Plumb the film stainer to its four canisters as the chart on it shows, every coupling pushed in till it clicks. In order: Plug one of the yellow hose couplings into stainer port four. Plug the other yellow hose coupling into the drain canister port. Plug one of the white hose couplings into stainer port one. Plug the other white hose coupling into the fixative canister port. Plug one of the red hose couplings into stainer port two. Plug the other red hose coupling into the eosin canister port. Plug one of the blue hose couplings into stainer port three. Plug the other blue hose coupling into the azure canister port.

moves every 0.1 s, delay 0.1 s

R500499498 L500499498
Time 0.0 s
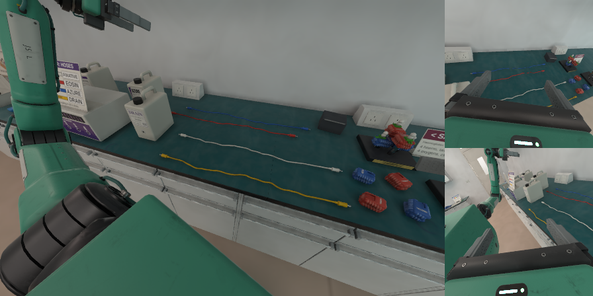C543 R561535275420523556560519578110e633608223 L440508392565545561571491430110e374567331 E536543

E490501
E465503
E433505
E408507
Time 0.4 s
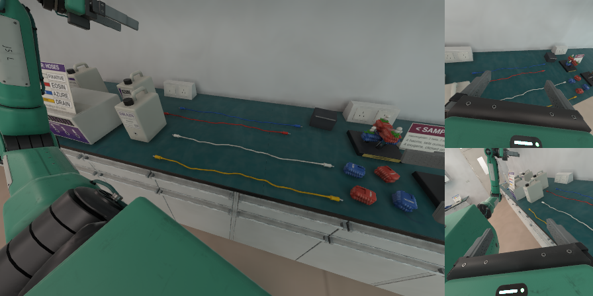C543 R557535280416523549553519582110e633608234 L426508387560545566576491436110e366567321 E531543

E402507
E416506
E446504
R501500499
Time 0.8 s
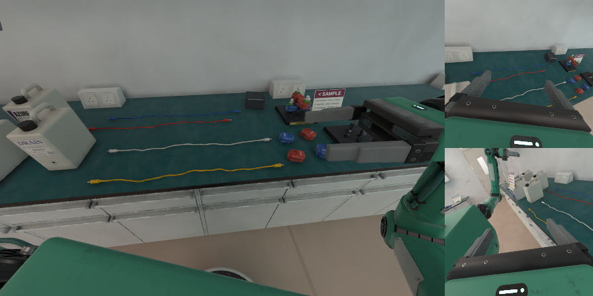C545 R533534298404523513518519597110e621607286 L372507347530545584595491471110e341566263 E508545

hold
hold
hold
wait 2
R503505510496505496460 L502501497497496502460
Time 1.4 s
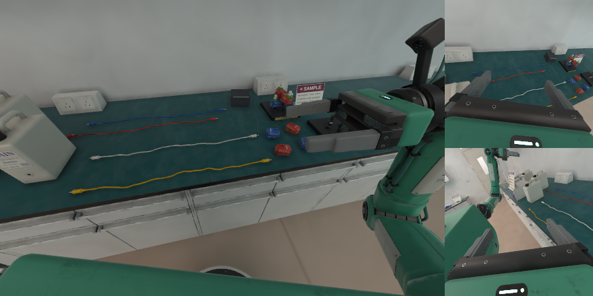C545 R529534300403523507512519597110e617607293 L365507339525545586597491476110e339566254 E505545

R506512522491510492460 L503504495493492504460
R508515525490512491460 L504507493491491505460
R508515525490513490467 L504509493490490506467
R507516524490513490500 L504511494490489506500
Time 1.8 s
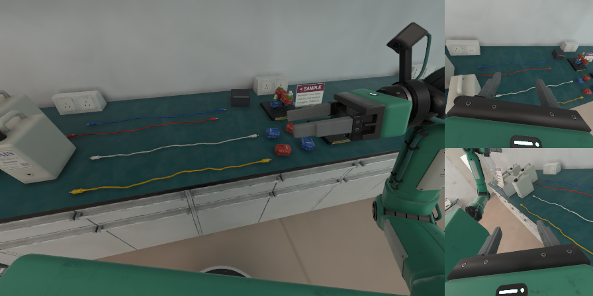C545 R530539308407534516526527593064e622603291 L365509338515553583599494486064e339562253 E505545

R508517522491513491500 L504513495490489505500
R509517521491514491500 L505514495491489505500
R509518520492515491500e507489500 L505516494490488506500
R509519519492515491500 L505519494490487505500
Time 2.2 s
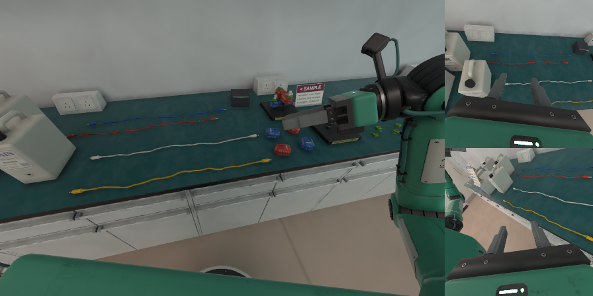C545 R533545318416547526545535582050e628596291 L367515337499564577600500501050e338555251 E505545

R509520518493515491500 L505522495491486505500
R509521517493515492500 L504525496491485505500
R509521516494515492500 L504527496491485505500
R510523516494516492500 L503531496492484505500
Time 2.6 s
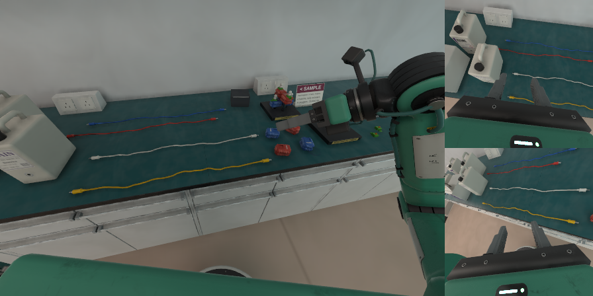C545 R537555328432563538569536563050e630592290 L369526335476575562597511524050e338550251 E505545

R510524515495517492500 L501534496493484504500
R510524514496517493500 L499538496494483503500
R509524513496516493500 L498539495496484503500
R507519509497512495500 L498530496498488502500
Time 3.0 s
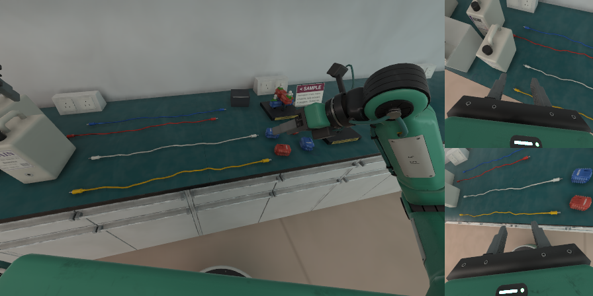C545 R541566335451573547586532540050e631590291 L369541334458579545587520546050e338548251 E505545

R505512505499508497500 L499520497499492500500
R505508502500506498500 L499514497499494500500
R504508502499505498500 L499513497500495500500
R504509503499505498500e499501500 L500514498500495500500e500497497
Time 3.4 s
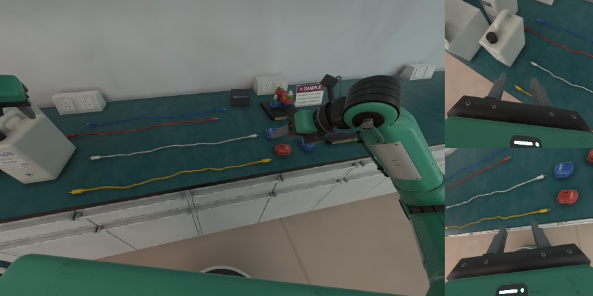C545 R543573339462577551592528526050e631591291 L368552333450579536579523557050e338551252 E505545

R503509503499505498500e497504501 L500514499500495500500e500486493
R505514504499508497500e497505500 L497525497501491500500e500468481
R509523508499513495500e503498497 L492545494502485499500e503454470
R512530509499515495500e507495495 L488560490504480498500e503456472
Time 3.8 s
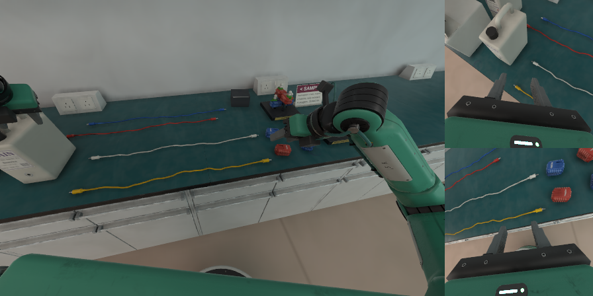C545 R544578341470579553595525517050e630592291 L368558333448578534575523562050e338548250 E505545

R512532508499515495500e503503495 L489560490506481496500e504477485
R512534508500515495500e498510496 L492555495507484495500e501494496
R513535507500515495500 L493553497508485494500
R514534505500513495500e501507494 L495550496509486494500
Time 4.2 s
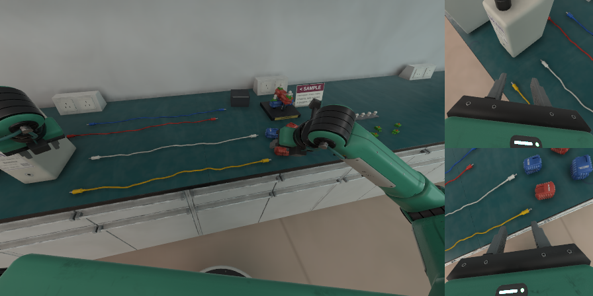C545 R549592346489582557598517494050e632593289 L363583331443579525555513582050e339535242 E505545

R513530503501511495500e505497495 L497543496509488494500
R510522501501508497500e504497496 L499531497507492495500
R505509500500504499500 L500514498
hold
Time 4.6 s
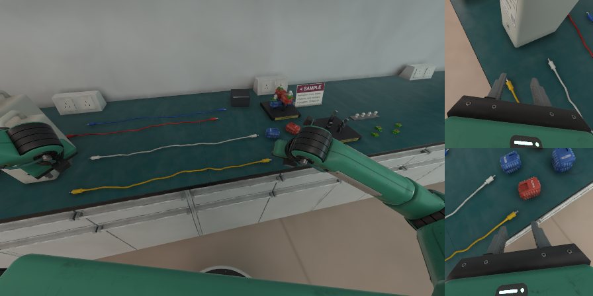C545 R554605348504582558597511477050e633594286 L361603330446580525540498592050e339535242 E505545

R500499499 L501498499
hold
hold
hold
R501499498 L501497499
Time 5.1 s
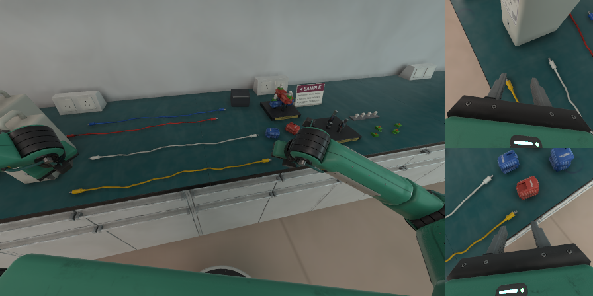C545 R554606348505582557597511476050e633594286 L361603330446580525540498592050e339535242 E505545

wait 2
R501499499 L501499498
hold
R501498499
R501495499e500495500 L501495499e500498501
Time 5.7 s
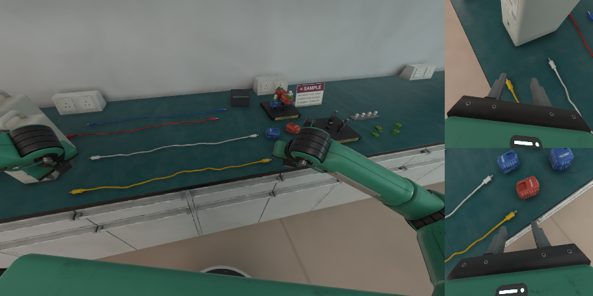C545 R555606348505582557597511476050e633594286 L361603330446580525540498592050e339535242 E505545

R501488499e500489499 L501487499e500491501
R501481499e500482499 L500480499e499484501
R501476498e500478501 L501475499e500480501
R501475498e500478502 L501474499e500481500
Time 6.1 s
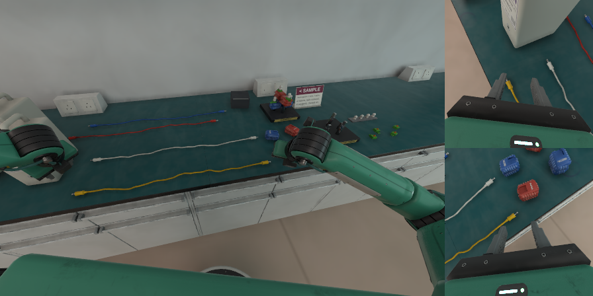C545 R555606348505582557597511476050e633594286 L361603330446580525540498592050e339535242 E505545

R501478499e499481501 L501478498e500484500
R500478500e499480501 L500478499e500482500
R500480499e500480500 L500479499e500482501
R501480499e500480499 L501479499e499483501
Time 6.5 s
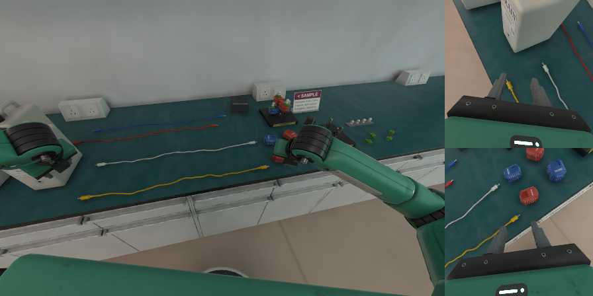C545 R555604348505582557597511476050e633593287 L361601330446581525540498592050e339534241 E505545

R501479499e500480499 L501478499e499482502
R501478499e500479499 L501478499e500480502
R501483498e501480498 L501483498e499482503
R501490499e501487498 L501490498e499489502
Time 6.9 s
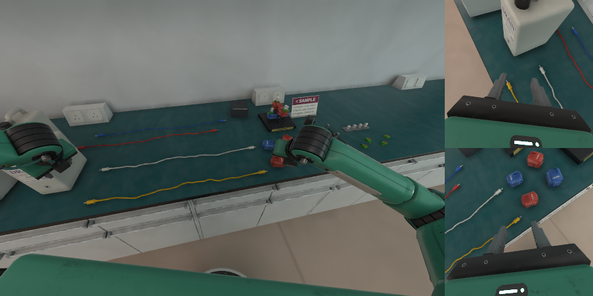C545 R555605348505582557597511476050e633594287 L361602330446580525540498592050e339535241 E505545

R501497499
hold
hold
hold
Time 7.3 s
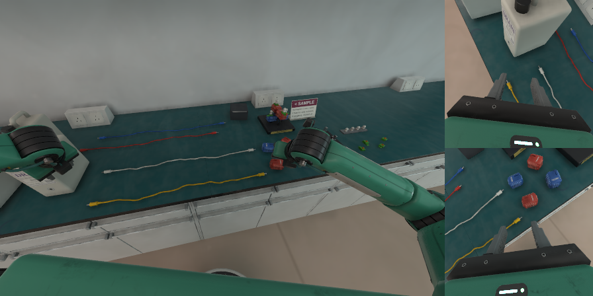C545 R555606347505582557597511476050e633594286 L361603330446581525540498592050e339535242 E505545

hold
B501500501
B503500502
B503500502
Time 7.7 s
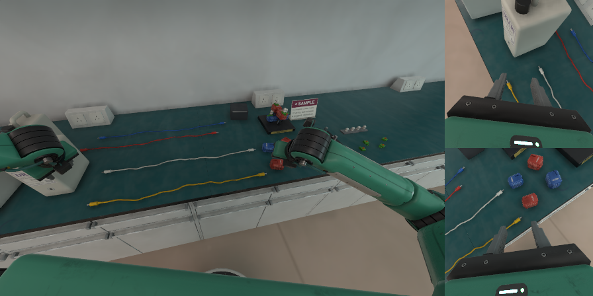C545 R555606348505582557597511476050e633594286 L361603330446580525540498592050e339535242 E505545

hold
hold
hold
R499512506500505499500e494503506 L501505497500498500500
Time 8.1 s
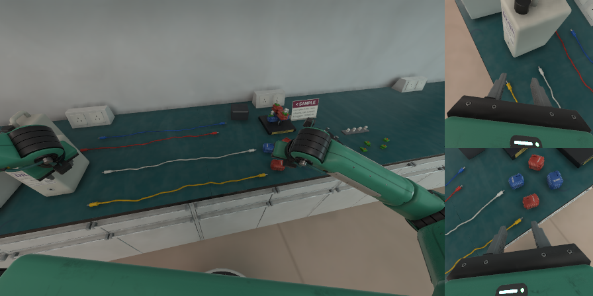C545 R555606347505582557597511476050e633594286 L361603329446580525540498592050e339535242 E505545

R498526516500511499500e489499513 L501513497500495500500
R496532521500515498500e487494519 L500519498500493501500
R496531521500517498500e484492522 L500520497500491501500
R497529517500517498500e483491522 L501520495500490501500
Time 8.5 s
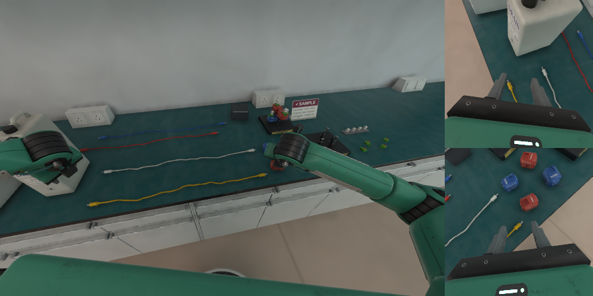C545 R553617355517582555591509459050e629593291 L361610329444580520532498595050e339539244 E505545

R498526512500517498500e482490522 L501519495500491501500
R498521509500517498500e481492521 L502519495500491501500
R498518506500517498500e479493520 L502521495500490501500
R498514504500517498500e479495518 L501521496500491501500
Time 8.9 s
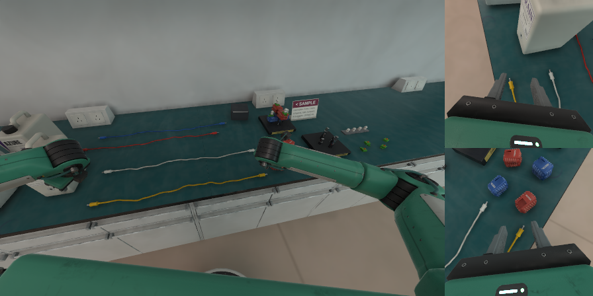C545 R552628361533581548577506437050e621590300 L361619327441580512518499598050e338549250 E505545

R498512502500517498500e479495517 L501521496500491501500
R497510500500516498500e480494516 L502520496500491501500
R497509499499516498500e479494516 L502521496499490501500
R497509499499517498500e479494515 L502521496499491501500
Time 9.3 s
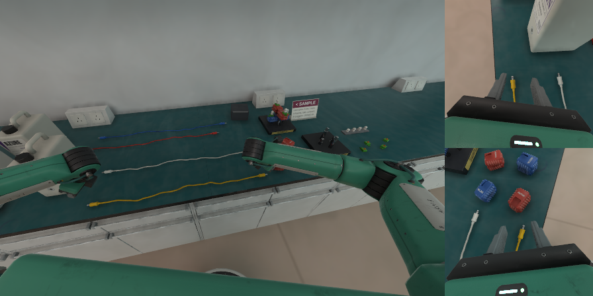C545 R551634362547580537559503419050e613587308 L361629326439579503503499600050e339560254 E505545

R497511499500517498500e478495514 L502522496500491501500
R497513500500517498500e479496512 L501522496500491501500
R498516499500517498500e478498511 L501522496500491501500
R498517499500516498500e479498510 L501521497500491501500
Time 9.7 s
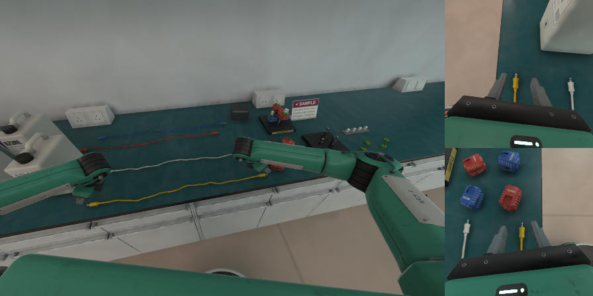C545 R549640362557579523535501406050e604585314 L361640325438578493489500599050e341570257 E505545

R499517499500513499500e483498508 L501518497500492500500
R500510499500508500500 L501511498
hold
R502500498500500500500
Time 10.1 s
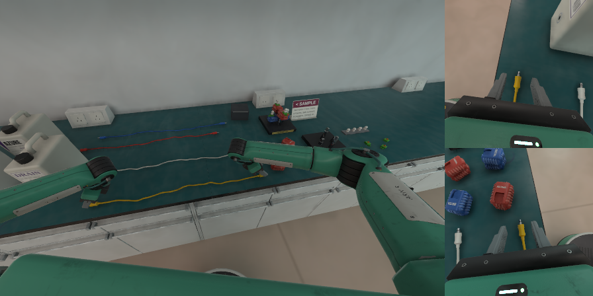C545 R549646362562578512519500402050e597584316 L361647324439578487480500598050e343577259 E505545

hold
hold
R500499499
R500505499500499500486e497497502 L501505499500500501486
R500517500500498500500e494495504 L500517500
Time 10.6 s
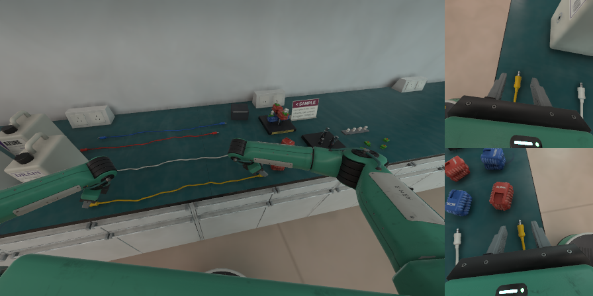C545 R549646362562578513520500402050e597584317 L361646324439578487480500598050e342577259 E505545

R500523500500498500500e493500503 L499523501
R500521500 L500520500
R501515499 L501514499
R501509498 L501508498
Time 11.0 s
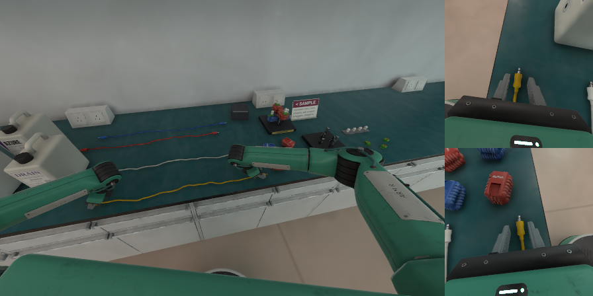C545 R548655362562577514522500402036e595584317 L361655324438577487480500598036e344582260 E505545

R501505498 L501504498
R501505499 L501504499
R501506499
hold
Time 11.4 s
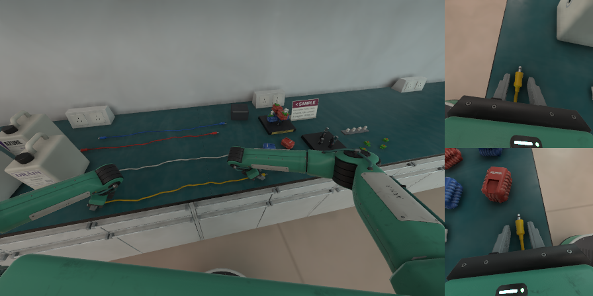C545 R548657363562577514522500402035e594586318 L361657325437577488480500598036e344584261 E505545

L500505499500500499500
hold
hold
R501504499 L500503499
R501503499499500501465 L500502499500500499464
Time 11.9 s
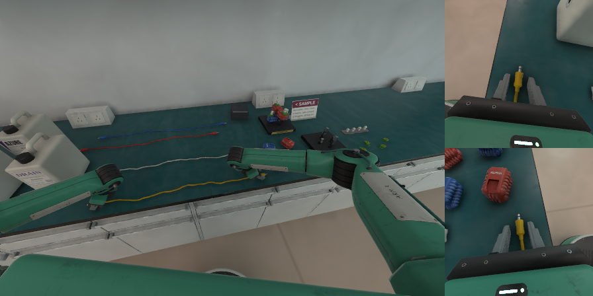C545 R548657363562577514522500402035e593586318 L361657325437577488480500598036e344584261 E505545

hold
L500501499
hold
R501501497500499501500 L501499499500501500500
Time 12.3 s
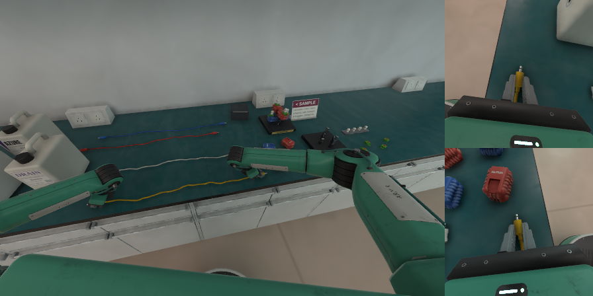C545 R548657363562577514522500402014e594585318 L361657325438577488480500598015e344583260 E505545

R495491497500494501500 L504489501500506500500
R488480497499488500500 L507477503500512500500
R483475499500485500500 L508473505500515500500
R481478499500484500500 L508476506500516500500
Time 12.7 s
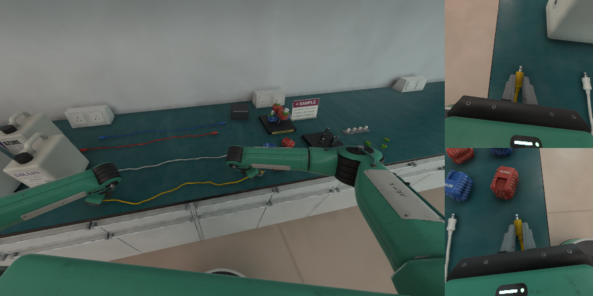C545 R544651362559578521534500406014e595583318 L363651326437577496493500600015e343580259 E505545

R480483499500484500500 L507481508500517500500
R479486500500483501500 L506484508500517500500
R479489499500483501500 L505486507501517500500
R479488499500483501500 L506486507501517500500
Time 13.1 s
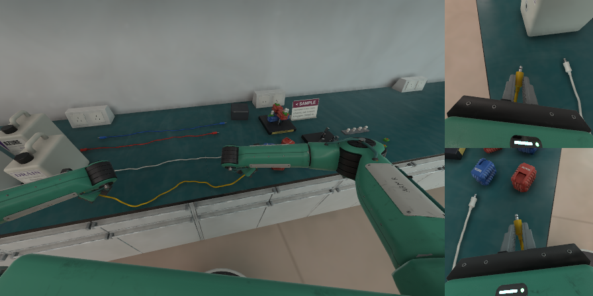C545 R535644362552578536557500418014e594577320 L366643330438577512519500598015e341573257 E505545

R477488498500484500500 L506487507500517500500
R474487498500484500500 L505487507500517500500
R469486498500488501500 L505488507500517499500
R466486497500493501500e475492508 L505488507500517499500
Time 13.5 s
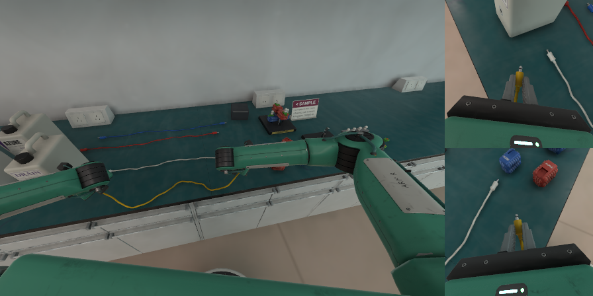C545 R524639362541578547575500434014e591573322 L368638333443577527544500590015e339565255 E505545

R466486497 L506489506501516500500
R469488498 L505491505501513500500
R482493498 L503494503500508500500
R495497499 L502497500
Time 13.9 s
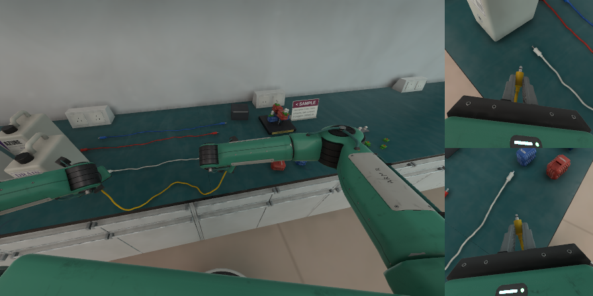C545 R511634361539578548578500437014e579571325 L370634336450577539561500579015e339556252 E505545

R501499499
hold
hold
hold
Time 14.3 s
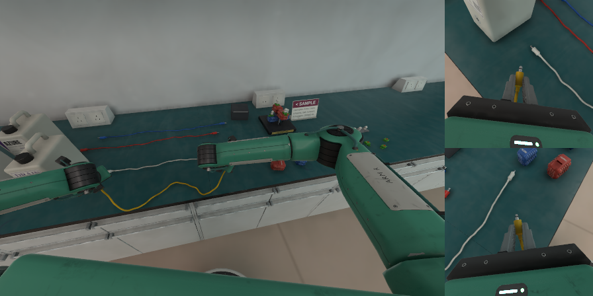C545 R509634361539578548578500437014e578571325 L370634336451577540563500578015e338556251 E505545

L500500499
L500500499
L500499498
hold
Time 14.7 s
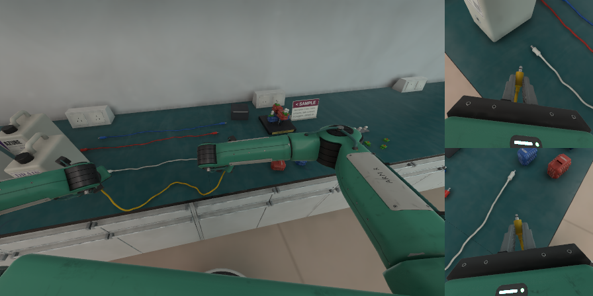C545 R509634361539578548578500437014e578571325 L370634336451577540563500578015e339556251 E505545

hold
L501499499
hold
B500502502
B499510507
B498520514
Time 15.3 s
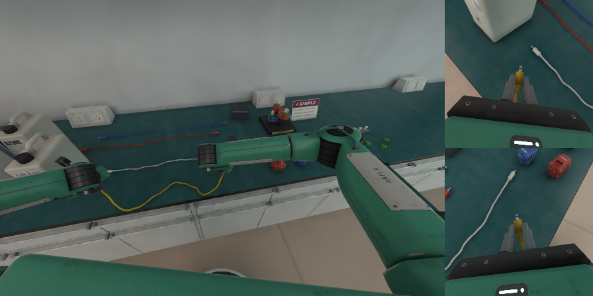C545 R509634361539578548578500437014e577571325 L369634336451577540563500578015e338555251 E505545

L497500498500500499500 B497531521
B495540527
L498501499 B494548532
B494554537
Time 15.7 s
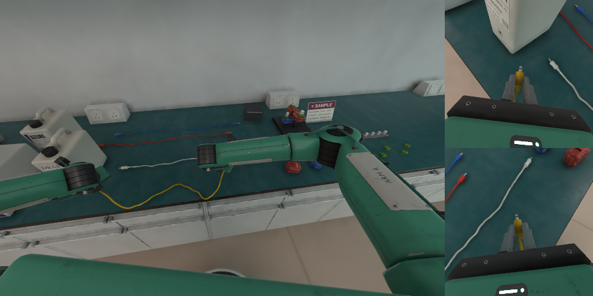C545 R509634361539578548578501437014e577571325 L369634336451578540563500578015e337555251 E505545

B493558541
B492560543
B492561543
B492561542
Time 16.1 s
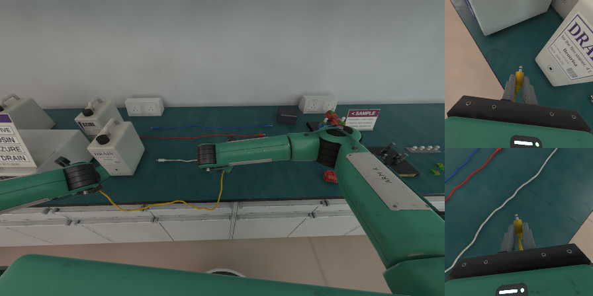C545 R509634361539578548578500437014e578571325 L369634336451578540563500578015e339555251 E505545

B492558540
B493554538
B495546532
B496539527
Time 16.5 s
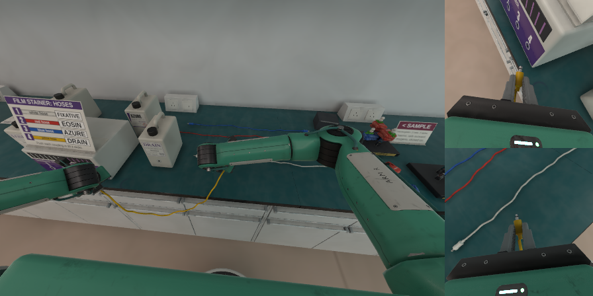C545 R509634361539578548577500437014e574571326 L370634336451578540563500578015e336555249 E505545

B496530521
L502498499 B498519513
B499509506
hold
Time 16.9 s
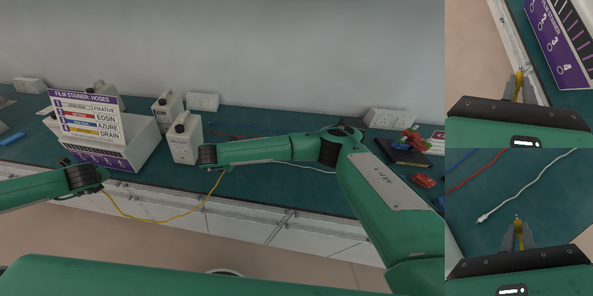C545 R510634361539578548577500437014e580571325 L371635336452578540563499578015e340555252 E505545

hold
hold
hold
R499499499
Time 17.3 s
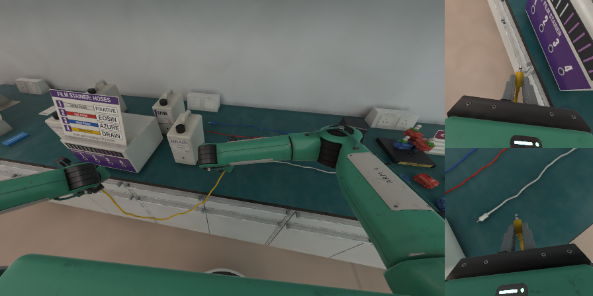C545 R509634361539578548578501437014e578571325 L370634336451578540563500578015e338555251 E505545

hold
L502498499
hold
hold
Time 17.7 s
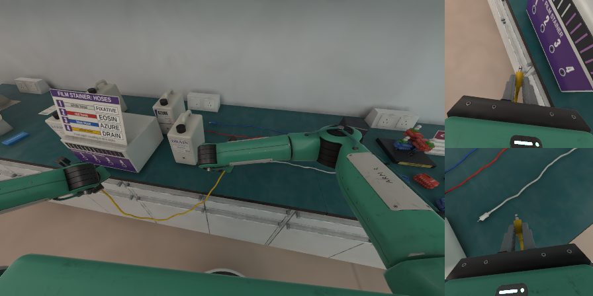C545 R509634361539578548578500437014e578571325 L370634336451578540563500578015e339555251 E505545

hold
R488500496500496500500 L502501503500507500500
R476501493500492500500 L504503507500514500500
R474500492500490500500 L504505509500516500500
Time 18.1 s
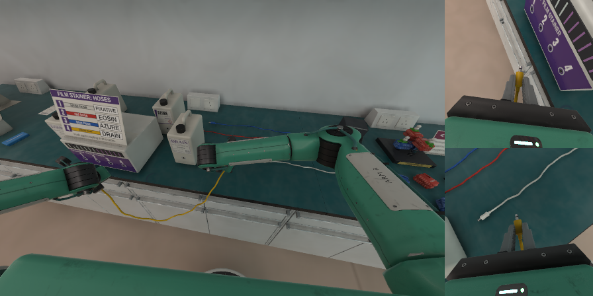C545 R507634361538578549579500439014e576571325 L370634337453578542566500575015e338555251 E505545

R475500492501488500500 L505505509500518500500
R478500493501488500500 L506504509501518500500
R479500493500489500500 L506503509501518500500
R480499494500489500500 L505504508500518500500
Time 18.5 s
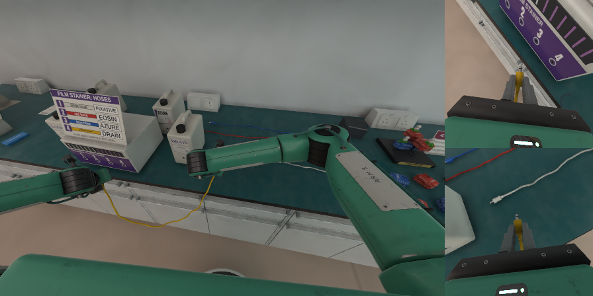C545 R496635358529578556588500453014e570571326 L372637342465578553583500555015e339551250 E505545

R479501495500488501500 L505504507500518500500
R478503496500489501500 L505504507500518500500
R475504497500489500500 L506504508500518499500
R472506498500488500500 L505504507500518499500
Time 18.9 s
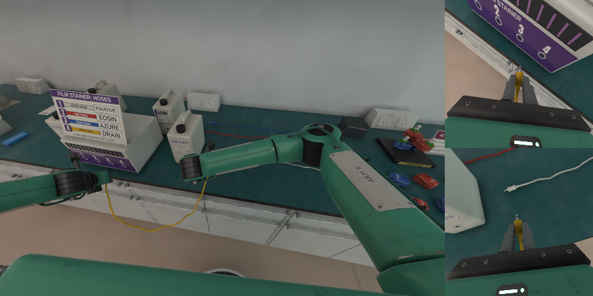C545 R486636356519578560595501469014e565571327 L374640346481578560595500530015e339547249 E505545

R470509500500488500500 L505505507500518500500
R469511502500489500500e477502499 L506505507500518500500
R470512503500489500500 L506506507500518500500
R476511505501492500500 L506507507500518500500
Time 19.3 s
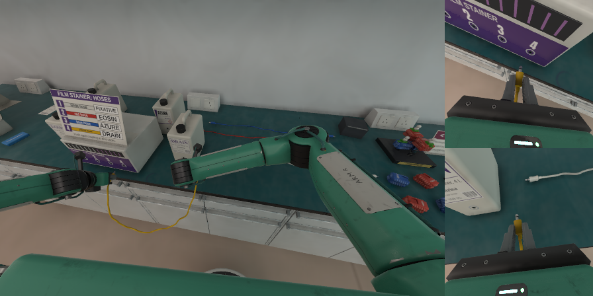C545 R473640357509578562599500486014e557572326 L376642350498578563600500503015e339546249 E505545

R484511506501495501500 L506506507500517500500
R492506504 L504503504501510500500
R499501500 L502500500501503500500
hold
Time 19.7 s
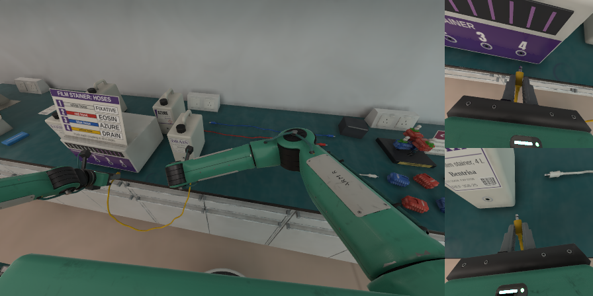C545 R465645359504578563600500494014e551574325 L378645353512578562598500481015e339548250 E505545

hold
hold
hold
hold
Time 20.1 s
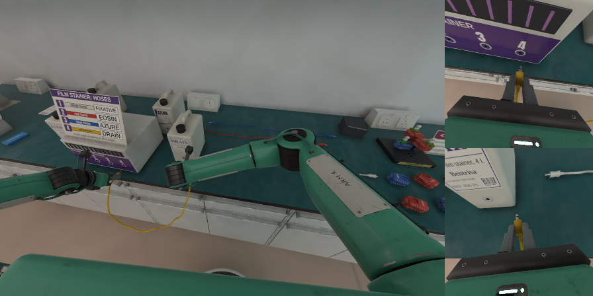C545 R465644359504577563600500494014e551574325 L378645353513578562598500480015e339548250 E505545

R501499499
hold
hold
hold
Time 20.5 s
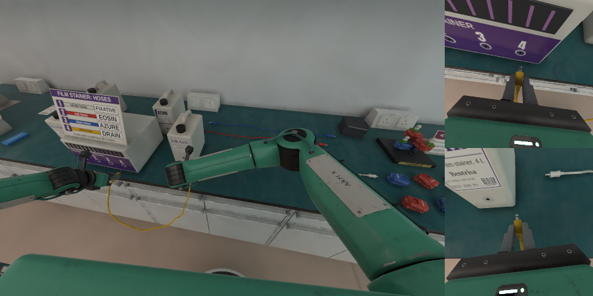C545 R465645359504577563600500494014e551574325 L378645353513578562598500480015e339548250 E505545

L501498510500501500500
L501498520
L501499517
L502498509
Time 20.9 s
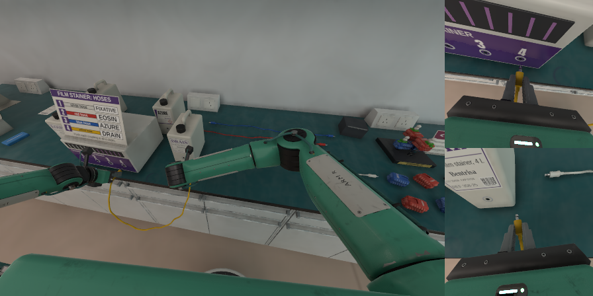C545 R465645359504577563600500494014e551574325 L378645357513578561598500479015e339553251 E505545

L502497505
L502498503
L502499503
L502499503
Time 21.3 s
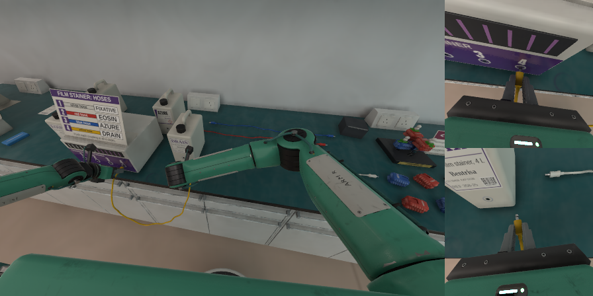C545 R465645359504577563600500494014e551574325 L378645361513578562598500480015e339558252 E505545

L502498503
hold
hold
hold
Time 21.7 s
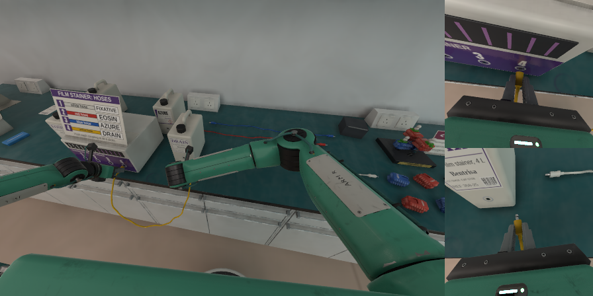C545 R465644359504577563600500494014e551574326 L378645362513578561598500480015e339559252 E505545

L503499505
L503498508
L504498509
L504499510
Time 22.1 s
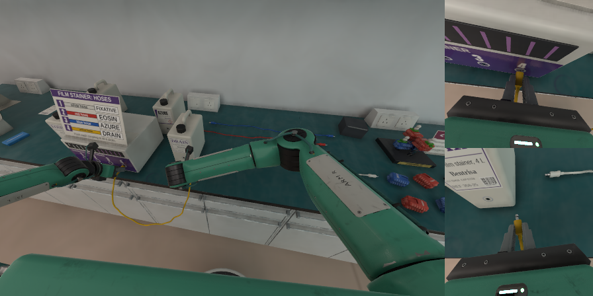C545 R465644359504577563600500494014e551574326 L378645363513578561598500480015e339561253 E505545

L504499511
L504499510
L503498508
hold
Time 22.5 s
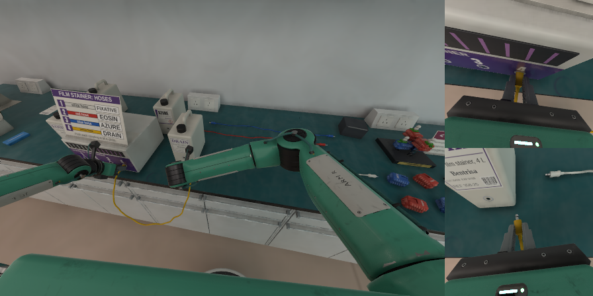C545 R465644360504577563600500494014e552574326 L379645365513579560598500480015e340563254 E505545

hold
L502498503
L501498498502500500519
L502498498
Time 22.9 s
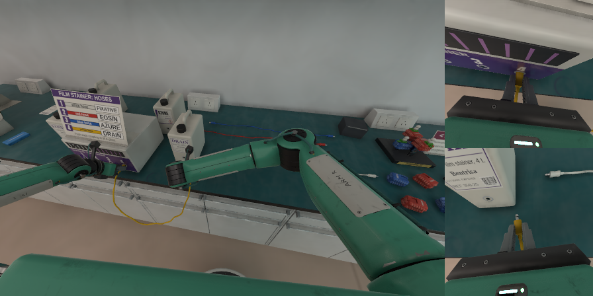C545 R465645360504577563600500494014e552574326 L379645365513579560598500480015e340563254 E505545

L502498498
hold
L501496496
L506485491
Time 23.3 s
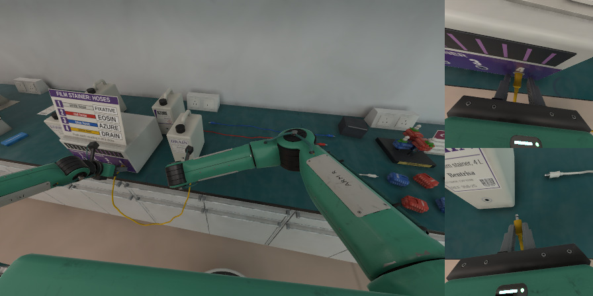C545 R465645359504578563600500494014e551574325 L379645363513578561598500480034e339561252 E505545

L512472486
L524466483
L535466483500500500517
L541468488
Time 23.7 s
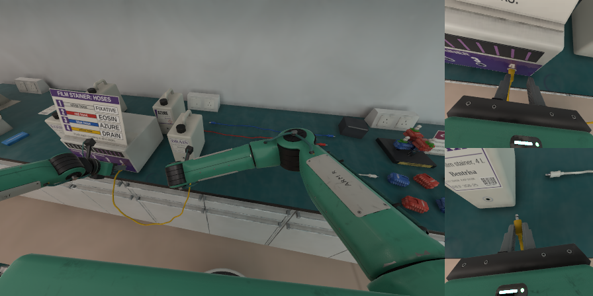C545 R465645359504577563600500494014e551574325 L384635359513578562598500480034e339551251 E505545

L543472494
L545474502501500500500
L545474509
L545474514
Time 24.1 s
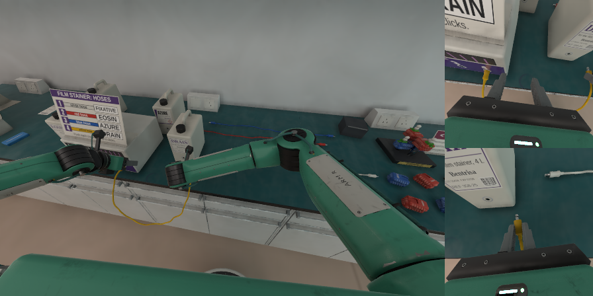C545 R465645359504577563600500494014e551574325 L403623357512577562598500480051e339558253 E505545

L544475518
L542475522501499500500
L540474526
L538475528
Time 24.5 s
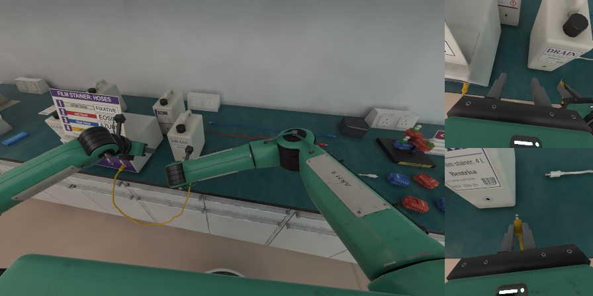C545 R465645359504578563600500494014e551574325 L422612365512577562598500481051e348585269 E505545

L536474529
L534474530
L532474531
L531473531
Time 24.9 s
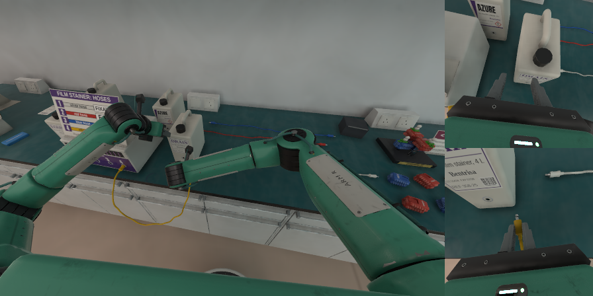C545 R464645359504577563600500494014e551574325 L437601378512577562598500481051e364596292 E505545

L529475530501499500500
L523482525
L517489518
L508495508
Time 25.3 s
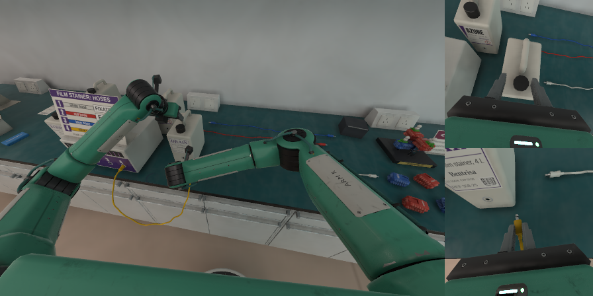C545 R464645359504577563600500494014e551574325 L448592390511577563598500482051e379594308 E505545

L502498501
hold
hold
L504512510501500500489
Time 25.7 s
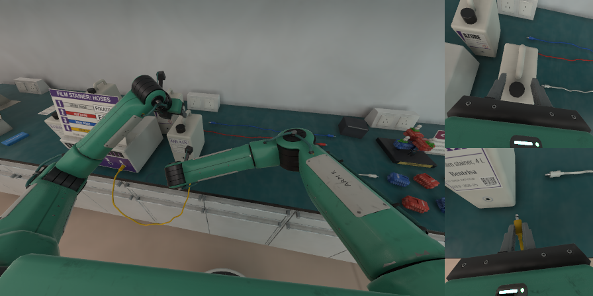C545 R464645359504577563600500494014e551574325 L451590394512577563598500482051e381594311 E505545

L507525522
L508531527
L508529527
L506522520
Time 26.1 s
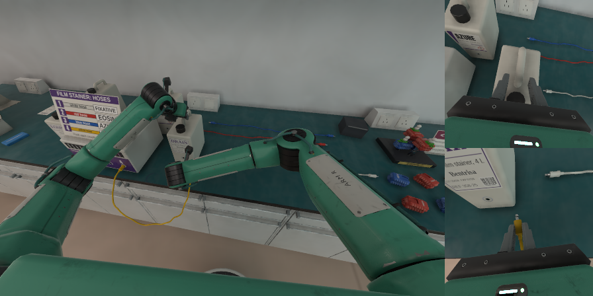C545 R464645359504577563600500494014e551574325 L453600402512577563598500482040e385597311 E505545

L505514512
L503506505
hold
hold
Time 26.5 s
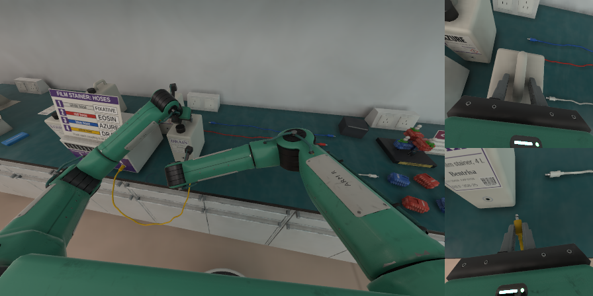C545 R464645359504577563600500494014e551574325 L455607409512577563598500482040e388599312 E505545

L501499499
L501500499
L501501499500499500500
L501503499
L501503499500500500500
hold
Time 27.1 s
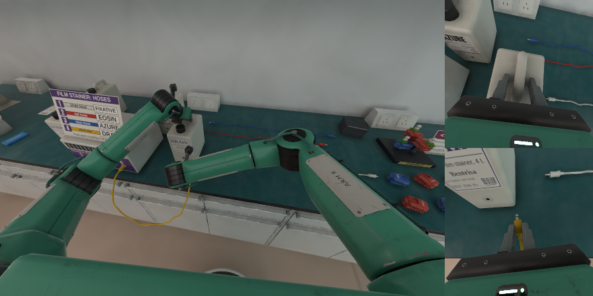C545 R464644359504577563600500494014e551574325 L455607409511576564598500483039e388600313 E505545

hold
L501502499
L501500499499500501460
hold
L501500499500500500500
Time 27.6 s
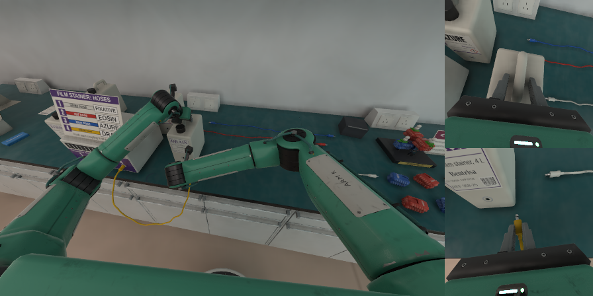C545 R464645359504577563600500494014e551574325 L455607409512576564598500483037e388600313 E505545

L501500499
L501498499
L501492499
L503486498500500500500
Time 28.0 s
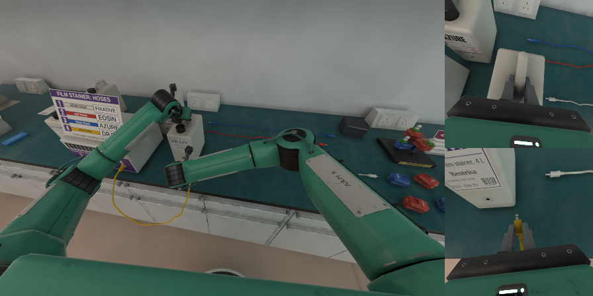C545 R464645359504577563600500494014e551574325 L454607409511576564598500483018e388599312 E505545

L512485497500496500500
R502498498500500500500 L522484495501492500500
L526484493501492500500
L523486493501495499500
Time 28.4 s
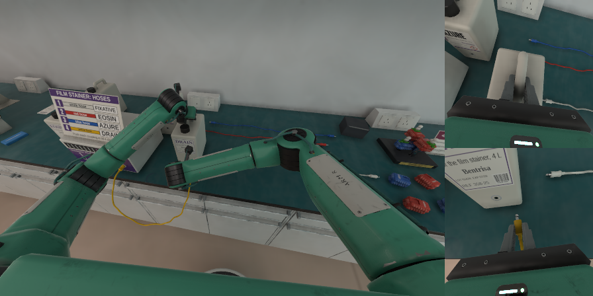C546 R465645358504578563600500494014e552574324 L459607408507577564599500489018e393599314 E505545

R501498497 L513490495501498499500
L505494496
L501497497
L501500497501500500500
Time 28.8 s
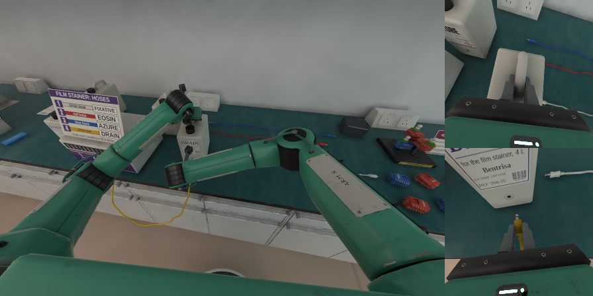C546 R464644358504578563600500494014e551574324 L463607407504577564600500494018e396600316 E505545

hold
hold
R498500510
R496500520
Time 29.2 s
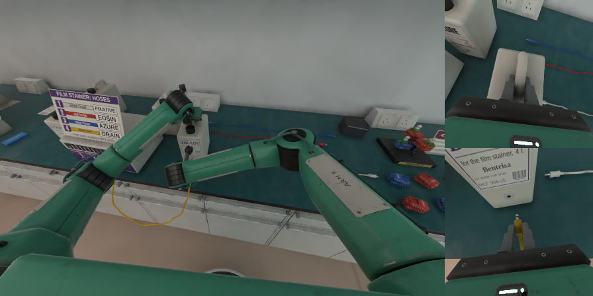C545 R464645359504578563600500494014e550574325 L463607407504577564600500494018e396600316 E505545

R495499522
R496499520500500500500
R499499513
R501498507
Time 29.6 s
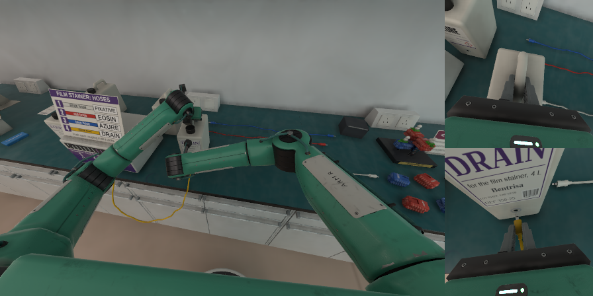C545 R462645369504578563600499494014e548574324 L463607407504577564600500494018e396600316 E505545

R501498505
R501498504
R501498504
R501499505
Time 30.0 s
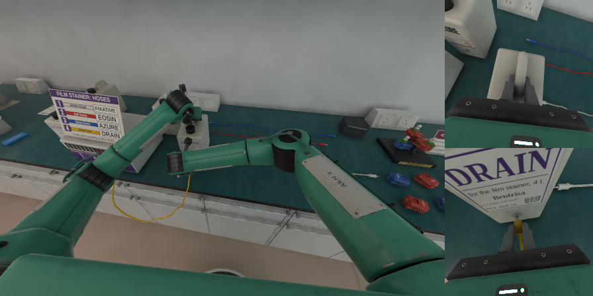C545 R462645371504578563600500494014e547574324 L463607408504577564600500494018e396601317 E505545

R501500505
hold
hold
hold
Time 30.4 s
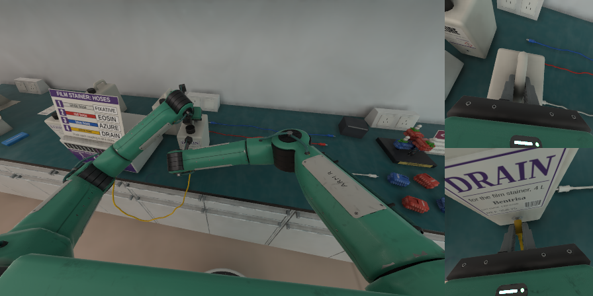C545 R462645372504578563600500494014e547574324 L463607408504577564600500494018e396601317 E505545

hold
R501500503
R501500507
R501500509
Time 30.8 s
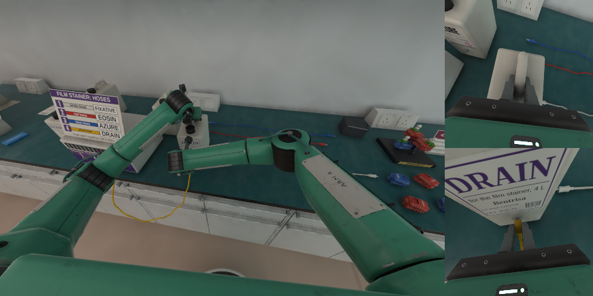C545 R462645373504578562600500494014e547574324 L463607408504577564600500494018e396601317 E505545

R501500510
R502500512
R502500510
hold
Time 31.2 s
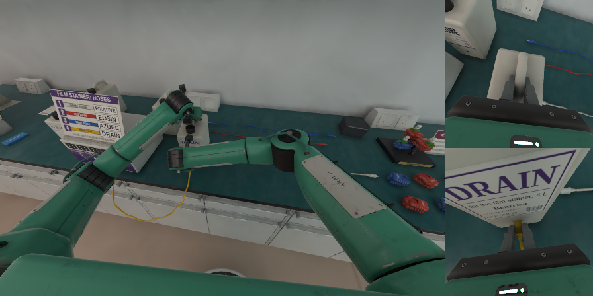C545 R462645375504579562600500494014e547574325 L463607408504576565600499494018e396601317 E505545

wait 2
R502500503 L501501495500500501524
R502500500502500500519
R502500499
hold
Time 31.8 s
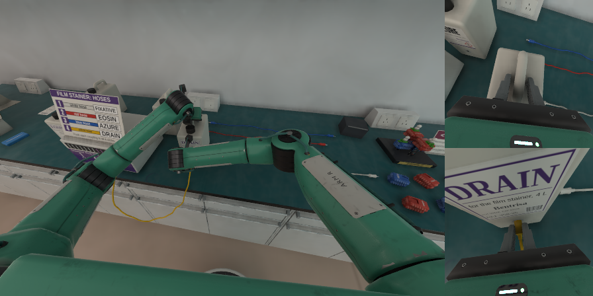C545 R462645375504578562600500494022e547574324 L463607408504576565600500494042e396601317 E505545

hold
R501497498 L501498497
R503492496 L501484493500498500500
R507485493 L501467489500495500500
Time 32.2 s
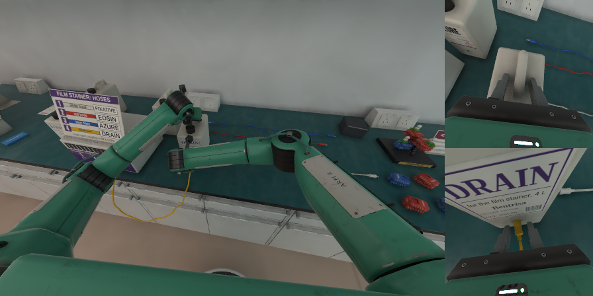C545 R462645374504578563600500494033e547574324 L463607407504576565600500494042e396601316 E505545

R518481489 L503457487500492500500e505475515
R531480487 L505453487500489500500e502461519
R541482487 L506460490500487500500e504460519
R549486487500500500517e547486502 L508470493500487500508e509467517
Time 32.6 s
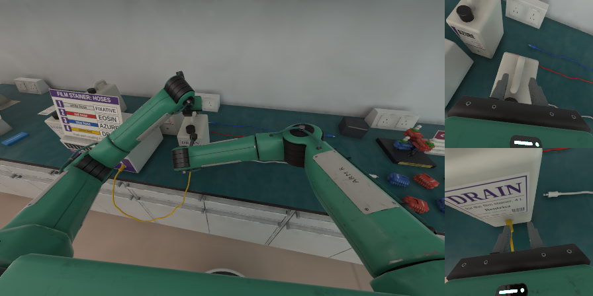C545 R470638371504578563600500494033e556570326 L464591402496576565600500506042e397590322 E505545

R552490489e549487499 L509481495499489500500e512473514
R553494491499501500500e549491496 L509487497499489501500e513476512
R553497492499503500500e547494493 L510493498500490501500e512479510
R554498493500506500500e544496491 L512497498500491500500e513482509
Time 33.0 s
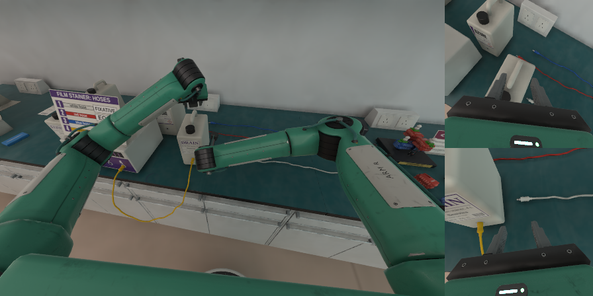C545 R491633366504578563600500494050e578564326 L467581401484576563597500524050e401577328 E505545

R555499495500511500500e539498490 L511501499500491500500e515487508
R556500496500516499500e534501489 L511503499500491500500e515491507
R556502496500518499500e531502488 L511505499500491500500e515490507
R556503497500518499500e531501487 L512507499500491500500e513489506
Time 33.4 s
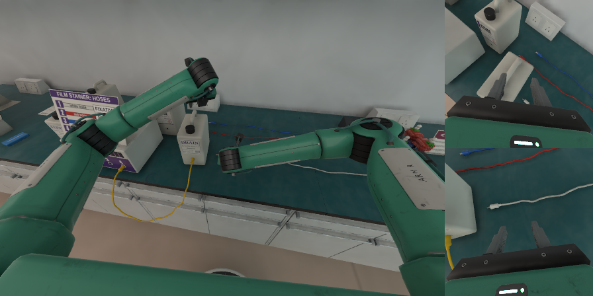C545 R515633364514578562598500478050e595563321 L472582401475576560593500538050e406571332 E505545

R556503498500517499500e530501486 L512508498501492500500e514488506
R555503498500516499500e530502485 L511510498500492500500e514489505
R555503499500517499500e529502484 L511511498500492500500e515489505
R554503500500517499500e527501483 L511512498500492500500e514490505
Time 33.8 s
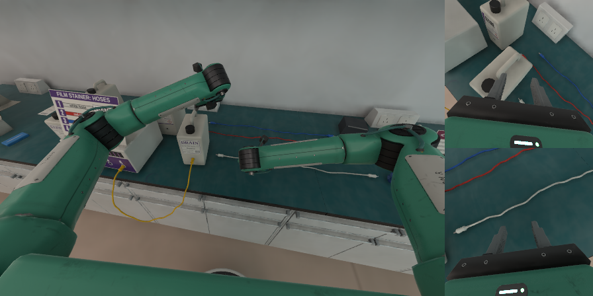C545 R540635363530577556589499454050e610563315 L477586400468576556587500550050e412565334 E505545

R555504500501516499500e527501482 L511513498500492500500e517491505
R555504500501516500500e526501482 L510514498500492500500e516492503
R555503500500516500500e524501481 L510514497500492500500e517492504
R553503500500515499500e521501482 L509514497500492500500e517492504
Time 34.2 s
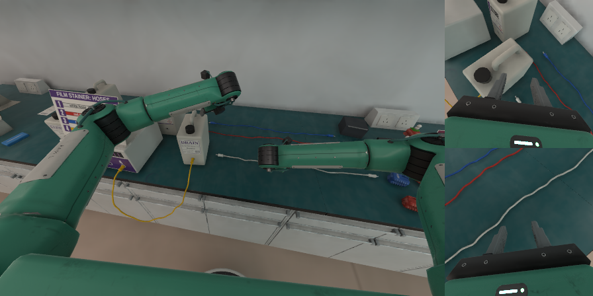C545 R565637364543577547574500433050e622563306 L482592400461576552580500560050e418561336 E505545

R553503500500516499500e520501483 L509515497500492499500e518493502
R553503500500516499500e518500483 L509515497500493499500e517494503
R554503500501515499500e517500483 L508516497500493500500e518495502
R553502500501515499500e516499484 L508516497500492500500e520495501
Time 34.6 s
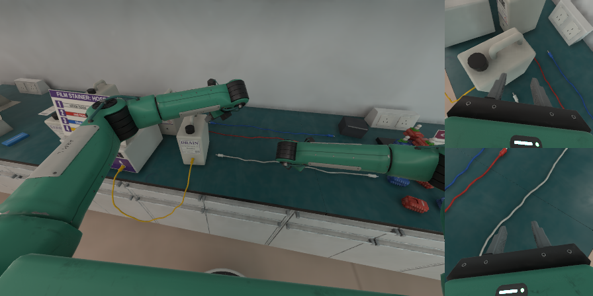C545 R588639364553577535556499417050e632563298 L486599399455576547572500569050e425558338 E505545

R552502499500515500500 L508516496500492500500e519498501
R552501499500515500500 L507517496500493500500e519503501
R552501499500515499500 L506517497500493500500e518509500
R552501498500516499500 L506519496500492499500e518507500
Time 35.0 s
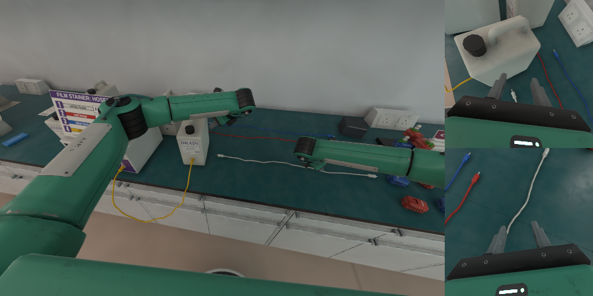C545 R612641365560577522535499406050e638563291 L490607399449576541563500577050e433557338 E505545

R552500499501516499500 L506518496501492499500e519501500
R551501497501515499500 L504517497501492500500e520506500
R551500497501516499500 L505518497500492500500
R552500496500517500500 L504520496500492500500
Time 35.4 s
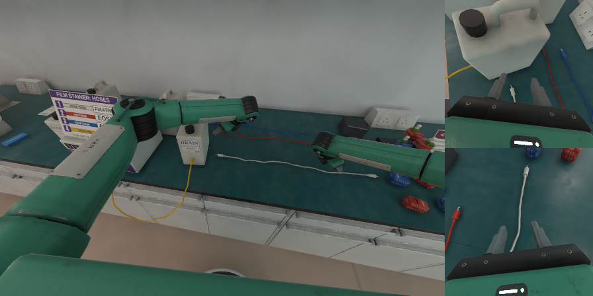C545 R636641364565576507512500401050e642563286 L493615397445576535553500585050e440559338 E505545

R551499496500517500500 L504521496500492500500
R550500495501516499500 L503522497500491500500
R550501495501510499500 L503524497500490499500
R550501495500504499500 L503527496500490499500
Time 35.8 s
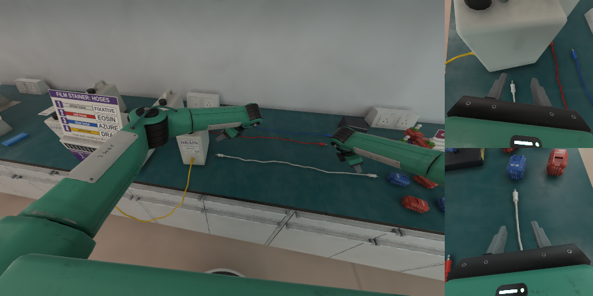C545 R659642363564576491486500401050e643565284 L495625397440576527541500591050e447565337 E505545

R546502495 L502531496501489500500
R540504496 L501533497501488500500
R526505497 L500531497500490500500
R512505498e496501506 L499525497500492500500
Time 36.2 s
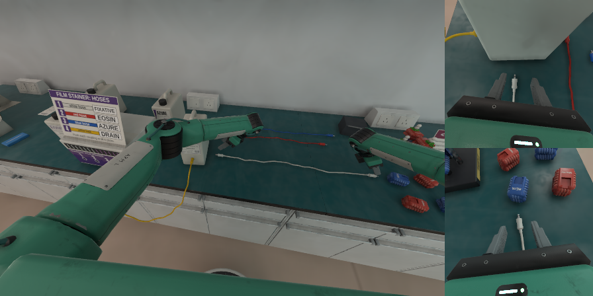C545 R680644362564576488482500402050e644566282 L496639396437576516525500597050e457574334 E505545

R503502499e496501505 L498514498
R499499500
hold
L499498498
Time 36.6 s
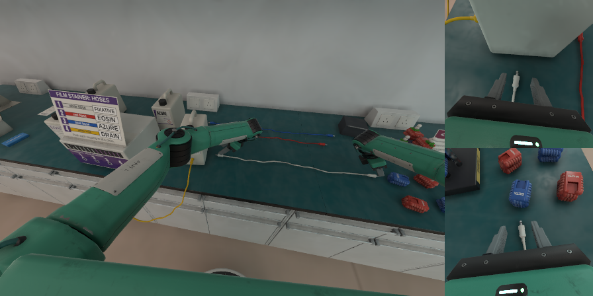C545 R683646361564576488482500402050e644567282 L496646395436576511517500598050e462579332 E505545

hold
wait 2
R498498499 L498499499
R497497499 L497499499
R497497499 L497499499500499500500
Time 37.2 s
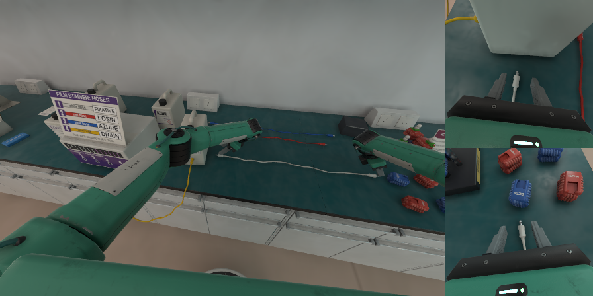C545 R683646361565576488482500402050e644567282 L496646395436576512518500598050e461579332 E505545

hold
hold
R499509498500499500485 L499510497500501500486
R499519497501497500500 L498520496
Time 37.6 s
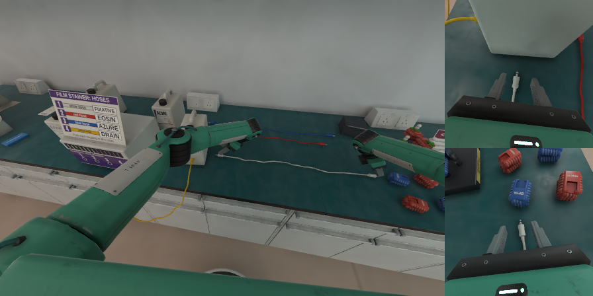C545 R683646361565576488483500402050e644567282 L496646395436576511517500599050e461579332 E505545

R499520498 L498520497
R500515499 L499515498
R499509499 L499510498
R499505499 L498506499
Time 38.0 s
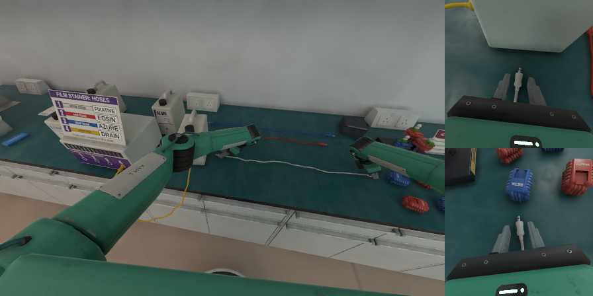C545 R683655361565576491485500401035e643571283 L496655395436576511518500598036e464583330 E505545

R498503499 L498503499
R498502499 L499502498
hold
hold
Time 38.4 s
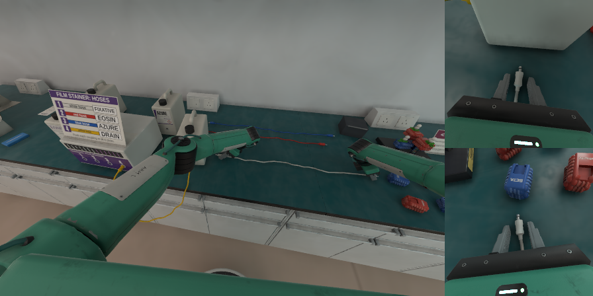C545 R683657361565576491485501401035e642572283 L496657395436576512518500598036e465584329 E505545

hold
L499501499
L499503499
hold
hold
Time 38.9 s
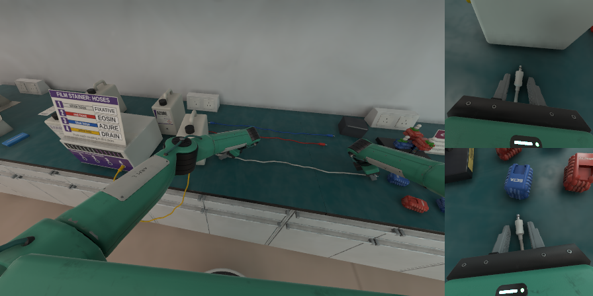C545 R683657361565575491485500401035e642572284 L496657395435575512518500598036e466585329 E505545

R499500499500500501465 L499502498500500499465
hold
hold
hold
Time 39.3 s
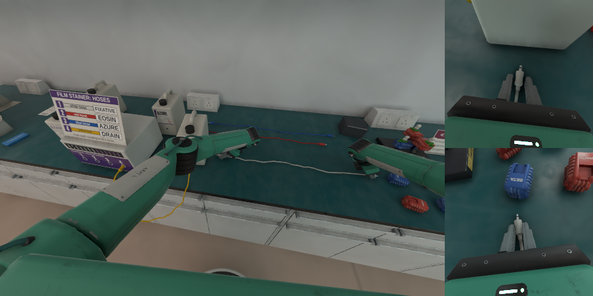C545 R683657362564576491485500401015e642572284 L496658395436576512518500598015e466585329 E505545

R498498499 L499501499500502499500
R494489496500496500500 L502491495500507499500
R488478492500492500500 L506480488501513498500
R484473485500490500500 L506474476501516498500
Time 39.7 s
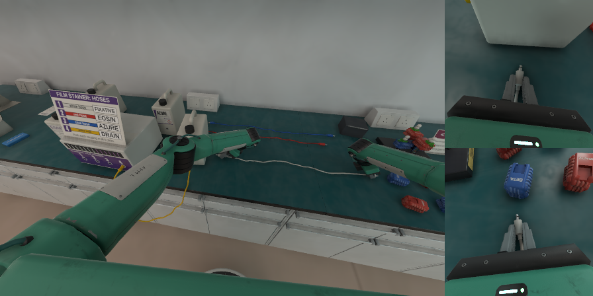C545 R682655361564576492488500401014e643570281 L497656393437576515523500597015e462584330 E505545

R481474480500488500500 L505475466501518499500
R480479478500487500500 L506480461501518499500
R481484478500487500500 L506484458500517499500
R482487478499486500500 L506486456500517499500
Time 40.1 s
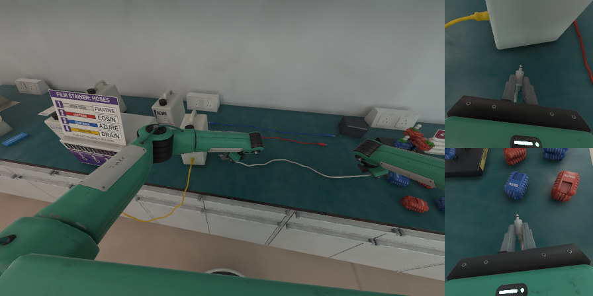C545 R674645353565576504506501400014e652563268 L500647381445577533548497588015e446577336 E505545

R483489478499486500500 L505488455500517499500
R483490478500487500500 L504489455501517499500
R483491478500487500500 L504490455501517498500
R483492478500487501500 L504491455501517498500e495484503
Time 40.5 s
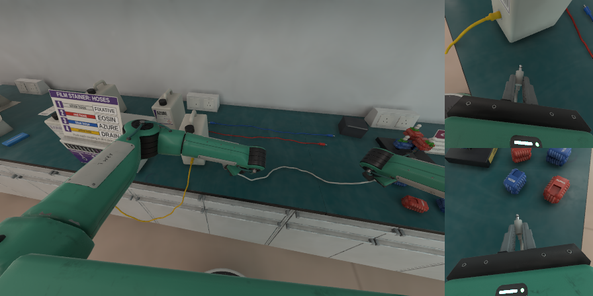C545 R667640344563576517526500404014e657560253 L503641362457577547569495572015e437574337 E505545

R483492478500487501500 L504491456501518499500e501477504
R483492475500486500500 L504491456500518499500e503484502
R482492472500486500500 L504491456500517499500
R479491470500487500500 L504491455501517499500
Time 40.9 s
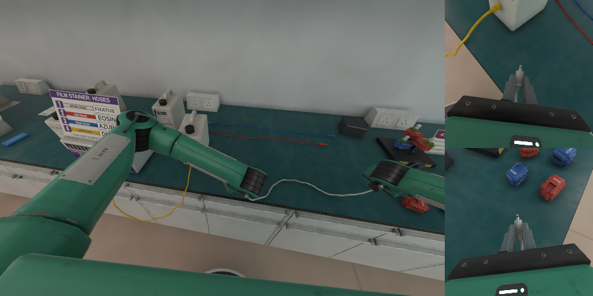C545 R659637334558576530546500411014e660558239 L506638343474577558586492551015e436567338 E505545

R478490467500487500500 L504491455501517499500
R479490467500490500500 L503491458500516499500
R482492470500493500500 L502492464500513499500e512494500
R489495483 L501495479500508499500e508495500
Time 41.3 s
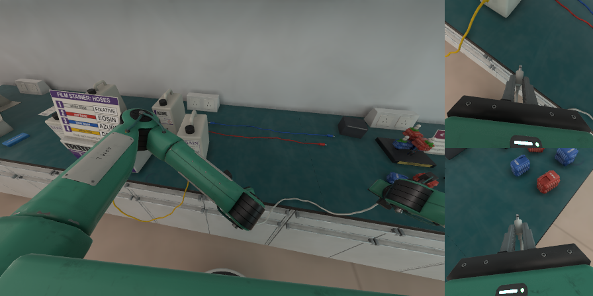C545 R650633320551576541562501421014e661556222 L508634324491577563596490527015e439566338 E505545

R496498494
L499500500500500500500
hold
hold
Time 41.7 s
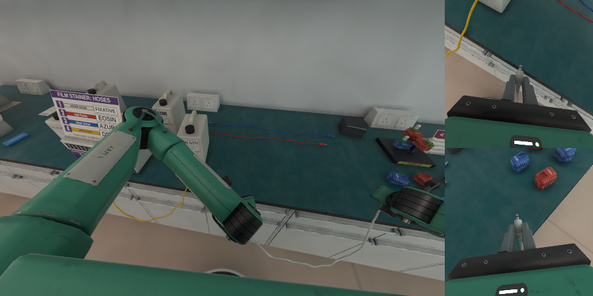C545 R648632316550576542564500423014e660555217 L508633319496577564597489520015e441565338 E505545

R499498499500499500500
L499499498
L500500498
R499499499
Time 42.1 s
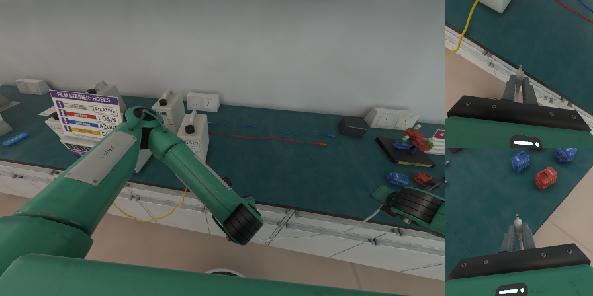C545 R648632316550576542565500424014e660555217 L508633318495577564597489520015e441565338 E505545

hold
hold
hold
hold
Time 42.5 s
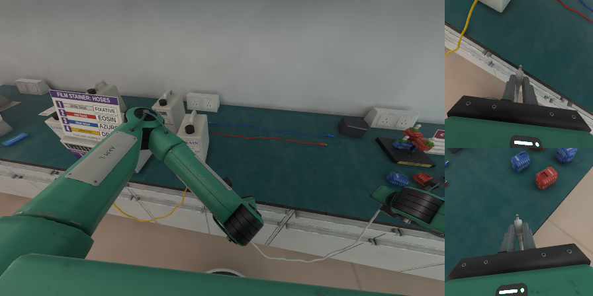C545 R648632316550576542565500424014e660555217 L509633318495577564597489520015e441565338 E505545

B500502500
B500505500
B500509499
B501513498
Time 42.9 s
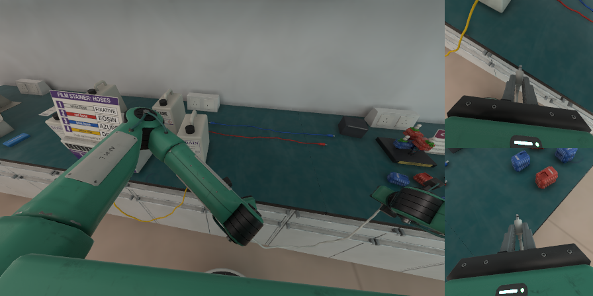C545 R648633316550576542565500424014e660555217 L508633318495577564597489520015e441565338 E505545

B501516498
B500519497
B500523497
B501527496
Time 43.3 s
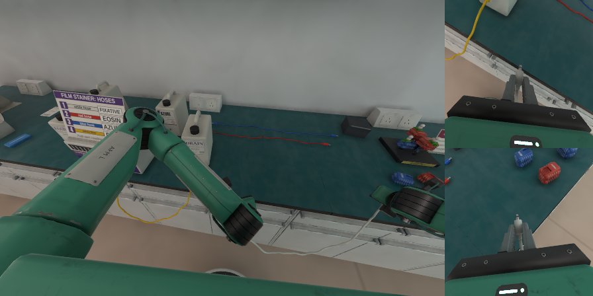C545 R647632316550576542565500424014e659555217 L508633318495577564597489520015e440565338 E505545

L498499499 B501530496
B501533496
B501535496
B502539495
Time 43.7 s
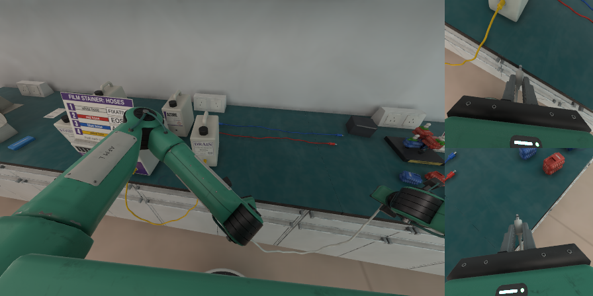C545 R648632316550576542565500424014e660555217 L508633318495577564597489520015e441565338 E505545

B502543494
B501545494
B501547494
B502550493
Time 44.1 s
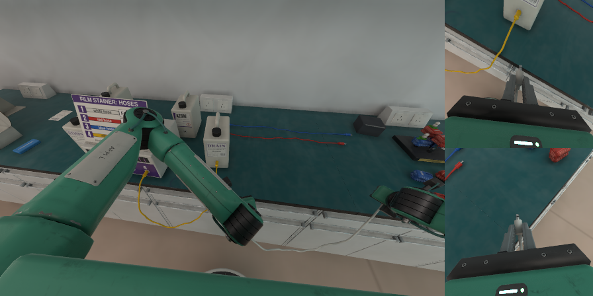C545 R648632316550576542565500424014e660555217 L508633318495577564597489520015e441565338 E505545

B502553492
B502556492
B502558493
B502560493
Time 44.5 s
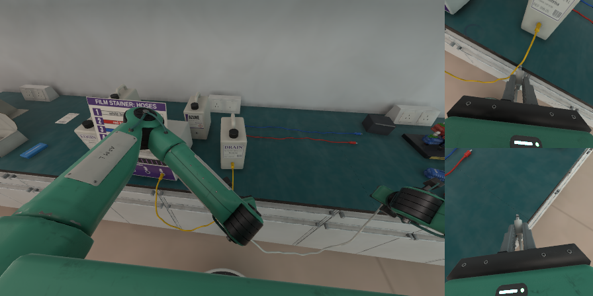C545 R647632316550576542565500424014e657555217 L508633318495577564597489520015e438565339 E505545

B502562492
B502564491
B502566491
B502567491
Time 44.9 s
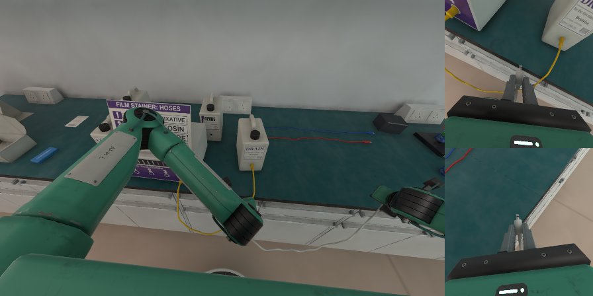C545 R648632316550576542565500424014e657555217 L508633318495577564597489520015e438565339 E505545

B503570491
B503571490
B503571490
B502572491
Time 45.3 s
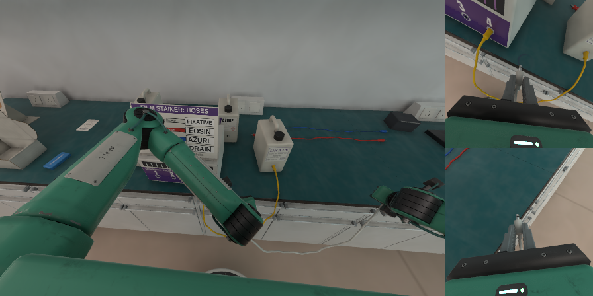C545 R648632316550576542565500424014e661555217 L509633318496577564597489520015e441565338 E505545

B502572491
B503575490
B503575490
B503575490
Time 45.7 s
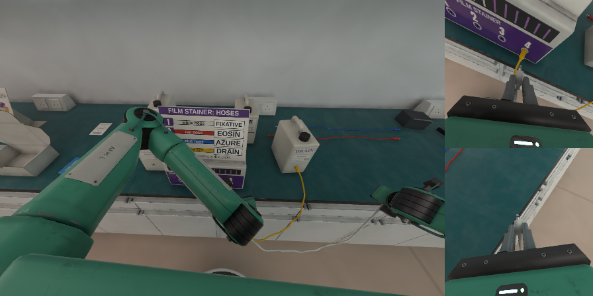C545 R648632316550576542565500424014e660555217 L509633318495577564597489520015e441565339 E505545

B503575490
B503574490
B502575490
B502574490
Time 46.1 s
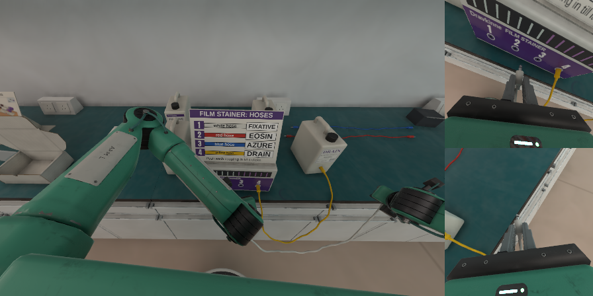C545 R648632316550576542565500424014e660555217 L509633318495577564597489520015e441565338 E505545

B503574490
B503572490
B503573490
B503571491
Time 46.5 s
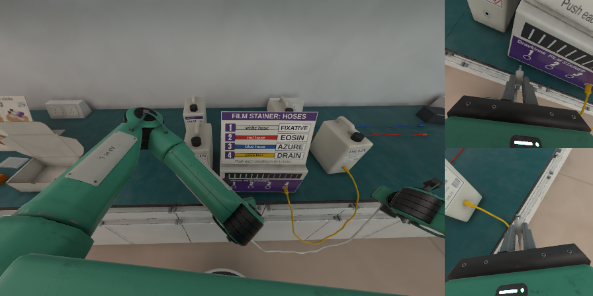C545 R648632316550576542565500424014e660555217 L509633318495577564597489520015e441565338 E505545

B502570491
B502569491
B502567491
B503566491
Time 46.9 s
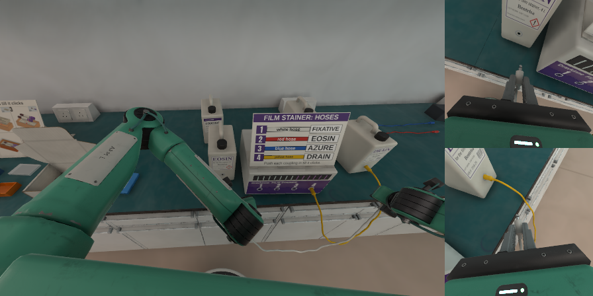C545 R648632316550576542565500424014e657555217 L509633318496577564597489520015e438565339 E505545

B502565491
B502562492
B502560492
B502558492
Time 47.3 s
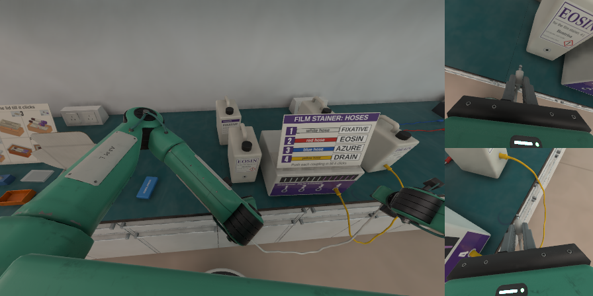C545 R648632316550576542565500424014e661555217 L509633318496577564597489520015e442565338 E505545

B502555493
B502553493
B502550493
B502548493
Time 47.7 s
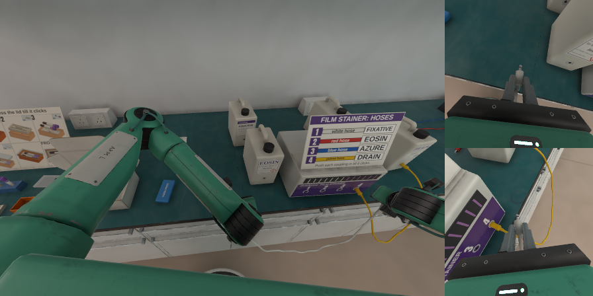C545 R648632316550576542565500424014e661555217 L509633318496577564597489520015e442565338 E505545

B501545494
B501542495
B501539495
B501535495
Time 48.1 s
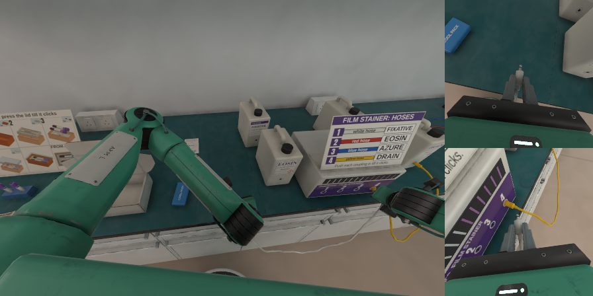C545 R648632316550576542565500424014e661555217 L509633318495577564597489520015e442565338 E505545

B501533496
B501529496
B501526496
B501523497
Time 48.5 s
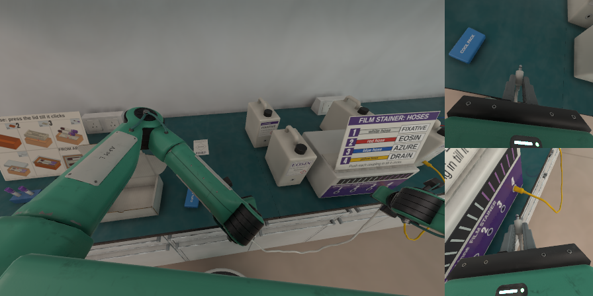C545 R648632316550576542565500424014e661555217 L509633318496577564597489520015e442565338 E505545

B501520498
B500516498
B500512498
B500509499
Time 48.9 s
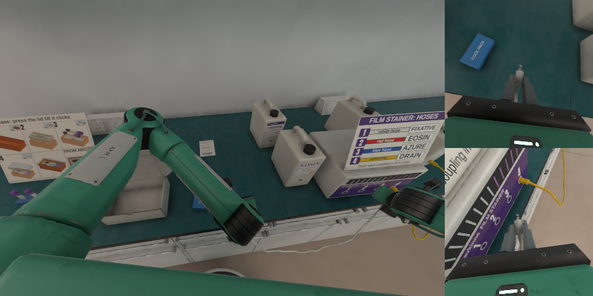C545 R648632316550576542565500424014e661555217 L509633318496577564597489520015e442565338 E505545

B500505499
hold
hold
hold
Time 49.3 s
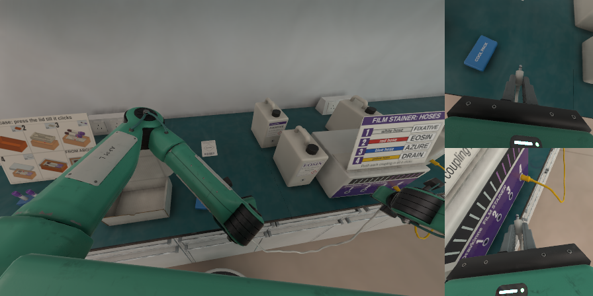C545 R648632316550576542565500424014e661555217 L509633318496577564597489520015e442565338 E505545

hold
hold
R495500499500494500500 L503499514500502500500
R493502498500488500500 L508499528500505500500
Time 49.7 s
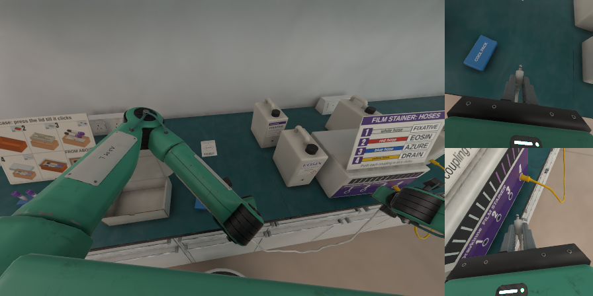C545 R648632316550576542565500424014e660555217 L509633318495577564597489520015e441565338 E505545

R491502497500485500500 L511499536500507499500
R490502497500484500500 L512498538501507499500e487486501
R489503497500483500500 L512499539501507499500e488486501
R489504498500482500500 L512499541501507499500e490489500
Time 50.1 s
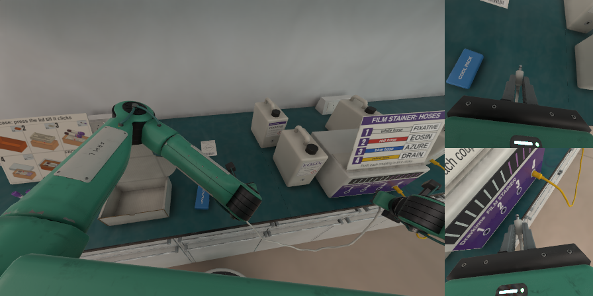C545 R644634316540576552579500439014e660554211 L513633333501577564599489512015e436560339 E505545

R489504498500482500500 L513500543500507499500e490493500
R489504498500483500500 L514500544500508499500e492494500
R488505498500483500500 L514500545501508499500e495495500
R487506498500482501500 L513501546501507499500e499499500
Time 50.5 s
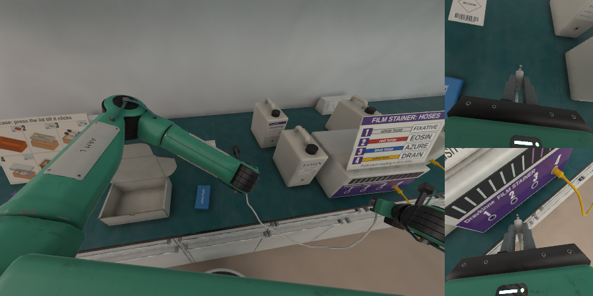C545 R640636315525576560593499462014e659553205 L520633353509576564599488501015e432556339 E505545

R487508498500482501500 L514503546500507499500e502501500
R487508498500483500500e500497501 L514503545500508499500e504501500
R486509500500483500500e501499504 L513504543501508499500e505503500
R487510501500483500500 L511505537501507499500e505507500
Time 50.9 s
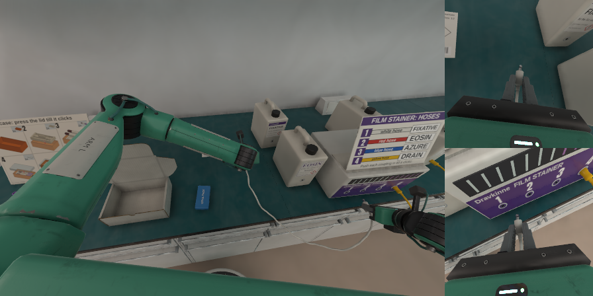C545 R635640315508576565599500488014e658551204 L526635374516576563599487490015e432556339 E505545

R489510503500485500500 L509506530501507499500e505506500
R491509504500488500500 L507507521501506499500e505505500
R495505503500493500500 L503505510
L501500502500501499500
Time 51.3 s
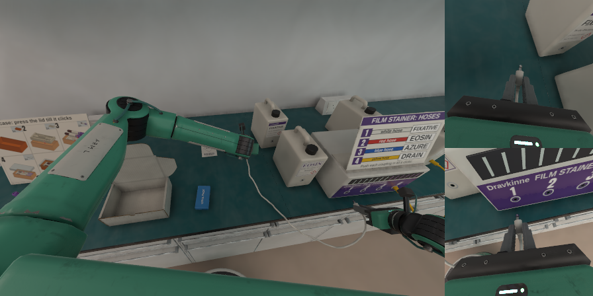C545 R630644316494576565600500509014e659551207 L530638387523575562597487481015e434558339 E505545

hold
hold
hold
hold
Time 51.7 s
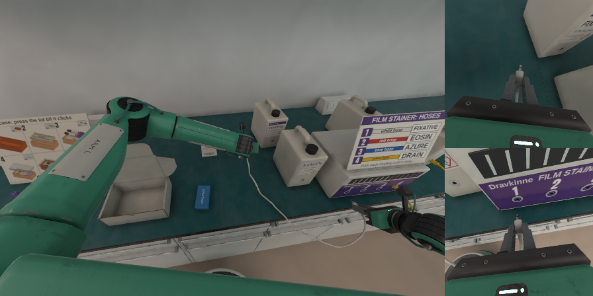C545 R630645317492576565599500513014e659551208 L531638388524575562597486479015e434558339 E505545

R499500499 L499500500
R499500499 L499500500
hold
R499499499
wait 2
R499499507
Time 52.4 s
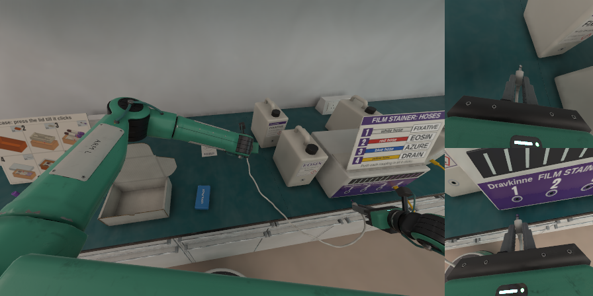C545 R630645317492576565599500513014e659551208 L531638389524575562597486479015e434558339 E505545

R500498514
R499498517500501500500
R499498515
R499498511
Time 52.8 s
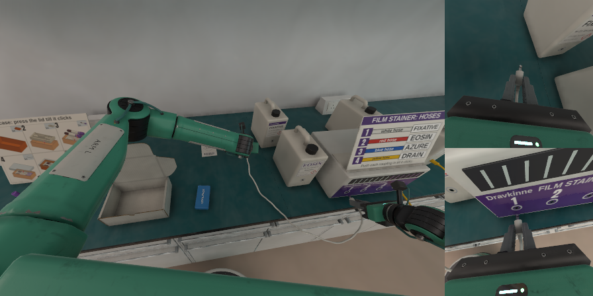C545 R630645323492576565599500512014e660553212 L531638389524575562597486479015e434558339 E505545

R499498506
R498498504
R498499504
R498499504
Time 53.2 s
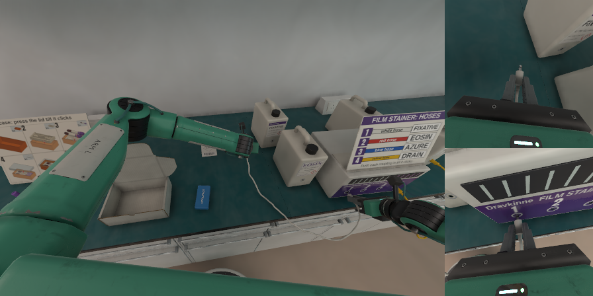C545 R630645326492576565599500512014e660554216 L531638389524575562597486479015e434558339 E505545

R498499506
hold
R499500503
hold
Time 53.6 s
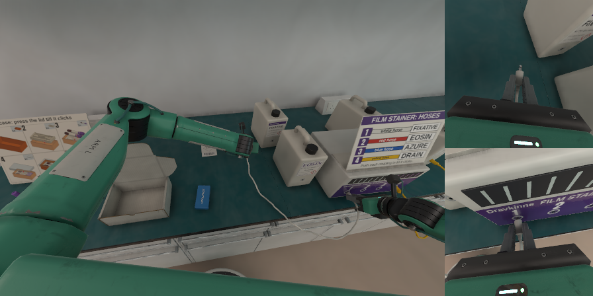C545 R630645327492576565599500512014e660554217 L531638389524575562597486479015e434558339 E505545

hold
R499500504
R498500508
R498500510
R498500512
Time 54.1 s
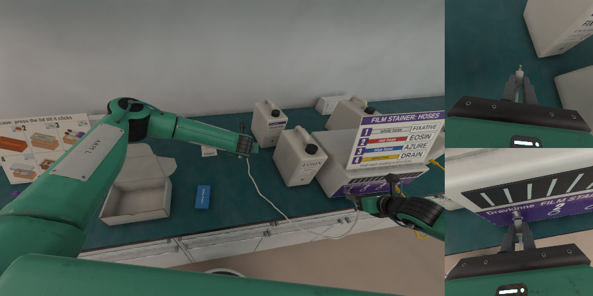C545 R630645329492576564599500512014e661555219 L531638389524575562597486479015e434558340 E505545

R498500513
R498500511
hold
hold
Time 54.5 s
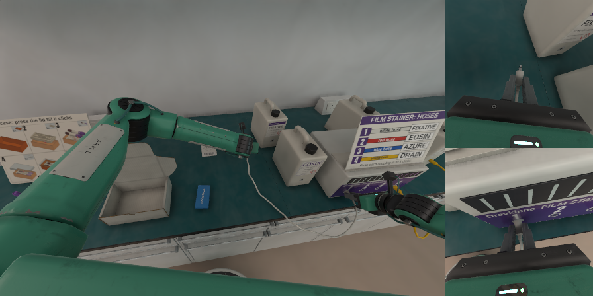C545 R630645330493577564599500512014e661555221 L531638389524575562597486479015e434558340 E505545

hold
R499500504
R499500499502500500519
R499500498
hold
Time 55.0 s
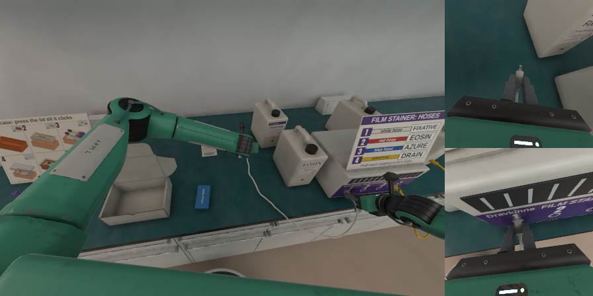C545 R630645329493576564599500512024e661555219 L531638389524575562597486479015e434558339 E505545

hold
R499495496
R499481493 L500498499
R499466491 L501499500
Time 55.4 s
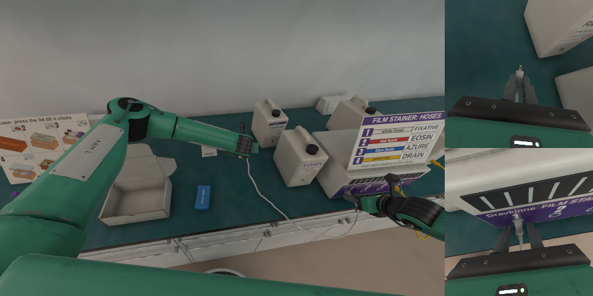C545 R630644328493576565599500512033e661555218 L531638389524575562597486479015e434558339 E505545

R499454489 L502499499
R498449489500500500517 L502499498
R497447491 L502499499
R496446494e494496481 L502500500
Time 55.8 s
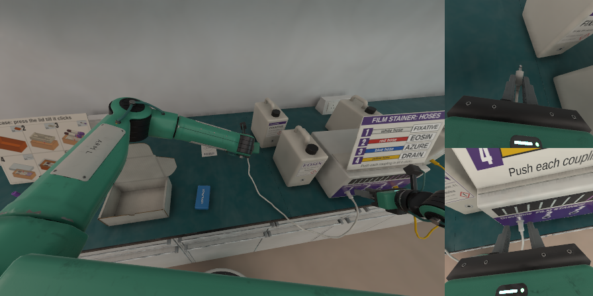C545 R630626324493576565599500511045e659549206 L532638389524575562597486479015e435558339 E505545

R494445498e496500486 L502500500
R493446502e499502493 L502499499
R491447506 L503499499
R489448509500499500500 L503501499
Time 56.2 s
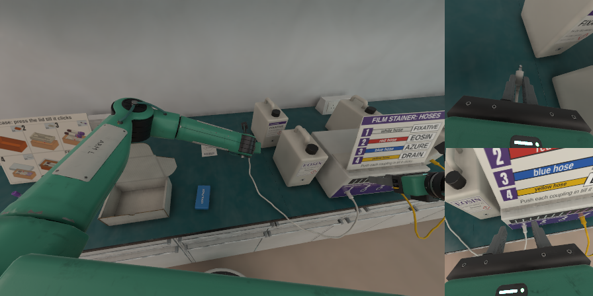C545 R628603323493576565599500512050e657548199 L533638389524575562597486479015e437559339 E505545

R487450514 L504500499
R484451519 L504499500
R482456524 L504499500
R480459529500499501500 L504500500
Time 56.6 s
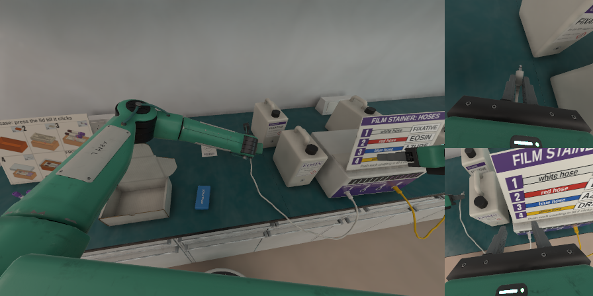C545 R623581329492576565599499513050e659551207 L536639389524575562597486479015e439560339 E505545

R478465535 L504500500
R476471539 L504500500
R474478542500499499500 L504500499
R473485543 L504500500
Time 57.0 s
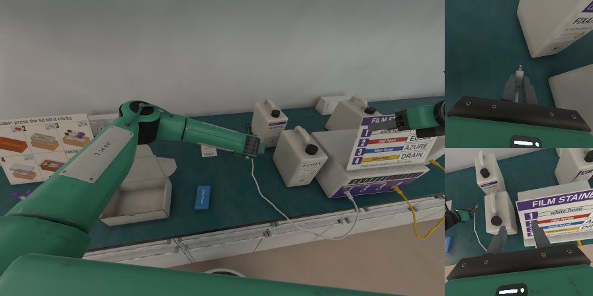C545 R614566344491576564599500514050e661553232 L538640389524575562597486479015e441561339 E505545

R473493544 L504500500500499500500
R473498545e486501555 L504500500e505503499
R474503545501499500500 L504500500e507500499
R474507545 L504500500
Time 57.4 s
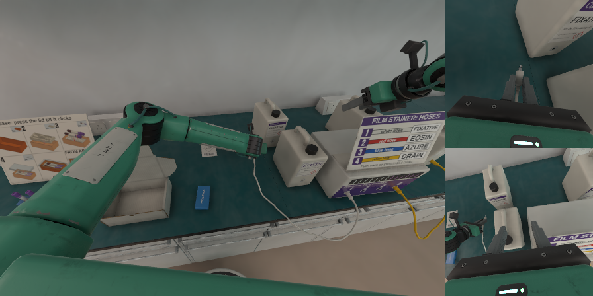C545 R602562364491577564599500515050e656554258 L540640389524575562597486480015e443561338 E505545

R473512544 L504501500
R474516543 L504502500
R475517542500499499500 L504501501500500499500
R475519542 L504501500
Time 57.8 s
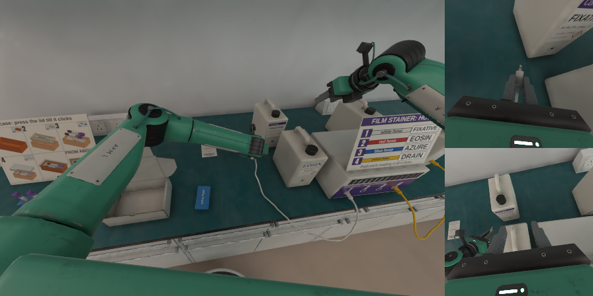C545 R591568384490576564599500516050e648556278 L542642390524575562597486480015e446562338 E505545

R474520541501499500500 L504501500
R474521541 L504501501
R474521541 L504502502
R474521540501499499500 L503502502
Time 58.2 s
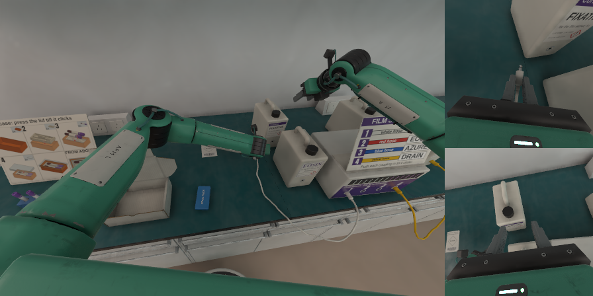C545 R580576403489577563598500517050e636559294 L545643391524575562597485480015e448564337 E505545

R474522538 L504503503500499500500
R476522535501499500500 L504505504
R482521525 L504506504
R490519514 L502506505500500499500
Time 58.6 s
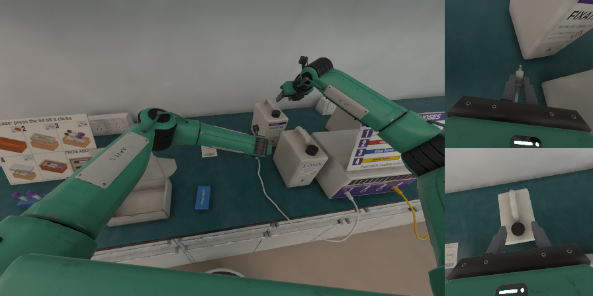C545 R569586421488577563598500519050e621563307 L547645392524575562597485481015e452566336 E505545

R497511505
hold
R499498499 L499498499
R499499499
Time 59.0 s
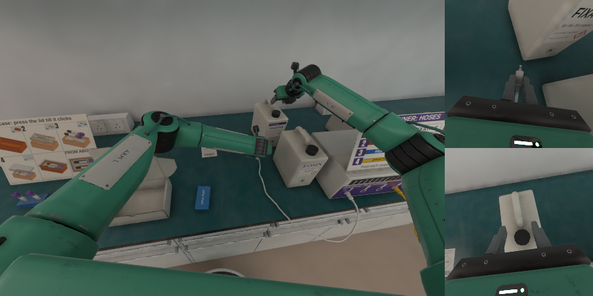C545 R566592425488577563598500519050e617565309 L548647394524575562597484481015e453567336 E505545

hold
R499501501500499500489
R497511510
R494523521
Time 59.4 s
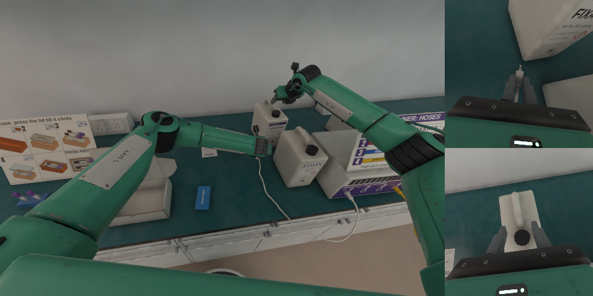C545 R566592426487576563598500519045e617565310 L548647394524575562597484481015e453567336 E505545

R492531527
R492531527500501499500
R494522520
R496513512
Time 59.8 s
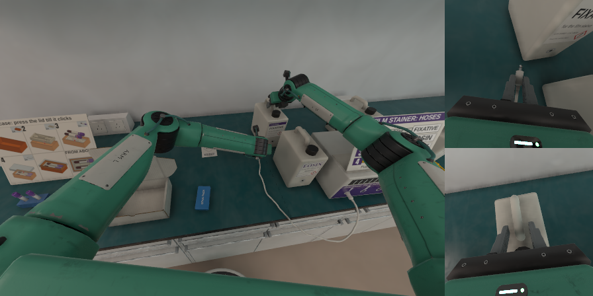C545 R564604437487577563598500519039e606569316 L548647394524575562597484481015e453567336 E505545

R498506505
R500501500500500500500
hold
hold
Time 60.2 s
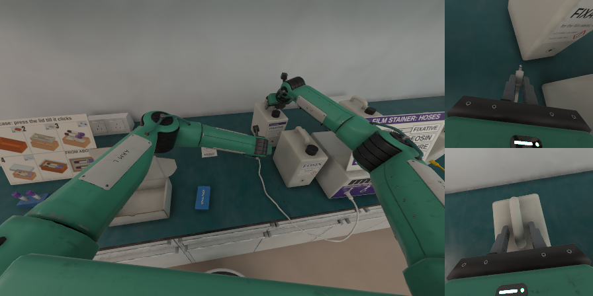C545 R563607439487577563598500520039e603570317 L548647394524575562597484481015e453567336 E505545

hold
hold
R499498498500500500460
hold
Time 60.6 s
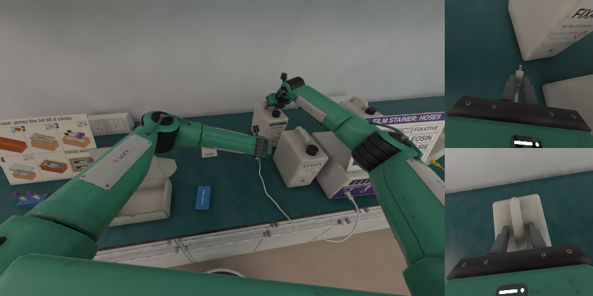C545 R563607439488577563598500519039e603570317 L548647394524575562597484481015e453567336 E505545

hold
hold
R498496498
R498489498
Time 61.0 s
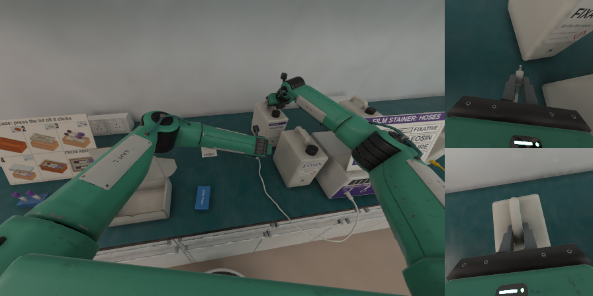C545 R563607439487577563598500520018e602570317 L548647394524575562597484481015e453567336 E505545

R497484498501503500500
R493483498501508500500
R490483498502512500500
R488483497502514500500
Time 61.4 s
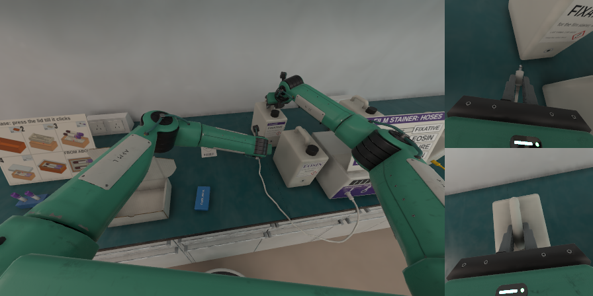C546 R562606438492578562599500513017e602569316 L548647393524575561597484481015e452567335 E505545

R488484497502513500500
R489484497502512500500
R490484496501512500500
R490484495501512500500
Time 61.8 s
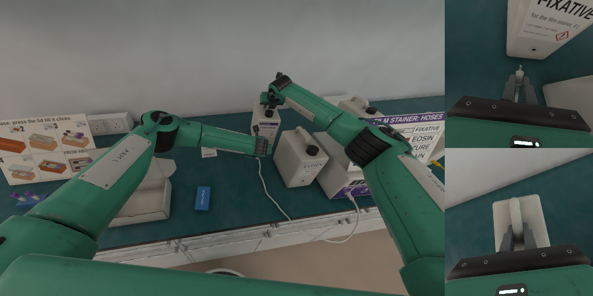C546 R559606438504577563600500493018e598568318 L548647393524575561597484481015e452567335 E505545

R491486495501510500500
R493490495
R497495495501501499500
R498498495
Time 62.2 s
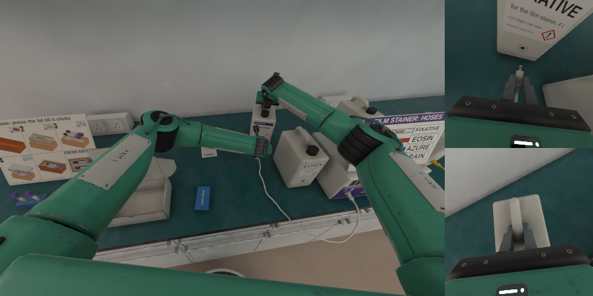C546 R556606438512577562598500481018e593567320 L548647393524575562597484481015e452567335 E505545

R498500495
hold
hold
L500498507
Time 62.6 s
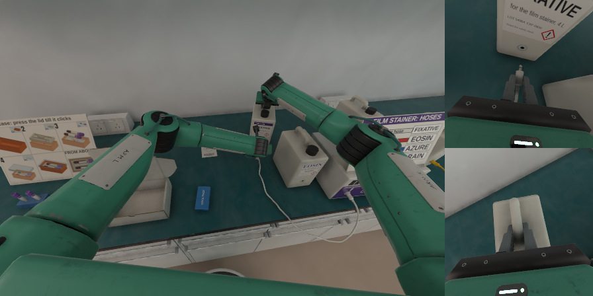C546 R556607439512577563598500481018e592567321 L548647394524575562597484481015e453567335 E505545

L501498516500499500500
L502498519
L502498517
L500497512501499499500
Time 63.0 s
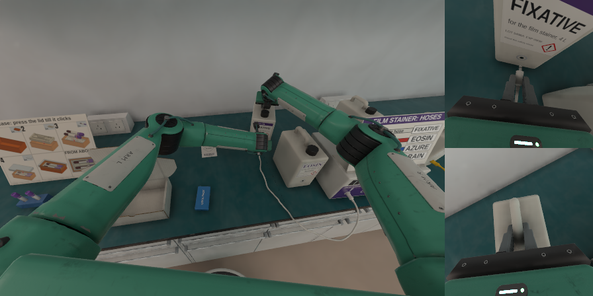C546 R556607439512577563598500481018e592567321 L549647401523575562597485482015e455568335 E505545

L499497507
L499497504
L500497503
L500497505
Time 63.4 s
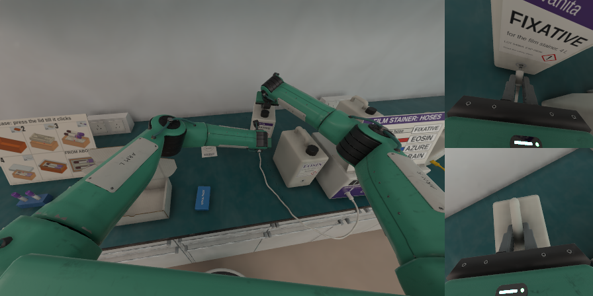C546 R557606439512577563598500481018e593567321 L550647404523575562597484483015e458570334 E505545

L500497507
hold
hold
hold
L498498501
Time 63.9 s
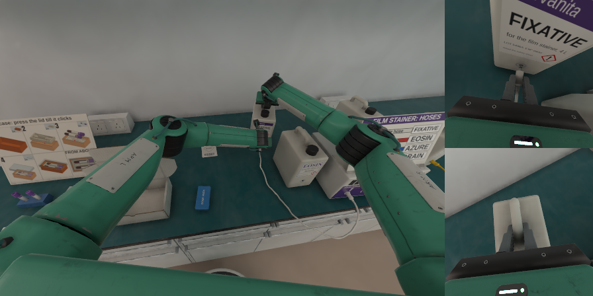C545 R557607440512576563598500481018e592567321 L550647405523576561597484483015e459570334 E505545

L498498497
L498497496
L498496496
L498495499
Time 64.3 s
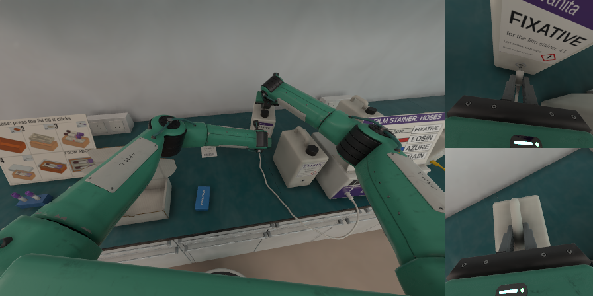C546 R556606439512576563598500481018e593567320 L550647404524575562597484483015e457570334 E505545

L499496502
L499498503
L499498502
L499497502
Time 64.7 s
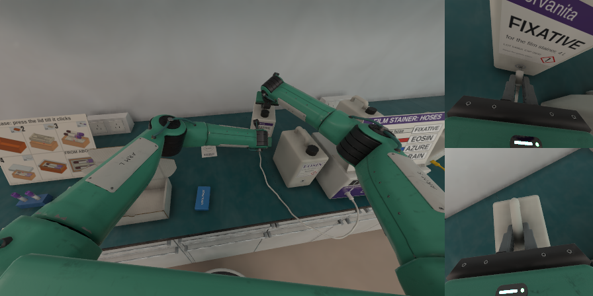C546 R556606439512576563598500481018e593567321 L550646405524575562597484483015e458570334 E505545

hold
L498497500501500500500
hold
L499497501
L499497504
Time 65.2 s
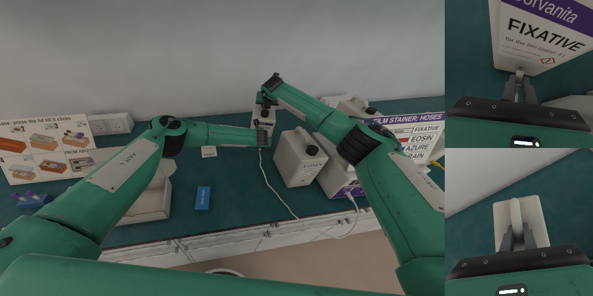C546 R556606439512576563598500481018e592567321 L550646405523575562597484482015e458570334 E505545

L500497507
L500497507
L500497508
L500497509
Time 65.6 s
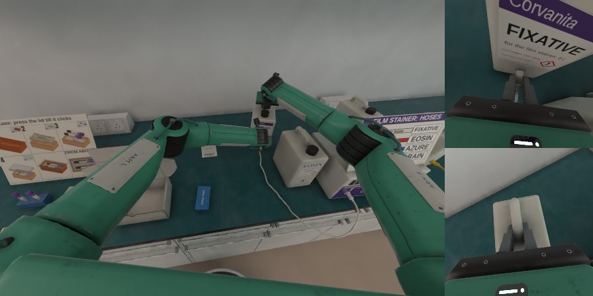C545 R557606439512576563598500481018e593567321 L550646407523576561597484483015e460570334 E505545

L500497508
L499497506
hold
hold
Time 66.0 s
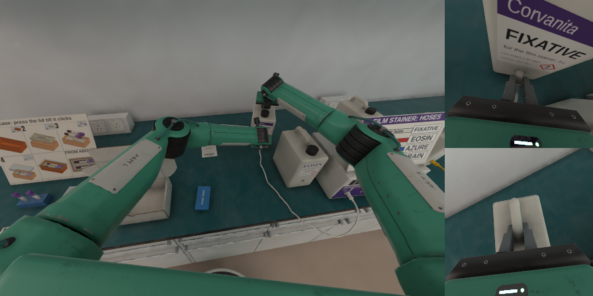C545 R557606440512576563598500481018e592567321 L550646408523576561597484482015e461571333 E505545

R497501493499500500524 L499497502
L498497499502500499519e502499500
L498497498
hold
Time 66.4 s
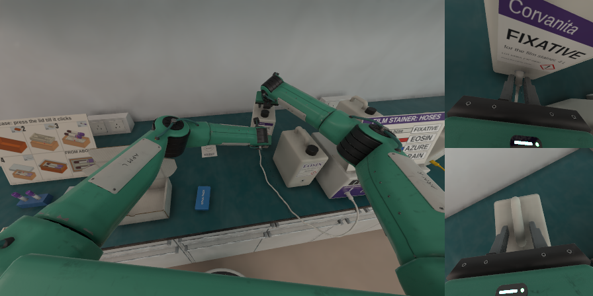C545 R556606439512576563598500481042e593567321 L550646408524575562597484482031e460570334 E505545

hold
R499499498 L498498499
R499485493 L497492496
R498469488 L494484494
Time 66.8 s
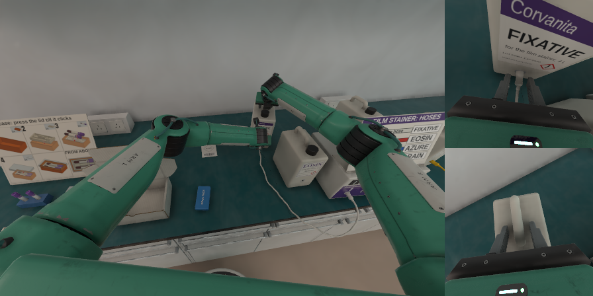C545 R556606438512577563598500481042e593567321 L550646408524575562597484482034e460569334 E505545

R497457485500501500500 L489477493
R497453483500502500508 L482473493
R497454483500504500500 L472469495
R498460484500506500500 L464468496500499501516
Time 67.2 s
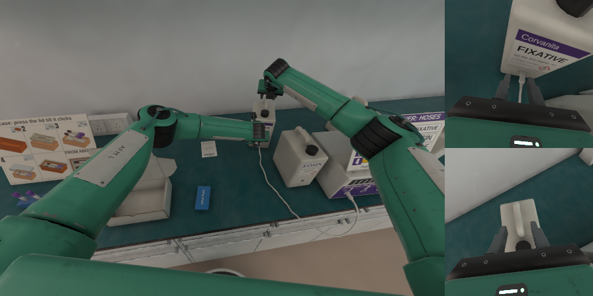C545 R556588432514577563598500479050e598560320 L544635406524574562597484482034e452563337 E505545

R499468486500507500500 L458469497500496501500e465476504
R500476488500506499500 L456472498499492501500e468477501
R501483490500506499500 L454473500499490501500e471480500
R502487492500506500500 L454475502500489502500
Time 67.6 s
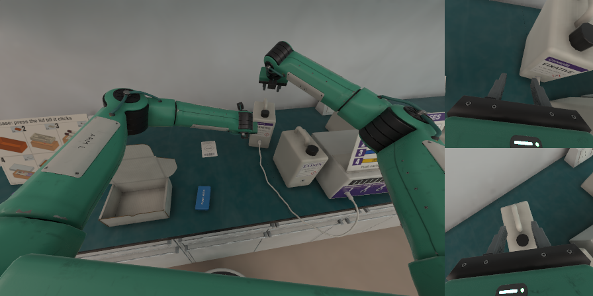C545 R556575426520576561595499470050e600554320 L526622405518575564598485490050e436552338 E505545

R501491494500506500500 L452476503500489502500
R501492495501506499500 L452477503500489501500
R501494495501507499500 L451478503500489502500e472485494
R502495494500507500500 L451478504500488502500e477484494
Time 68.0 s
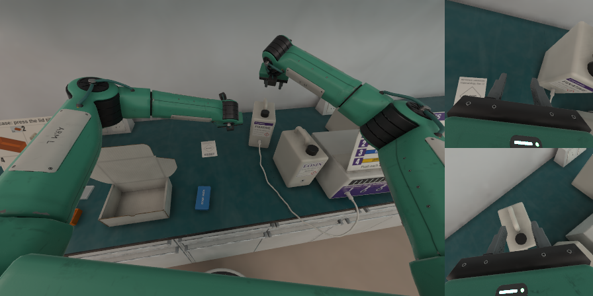C545 R557571424526576560592499461050e599551320 L505612407505575566599487507050e421544336 E505545

R503496494500507500500 L452477505499487502500e478485493
R503497495501508499500 L452477505499486502500
R503497495500508499500 L453477505500486502500
R503496494500508500500 L452476505500485502500
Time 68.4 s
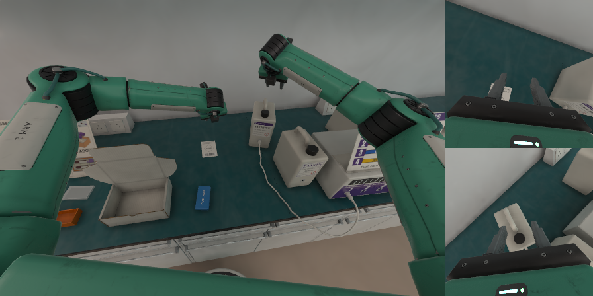C545 R558570422533575557587499450050e597550321 L484603409490575565596490526050e410537333 E505545

R504496492501509500500 L452474504500484503500
R505496491501510499500 L455473503500484503500e490486493
R506496491500509499500 L460474502500485502500
R505497491500507500500 L467478501500487502500
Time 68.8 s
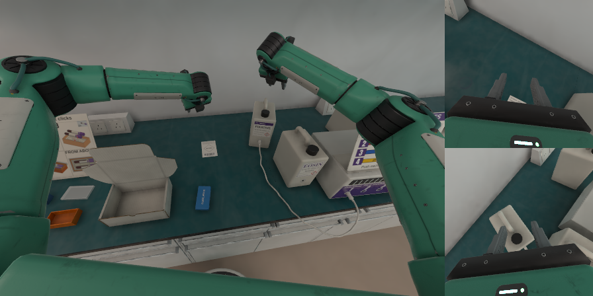C545 R560569420541575552579499439050e596549321 L464591411473575561588493548050e402531329 E505545

R503498494500504500500 L481487500
L495495499500498501500
hold
hold
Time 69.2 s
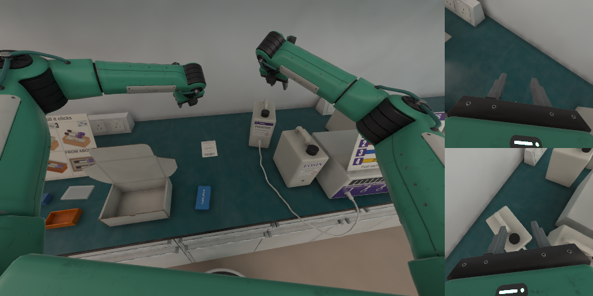C545 R561569418544575550576499435050e596548321 L457587411466574558583494556050e400529327 E505545

L500499499
hold
R501498498
L501498498
R501499498
hold
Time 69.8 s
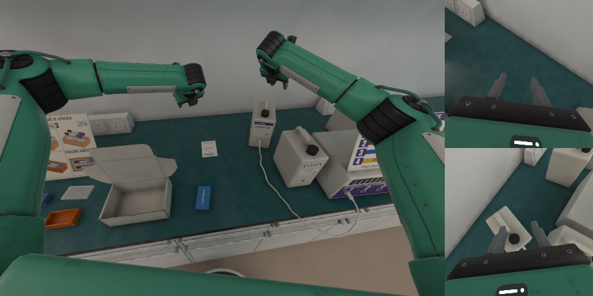C545 R561568418544575550576499435050e596548321 L457587411466574558583494556050e400529327 E505545

hold
L500499499
B501497500
B502492501
L502499499 B502487501
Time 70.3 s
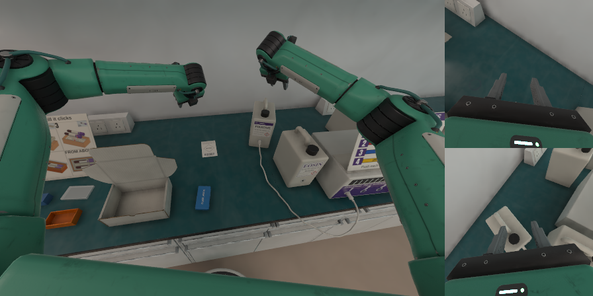C545 R561568418544575550576499435050e596548321 L457587411466574558583494556050e400528327 E505545

B503482501
B505477502
B506471502
B507466502
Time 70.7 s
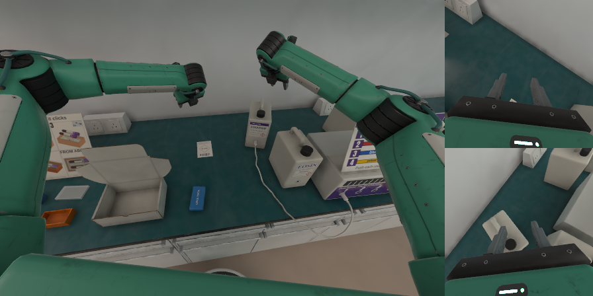C545 R562568418544575550576499435050e596548321 L457587412466574558583494556050e400529328 E505545

B508462503
B509458504
B509453504
B510449503
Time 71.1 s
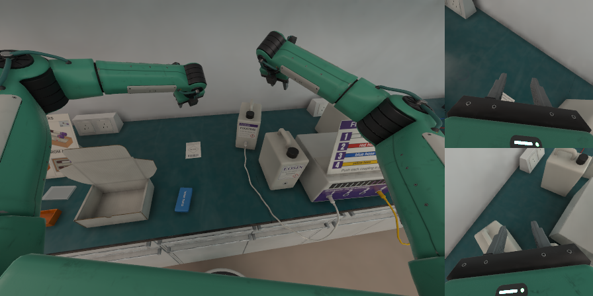C545 R562568418544575550576499435050e597548321 L457587412466574558583494556050e400529327 E505545

B511445504
B512442505
B513440504
B513436504
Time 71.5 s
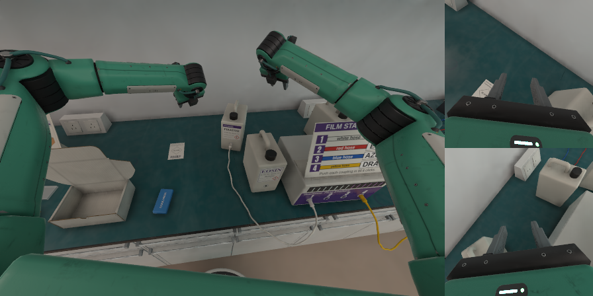C545 R561568418544575550576499435050e599548322 L457587412466574558583494556050e403529328 E505545

B513434505
B514433506
B514431505
B514429505
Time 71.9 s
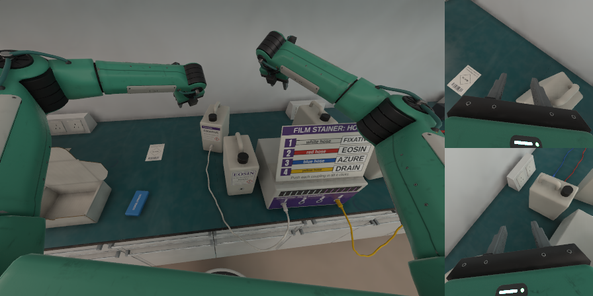C545 R561568418544575550576499435050e596548321 L457587411466574558583494556050e400529327 E505545

B515429506
B515429505
B515429505
B515429505
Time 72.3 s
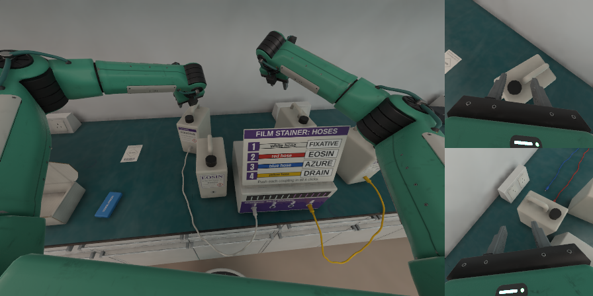C545 R561569418544575550576499435050e596548321 L457587411466574558583494556050e400529327 E505545

B514430505
B514433505
B514433505
B513435505
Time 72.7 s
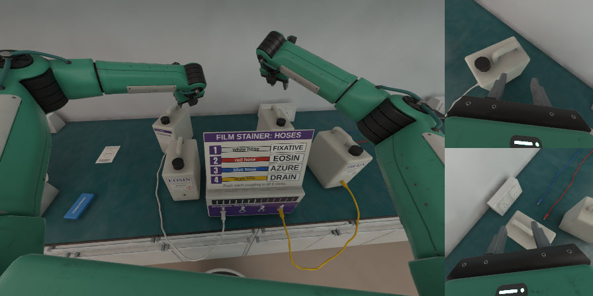C545 R561569418544575550576499435050e599548322 L457587411466574558583495556050e403528327 E505545

B513437505
B512441505
B511444504
B511447504
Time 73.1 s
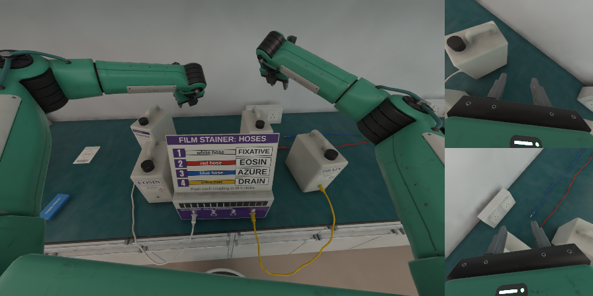C545 R561569418544575550576499435050e595548321 L456587411466574558583495556050e399528327 E505545

B510452504
B509455503
B508460503
B507465503
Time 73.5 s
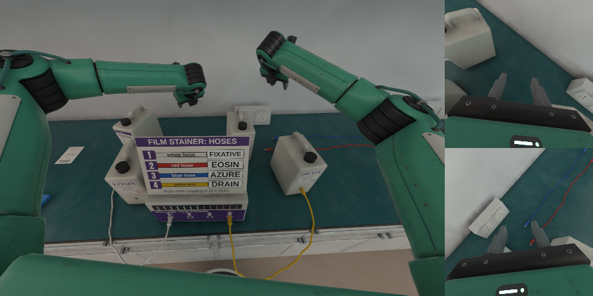C545 R561569418544575550576499435050e596548321 L457587411466574558583495556050e399528327 E505545

B506469502
B506474502
B505480502
B503484501
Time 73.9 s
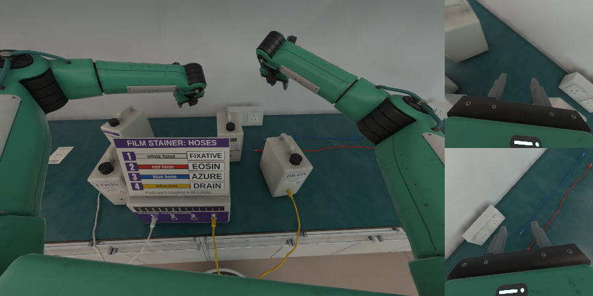C545 R561569418544575550576499435050e595548321 L456587411466574558583495556050e399528327 E505545

B502489501
hold
B500498500
B500494500
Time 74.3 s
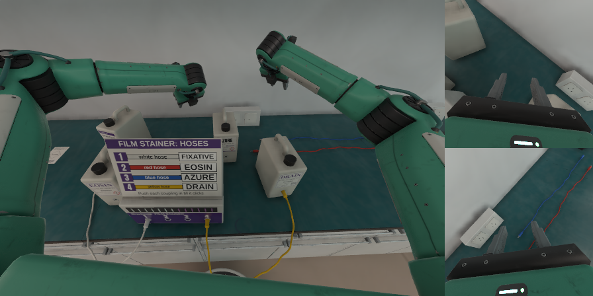C545 R561569418544575550576499435050e595548321 L457587411466574558583495556050e399528327 E505545

B501488501
B502483502
B502478502
B502472502
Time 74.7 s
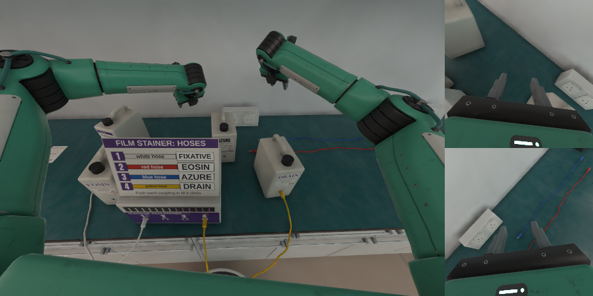C545 R562568418544575550576499435050e597548321 L457587412467574558583494556050e401529327 E505545

B503467502
B503463503
B504458504
B504453504
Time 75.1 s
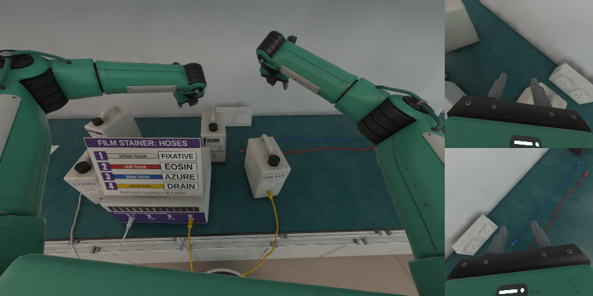C545 R562568418544575550576499435050e596548321 L457587411466574558583494556050e400528327 E505545

B504449504
B505445504
B505442504
B505439505
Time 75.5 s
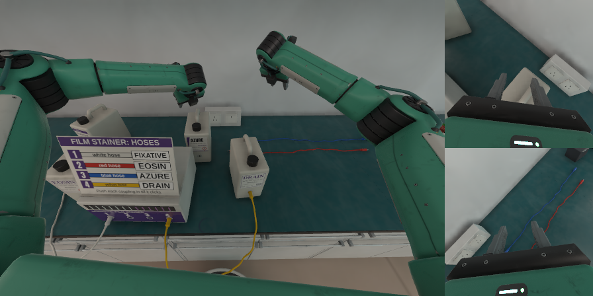C545 R562568418544575550576499435050e596548321 L457587411466574558583494556050e400529327 E505545

B506435505
B506433505
B506431505
B506429506
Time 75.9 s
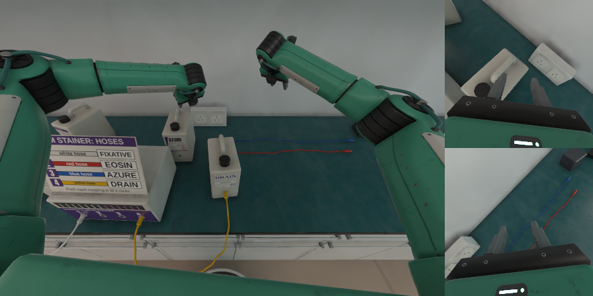C545 R561568418544575550576499435050e596548321 L457587411466574558583494556050e400528327 E505545

B506429506
B506429505
B507429505
B507427506
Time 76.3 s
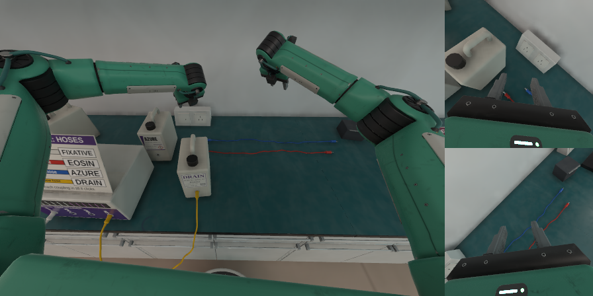C545 R561569418544575550576499435050e596548321 L457587411466574558583494556050e399528327 E505545

B506428506
B506429505
B506431505
B506433505
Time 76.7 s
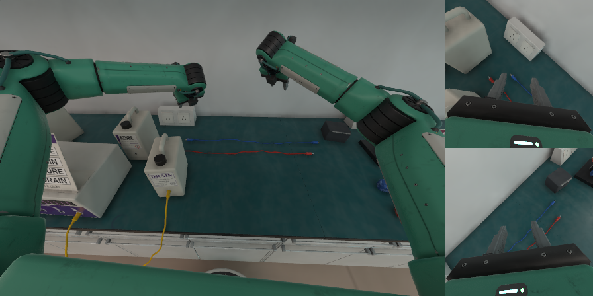C545 R561569418544575550576499435050e596548321 L457587411466574558583495556050e400528327 E505545

B506435505
B506437505
B505440505
B505442505
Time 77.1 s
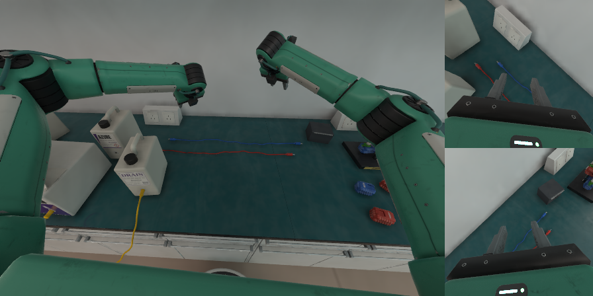C545 R561569418544575550576499435050e595548321 L457587411466574558583495556050e399528327 E505545

B505448504
B504451503
B504454504
B504459504
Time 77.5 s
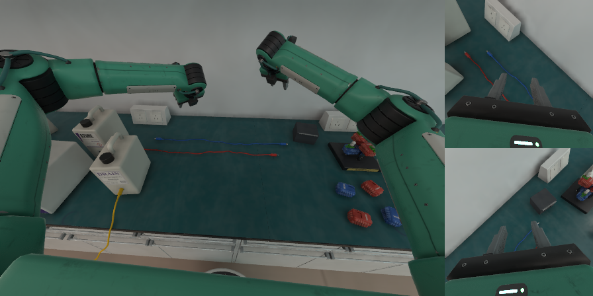C545 R561569418544575550576499435050e596548321 L457587411466574558583495556050e399528327 E505545

B503465502
B502470502
B502474502
B502479502
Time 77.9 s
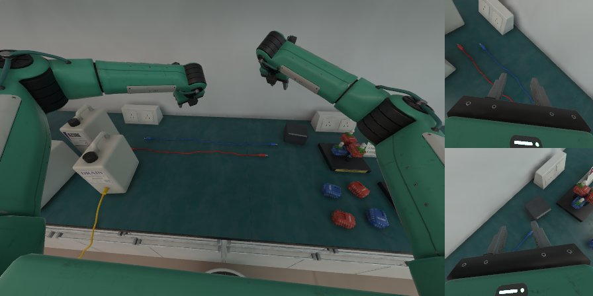C545 R561569418544575550576499435050e595548321 L456587411466574558583495556050e399528327 E505545

B501485501
B501491501
hold
hold
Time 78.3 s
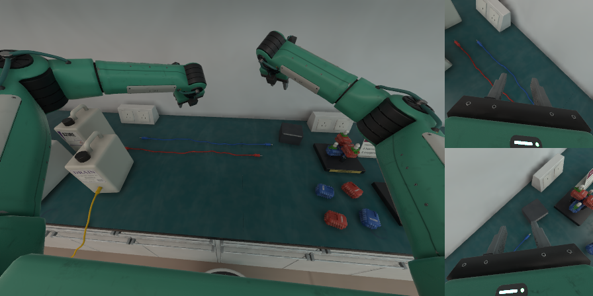C545 R561569418544575550576499435050e595548321 L456587411466574558583495556050e399528327 E505545

hold
hold
hold
hold
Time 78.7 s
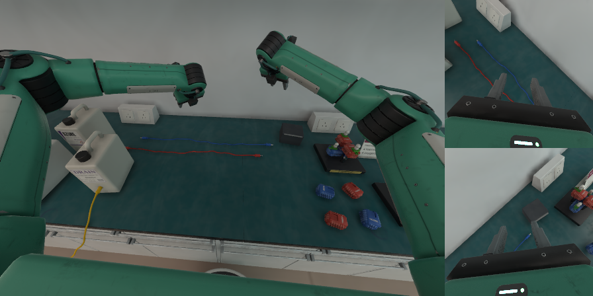C545 R561568418544575550576499435050e596548321 L457587411466574558583494556050e400528327 E505545

hold
hold
R496512495 L485506498500496501500
R493525491 L470514498500492501500
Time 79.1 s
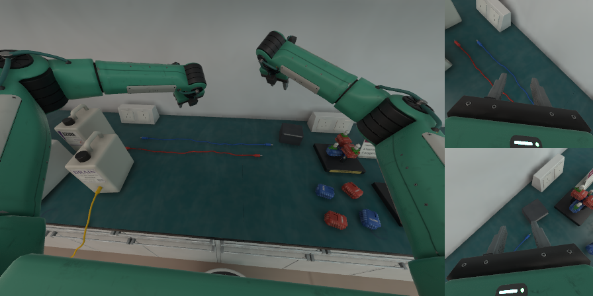C545 R561569418544575550576499435050e596548321 L457587411466574558583494556050e400528327 E505545

R491535489 L459520499500489501500
R490540488500501500500 L455523499500487502500
R490545486500505500500 L455525497500486502500e490513498
R491546486501510500500 L456525497501486502500e491512498
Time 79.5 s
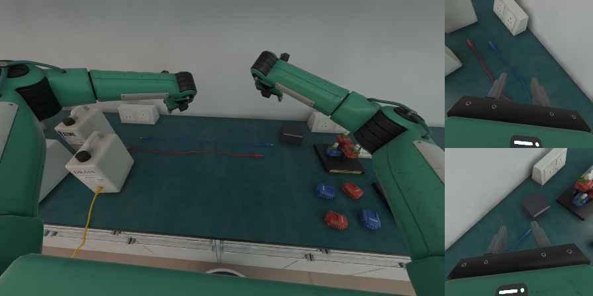C545 R558581415544575550576499435050e598556321 L443594411458574553575496566050e394533326 E505545

R492545486501512499500e486514504 L456525497501487502500
R493544486500513499500e484512504 L457526497500487502500
R494543487500513500500e483512504 L456526497500487502500
R494540488501511500500e482511505 L458525497500489502500
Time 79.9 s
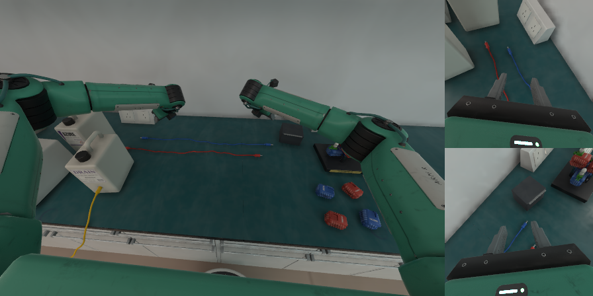C545 R554601409551574543565499424050e593564322 L423606411446572543560497580050e389539324 E505545

R495536488501511499500e482514503 L457525498500489502500
R494533487500511500500e482517502 L457524498501489502500
R495530488500510500500e481515503 L457524498500490501500
R496528489500509500500e481509504 L457523498500491501500
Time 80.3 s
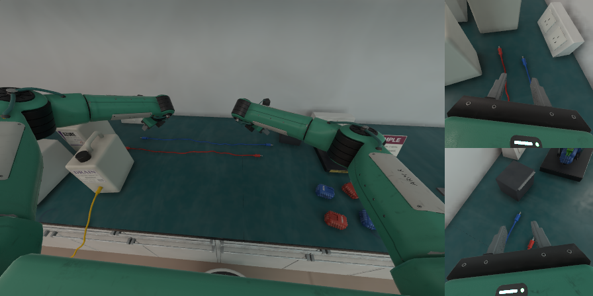C545 R551621403560574532548499413050e587570323 L401619410436570531543499590050e385545323 E505545

R496525490501509500500e483508502 L457523498500491502500
R496522490501509500500 L457522499501491502500
R497522490500509500500 L457523499501491501500
R497521491500510500500 L457524498500490501500
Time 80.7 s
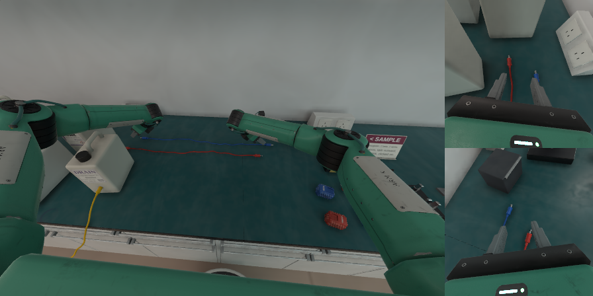C545 R549633399564573524536500407050e581574323 L382630410431569521529500596050e383552322 E505545

R498519491501510500500 L460523499500490502500
R498519491501510500500 L464523499500490502500
R499518493500509499500 L474521498501491501500
R499516495500507499500 L486517498501494501500
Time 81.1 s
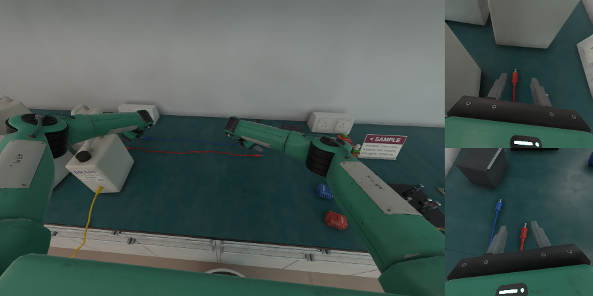C545 R548643396567573514521500402050e574580323 L363642410427568510514501599050e385562323 E505545

R500509497501505500500 L494509498500497501500
R501502498 L500501499
hold
hold
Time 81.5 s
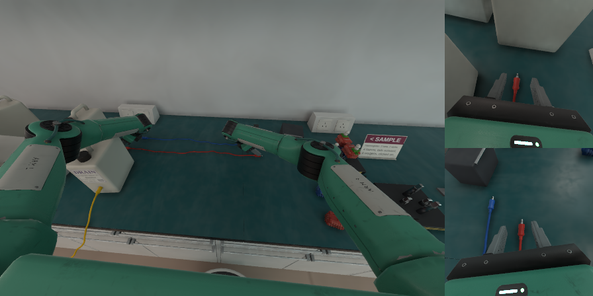C545 R547647395568572509513500401050e570583322 L359647409426567505508500600050e388567324 E505545

hold
hold
hold
R502499499 L502498499
hold
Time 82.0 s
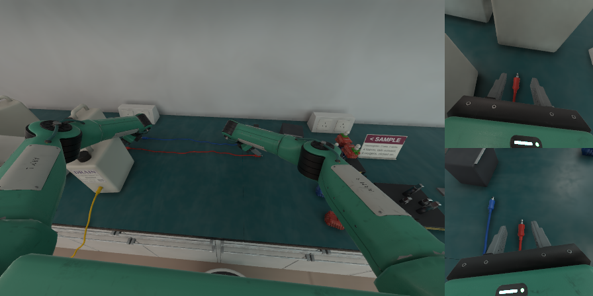C545 R547647395568572509513500401050e570583323 L359647409426567506508500600050e388567324 E505545

hold
hold
R501509499499498500486 L499509497501500500486
R502519498499497500500 L497520496
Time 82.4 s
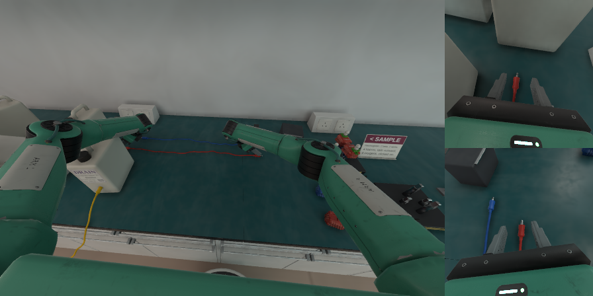C545 R548648395568572510514500401050e570583323 L359648410426567506508500600050e388567324 E505545

R502521498 L498522498
R502516499 L501516499
R501510498 L502510498
R501506498 L501505498
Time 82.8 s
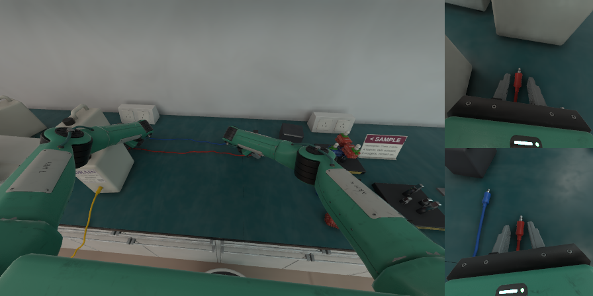C545 R548656395568572510516499401036e568587321 L358657409426567506508500600036e391573324 E505545

R500503498 L500502498
R500502498 L501501498
L501501498
hold
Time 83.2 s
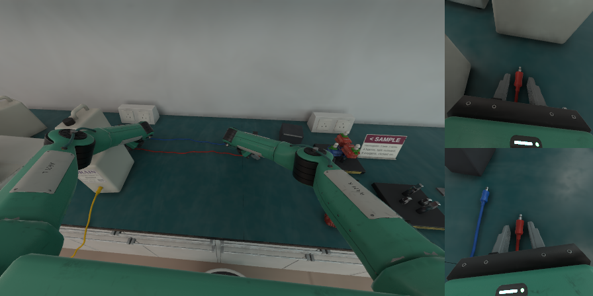C545 R548658396568572511516500401036e567588321 L358658409426567506508499600036e392574325 E505545

hold
R501501498500499501482 L501501498500500500482
hold
hold
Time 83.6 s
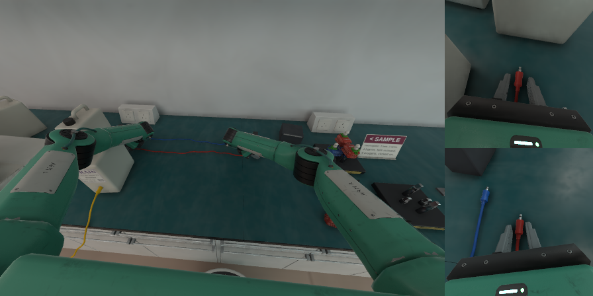C545 R548658396568573512517500401019e567588322 L358658409426566506508499600024e392575325 E505545

R501501499499500500497
R501501499499500500491 L500501499500500499482
R501501499500500500491
R501501499500500500493
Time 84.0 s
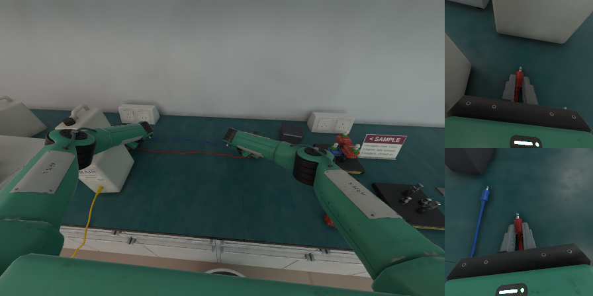C545 R548658396568573511517500401014e567588322 L358658410426567506508499600015e392575325 E505545

R501501499500500500493
R500495497500500501493 L505493498
R498485495 L513478497
R499475492500499500500 L522463496500501500500
R500471488500495500500 L530457493500504500500e490470500
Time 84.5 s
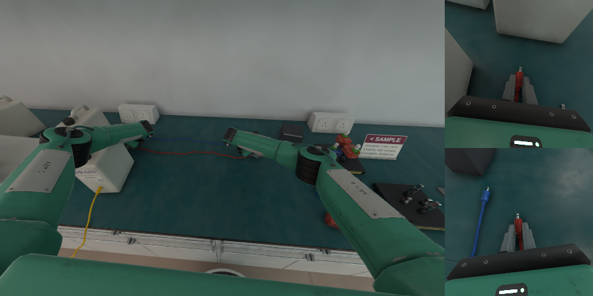C546 R547655394568573511517500401014e570587321 L360655409426567506508499600015e390571324 E505545

R502470487500490500500e526482502 L535458491500508500500e488468498
R504472487500486500500e530474502 L537459491499513500500
R505473486500484500500e533474499 L537460491499517500500
R505474484499483500500e533478496 L537460489500519500500
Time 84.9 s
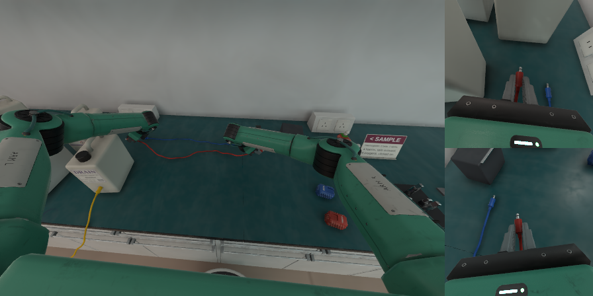C545 R547643390565572522531500405014e582578322 L375637406428567516521499598015e382556321 E505545

R506475483499482500500 L537460487500518500500
R507475483500482500500 L537460485500518500500
R507476483500483500500 L535461483499518500500
R507476482499483500500 L534460482499519500500
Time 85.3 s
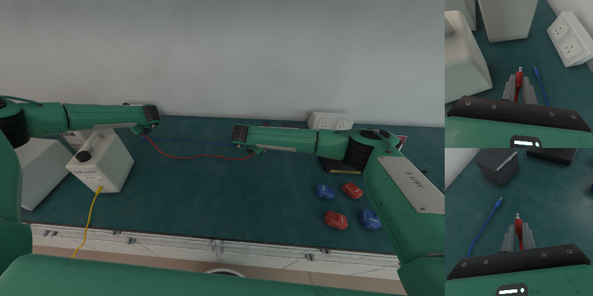C545 R550632383557572538555500417014e598569320 L391620402435567535547499588015e374544315 E505545

R507476482499483501500 L532460481500518500500e487479484
R507477482500482501500 L531460479500518500500e489479484
R507479482500482500500 L531459478500518500500
R507479482500482500500 L530459477500519500500
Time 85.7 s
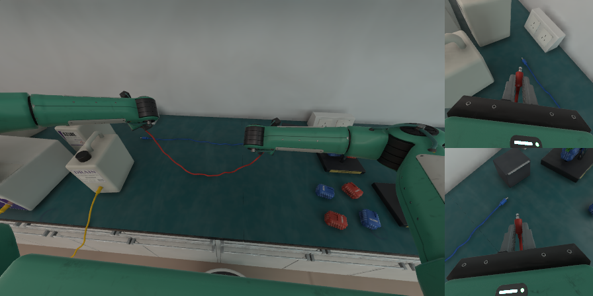C545 R552621375544573552576500435014e612561314 L405602393448567552570499571015e367535307 E505545

R506480483500482500500 L529459477500519500500
R505481483500483500500 L529459476500518500500e490487483
R506482484500487500500 L530460476499518500500e492485484
R507484484500493500500 L531459477499519500500e493487485
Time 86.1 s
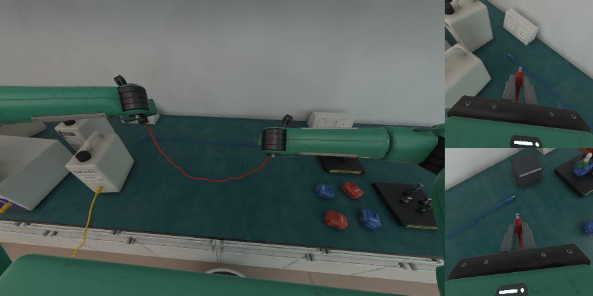C545 R554614369531573562590500455014e625554305 L416587385462567564586499551015e361529298 E505545

R507484484 L531460477500519500500e494489486
R507484484 L531460477500519500500e497488488
R506486485 L530462478500517500500
R505488487 L528466480500515500500
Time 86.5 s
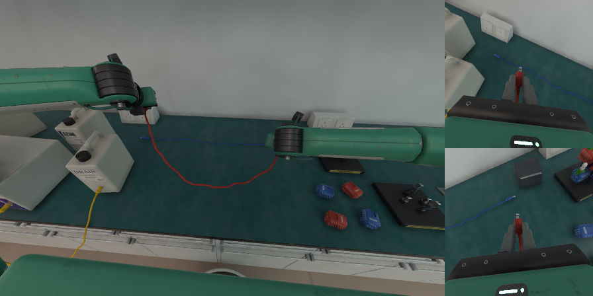C545 R557606361525572564593500464014e632551299 L432567373484567573598500521015e358523291 E505545

R504491491 L521476486500511500500
R502496496 L509489493500505500500
L502497498
hold
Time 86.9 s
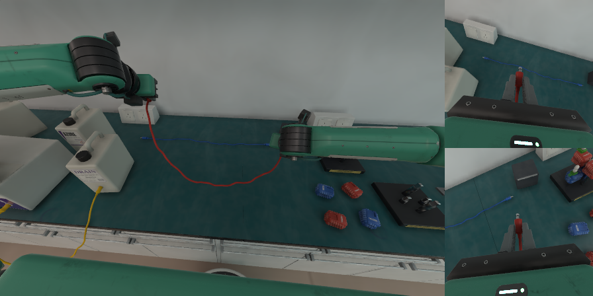C545 R559602357525572564593500464014e633549298 L440556368496567574600500505015e357521289 E505545

hold
hold
hold
R500499498
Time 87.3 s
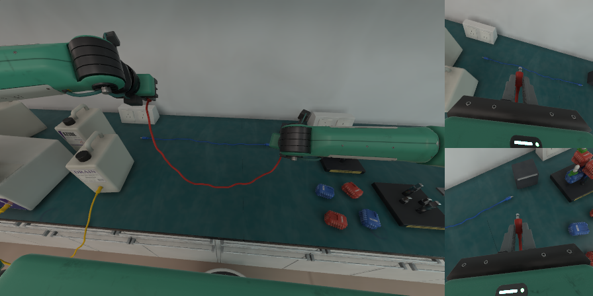C545 R559602357525573564593500464014e634549297 L440557367496567574600500505015e358521289 E505545

R500499498
hold
hold
hold
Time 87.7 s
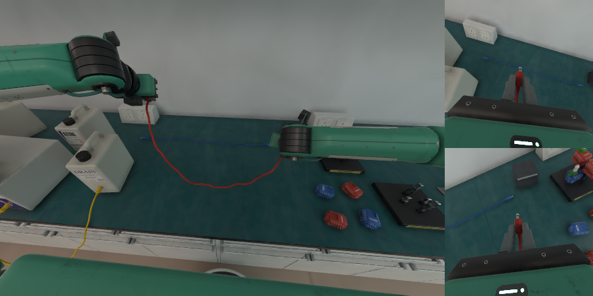C545 R559602357525572564593500464014e634549297 L440557368496567574600500505015e358521289 E505545

B500501500
B499504500
B497508500
B496513501
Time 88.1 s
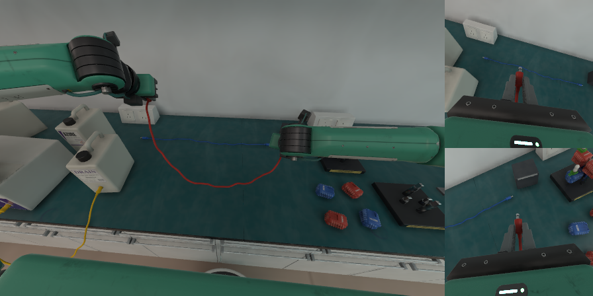C545 R559602357525573564593500464014e633549297 L440556367496567574600500505015e357521289 E505545

R498498498500500500500 B495517501
B494521501
B493525502
B492529502
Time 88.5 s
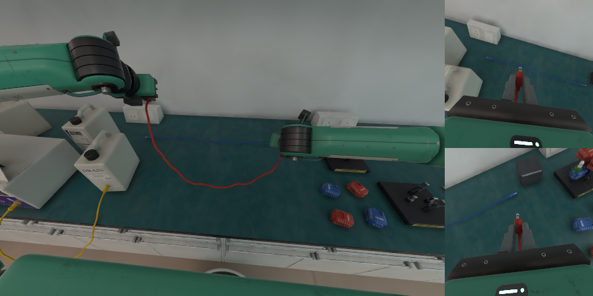C545 R559602357525573564593500464014e633549297 L440556367496567574600500505015e357521289 E505545

B491533502
B490537502
B488540503
B487544503
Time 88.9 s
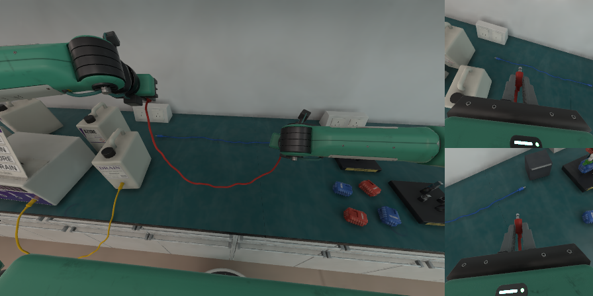C545 R559602357525573564593500464014e633549297 L440556367496567574600500505015e357521289 E505545

B487547503
B486550503
B485553503
B484556503
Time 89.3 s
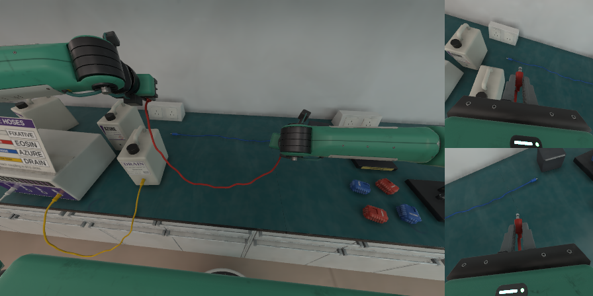C545 R559602357525573564593500464014e633549297 L440556367496567574600500505015e357521289 E505545

B483558504
B483560504
L500499498 B482563504
B481565504
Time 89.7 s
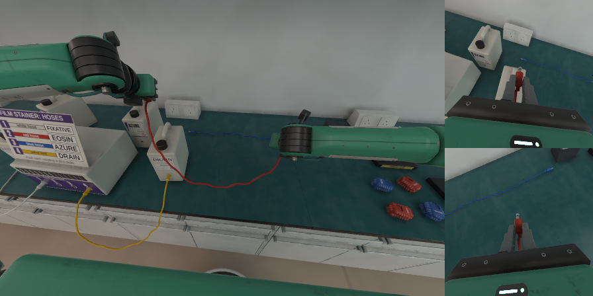C545 R559602357525573564593500464014e633549297 L440556367496567574600500505015e357521289 E505545

B481567504
B481568504
B480568505
B480570505
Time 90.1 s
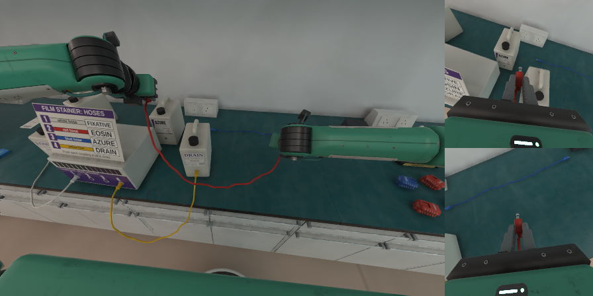C545 R559602357525573564593500464014e634549297 L440557367496567574600500505015e358521289 E505545

B480571504
B480571504
B479571505
B479571505
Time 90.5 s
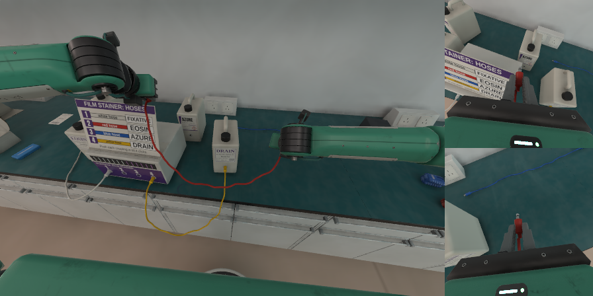C545 R559602357525573564593500464014e634549297 L440557367496567574600500505015e358521289 E505545

B480571504
B480570504
B480570504
B481569504
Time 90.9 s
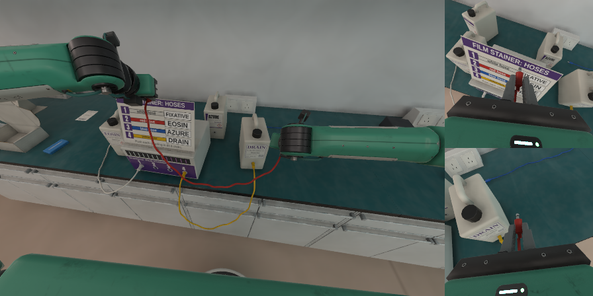C545 R559602357525573564593500464014e630549297 L440557367496567574600500505015e354521288 E505545

B481567504
B481566504
B481564504
B482562504
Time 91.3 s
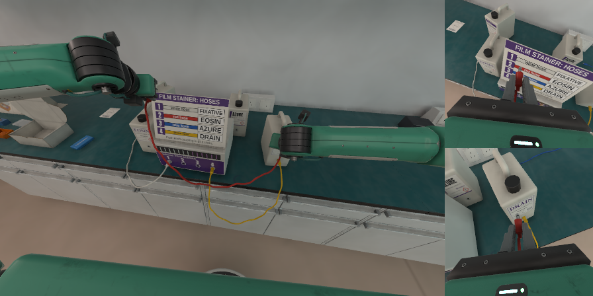C545 R559602357525573564593500464014e634549297 L440557367496567574600500505015e358521289 E505545

B483559504
B484557504
B484554504
B485552503
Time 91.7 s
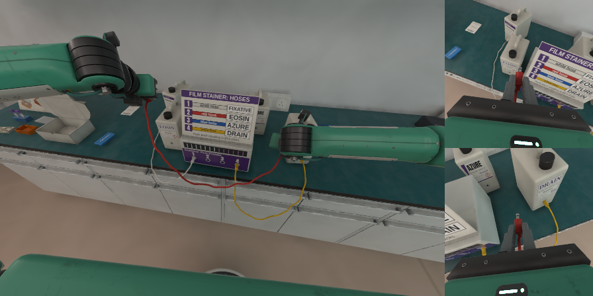C545 R559602357525573564593500464014e634549297 L440557367496567574600500505015e358521289 E505545

B486549503
B487545503
B488542503
B490538502
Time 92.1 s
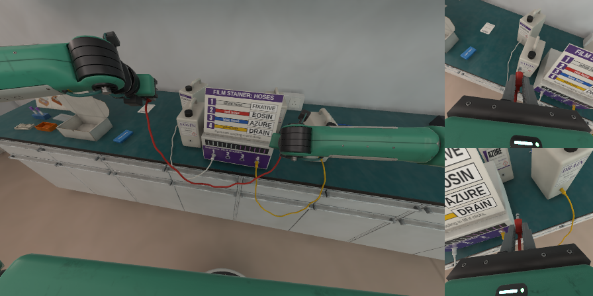C545 R559602357525573564593500464014e632549297 L440557367496567574600500505015e356521288 E505545

B491534502
B491530502
B492527502
B493523501
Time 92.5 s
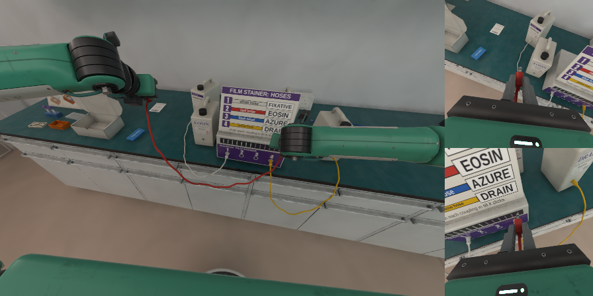C545 R559602357525573564593500464014e634549297 L440557367496567574600500505015e358521289 E505545

B495519501
B496515501
B497511501
B498506500
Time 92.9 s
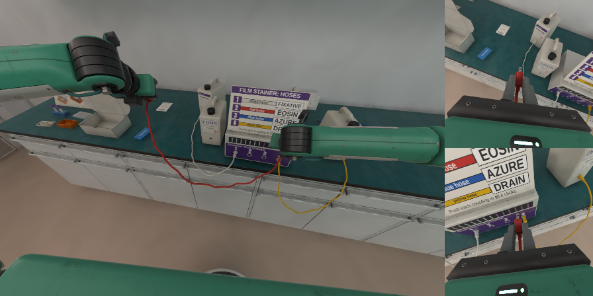C545 R559602357525573564593500464014e634549298 L440557368496567574600500505015e358521289 E505545

hold
hold
hold
hold
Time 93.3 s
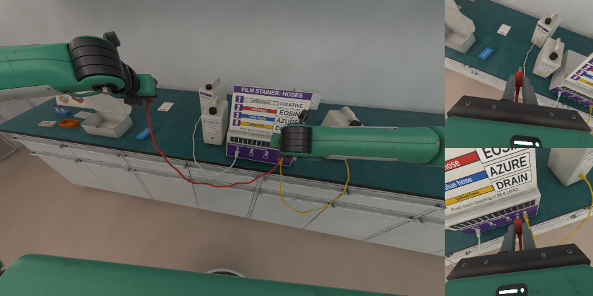C545 R559602357525573564593500464014e634549297 L440557367496567574600500505015e358521289 E505545

hold
hold
hold
hold
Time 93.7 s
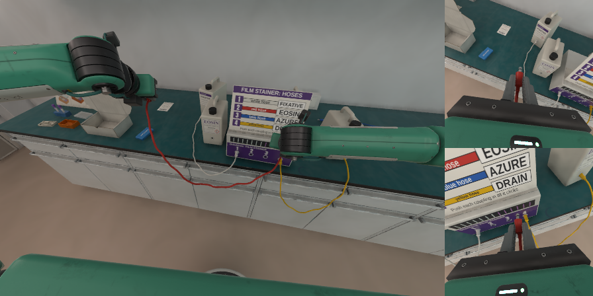C545 R559602357525573564593500464014e634549297 L440557367496567574600500505015e358521289 E505545

hold
R494509501500499500500 L507513504500501500500
R487518504 L514528510500503500500
R483524506500498500500 L518537516500504500500
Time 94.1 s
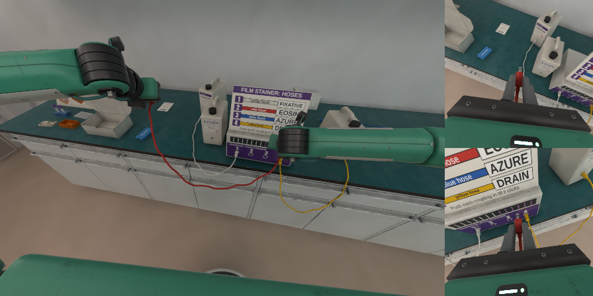C545 R557605358524573564594500465014e633550299 L442561369497567574600500504015e358521291 E505545

R483525506500497500500 L519541518500504500500e515508524
R483523504500497500500 L520543517500504500500e518509526
R485520503501497500500 L521542515501504500500e518513527
R486519503 L521542516501504499500e519516527
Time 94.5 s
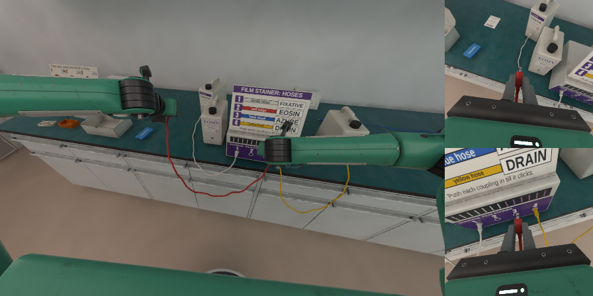C545 R549615360522573565595500468014e626556304 L451579377501567574600500498015e364525300 E505545

R487518504500498500500 L521543517500504499500e520517526
R488516504500497500500 L520543517500503500500e522518526
R490516504 L520543517500503500500e522521525
R490516504500498501500 L521542516500503500500e522523524
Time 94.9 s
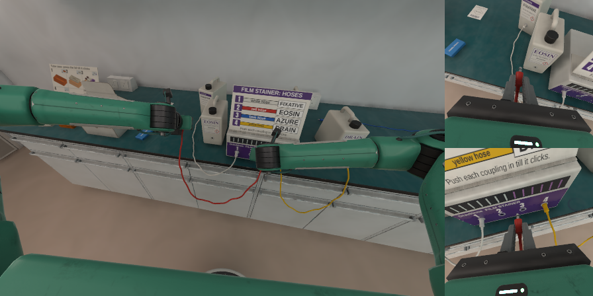C545 R544624363520572566596500471014e621561308 L460599385505567574600500493015e373532312 E505545

R489516504500498500500 L520542516501503500500e522524522
R489517504500498500500 L520543517501503500500e524524521
R489517506500498500500 L520542517500503500500e524526519
R490517507500498500500 L520542516500503499500e524527517
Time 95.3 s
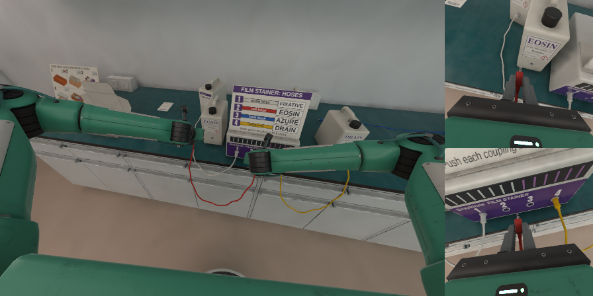C545 R539631365518573566597500474014e617565311 L469618393508567574599500489015e383542322 E505545

R489519507500498500500 L520543516501503499500e526529516
R490520508501497500500e488510505 L519541516501503500500e526528515
R491519508 L518537515500504500500e526527512
R493517508500498501500 L514529513500504500500e520522508
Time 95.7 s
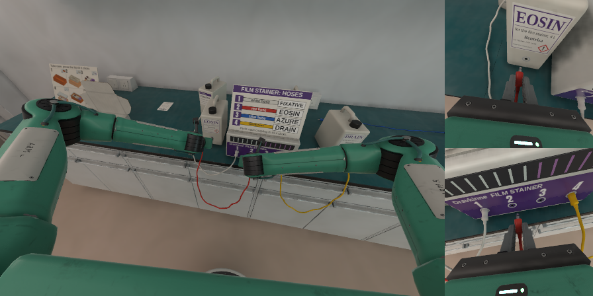C545 R534641369516572567597500477014e611570313 L477638401512567573599500484015e394555328 E505545

R496514507 L509522510500503500500e516516506
R499506504500499500500 L505511505
L501501501
R500498499
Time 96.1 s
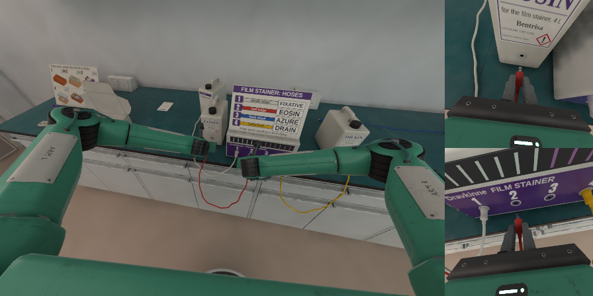C545 R533645372514573567598500479014e609573313 L481646404514567573598500481015e400561331 E505545

hold
hold
hold
R500499500 L500499500
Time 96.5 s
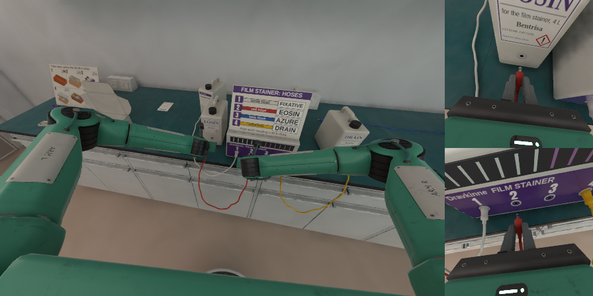C545 R533645372514572567598500479014e609573314 L481646405514567573598500481015e400561331 E505545

R499499500 L499499500
hold
L500499499
hold
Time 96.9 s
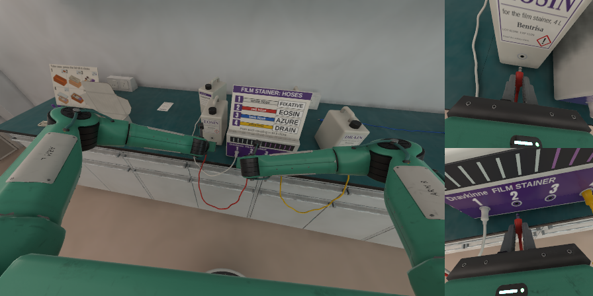C545 R532646372515573567598500479014e608573314 L480646405514567573598500481015e400561331 E505545

hold
R503499507500501500500
R506498515500502500500
R505498513
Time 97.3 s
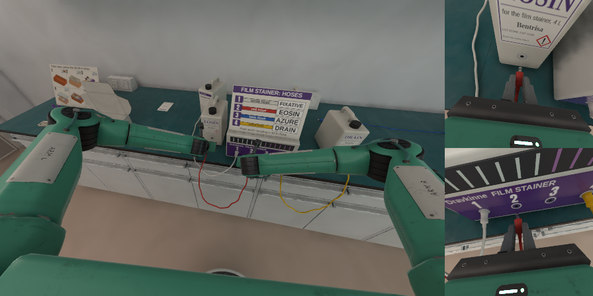C545 R533645375515573567598500478014e608573314 L481646405514567573598500481015e400561331 E505545

R502499507
R501499504
R501499504
R501499504 L500499499
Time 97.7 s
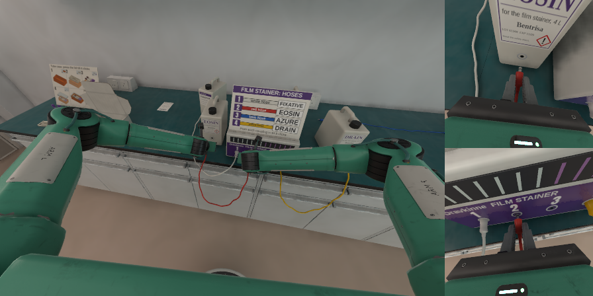C545 R534645379516573567597500477014e608573314 L481646405514567573598500481015e400561331 E505545

R502499504
R502499503
hold
hold
R503499506
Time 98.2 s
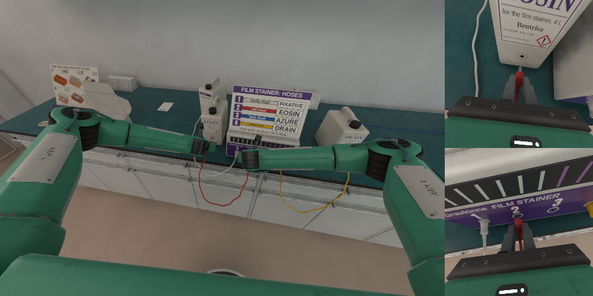C545 R534645380515573567597500478014e608573315 L481646405514567573598500481015e400561331 E505545

R504499509
R504499509
R504499510e497497502
R504499512
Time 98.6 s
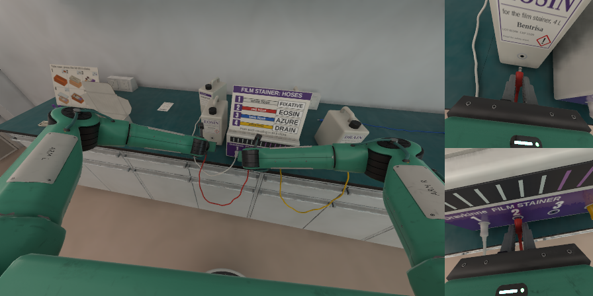C545 R535645382515573566597500478014e608573315 L481646405515567573598500481015e401561332 E505545

R505499512
R504499509
hold
hold
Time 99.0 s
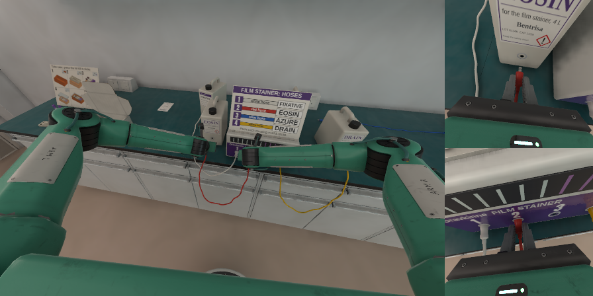C545 R535646383515574566598500478014e607572316 L481646406515567573598500481015e401561332 E505545

hold
R502499504
R501499499502501500520
R501499498
hold
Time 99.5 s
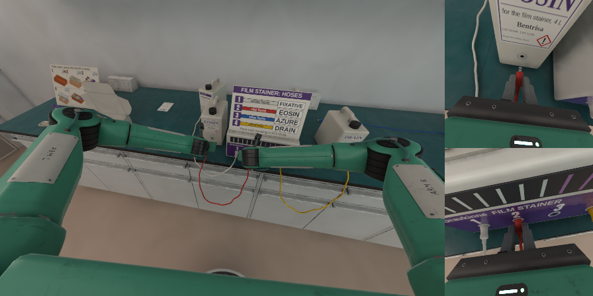C545 R535646382515573566597500477017e607573315 L481646405514567573598500481015e401561331 E505545

R500498497
R499495497
R495484495500498500500
R489471492500497500500
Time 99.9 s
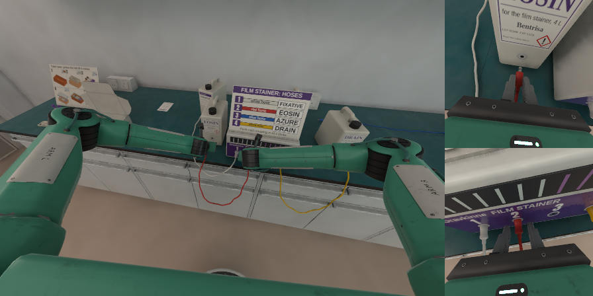C545 R535645382516573567597500477034e608572315 L481646405514567573598500481015e400561331 E505545

R481461493500496500500e496478506
R473458495499495500474e487476510
R468459499499494500500e482478511
R466461502499494500500
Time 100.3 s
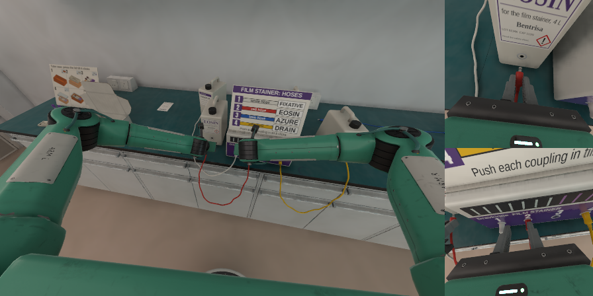C545 R529632379512573567598500482033e606564317 L480646405514567573598500481015e400561331 E505545

R465463507499495500500
R465463512499495500500
R466465516499495500500
R468466520499494500500
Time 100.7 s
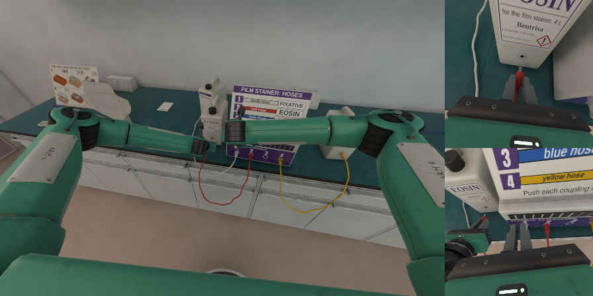C545 R514615382507574567600500491006e596555321 L481646405514567573598500481015e400561331 E505545

R470468525499494500500e474483507
R473470530499494501500
R476473535499494501500
R479477538500494500500
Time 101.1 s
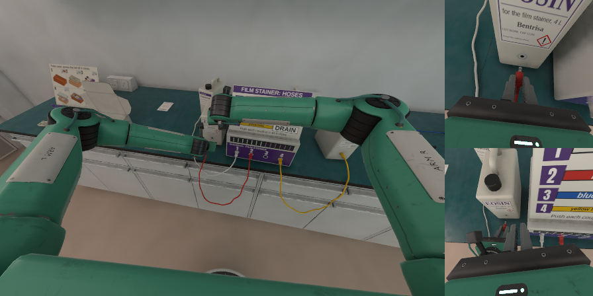C545 R498599394500576565600500501006e584548325 L481646405514567573598500481015e400561331 E505545

R482482542500494500500
R485487544499494500500
R488493545500495501500
R491500542
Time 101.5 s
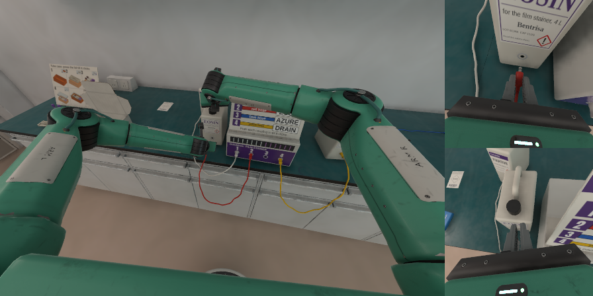C545 R489592413494577564600500510006e570547327 L481646405514567573598500481015e400561331 E505545

R494506533501500500500
R497510521
R500507509
hold
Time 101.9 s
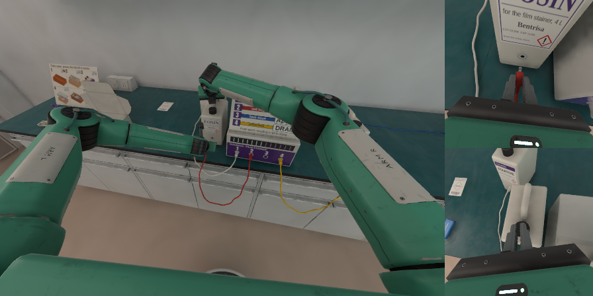C545 R485594428493577563599500511006e556550327 L481646405515567573598500481015e401561331 E505545

hold
hold
hold
hold
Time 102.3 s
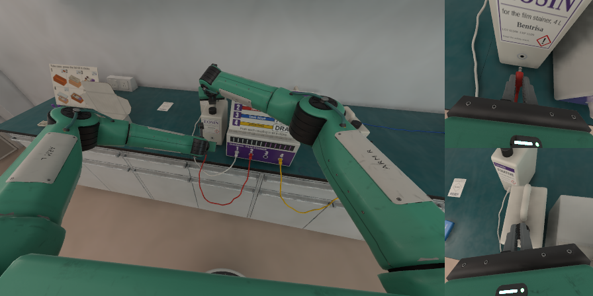C545 R485594429493577564599500511006e555551327 L481646405514567573598500481015e400561331 E505545

hold
hold
hold
R502507498
R502515498
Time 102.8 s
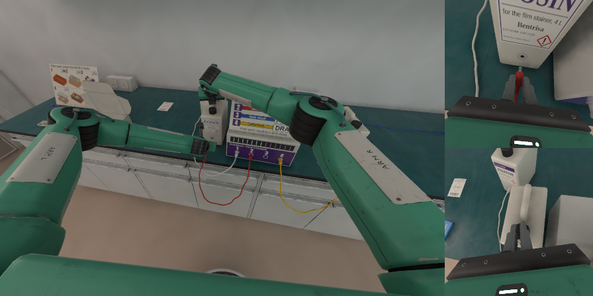C545 R485594429493577564599500511006e555551327 L481646405515567573598500481015e400561331 E505545

R502516498
R502512499
R501510498
R501509498
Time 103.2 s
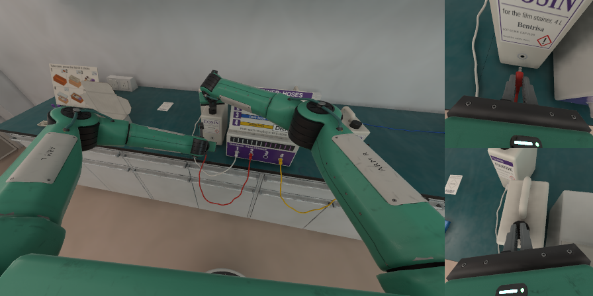C545 R486600428493577564599500511006e556555327 L481646405515567573598500481015e400561331 E505545

R501514498
R501518498
R501519498
hold
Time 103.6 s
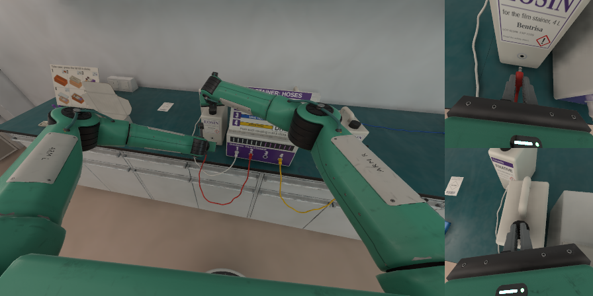C545 R486602430492575566599500511006e556556328 L481646405515567573598500481015e401561332 E505545

hold
hold
hold
L503500512500499500500
L506501522
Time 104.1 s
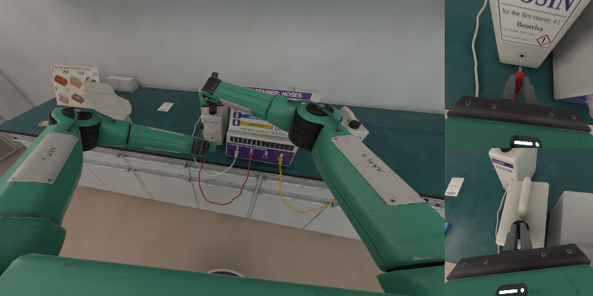C545 R486601430492574567599500511006e556556329 L481646406515567573598500481015e401561332 E505545

L506501518500499500500
L503500510
L501499506e506498502
L501499506
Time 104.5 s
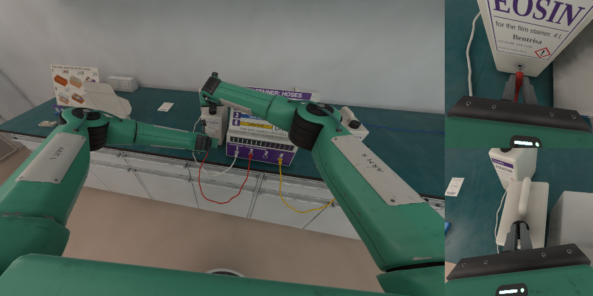C545 R486601430492574567599500511006e556556329 L482646413514567573598500482015e405563334 E505545

L501500506
L502501506
hold
hold
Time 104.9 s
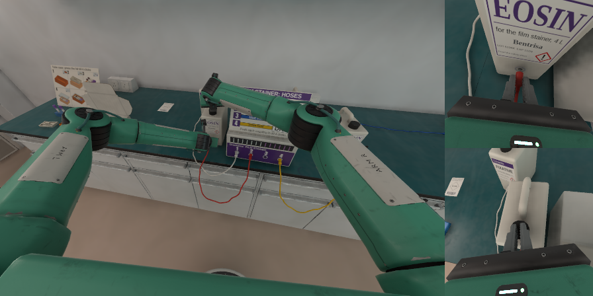C545 R486602430492574567599500511006e556556329 L483647415513567573598500482015e407563335 E505545

hold
hold
L501500505
L502500509
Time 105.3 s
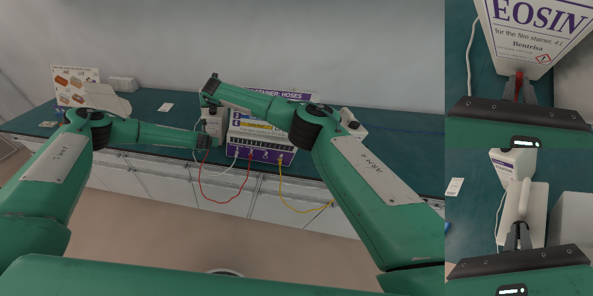C545 R486602430492574567599500511006e556556329 L483647415513567573598500482015e407563335 E505545

L503501511
L503501512
L503501513
L502500511
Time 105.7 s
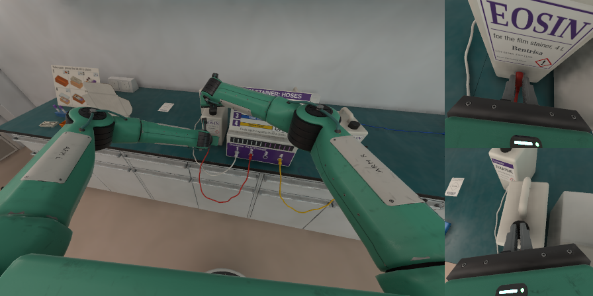C545 R486602431492574567599500511006e556556329 L483647417513568572598500482015e409563336 E505545

hold
hold
R500508498 L501500506
R500498498 L501500501502500500519
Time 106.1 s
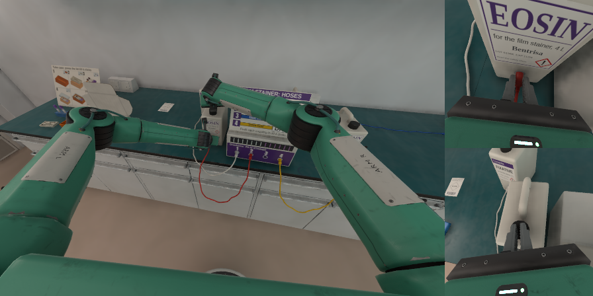C545 R486602431492574567599500511006e556557329 L483647418513568572598500482015e409563336 E505545

R501496498 L501500500
L501500499e503498501
Le502498501
R501494495 L500495496
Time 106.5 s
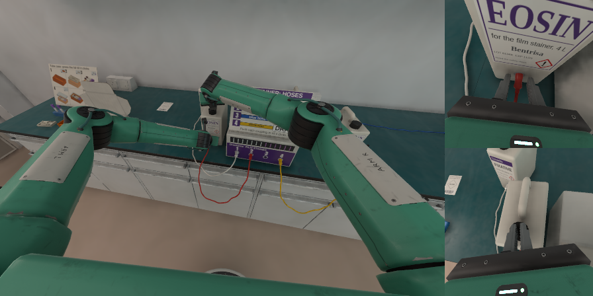C546 R486601428493576564599500511006e556554327 L483646415513567573598500482034e408562333 E505545

R502483493 L498491495500498500500
R503469491500501500500 L497484494500495500500
R506459490500504500500 L494477491499493500500
R510453490500507500540 L490472489499491500500e495483499
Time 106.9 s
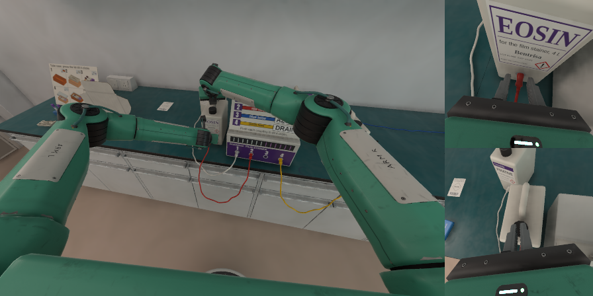C545 R487591426494576564600500510006e558550327 L482641414510567574599500487034e406559333 E505545

R514451492500510500540 L484470490500489500500e491482498
R519453495500511500538e496487500 L479469491500489500517e490482496
R526457501500512500500e497478497 L473465494499487500500
R533465504500514500500 L469464498499484500500
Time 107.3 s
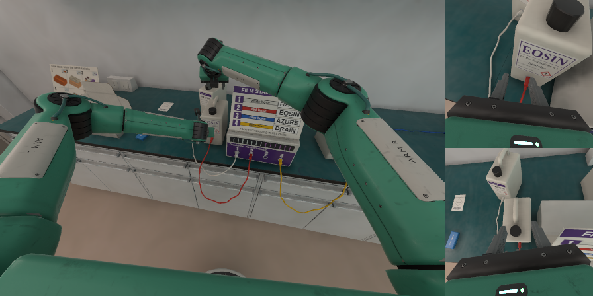C545 R493571424503577564600500495050e560540327 L474628410498567574600499503050e401551331 E505545

R540471506501515500500 L468463504499483500500
R546483507501516499500 L468464510499483500500
R549492508501516499500 L470465518499483500500
R550500506501516500500 L472468524499483500500e510488503
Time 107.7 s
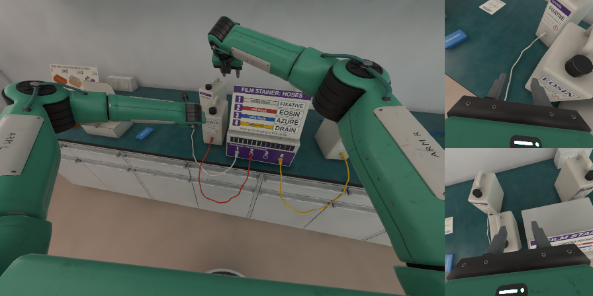C545 R511560428519576563596499472050e563532325 L459612413480569570596499528051e396543329 E505545

R552505504501516500500 L476469529499483500500e518488506
R553508502500516499500 L480470532499483500500
R552509500500515499500 L484473534500483500500
R551508498501515499500 L485474537500483500500
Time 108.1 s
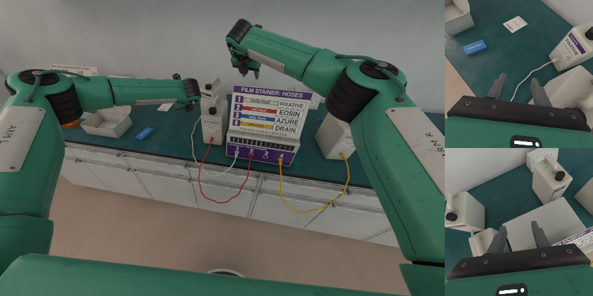C545 R534563430534575556586499449050e570532324 L448599427464570561585499552051e401538330 E505545

R551506496501516500500 L487474538500483500500
R550503495500516500500 L488474537500483500500
R543501495500513499500 L491478531500487500500
R535499495500511499500 L493481525500491500500
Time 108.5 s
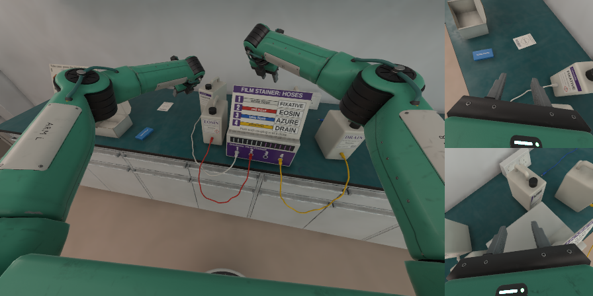C545 R555566429546575548572499431050e578533323 L442588444450571549569499572051e420539335 E505545

R524497496501508500500 L495487515501494501500
R511497497 L497493505
R501498497500501500500 L499498499
hold
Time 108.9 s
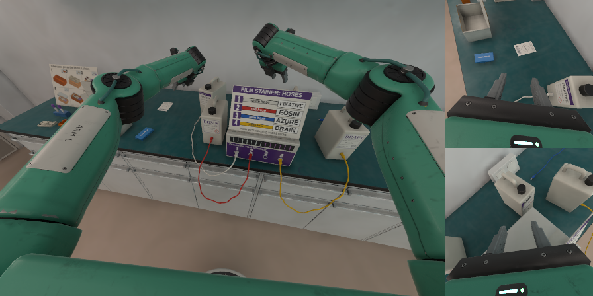C545 R563566428551574544566500425050e581533323 L440584450446571545564500577051e435542337 E505545

L499500498500500500500
R500500499
hold
hold
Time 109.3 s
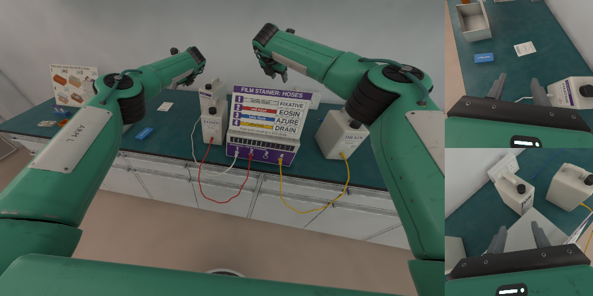C545 R563565428551575543565499424050e581533323 L440585450446571545564500577051e437543337 E505545

hold
L499499496
L499499495
R499499497 L499499494
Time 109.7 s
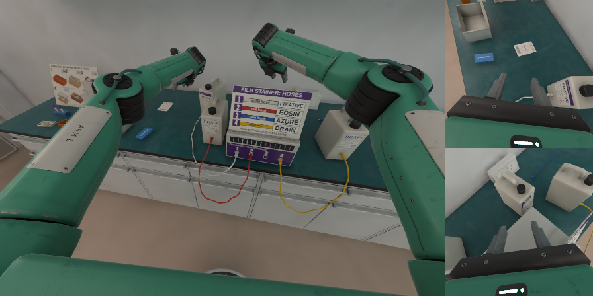C545 R563565428551575543565499424050e581533323 L440585450446571545564500577051e436542337 E505545

hold
R500498498
hold
hold
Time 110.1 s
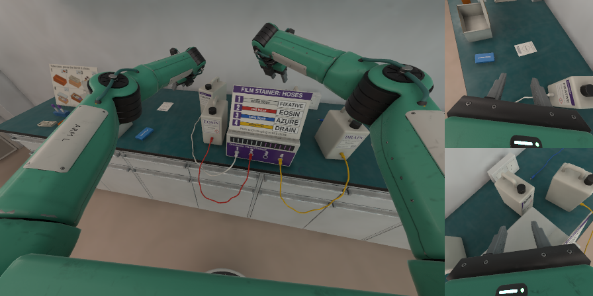C545 R563565428551574543565499424050e581533323 L440585449446571545564500577051e434542337 E505545

hold
B501496500
B503491500
B504487499
R504501499500500500500 B506483499
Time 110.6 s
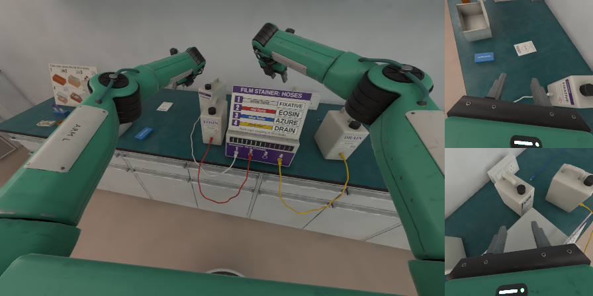C545 R563565428551574543565499424050e582533323 L440585449446571545564499577051e436542337 E505545

B507477499
B508473499
B510469498
B511465498
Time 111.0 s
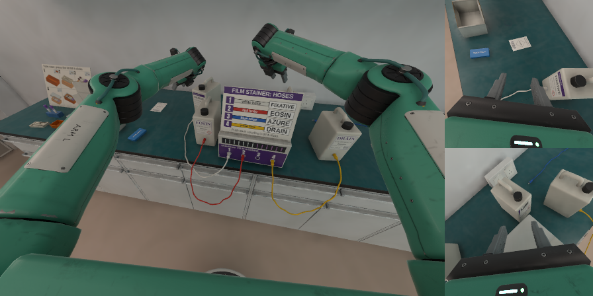C545 R563565428551574543565499424050e583533323 L440585449446571545564500577051e437542337 E505545

B512461498
B514458498
L501498497 B515453498
B516450497
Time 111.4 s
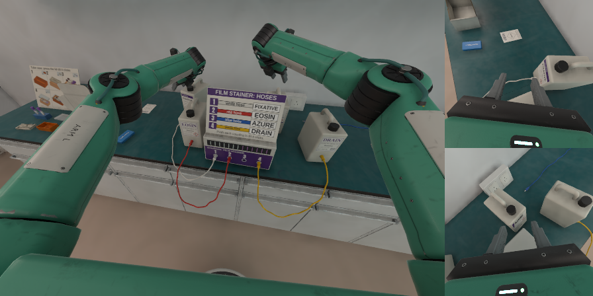C545 R563565428551574543565499424050e581533323 L440585449446571545564499577051e435542337 E505545

B517447497
B518444497
B519441497
B519439497
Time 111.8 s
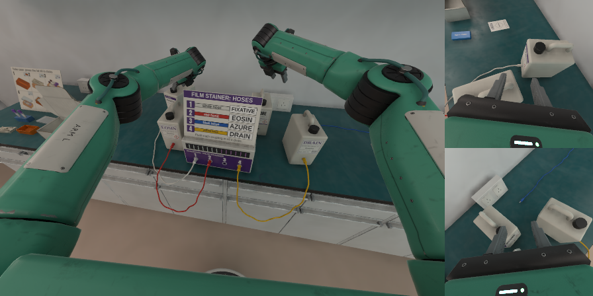C545 R563565428551574543565499424050e585533324 L440585449446571545564500577051e438542338 E505545

B520437497
B520435497
B521434496
B521432496
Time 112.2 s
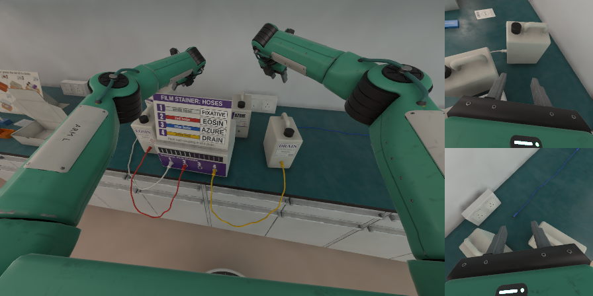C545 R563565428551574543565499424050e581533323 L440585449446571545564500577051e435542337 E505545

B522430497
B522431497
B522429496
B522430496
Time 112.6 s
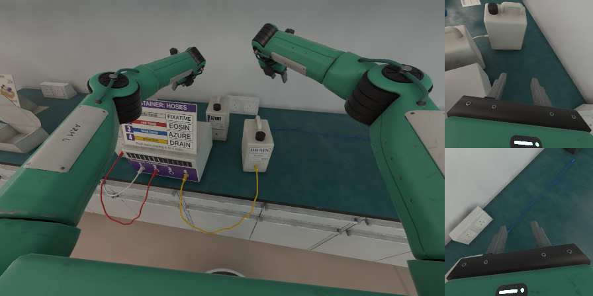C545 R563565428551574543565499424050e581533323 L440585449446571545564500577051e435542337 E505545

B522431496
B522431497
B521432497
B521433497
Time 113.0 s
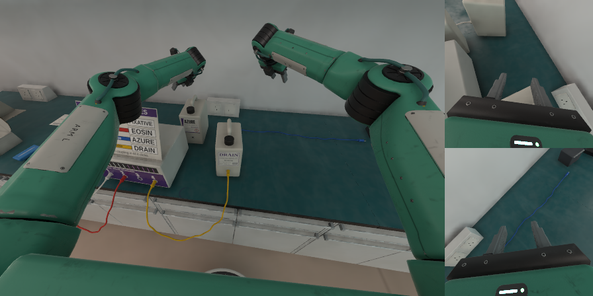C545 R563565428551574543565499424050e581533323 L440584449446571545564500577051e434542337 E505545

B521435497
B521436496
B519439496
B518441497
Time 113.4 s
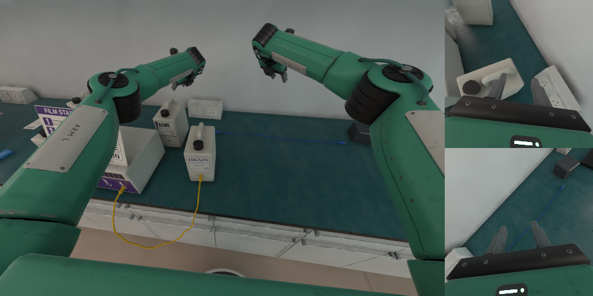C545 R563565428551574543565499424050e581533323 L440584449446571545564500577051e434542337 E505545

B518444498
B517447497
B516449497
B515453498
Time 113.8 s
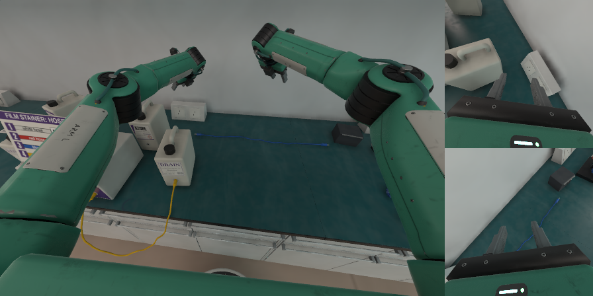C545 R563565428551574543565499424050e581533323 L440584449446571545564500577051e434542337 E505545

B514456498
B513460498
B511465498
B510469498
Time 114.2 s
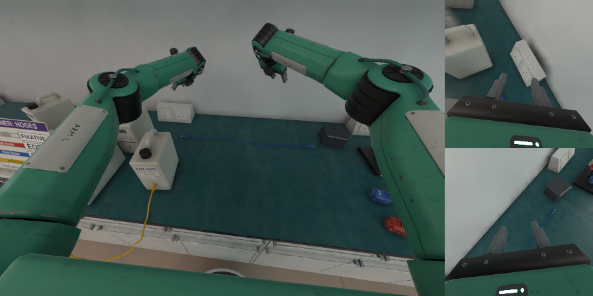C545 R563566428551574543565499424050e580533323 L440584449446571545564500577051e434542337 E505545

B509473499
B507477499
B505482499
B504487499
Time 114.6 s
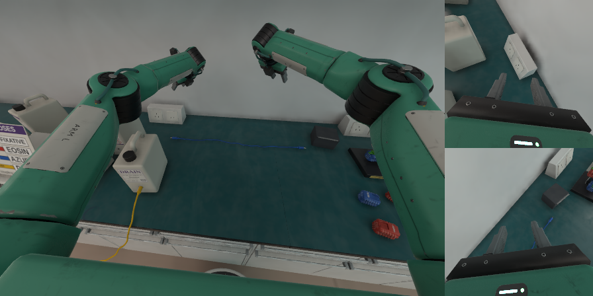C545 R563565428551574543565499424050e582533323 L440584449446571545564500577051e435542337 E505545

B503491500
hold
hold
hold
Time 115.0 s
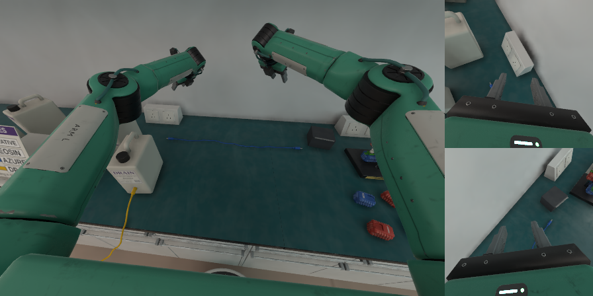C545 R563566428551574543565499424050e580533323 L440584449446571545564500577051e434542337 E505545

hold
hold
hold
hold
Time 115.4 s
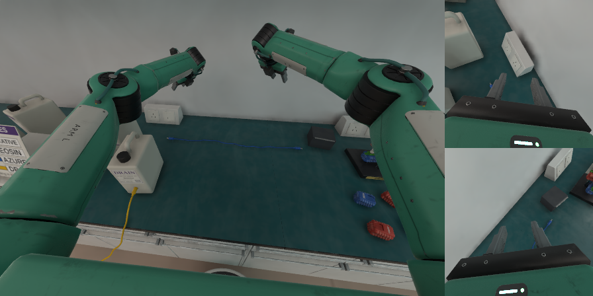C545 R563565428551574543565499424050e581533323 L440584449446571545564500577051e435542337 E505545

hold
R508513494 L494511492500499500500
R518528491500502500500 L489524488500498500500
R524537489500505500500 L487532486500497500500
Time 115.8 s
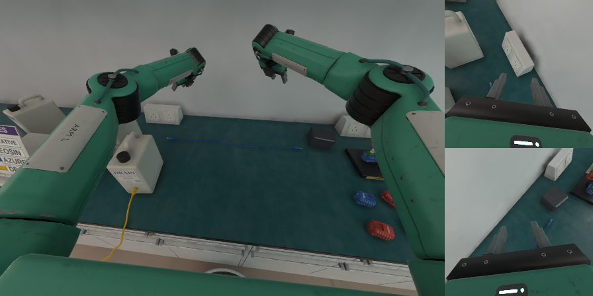C545 R564568428551574543565499424050e583534323 L439587448446571545563500577051e432542337 E505545

R525541488500507500500 L487534486500496500500
R526544488500508500500 L486534485500496500500
R525543488501508500500 L487532486500497500500
R525543488501508499500 L487531487500497499500
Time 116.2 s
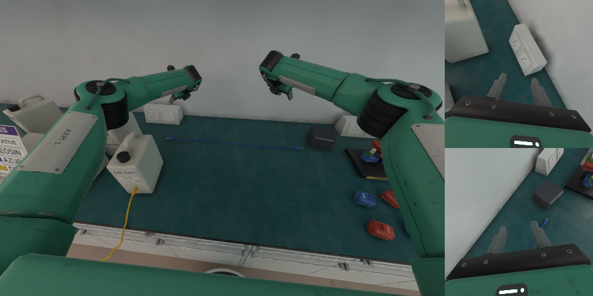C545 R574584424554574539559499419050e593543321 L434600444444571542559500580051e423547337 E505545

R525543488500508499500 L488530487499497499500
R525543488500507500500 L488531487499497500500
R525543488500507500500 L489530488500497500500
R525543488500507500500 L489529489500497500500
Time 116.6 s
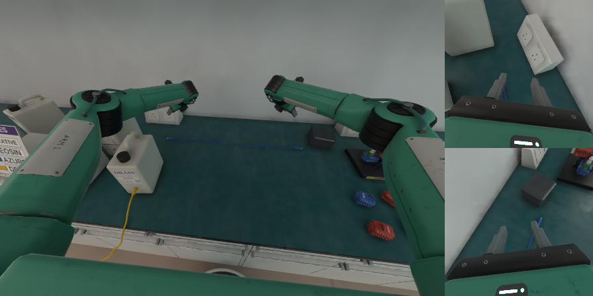C545 R587606419560573532548500412050e599552320 L428616438442572539555500583051e417553336 E505545

R525543488500506500500 L489529489500498500500
R526542488501506500500 L490531489500498500500
R525542488501506500500 L489530489500497500500
R524542488500506500500 L490531490500497499500
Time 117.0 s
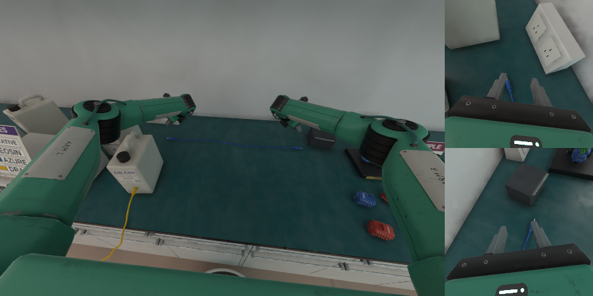C545 R598626414563573526538500408050e603562318 L423630434440571537552500585051e414560335 E505545

R521541489500507500500 L491531491500497499500
R514533491500506499500 L494527493500498500500
R508524494500505499500 L497522495500499500500
R504511497 L498511497500499500500
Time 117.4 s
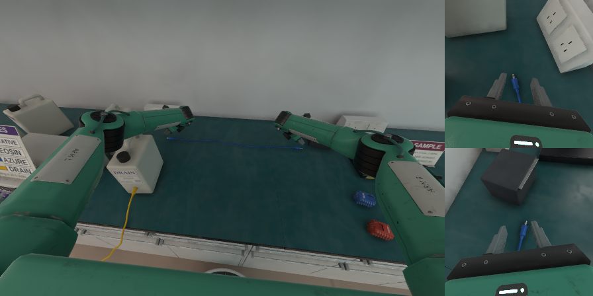C545 R607644410565573520529500404050e602572317 L419644430439572534548500587051e414567334 E505545

R500503498
hold
hold
hold
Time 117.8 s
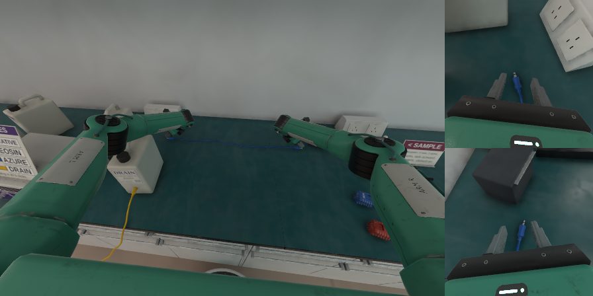C545 R608647410566573518527500404050e601574317 L419647430439572533548500588051e415569334 E505545

hold
L501499500
R501498499 L501499501
hold
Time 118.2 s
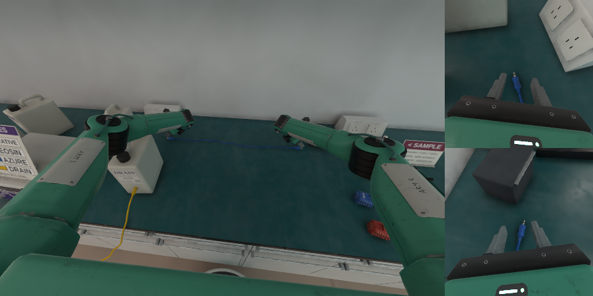C545 R608647410566573518527500404050e601574317 L419647430439572533548500588051e415569334 E505545

hold
R500500499501500500486 L500500498500500500485
R500509498501499501500 L499509497
R500519496500497501500 L498519497500501500500
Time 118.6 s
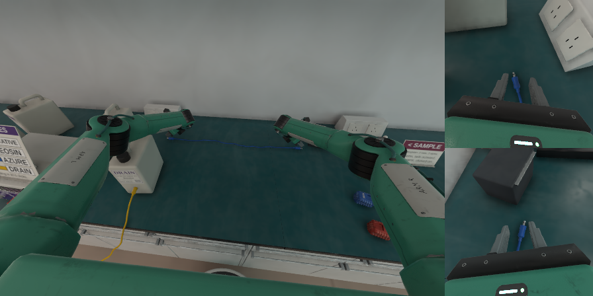C545 R608647410566573519527500404040e601574317 L419647431439572533548500588043e416570334 E505545

R501520497 L498521497
R500515498 L499516498
R499510499 L500511498
R500506498 L500505498
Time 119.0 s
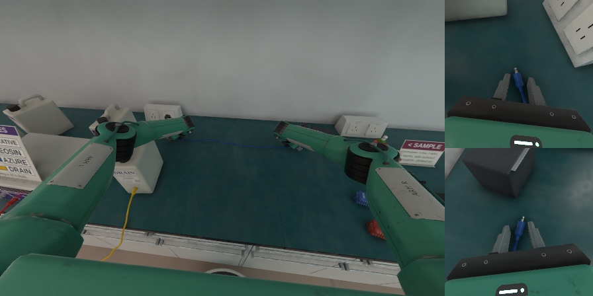C545 R608655410565573520529500404036e600579316 L418656430439572533548500588036e418575334 E505545

R500503498 L500502498
R499502498 L500502498
R499501499
hold
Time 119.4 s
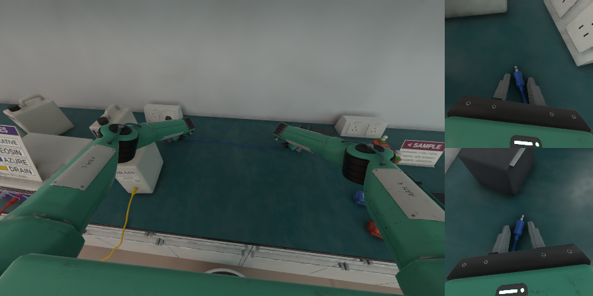C545 R608657410565573520529500404036e599580317 L419658430439572534548500588036e420577334 E505545

hold
R499501499500500500481 L500500498500500500482
hold
hold
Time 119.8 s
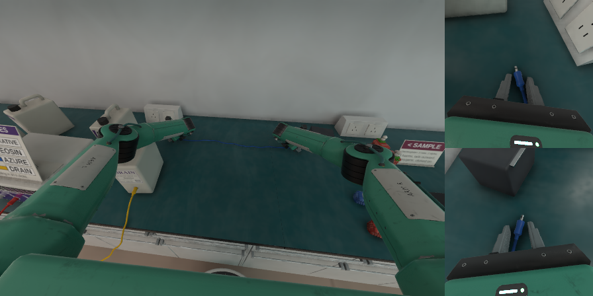C545 R608657410565573520529500404024e598580317 L419658430439572534548500588020e420577334 E505545

R501501498
R501501498500500501491 L499500498499500500491
R501501498500500501491 L499500498499500500491
R500499498500499500493 L500499497500500500492
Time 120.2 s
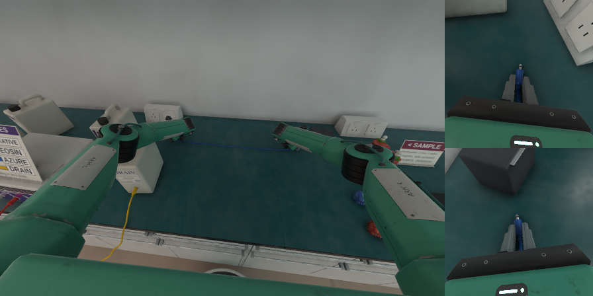C545 R608657410565573520529501404014e599580317 L419658430439572534548500587015e420577334 E505545

R495490496500494500493 L506491487500500500493
R490480494500490500493 L513482475500500500493
R487476492500487500500e521481495 L518478464e478476499
R485480490500486500500 L522482456e482478499
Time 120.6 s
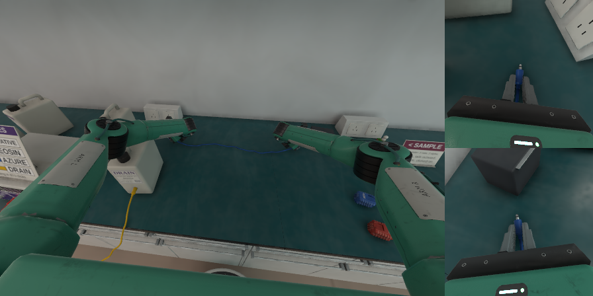C546 R605652408563573527539501408014e604577314 L423654423439572534549500587015e414572333 E505545

R485485490500486500500 L523486453
R485488490500487500500 L524489454499500500500
R484489489500488500500 L524491454499504500500
R484489489499488500500 L524491454499508500500
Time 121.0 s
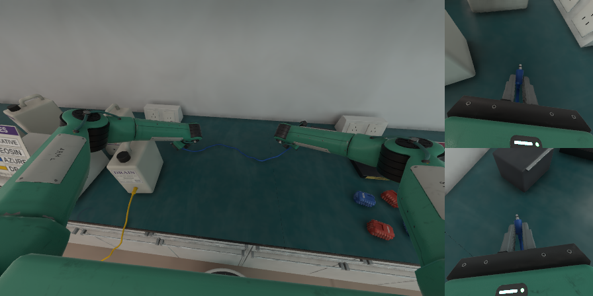C545 R598646404556573540558501418014e614570311 L434648404440572535550500587015e404563332 E505545

R484490488499487500500 L525490454500510500500
R484490488500486501500 L525490455500510500500
R483491488500486501500 L526491455500511500500e499492500
R483492487500485500500 L527490455500512500500
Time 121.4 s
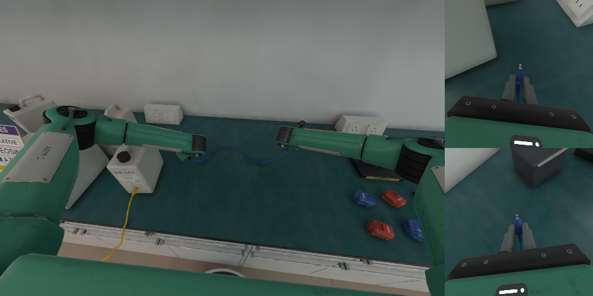C545 R591642399546573550573501432014e621566307 L445645384446572544563499578015e399560331 E505545

R482491486500485500500 L526489456499512501500
R480491485500484500500 L527489456499513500500
R479491485500483500500e510491493 L528489456500514500500e507495502
R478492484500482500500 L528488456500515500500e513494505
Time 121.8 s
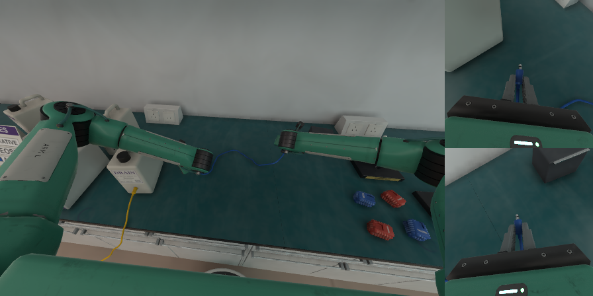C545 R582639393533573560588500452014e627563303 L457640365456572553577500564015e399557331 E505545

R478491483500482500500 L528489456500515500500e516495506
R478492482500482500500 L526490456500514500500
R478492483500482500500 L526490455500514500500
R478493483500483500500 L526491455500513500500
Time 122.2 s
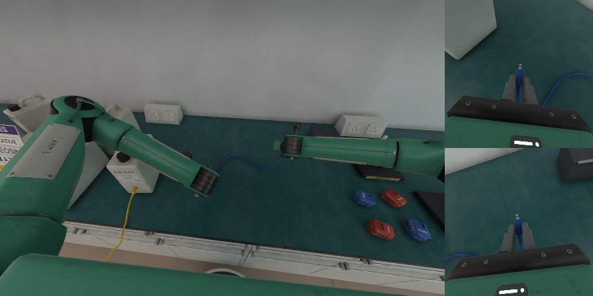C545 R574635387518573566597500474014e632559299 L468636348467572561588500548015e405554333 E505545

R479494484499485501500 L523493459500511500500e528504507
R483495486499489501500 L518495466499508500500
R490497492500494500500 L510497480499505500500
R496499497 L502499493
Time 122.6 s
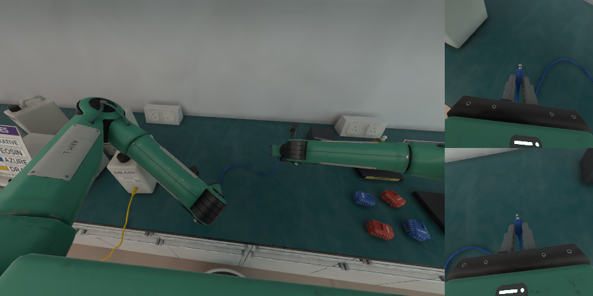C545 R564633380502573568600500497014e635557296 L478633330478572566595500531015e416557336 E505545

L499499499
hold
hold
R500494499e498493502 L499495499e499494500
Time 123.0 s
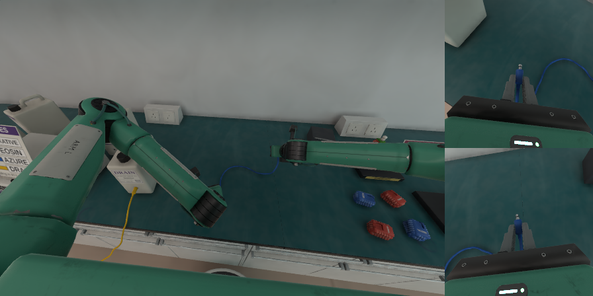C545 R564633380501573568600500498014e635557295 L479633329479572566595500530015e417557336 E505545

R499486499e498485502 L499487499e500486500
R499478499e499481501 L499479499e500481499
R499474498e500478500 L499474499e498478499
R499475498e499478501 L499475498e499478499
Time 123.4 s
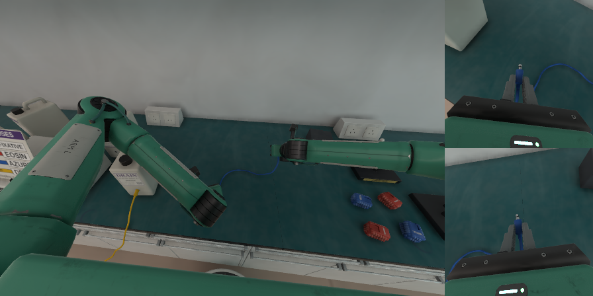C545 R564632380501573568600500498014e635558295 L479632329479572566595500531015e417558336 E505545

R499476499e499478501 L499476499e499476499
R500477499e499478501 L500478499e499478500
R500481499e499480502 L499481499e499480499
R499487499e498485502 L499487499e501484500
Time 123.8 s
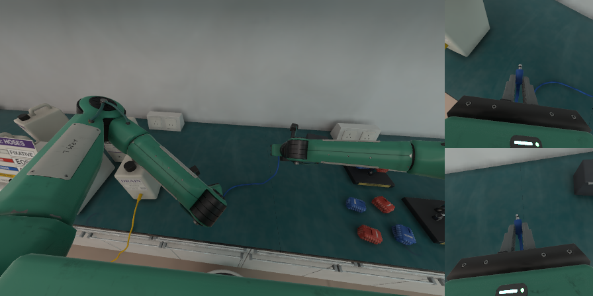C545 R564631380501573568600500498014e635557295 L479632329479572566595500531015e417557336 E505545

Le500492500
hold
hold
hold
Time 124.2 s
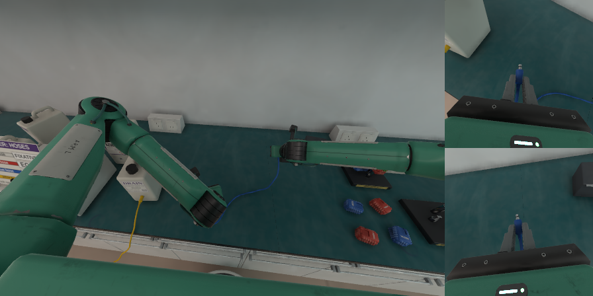C545 R564633380501573568600500498014e635557295 L479633329479572566595500531015e417557337 E505545

hold
hold
B499503499
B497508498
B494512497
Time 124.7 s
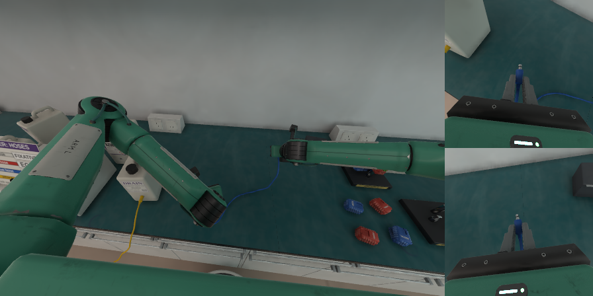C545 R564633380501573568600500498014e635557295 L479633329479572566595500531015e417557337 E505545

B492517496
B491522495
B489526493
B487530492
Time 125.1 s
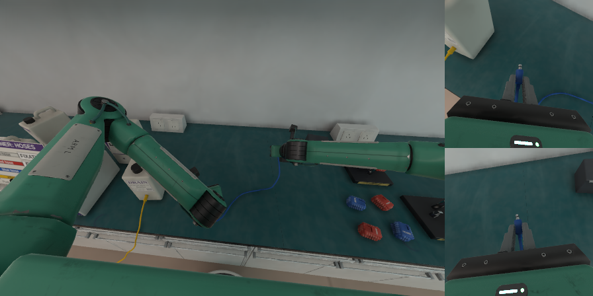C545 R564633379501573568600500498014e633557295 L478633329479572566595500531015e416557336 E505545

B485534491
B484538491
B483542490
B481546488
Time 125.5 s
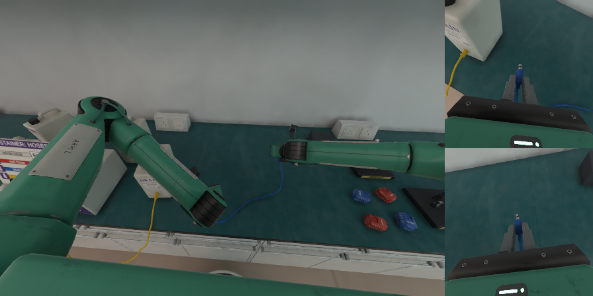C545 R564633380501573568600500498014e635557295 L478633329479572566595500531015e417557336 E505545

B479549488
B477553487
B477555486
B476558486
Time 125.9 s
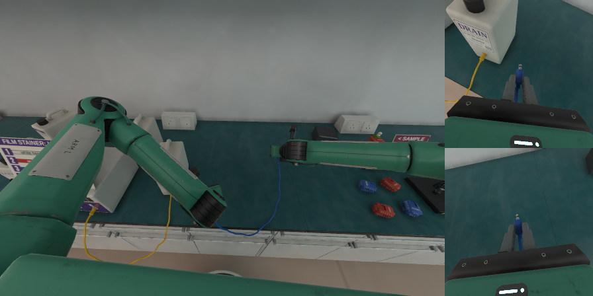C545 R564633379501573568600500498014e635557295 L478633329479572566595500531015e417557336 E505545

B475560485
B474562484
B473563484
B472565484
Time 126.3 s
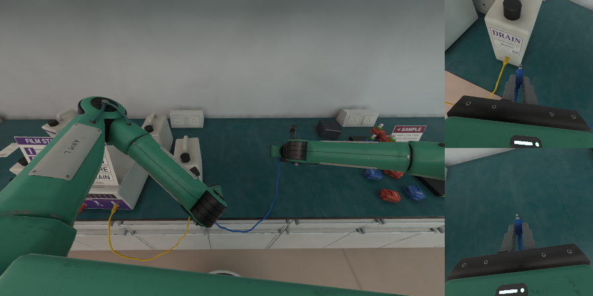C545 R564633380501573568600500498014e635557295 L479633329479572566595500531015e417557336 E505545

B472567484
B473566484
R499499500 B472568483
B472567483
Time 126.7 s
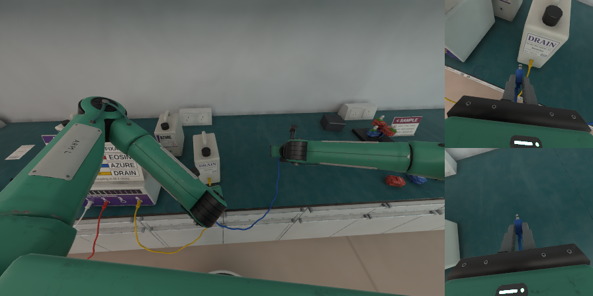C545 R564633380501573568600500498014e635557296 L479633329479572566595500531015e417557337 E505545

B472567483
B472566483
B472566484
B473564484
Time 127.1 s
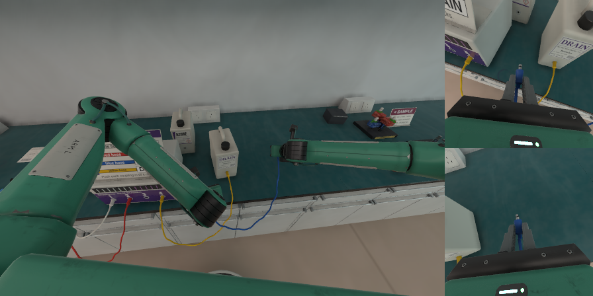C545 R564633380501573568600500498014e635557295 L479633329479572566595500531015e417557337 E505545

B473564484
B475561485
B475559485
B476557486
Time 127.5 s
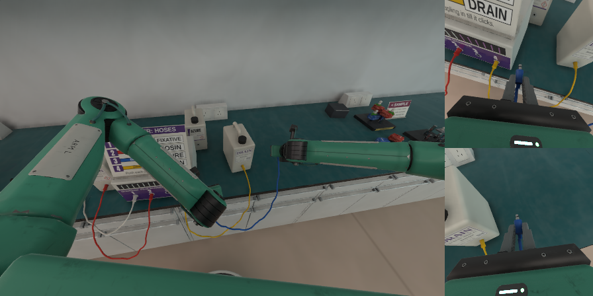C545 R564633380501573568600500498014e632557294 L479633329479572566595500531015e415557336 E505545

B477553487
B478551487
B480548488
B482544489
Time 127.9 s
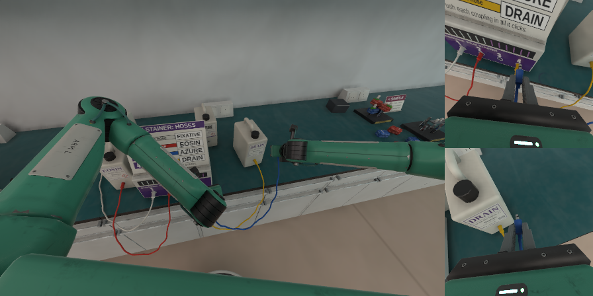C545 R564633380501573568600500498014e635557295 L479633329479572566595500531015e418557337 E505545

B483541490
B484537491
B486533492
B488528493
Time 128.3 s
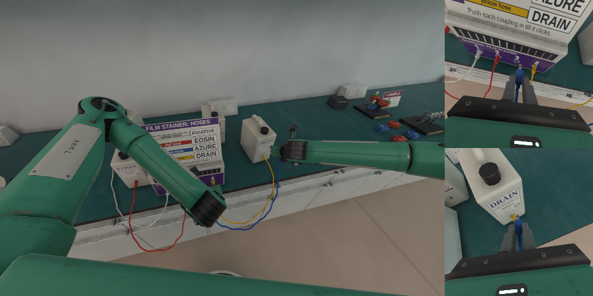C545 R564633380501573568600500498014e635557295 L479633329479572566595500531015e418557337 E505545

B490524494
B491519495
B493515496
B496511497
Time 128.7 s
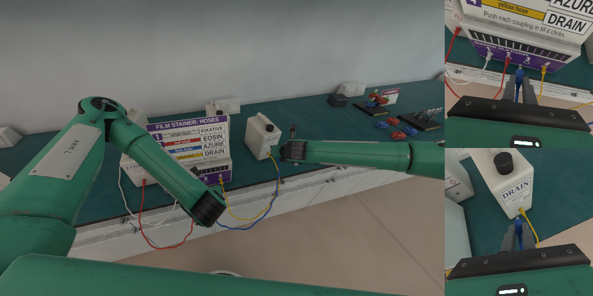C545 R564632380502573568600500498014e635557295 L479633329479572566595500530015e417557336 E505545

B498506498
hold
hold
hold
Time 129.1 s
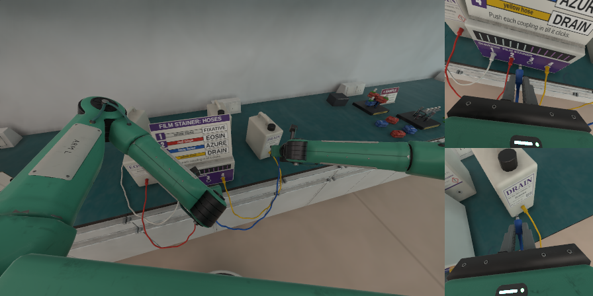C545 R564633380502573568600500498014e636557296 L479633329479572566595500530015e418557337 E505545

hold
hold
hold
hold
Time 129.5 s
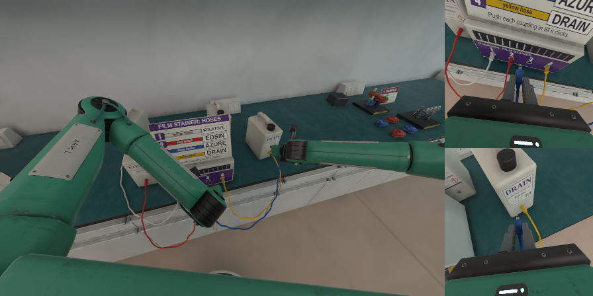C545 R564633380501573568600500498014e635557295 L479633329479572566595500531015e417557337 E505545

hold
R489508499500495500500 L502512504500501500500
R477517498500490500500 L504524508
R470522498500487500500 L506530511500502500500
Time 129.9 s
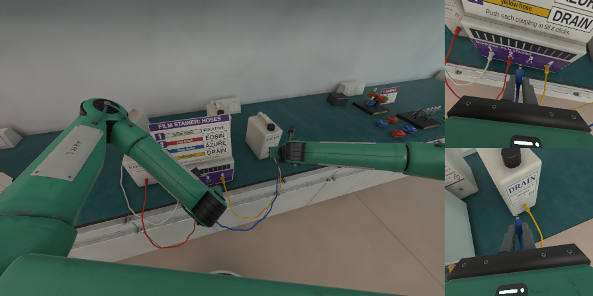C545 R561635380498573568600500503014e634557296 L479636331479572566595500530015e418558337 E505545

R468524499500485500500e485511514 L506533513500503500500e505514500
R467525500500484500500e483511515 L506533514500503499500e505514499
R467526501500485500500e482513515 L505533515500503499500e504516498
R469526503500485500500e480514515 L504532515e504514499
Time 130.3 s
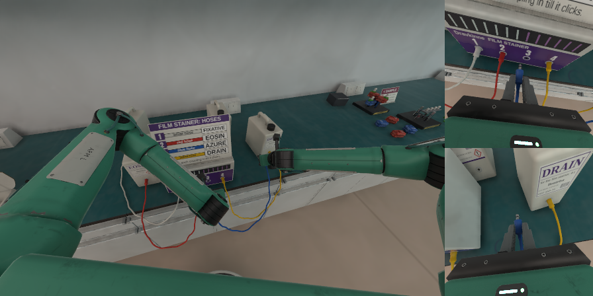C545 R547647380483573566597500525014e629563301 L482651337481572567596500527015e420565336 E505545

R471525504500486500500e479513515 L502530515500502500500
R478520506500489500500e481510513 L501524513500502500500
R485515505500491500500e485506510 L500517511500502499500
R493507503e490501507 L499508505
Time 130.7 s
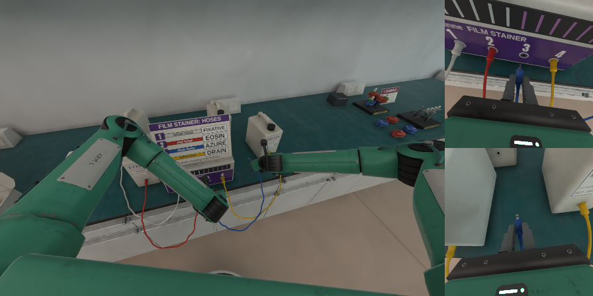C545 R536657382471573561590500543014e621568307 L484664343483572567597500524015e422571336 E505545

R498501500e496500503 L499502500
hold
hold
hold
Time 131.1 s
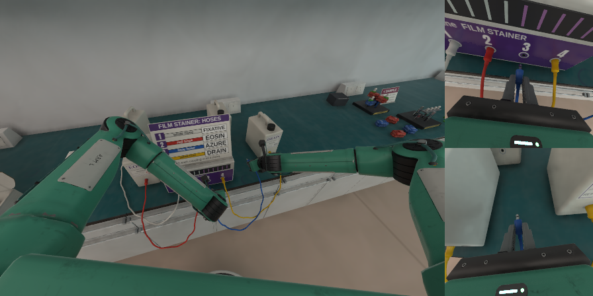C545 R535658383469573561589500545014e619569308 L483665344484572567597500523015e422572336 E505545

hold
hold
hold
hold
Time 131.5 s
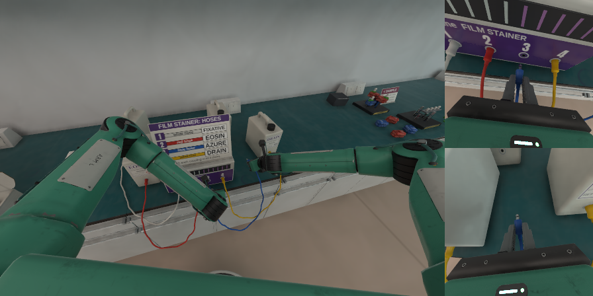C545 R535658383469573561589500545014e619568308 L483665344484572567597500523015e422572336 E505545

L500499508501500500500
L500499517501499500500
L499499515
L498499508
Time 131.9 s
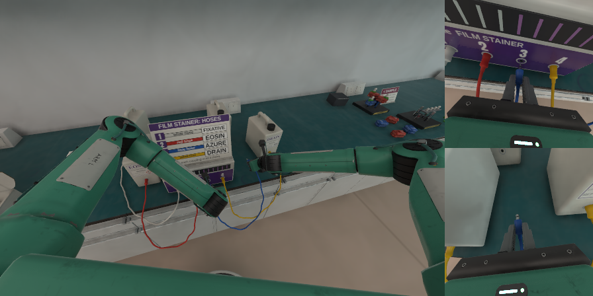C545 R535658383469573561589500545014e619568308 L483665349483572568597500524015e421571336 E505545

L498498504
L498498504
L498499504
L498499505
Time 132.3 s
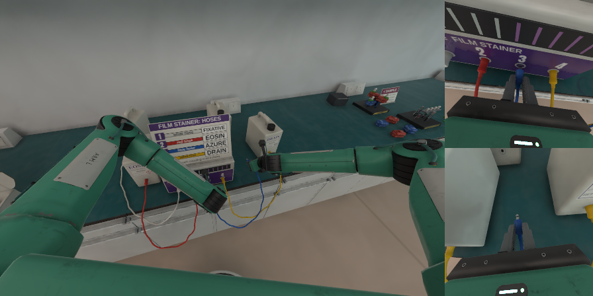C545 R535658383469573561589500545014e619568308 L483665352484572567597500524015e420571336 E505545

L498499504
hold
hold
L497499506
L496499510
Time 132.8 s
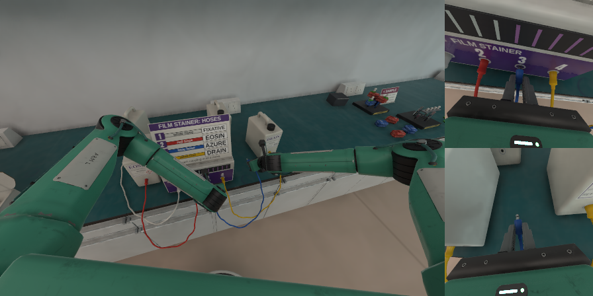C545 R535658384469573561589500545014e619568309 L483665352484572567597500524015e420570336 E505545

L496499510
L496499512
L496499513e502495501
L496499513e502495501
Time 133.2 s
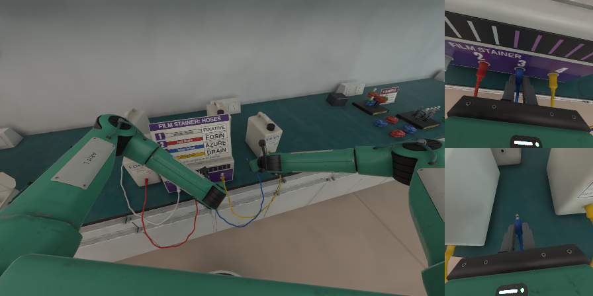C545 R535658384469573561589500545014e619569309 L482665355484573567597500524015e419570336 E505545

Le501499500
hold
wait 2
L498499505
L499499500503500501520
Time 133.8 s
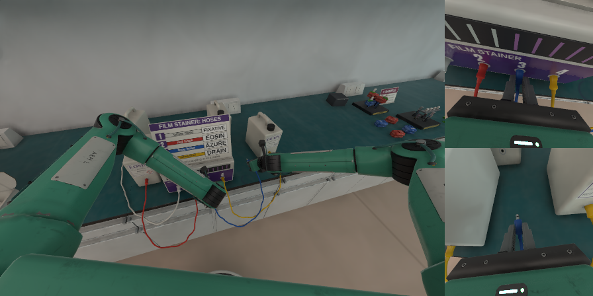C545 R535658384469573561589500545014e618569309 L482665355484573566597500524015e419569337 E505545

L500499499
hold
hold
L499495497
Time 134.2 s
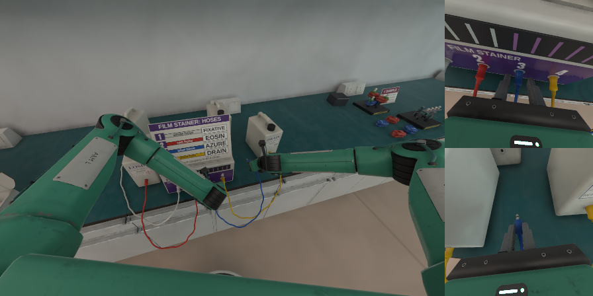C545 R535659383469573561589500545014e619569308 L482665354483572568597500524035e420570335 E505545

L500482494
L502467490e496481502
L503457489e497474502
L503451490500499500516e495468502
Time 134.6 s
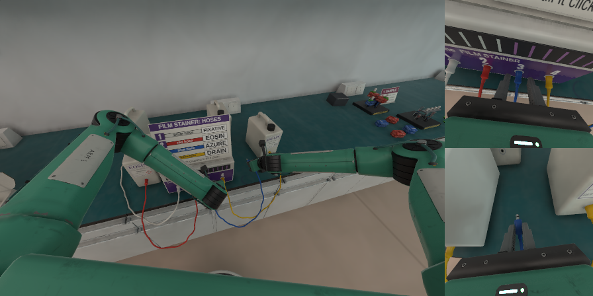C545 R535658383469573561589500545014e619569308 L483658352483571568597500524035e419565336 E505545

L503448492e494468501
L503448495e492467499
L503448499499499500500e493467497
L503448502e491465496
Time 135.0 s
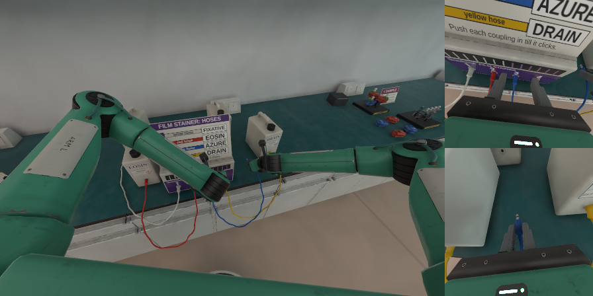C545 R535658383469573561589500545014e619569308 L484635349483572568597500524051e416551336 E505545

L504448506e492466494
L504448510e491467493
L503450515e490470492
L503452519500499500500e490474492
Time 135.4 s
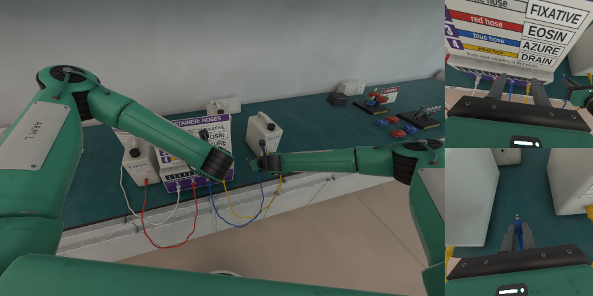C545 R535658383469573561589500545014e619568308 L486612352483572567597500525051e413536334 E505545

L503454524e491475491
L503458529499499500500
L504461533
L504465538
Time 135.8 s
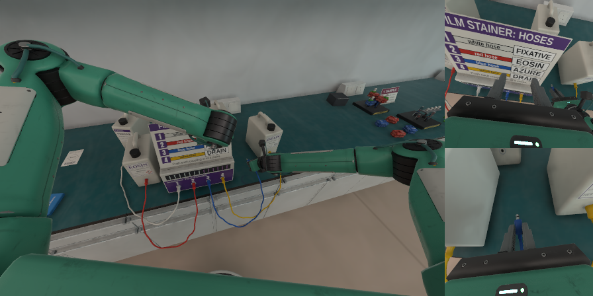C545 R535658383469573561589500545014e619568308 L488592363482573566597500526051e409524330 E505545

L504472542500500499500
L505478545e508496501
R499499499500499500500 L506485548500499500500
L506491550500499500500
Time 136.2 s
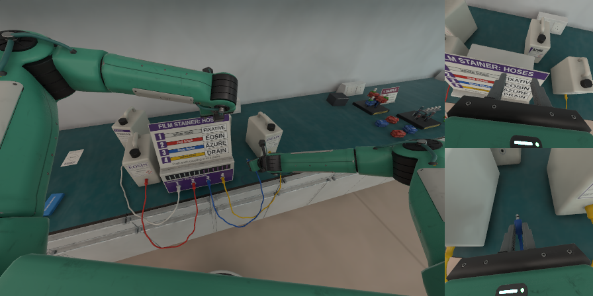C545 R535658383469573561589500545014e619568308 L490580381482574565596500527051e410521329 E505545

L507500550
R500499499 L507506550500500499500
L507513548
L508518546500499500500e531519510
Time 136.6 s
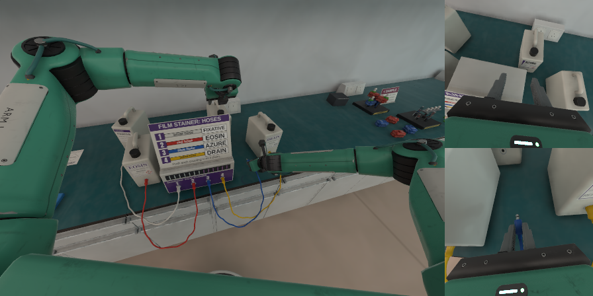C545 R535658383469573561589500546014e619568308 L492579401481575564596500528051e418525332 E505545

L509522544500499500500
L510525543500500500500
L509528541500500499500
L509529540500499499500
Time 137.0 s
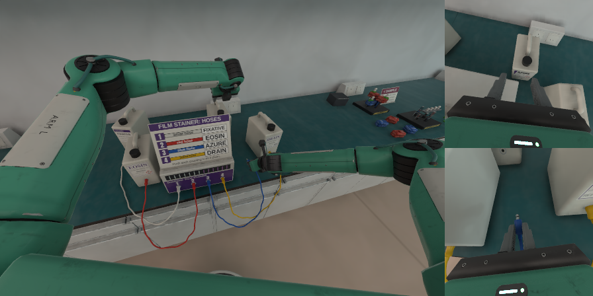C545 R535658383469573561589500546014e619568308 L496587423481576562596500529051e432534336 E505545

L509527536
L509523529
L505513515
L501504502
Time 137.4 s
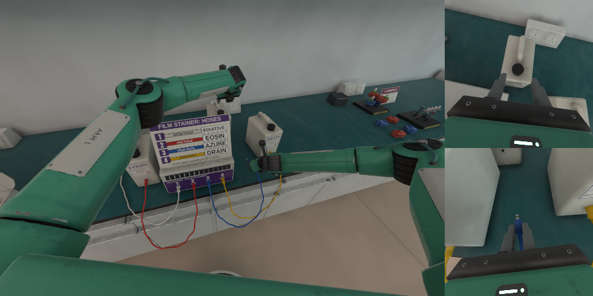C545 R535658383469573561589500546014e619568308 L500600442481577561595500530051e450547337 E505545

hold
hold
hold
hold
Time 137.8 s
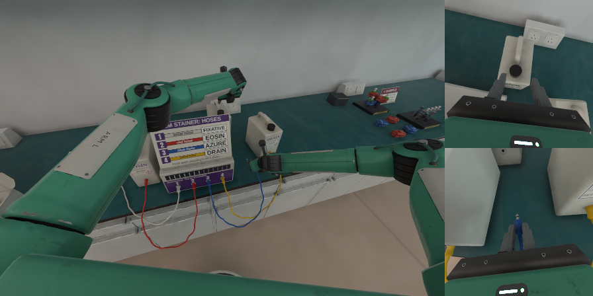C545 R535658383469573561589500546014e619568308 L501601443481576562595500530051e452548337 E505545

L499500498
L498500498
hold
hold
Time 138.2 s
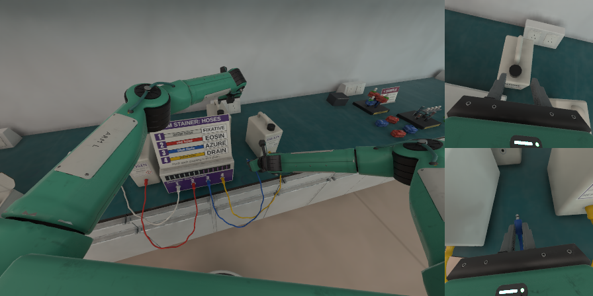C545 R535658383469573561589500546014e619568308 L500602443481576562595500530051e451548337 E505545

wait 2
R499499498 L499499497
R499499497 L498499496 B501501500
R499499496 L497499495 B502501499
R498499496 L497499495 B504502498
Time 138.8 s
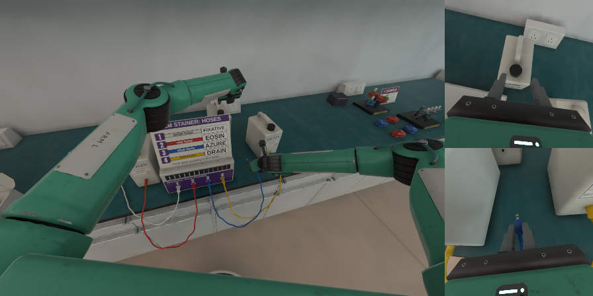C545 R535658383469573561589500546014e619568308 L500602442481576562595500530051e451548337 E505545

R498499495 L498499494 B505503498
R499499494 L497499492500499500500 B506503497
R499499492500499500500 L496499490 B507504496
R499499491 L496498489 B508504496
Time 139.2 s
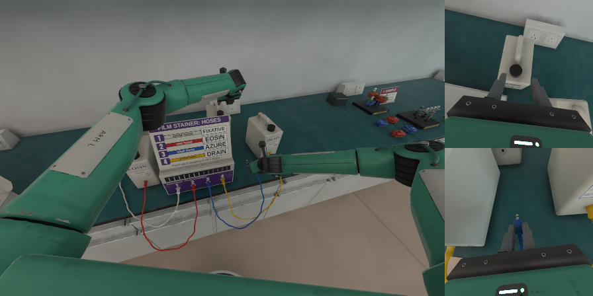C545 R535658381469573561589500546014e620569307 L500602441481576562595500530051e448547338 E505545

R498500490500499500500 L496499489500499500500 B509505496
R497500489 L496499488 B510505496
R498499489500499500500 L496499487 B511506495
R498499488e502498499 L495500487500499500500 B512506494
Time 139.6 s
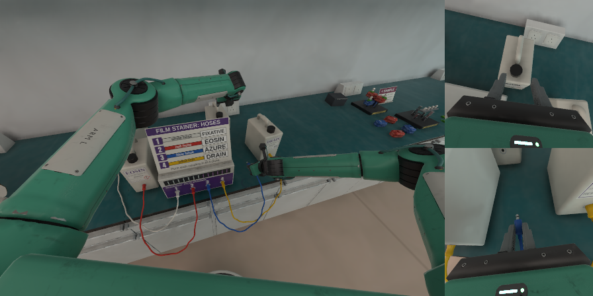C545 R535658378468573560588500547014e622570306 L499602437479576562595500532051e443545338 E505545

R499499487500499499500 L495499486500498500500 B513507494
R499499487500498499500 L495499485 B513507494
R498499486500498500500 L495499484500499500500 B514507494
R498499486 L495499483 B514507493
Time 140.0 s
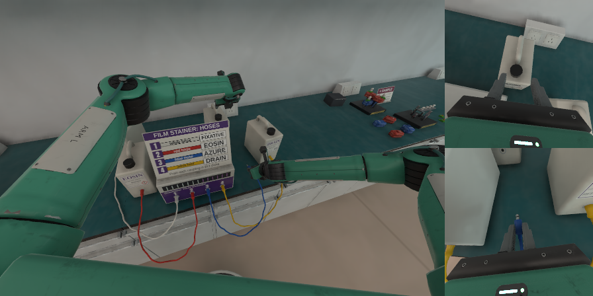C545 R534658372467573560587500549014e624570304 L497602430478576561594500533051e438543337 E505545

R498499486500499500500 L496499483499498500500 B514508493
R499499486500498500500 L496500484 B514508493
R498499485 L496499483500499500500e494495499 B515508493
R498500485500499500500 L495499484500499500500 B515508494
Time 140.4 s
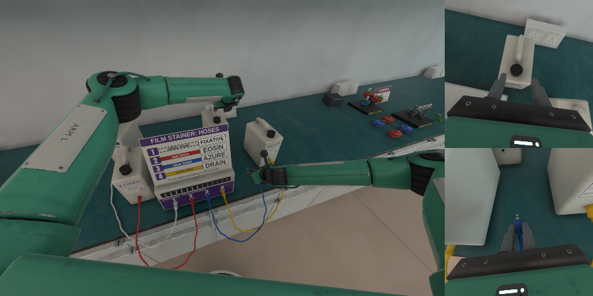C545 R534658366465573559586500551014e626571301 L496602423477576561594500535051e433541337 E505545

R499500486500499500500e502500498 L495499484500498500500 B514508494
R499499486500498500500 L496499483 B514507493
R499498486 L496499484500499500500 B514507493
R500499486500499500500 L497499485500498500500 B514507494
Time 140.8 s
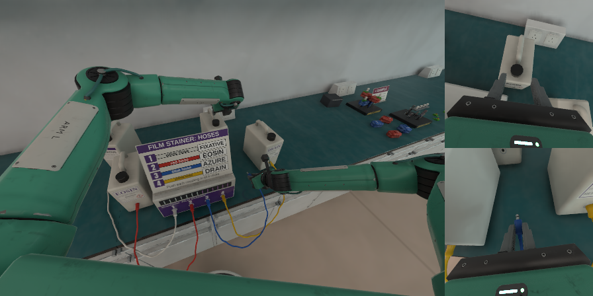C545 R534659361464573558585500552014e628572300 L495602417476576560593500537051e430539338 E505545

R499500487500499500500 L497499485 B513507494
R499500488 L496499486 B512507494
R499499488500499500500 L496499487500499500500 B511506495
R499499489 L496499487 B511506495
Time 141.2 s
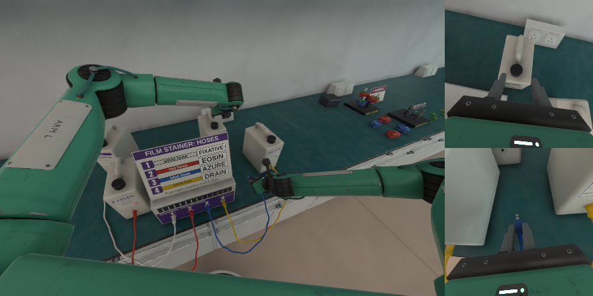C545 R534659355463573558584500554014e630574297 L493602411475576560592500538051e426537336 E505545

R499499490500499500500 L498499488499499500500 B510505495
R500499491 L498499490 B509505496
R500499492500499500500e503506495 L498499491500499500500 B508504497
R499499492e504507494 L498499491 B507504497
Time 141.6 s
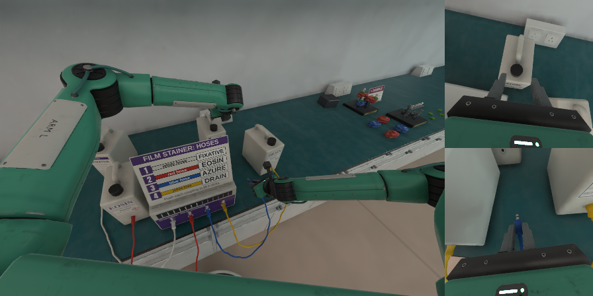C545 R534658351462573557584500555014e632574295 L492602406474576559592500540051e424537336 E505545

R499499493500499500500e502505496 L498499492500499500500 B505503497
R499499495e501503498 L498499494 B504502498
R499499496e500503499 L499499495 B503502498
R500499498e499502500
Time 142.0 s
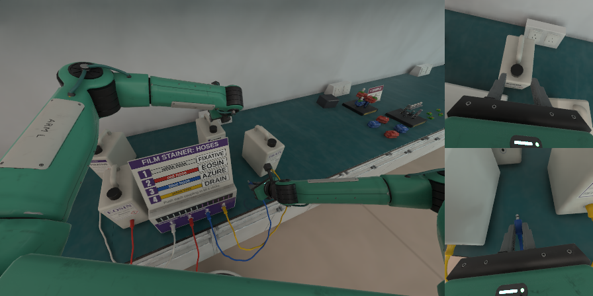C545 R534658348462573557583500556014e634577293 L492602403473576559591500541051e424536336 E505545

Re499500501 B501500500
R499499498
hold
hold
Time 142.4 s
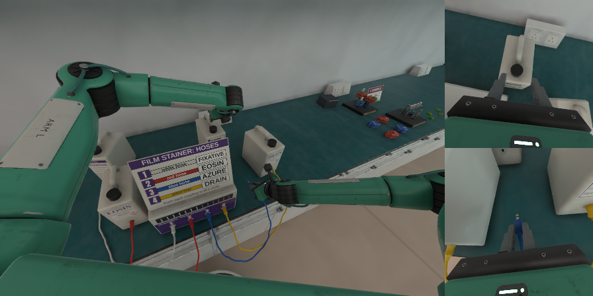C545 R534658348462573557583500556014e634577292 L492602403473576559591500541051e423536336 E505545

hold
R492500514e491507507 L497499502
R484500530e482509516 L495500505
R479501539e474503525 L494502508
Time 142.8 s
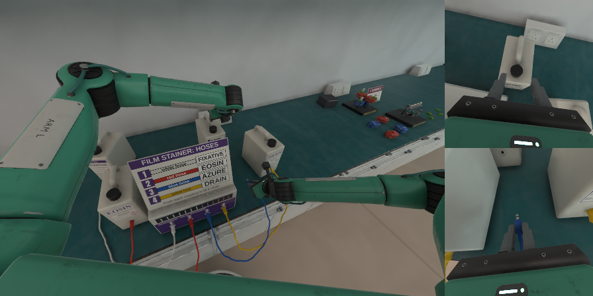C545 R532658351462573557583500556014e633579293 L492601404473576559591500541051e423536336 E505545

R477501544e469498529 L493502510
R476501546e465496530 L491502512
R476501545e463495529 L490504514
R478503542e463497526 L489510517
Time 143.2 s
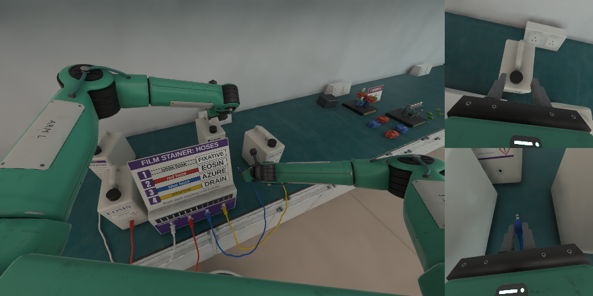C545 R522660372462573556583500556014e620579305 L489603409473576559591501541051e423537336 E505545

R480505539e463498523 L489514518500500499500
R483507531 L492515512
R487506522 L495513505
R494503510 L499506501
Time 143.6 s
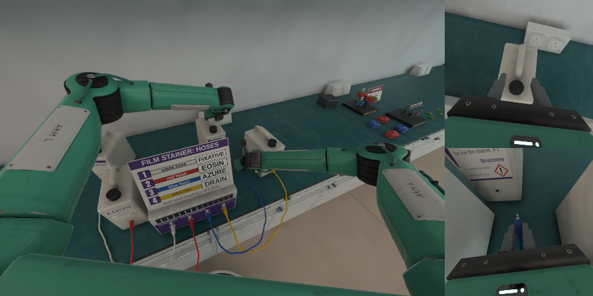C545 R514663388462573556583500556014e605578314 L485610416474577558591500541051e423542336 E505545

hold
R501499498
hold
hold
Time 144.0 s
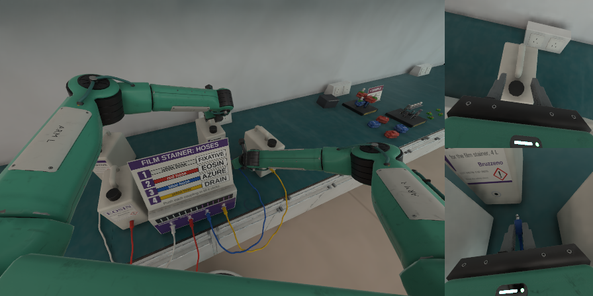C545 R513663390462573557583500556014e602578315 L485610416474577559591500541051e423543337 E505545

hold
R499500499
R499500498
L499498499
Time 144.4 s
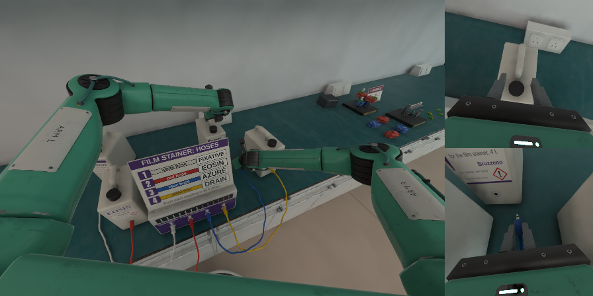C545 R513664390462573557583500556014e602578315 L485611416474577559591500541051e423543336 E505545

hold
hold
hold
L496509509500500500490
L491520520
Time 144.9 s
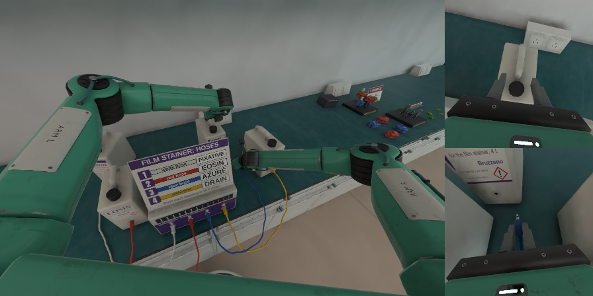C545 R512664390462573557583500556014e602579315 L484610416474577559591500541051e423543336 E505545

L489525526
L489525526
L491519520
L493512512
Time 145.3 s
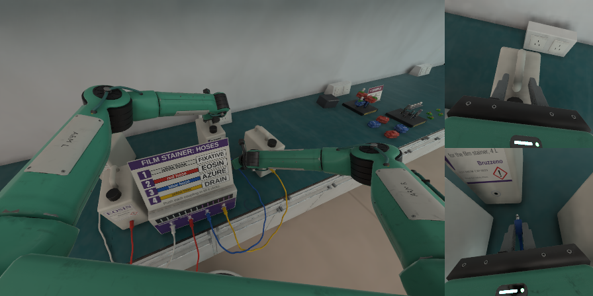C545 R513664390462573556583500556014e602579315 L480621427473577558591500541041e426551337 E505545

L496507505
L499505500
L500504499
L500504499
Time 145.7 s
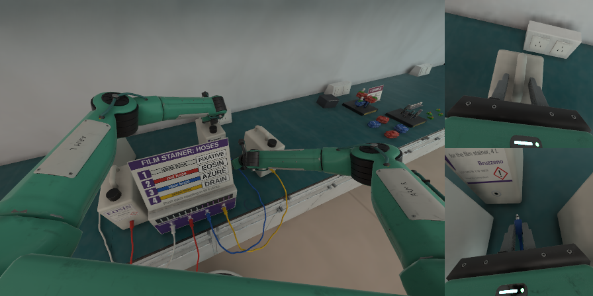C545 R512664390462573557583500556014e602579315 L478625431474577558591500541041e428554338 E505545

hold
L500500498
hold
hold
hold
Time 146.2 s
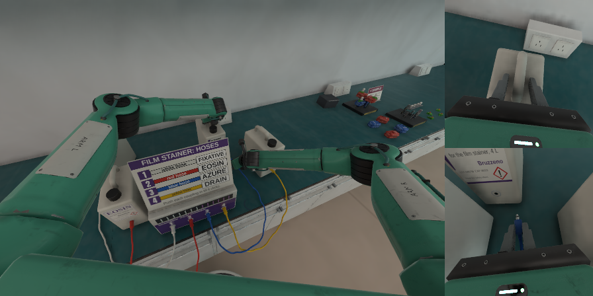C545 R512664390462573557583500556014e602579315 L478627431474576559591500541041e428555338 E505545

hold
hold
hold
L500499498500500500460
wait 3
L500495499
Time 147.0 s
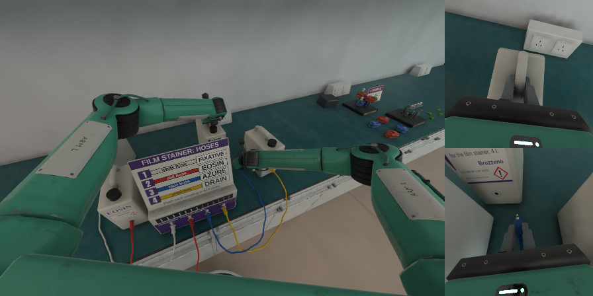C545 R513664390462573557583500556014e602579315 L478627431474576559591500541018e428555338 E505545

L500488499
L505484499500497500500
R500498498 L515484500500492500500
L522484500500489500500
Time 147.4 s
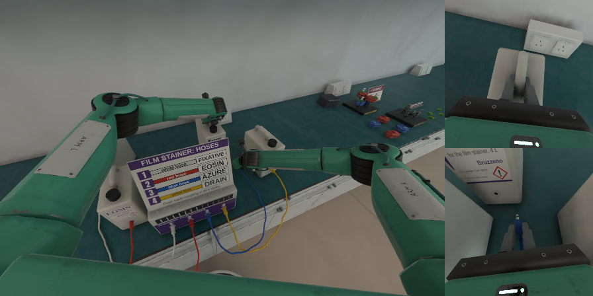C546 R513664390462573556583500556014e603578314 L479626430473577558590500543018e429555337 E505545

L523484499501490500500
L517487499502493499500
L509492499
L502496498501500500500
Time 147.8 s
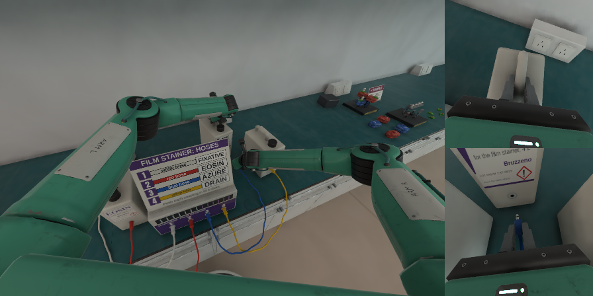C546 R512664389462573556583500556014e602578314 L486626430464577553583501556018e442557337 E505545

L500498497
L500500497
hold
hold
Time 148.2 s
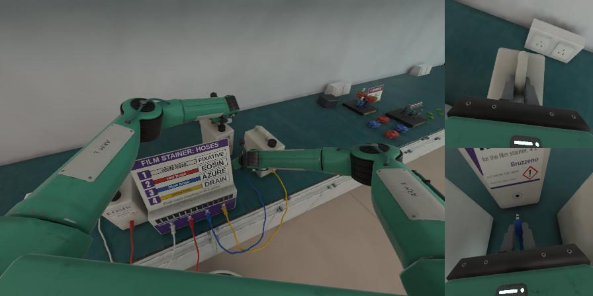C545 R512664390462573557583500556014e602579315 L487627432464577553583500556018e443558337 E505545

R495499508
R490499518500501499500
R489499521e473495512
R490499518e476495510
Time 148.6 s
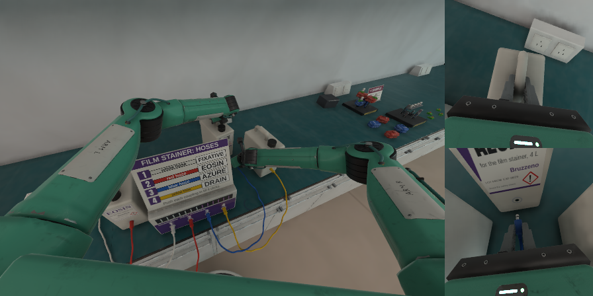C545 R510664394462573557583500555014e598578317 L487627432464577553583500556018e443559338 E505545

R493499512e482497507
R495498506e488499504
R497498503e491499503
R498499502e491499503
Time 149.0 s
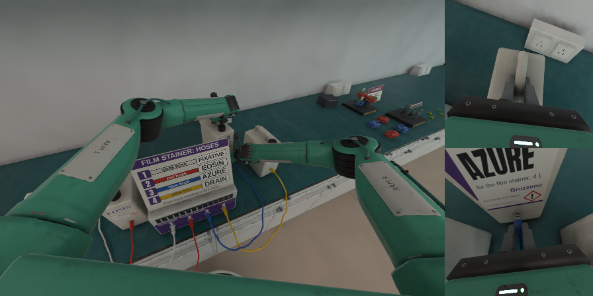C545 R507664400463573557583500555014e591577320 L487627432464577553583500556018e444558337 E505545

R497499503e492500502
R496500504e491500502
Re492500502
hold
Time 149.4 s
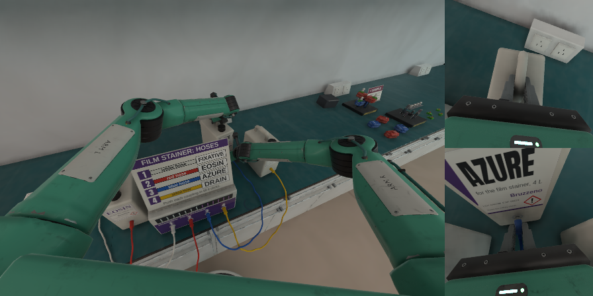C545 R506664402463573557583500555014e589576321 L487627432464577553583500556018e444559338 E505545

hold
hold
R497500503
R495500505
R494500507
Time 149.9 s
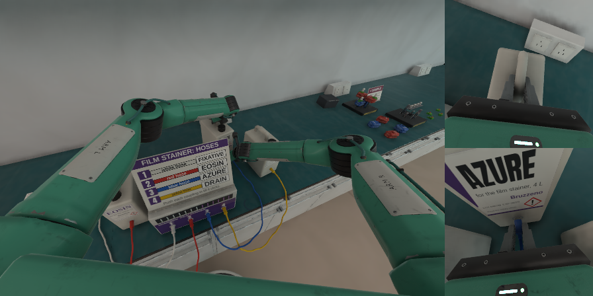C545 R506664403463573557583500555014e588576321 L487627432464577553583500556018e444559338 E505545

R493500508
R493500508
R494499507
hold
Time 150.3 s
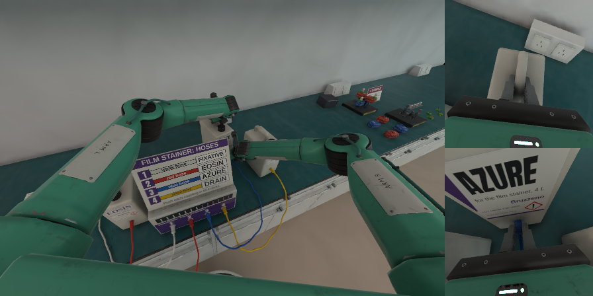C545 R505664404463574556583500555014e586576322 L486627432464577553583500556018e444559338 E505545

R495499505502501501500
hold
hold
R498499502 L502500495500500500524
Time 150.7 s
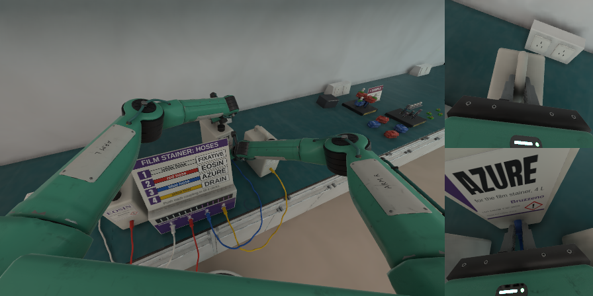C545 R505665405463574556584500555014e585576322 L486627433464577553583500556018e444559338 E505545

R500499499501500501520e499501500
R500499498e499500500
Re498501500
hold
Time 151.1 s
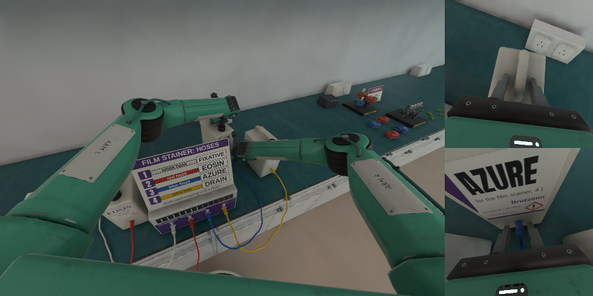C545 R505664404463573557583500555034e586576322 L487627431464576553583500556042e444559338 E505545

R501497497 L500497498
R502490494 L502485495
R505480490 L504470491
R509474483 L505458488
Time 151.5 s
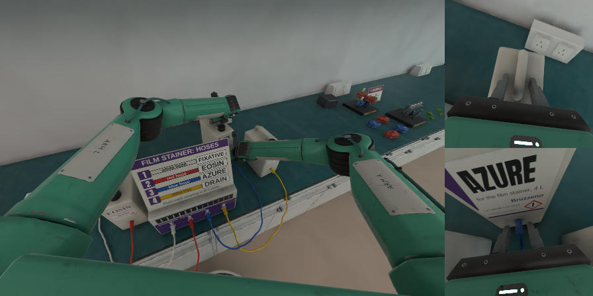C545 R505663403463573557584500555034e588575321 L487625431464577553583500556042e443557337 E505545

R514472475e527482494 L506453487e497473499
R518472469e533482490 L506456488
R522476464e535486487 L504461490
R523481460e537490483 L502470492
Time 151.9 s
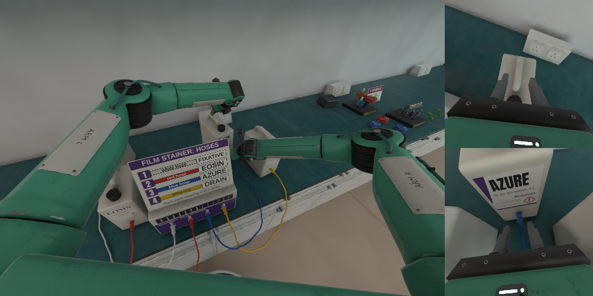C545 R511651394463573557584500555034e601568318 L490606426464576554583500556042e440545338 E505545

R524485458e537493480 L501476494
R524488457e536495478 L500483495
R523491457e533498477 L500486495
R523494456e532501475 L501490495
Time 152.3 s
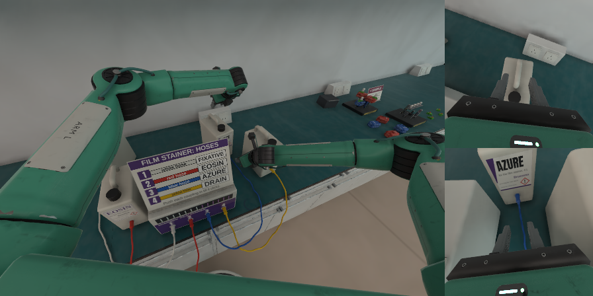C545 R520644378463573557584500555034e618565309 L491596424464577553583500556042e438539337 E505545

R523495456e530501474 L504491493
R521494459e527498475 L509491488
R518493463e522498477 L512490484
R516495469e519499479 L509494485
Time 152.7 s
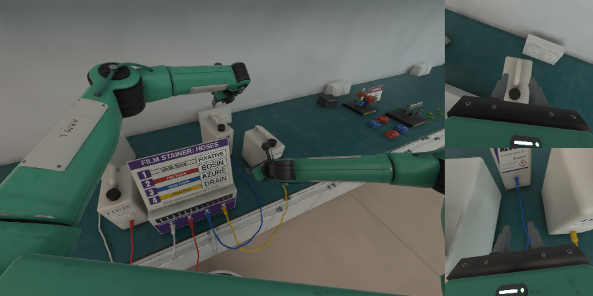C545 R532641358463573557584500555034e632565297 L493591421464577553583500556042e438536337 E505545

R512497477e512499485 L504497491
R506498488e506500492
Re500500499 L498499499
L498500499
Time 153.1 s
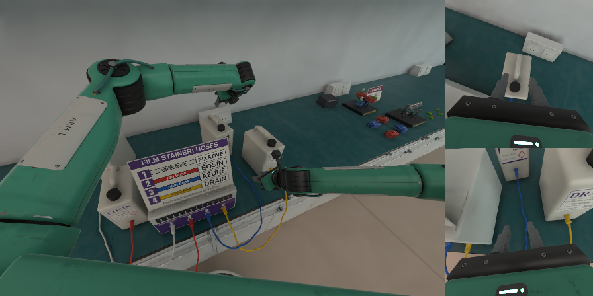C545 R537639348463573557584500555034e639564290 L496589417464577553583500556042e439535337 E505545

hold
hold
hold
L498498498
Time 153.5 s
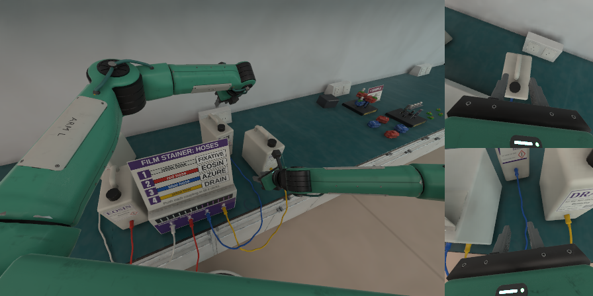C545 R538639348463573557584500555034e639564289 L496590417464577553583500556042e439535336 E505545

hold
R498499499
hold
hold
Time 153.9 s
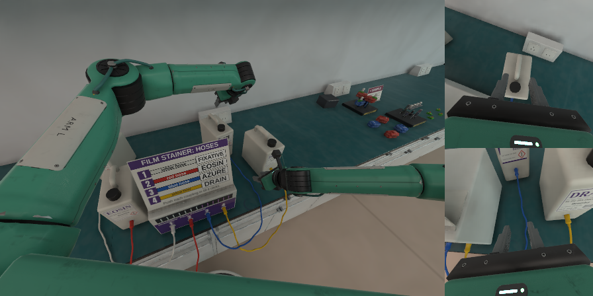C545 R537639348463573557584500555034e639564289 L496589417464577553583500556042e439535336 E505545

hold
hold
hold
hold
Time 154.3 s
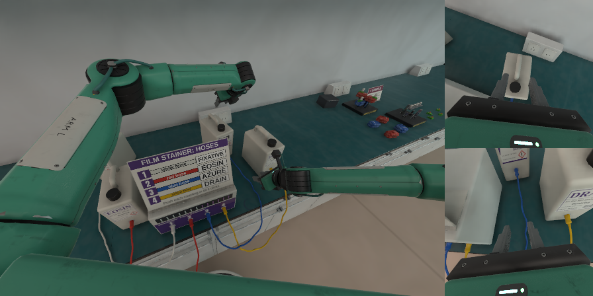C545 R537639348463573557584500555034e639564289 L496589417464577553583500556042e439535336 E505545

hold
hold
hold
hold
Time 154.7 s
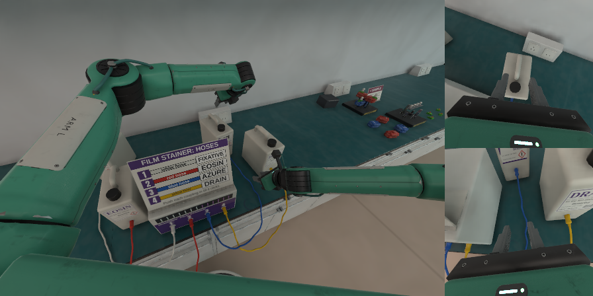C545 R537639348463573557584500555034e639564289 L496589417464577553583500556042e439535336 E505545

done
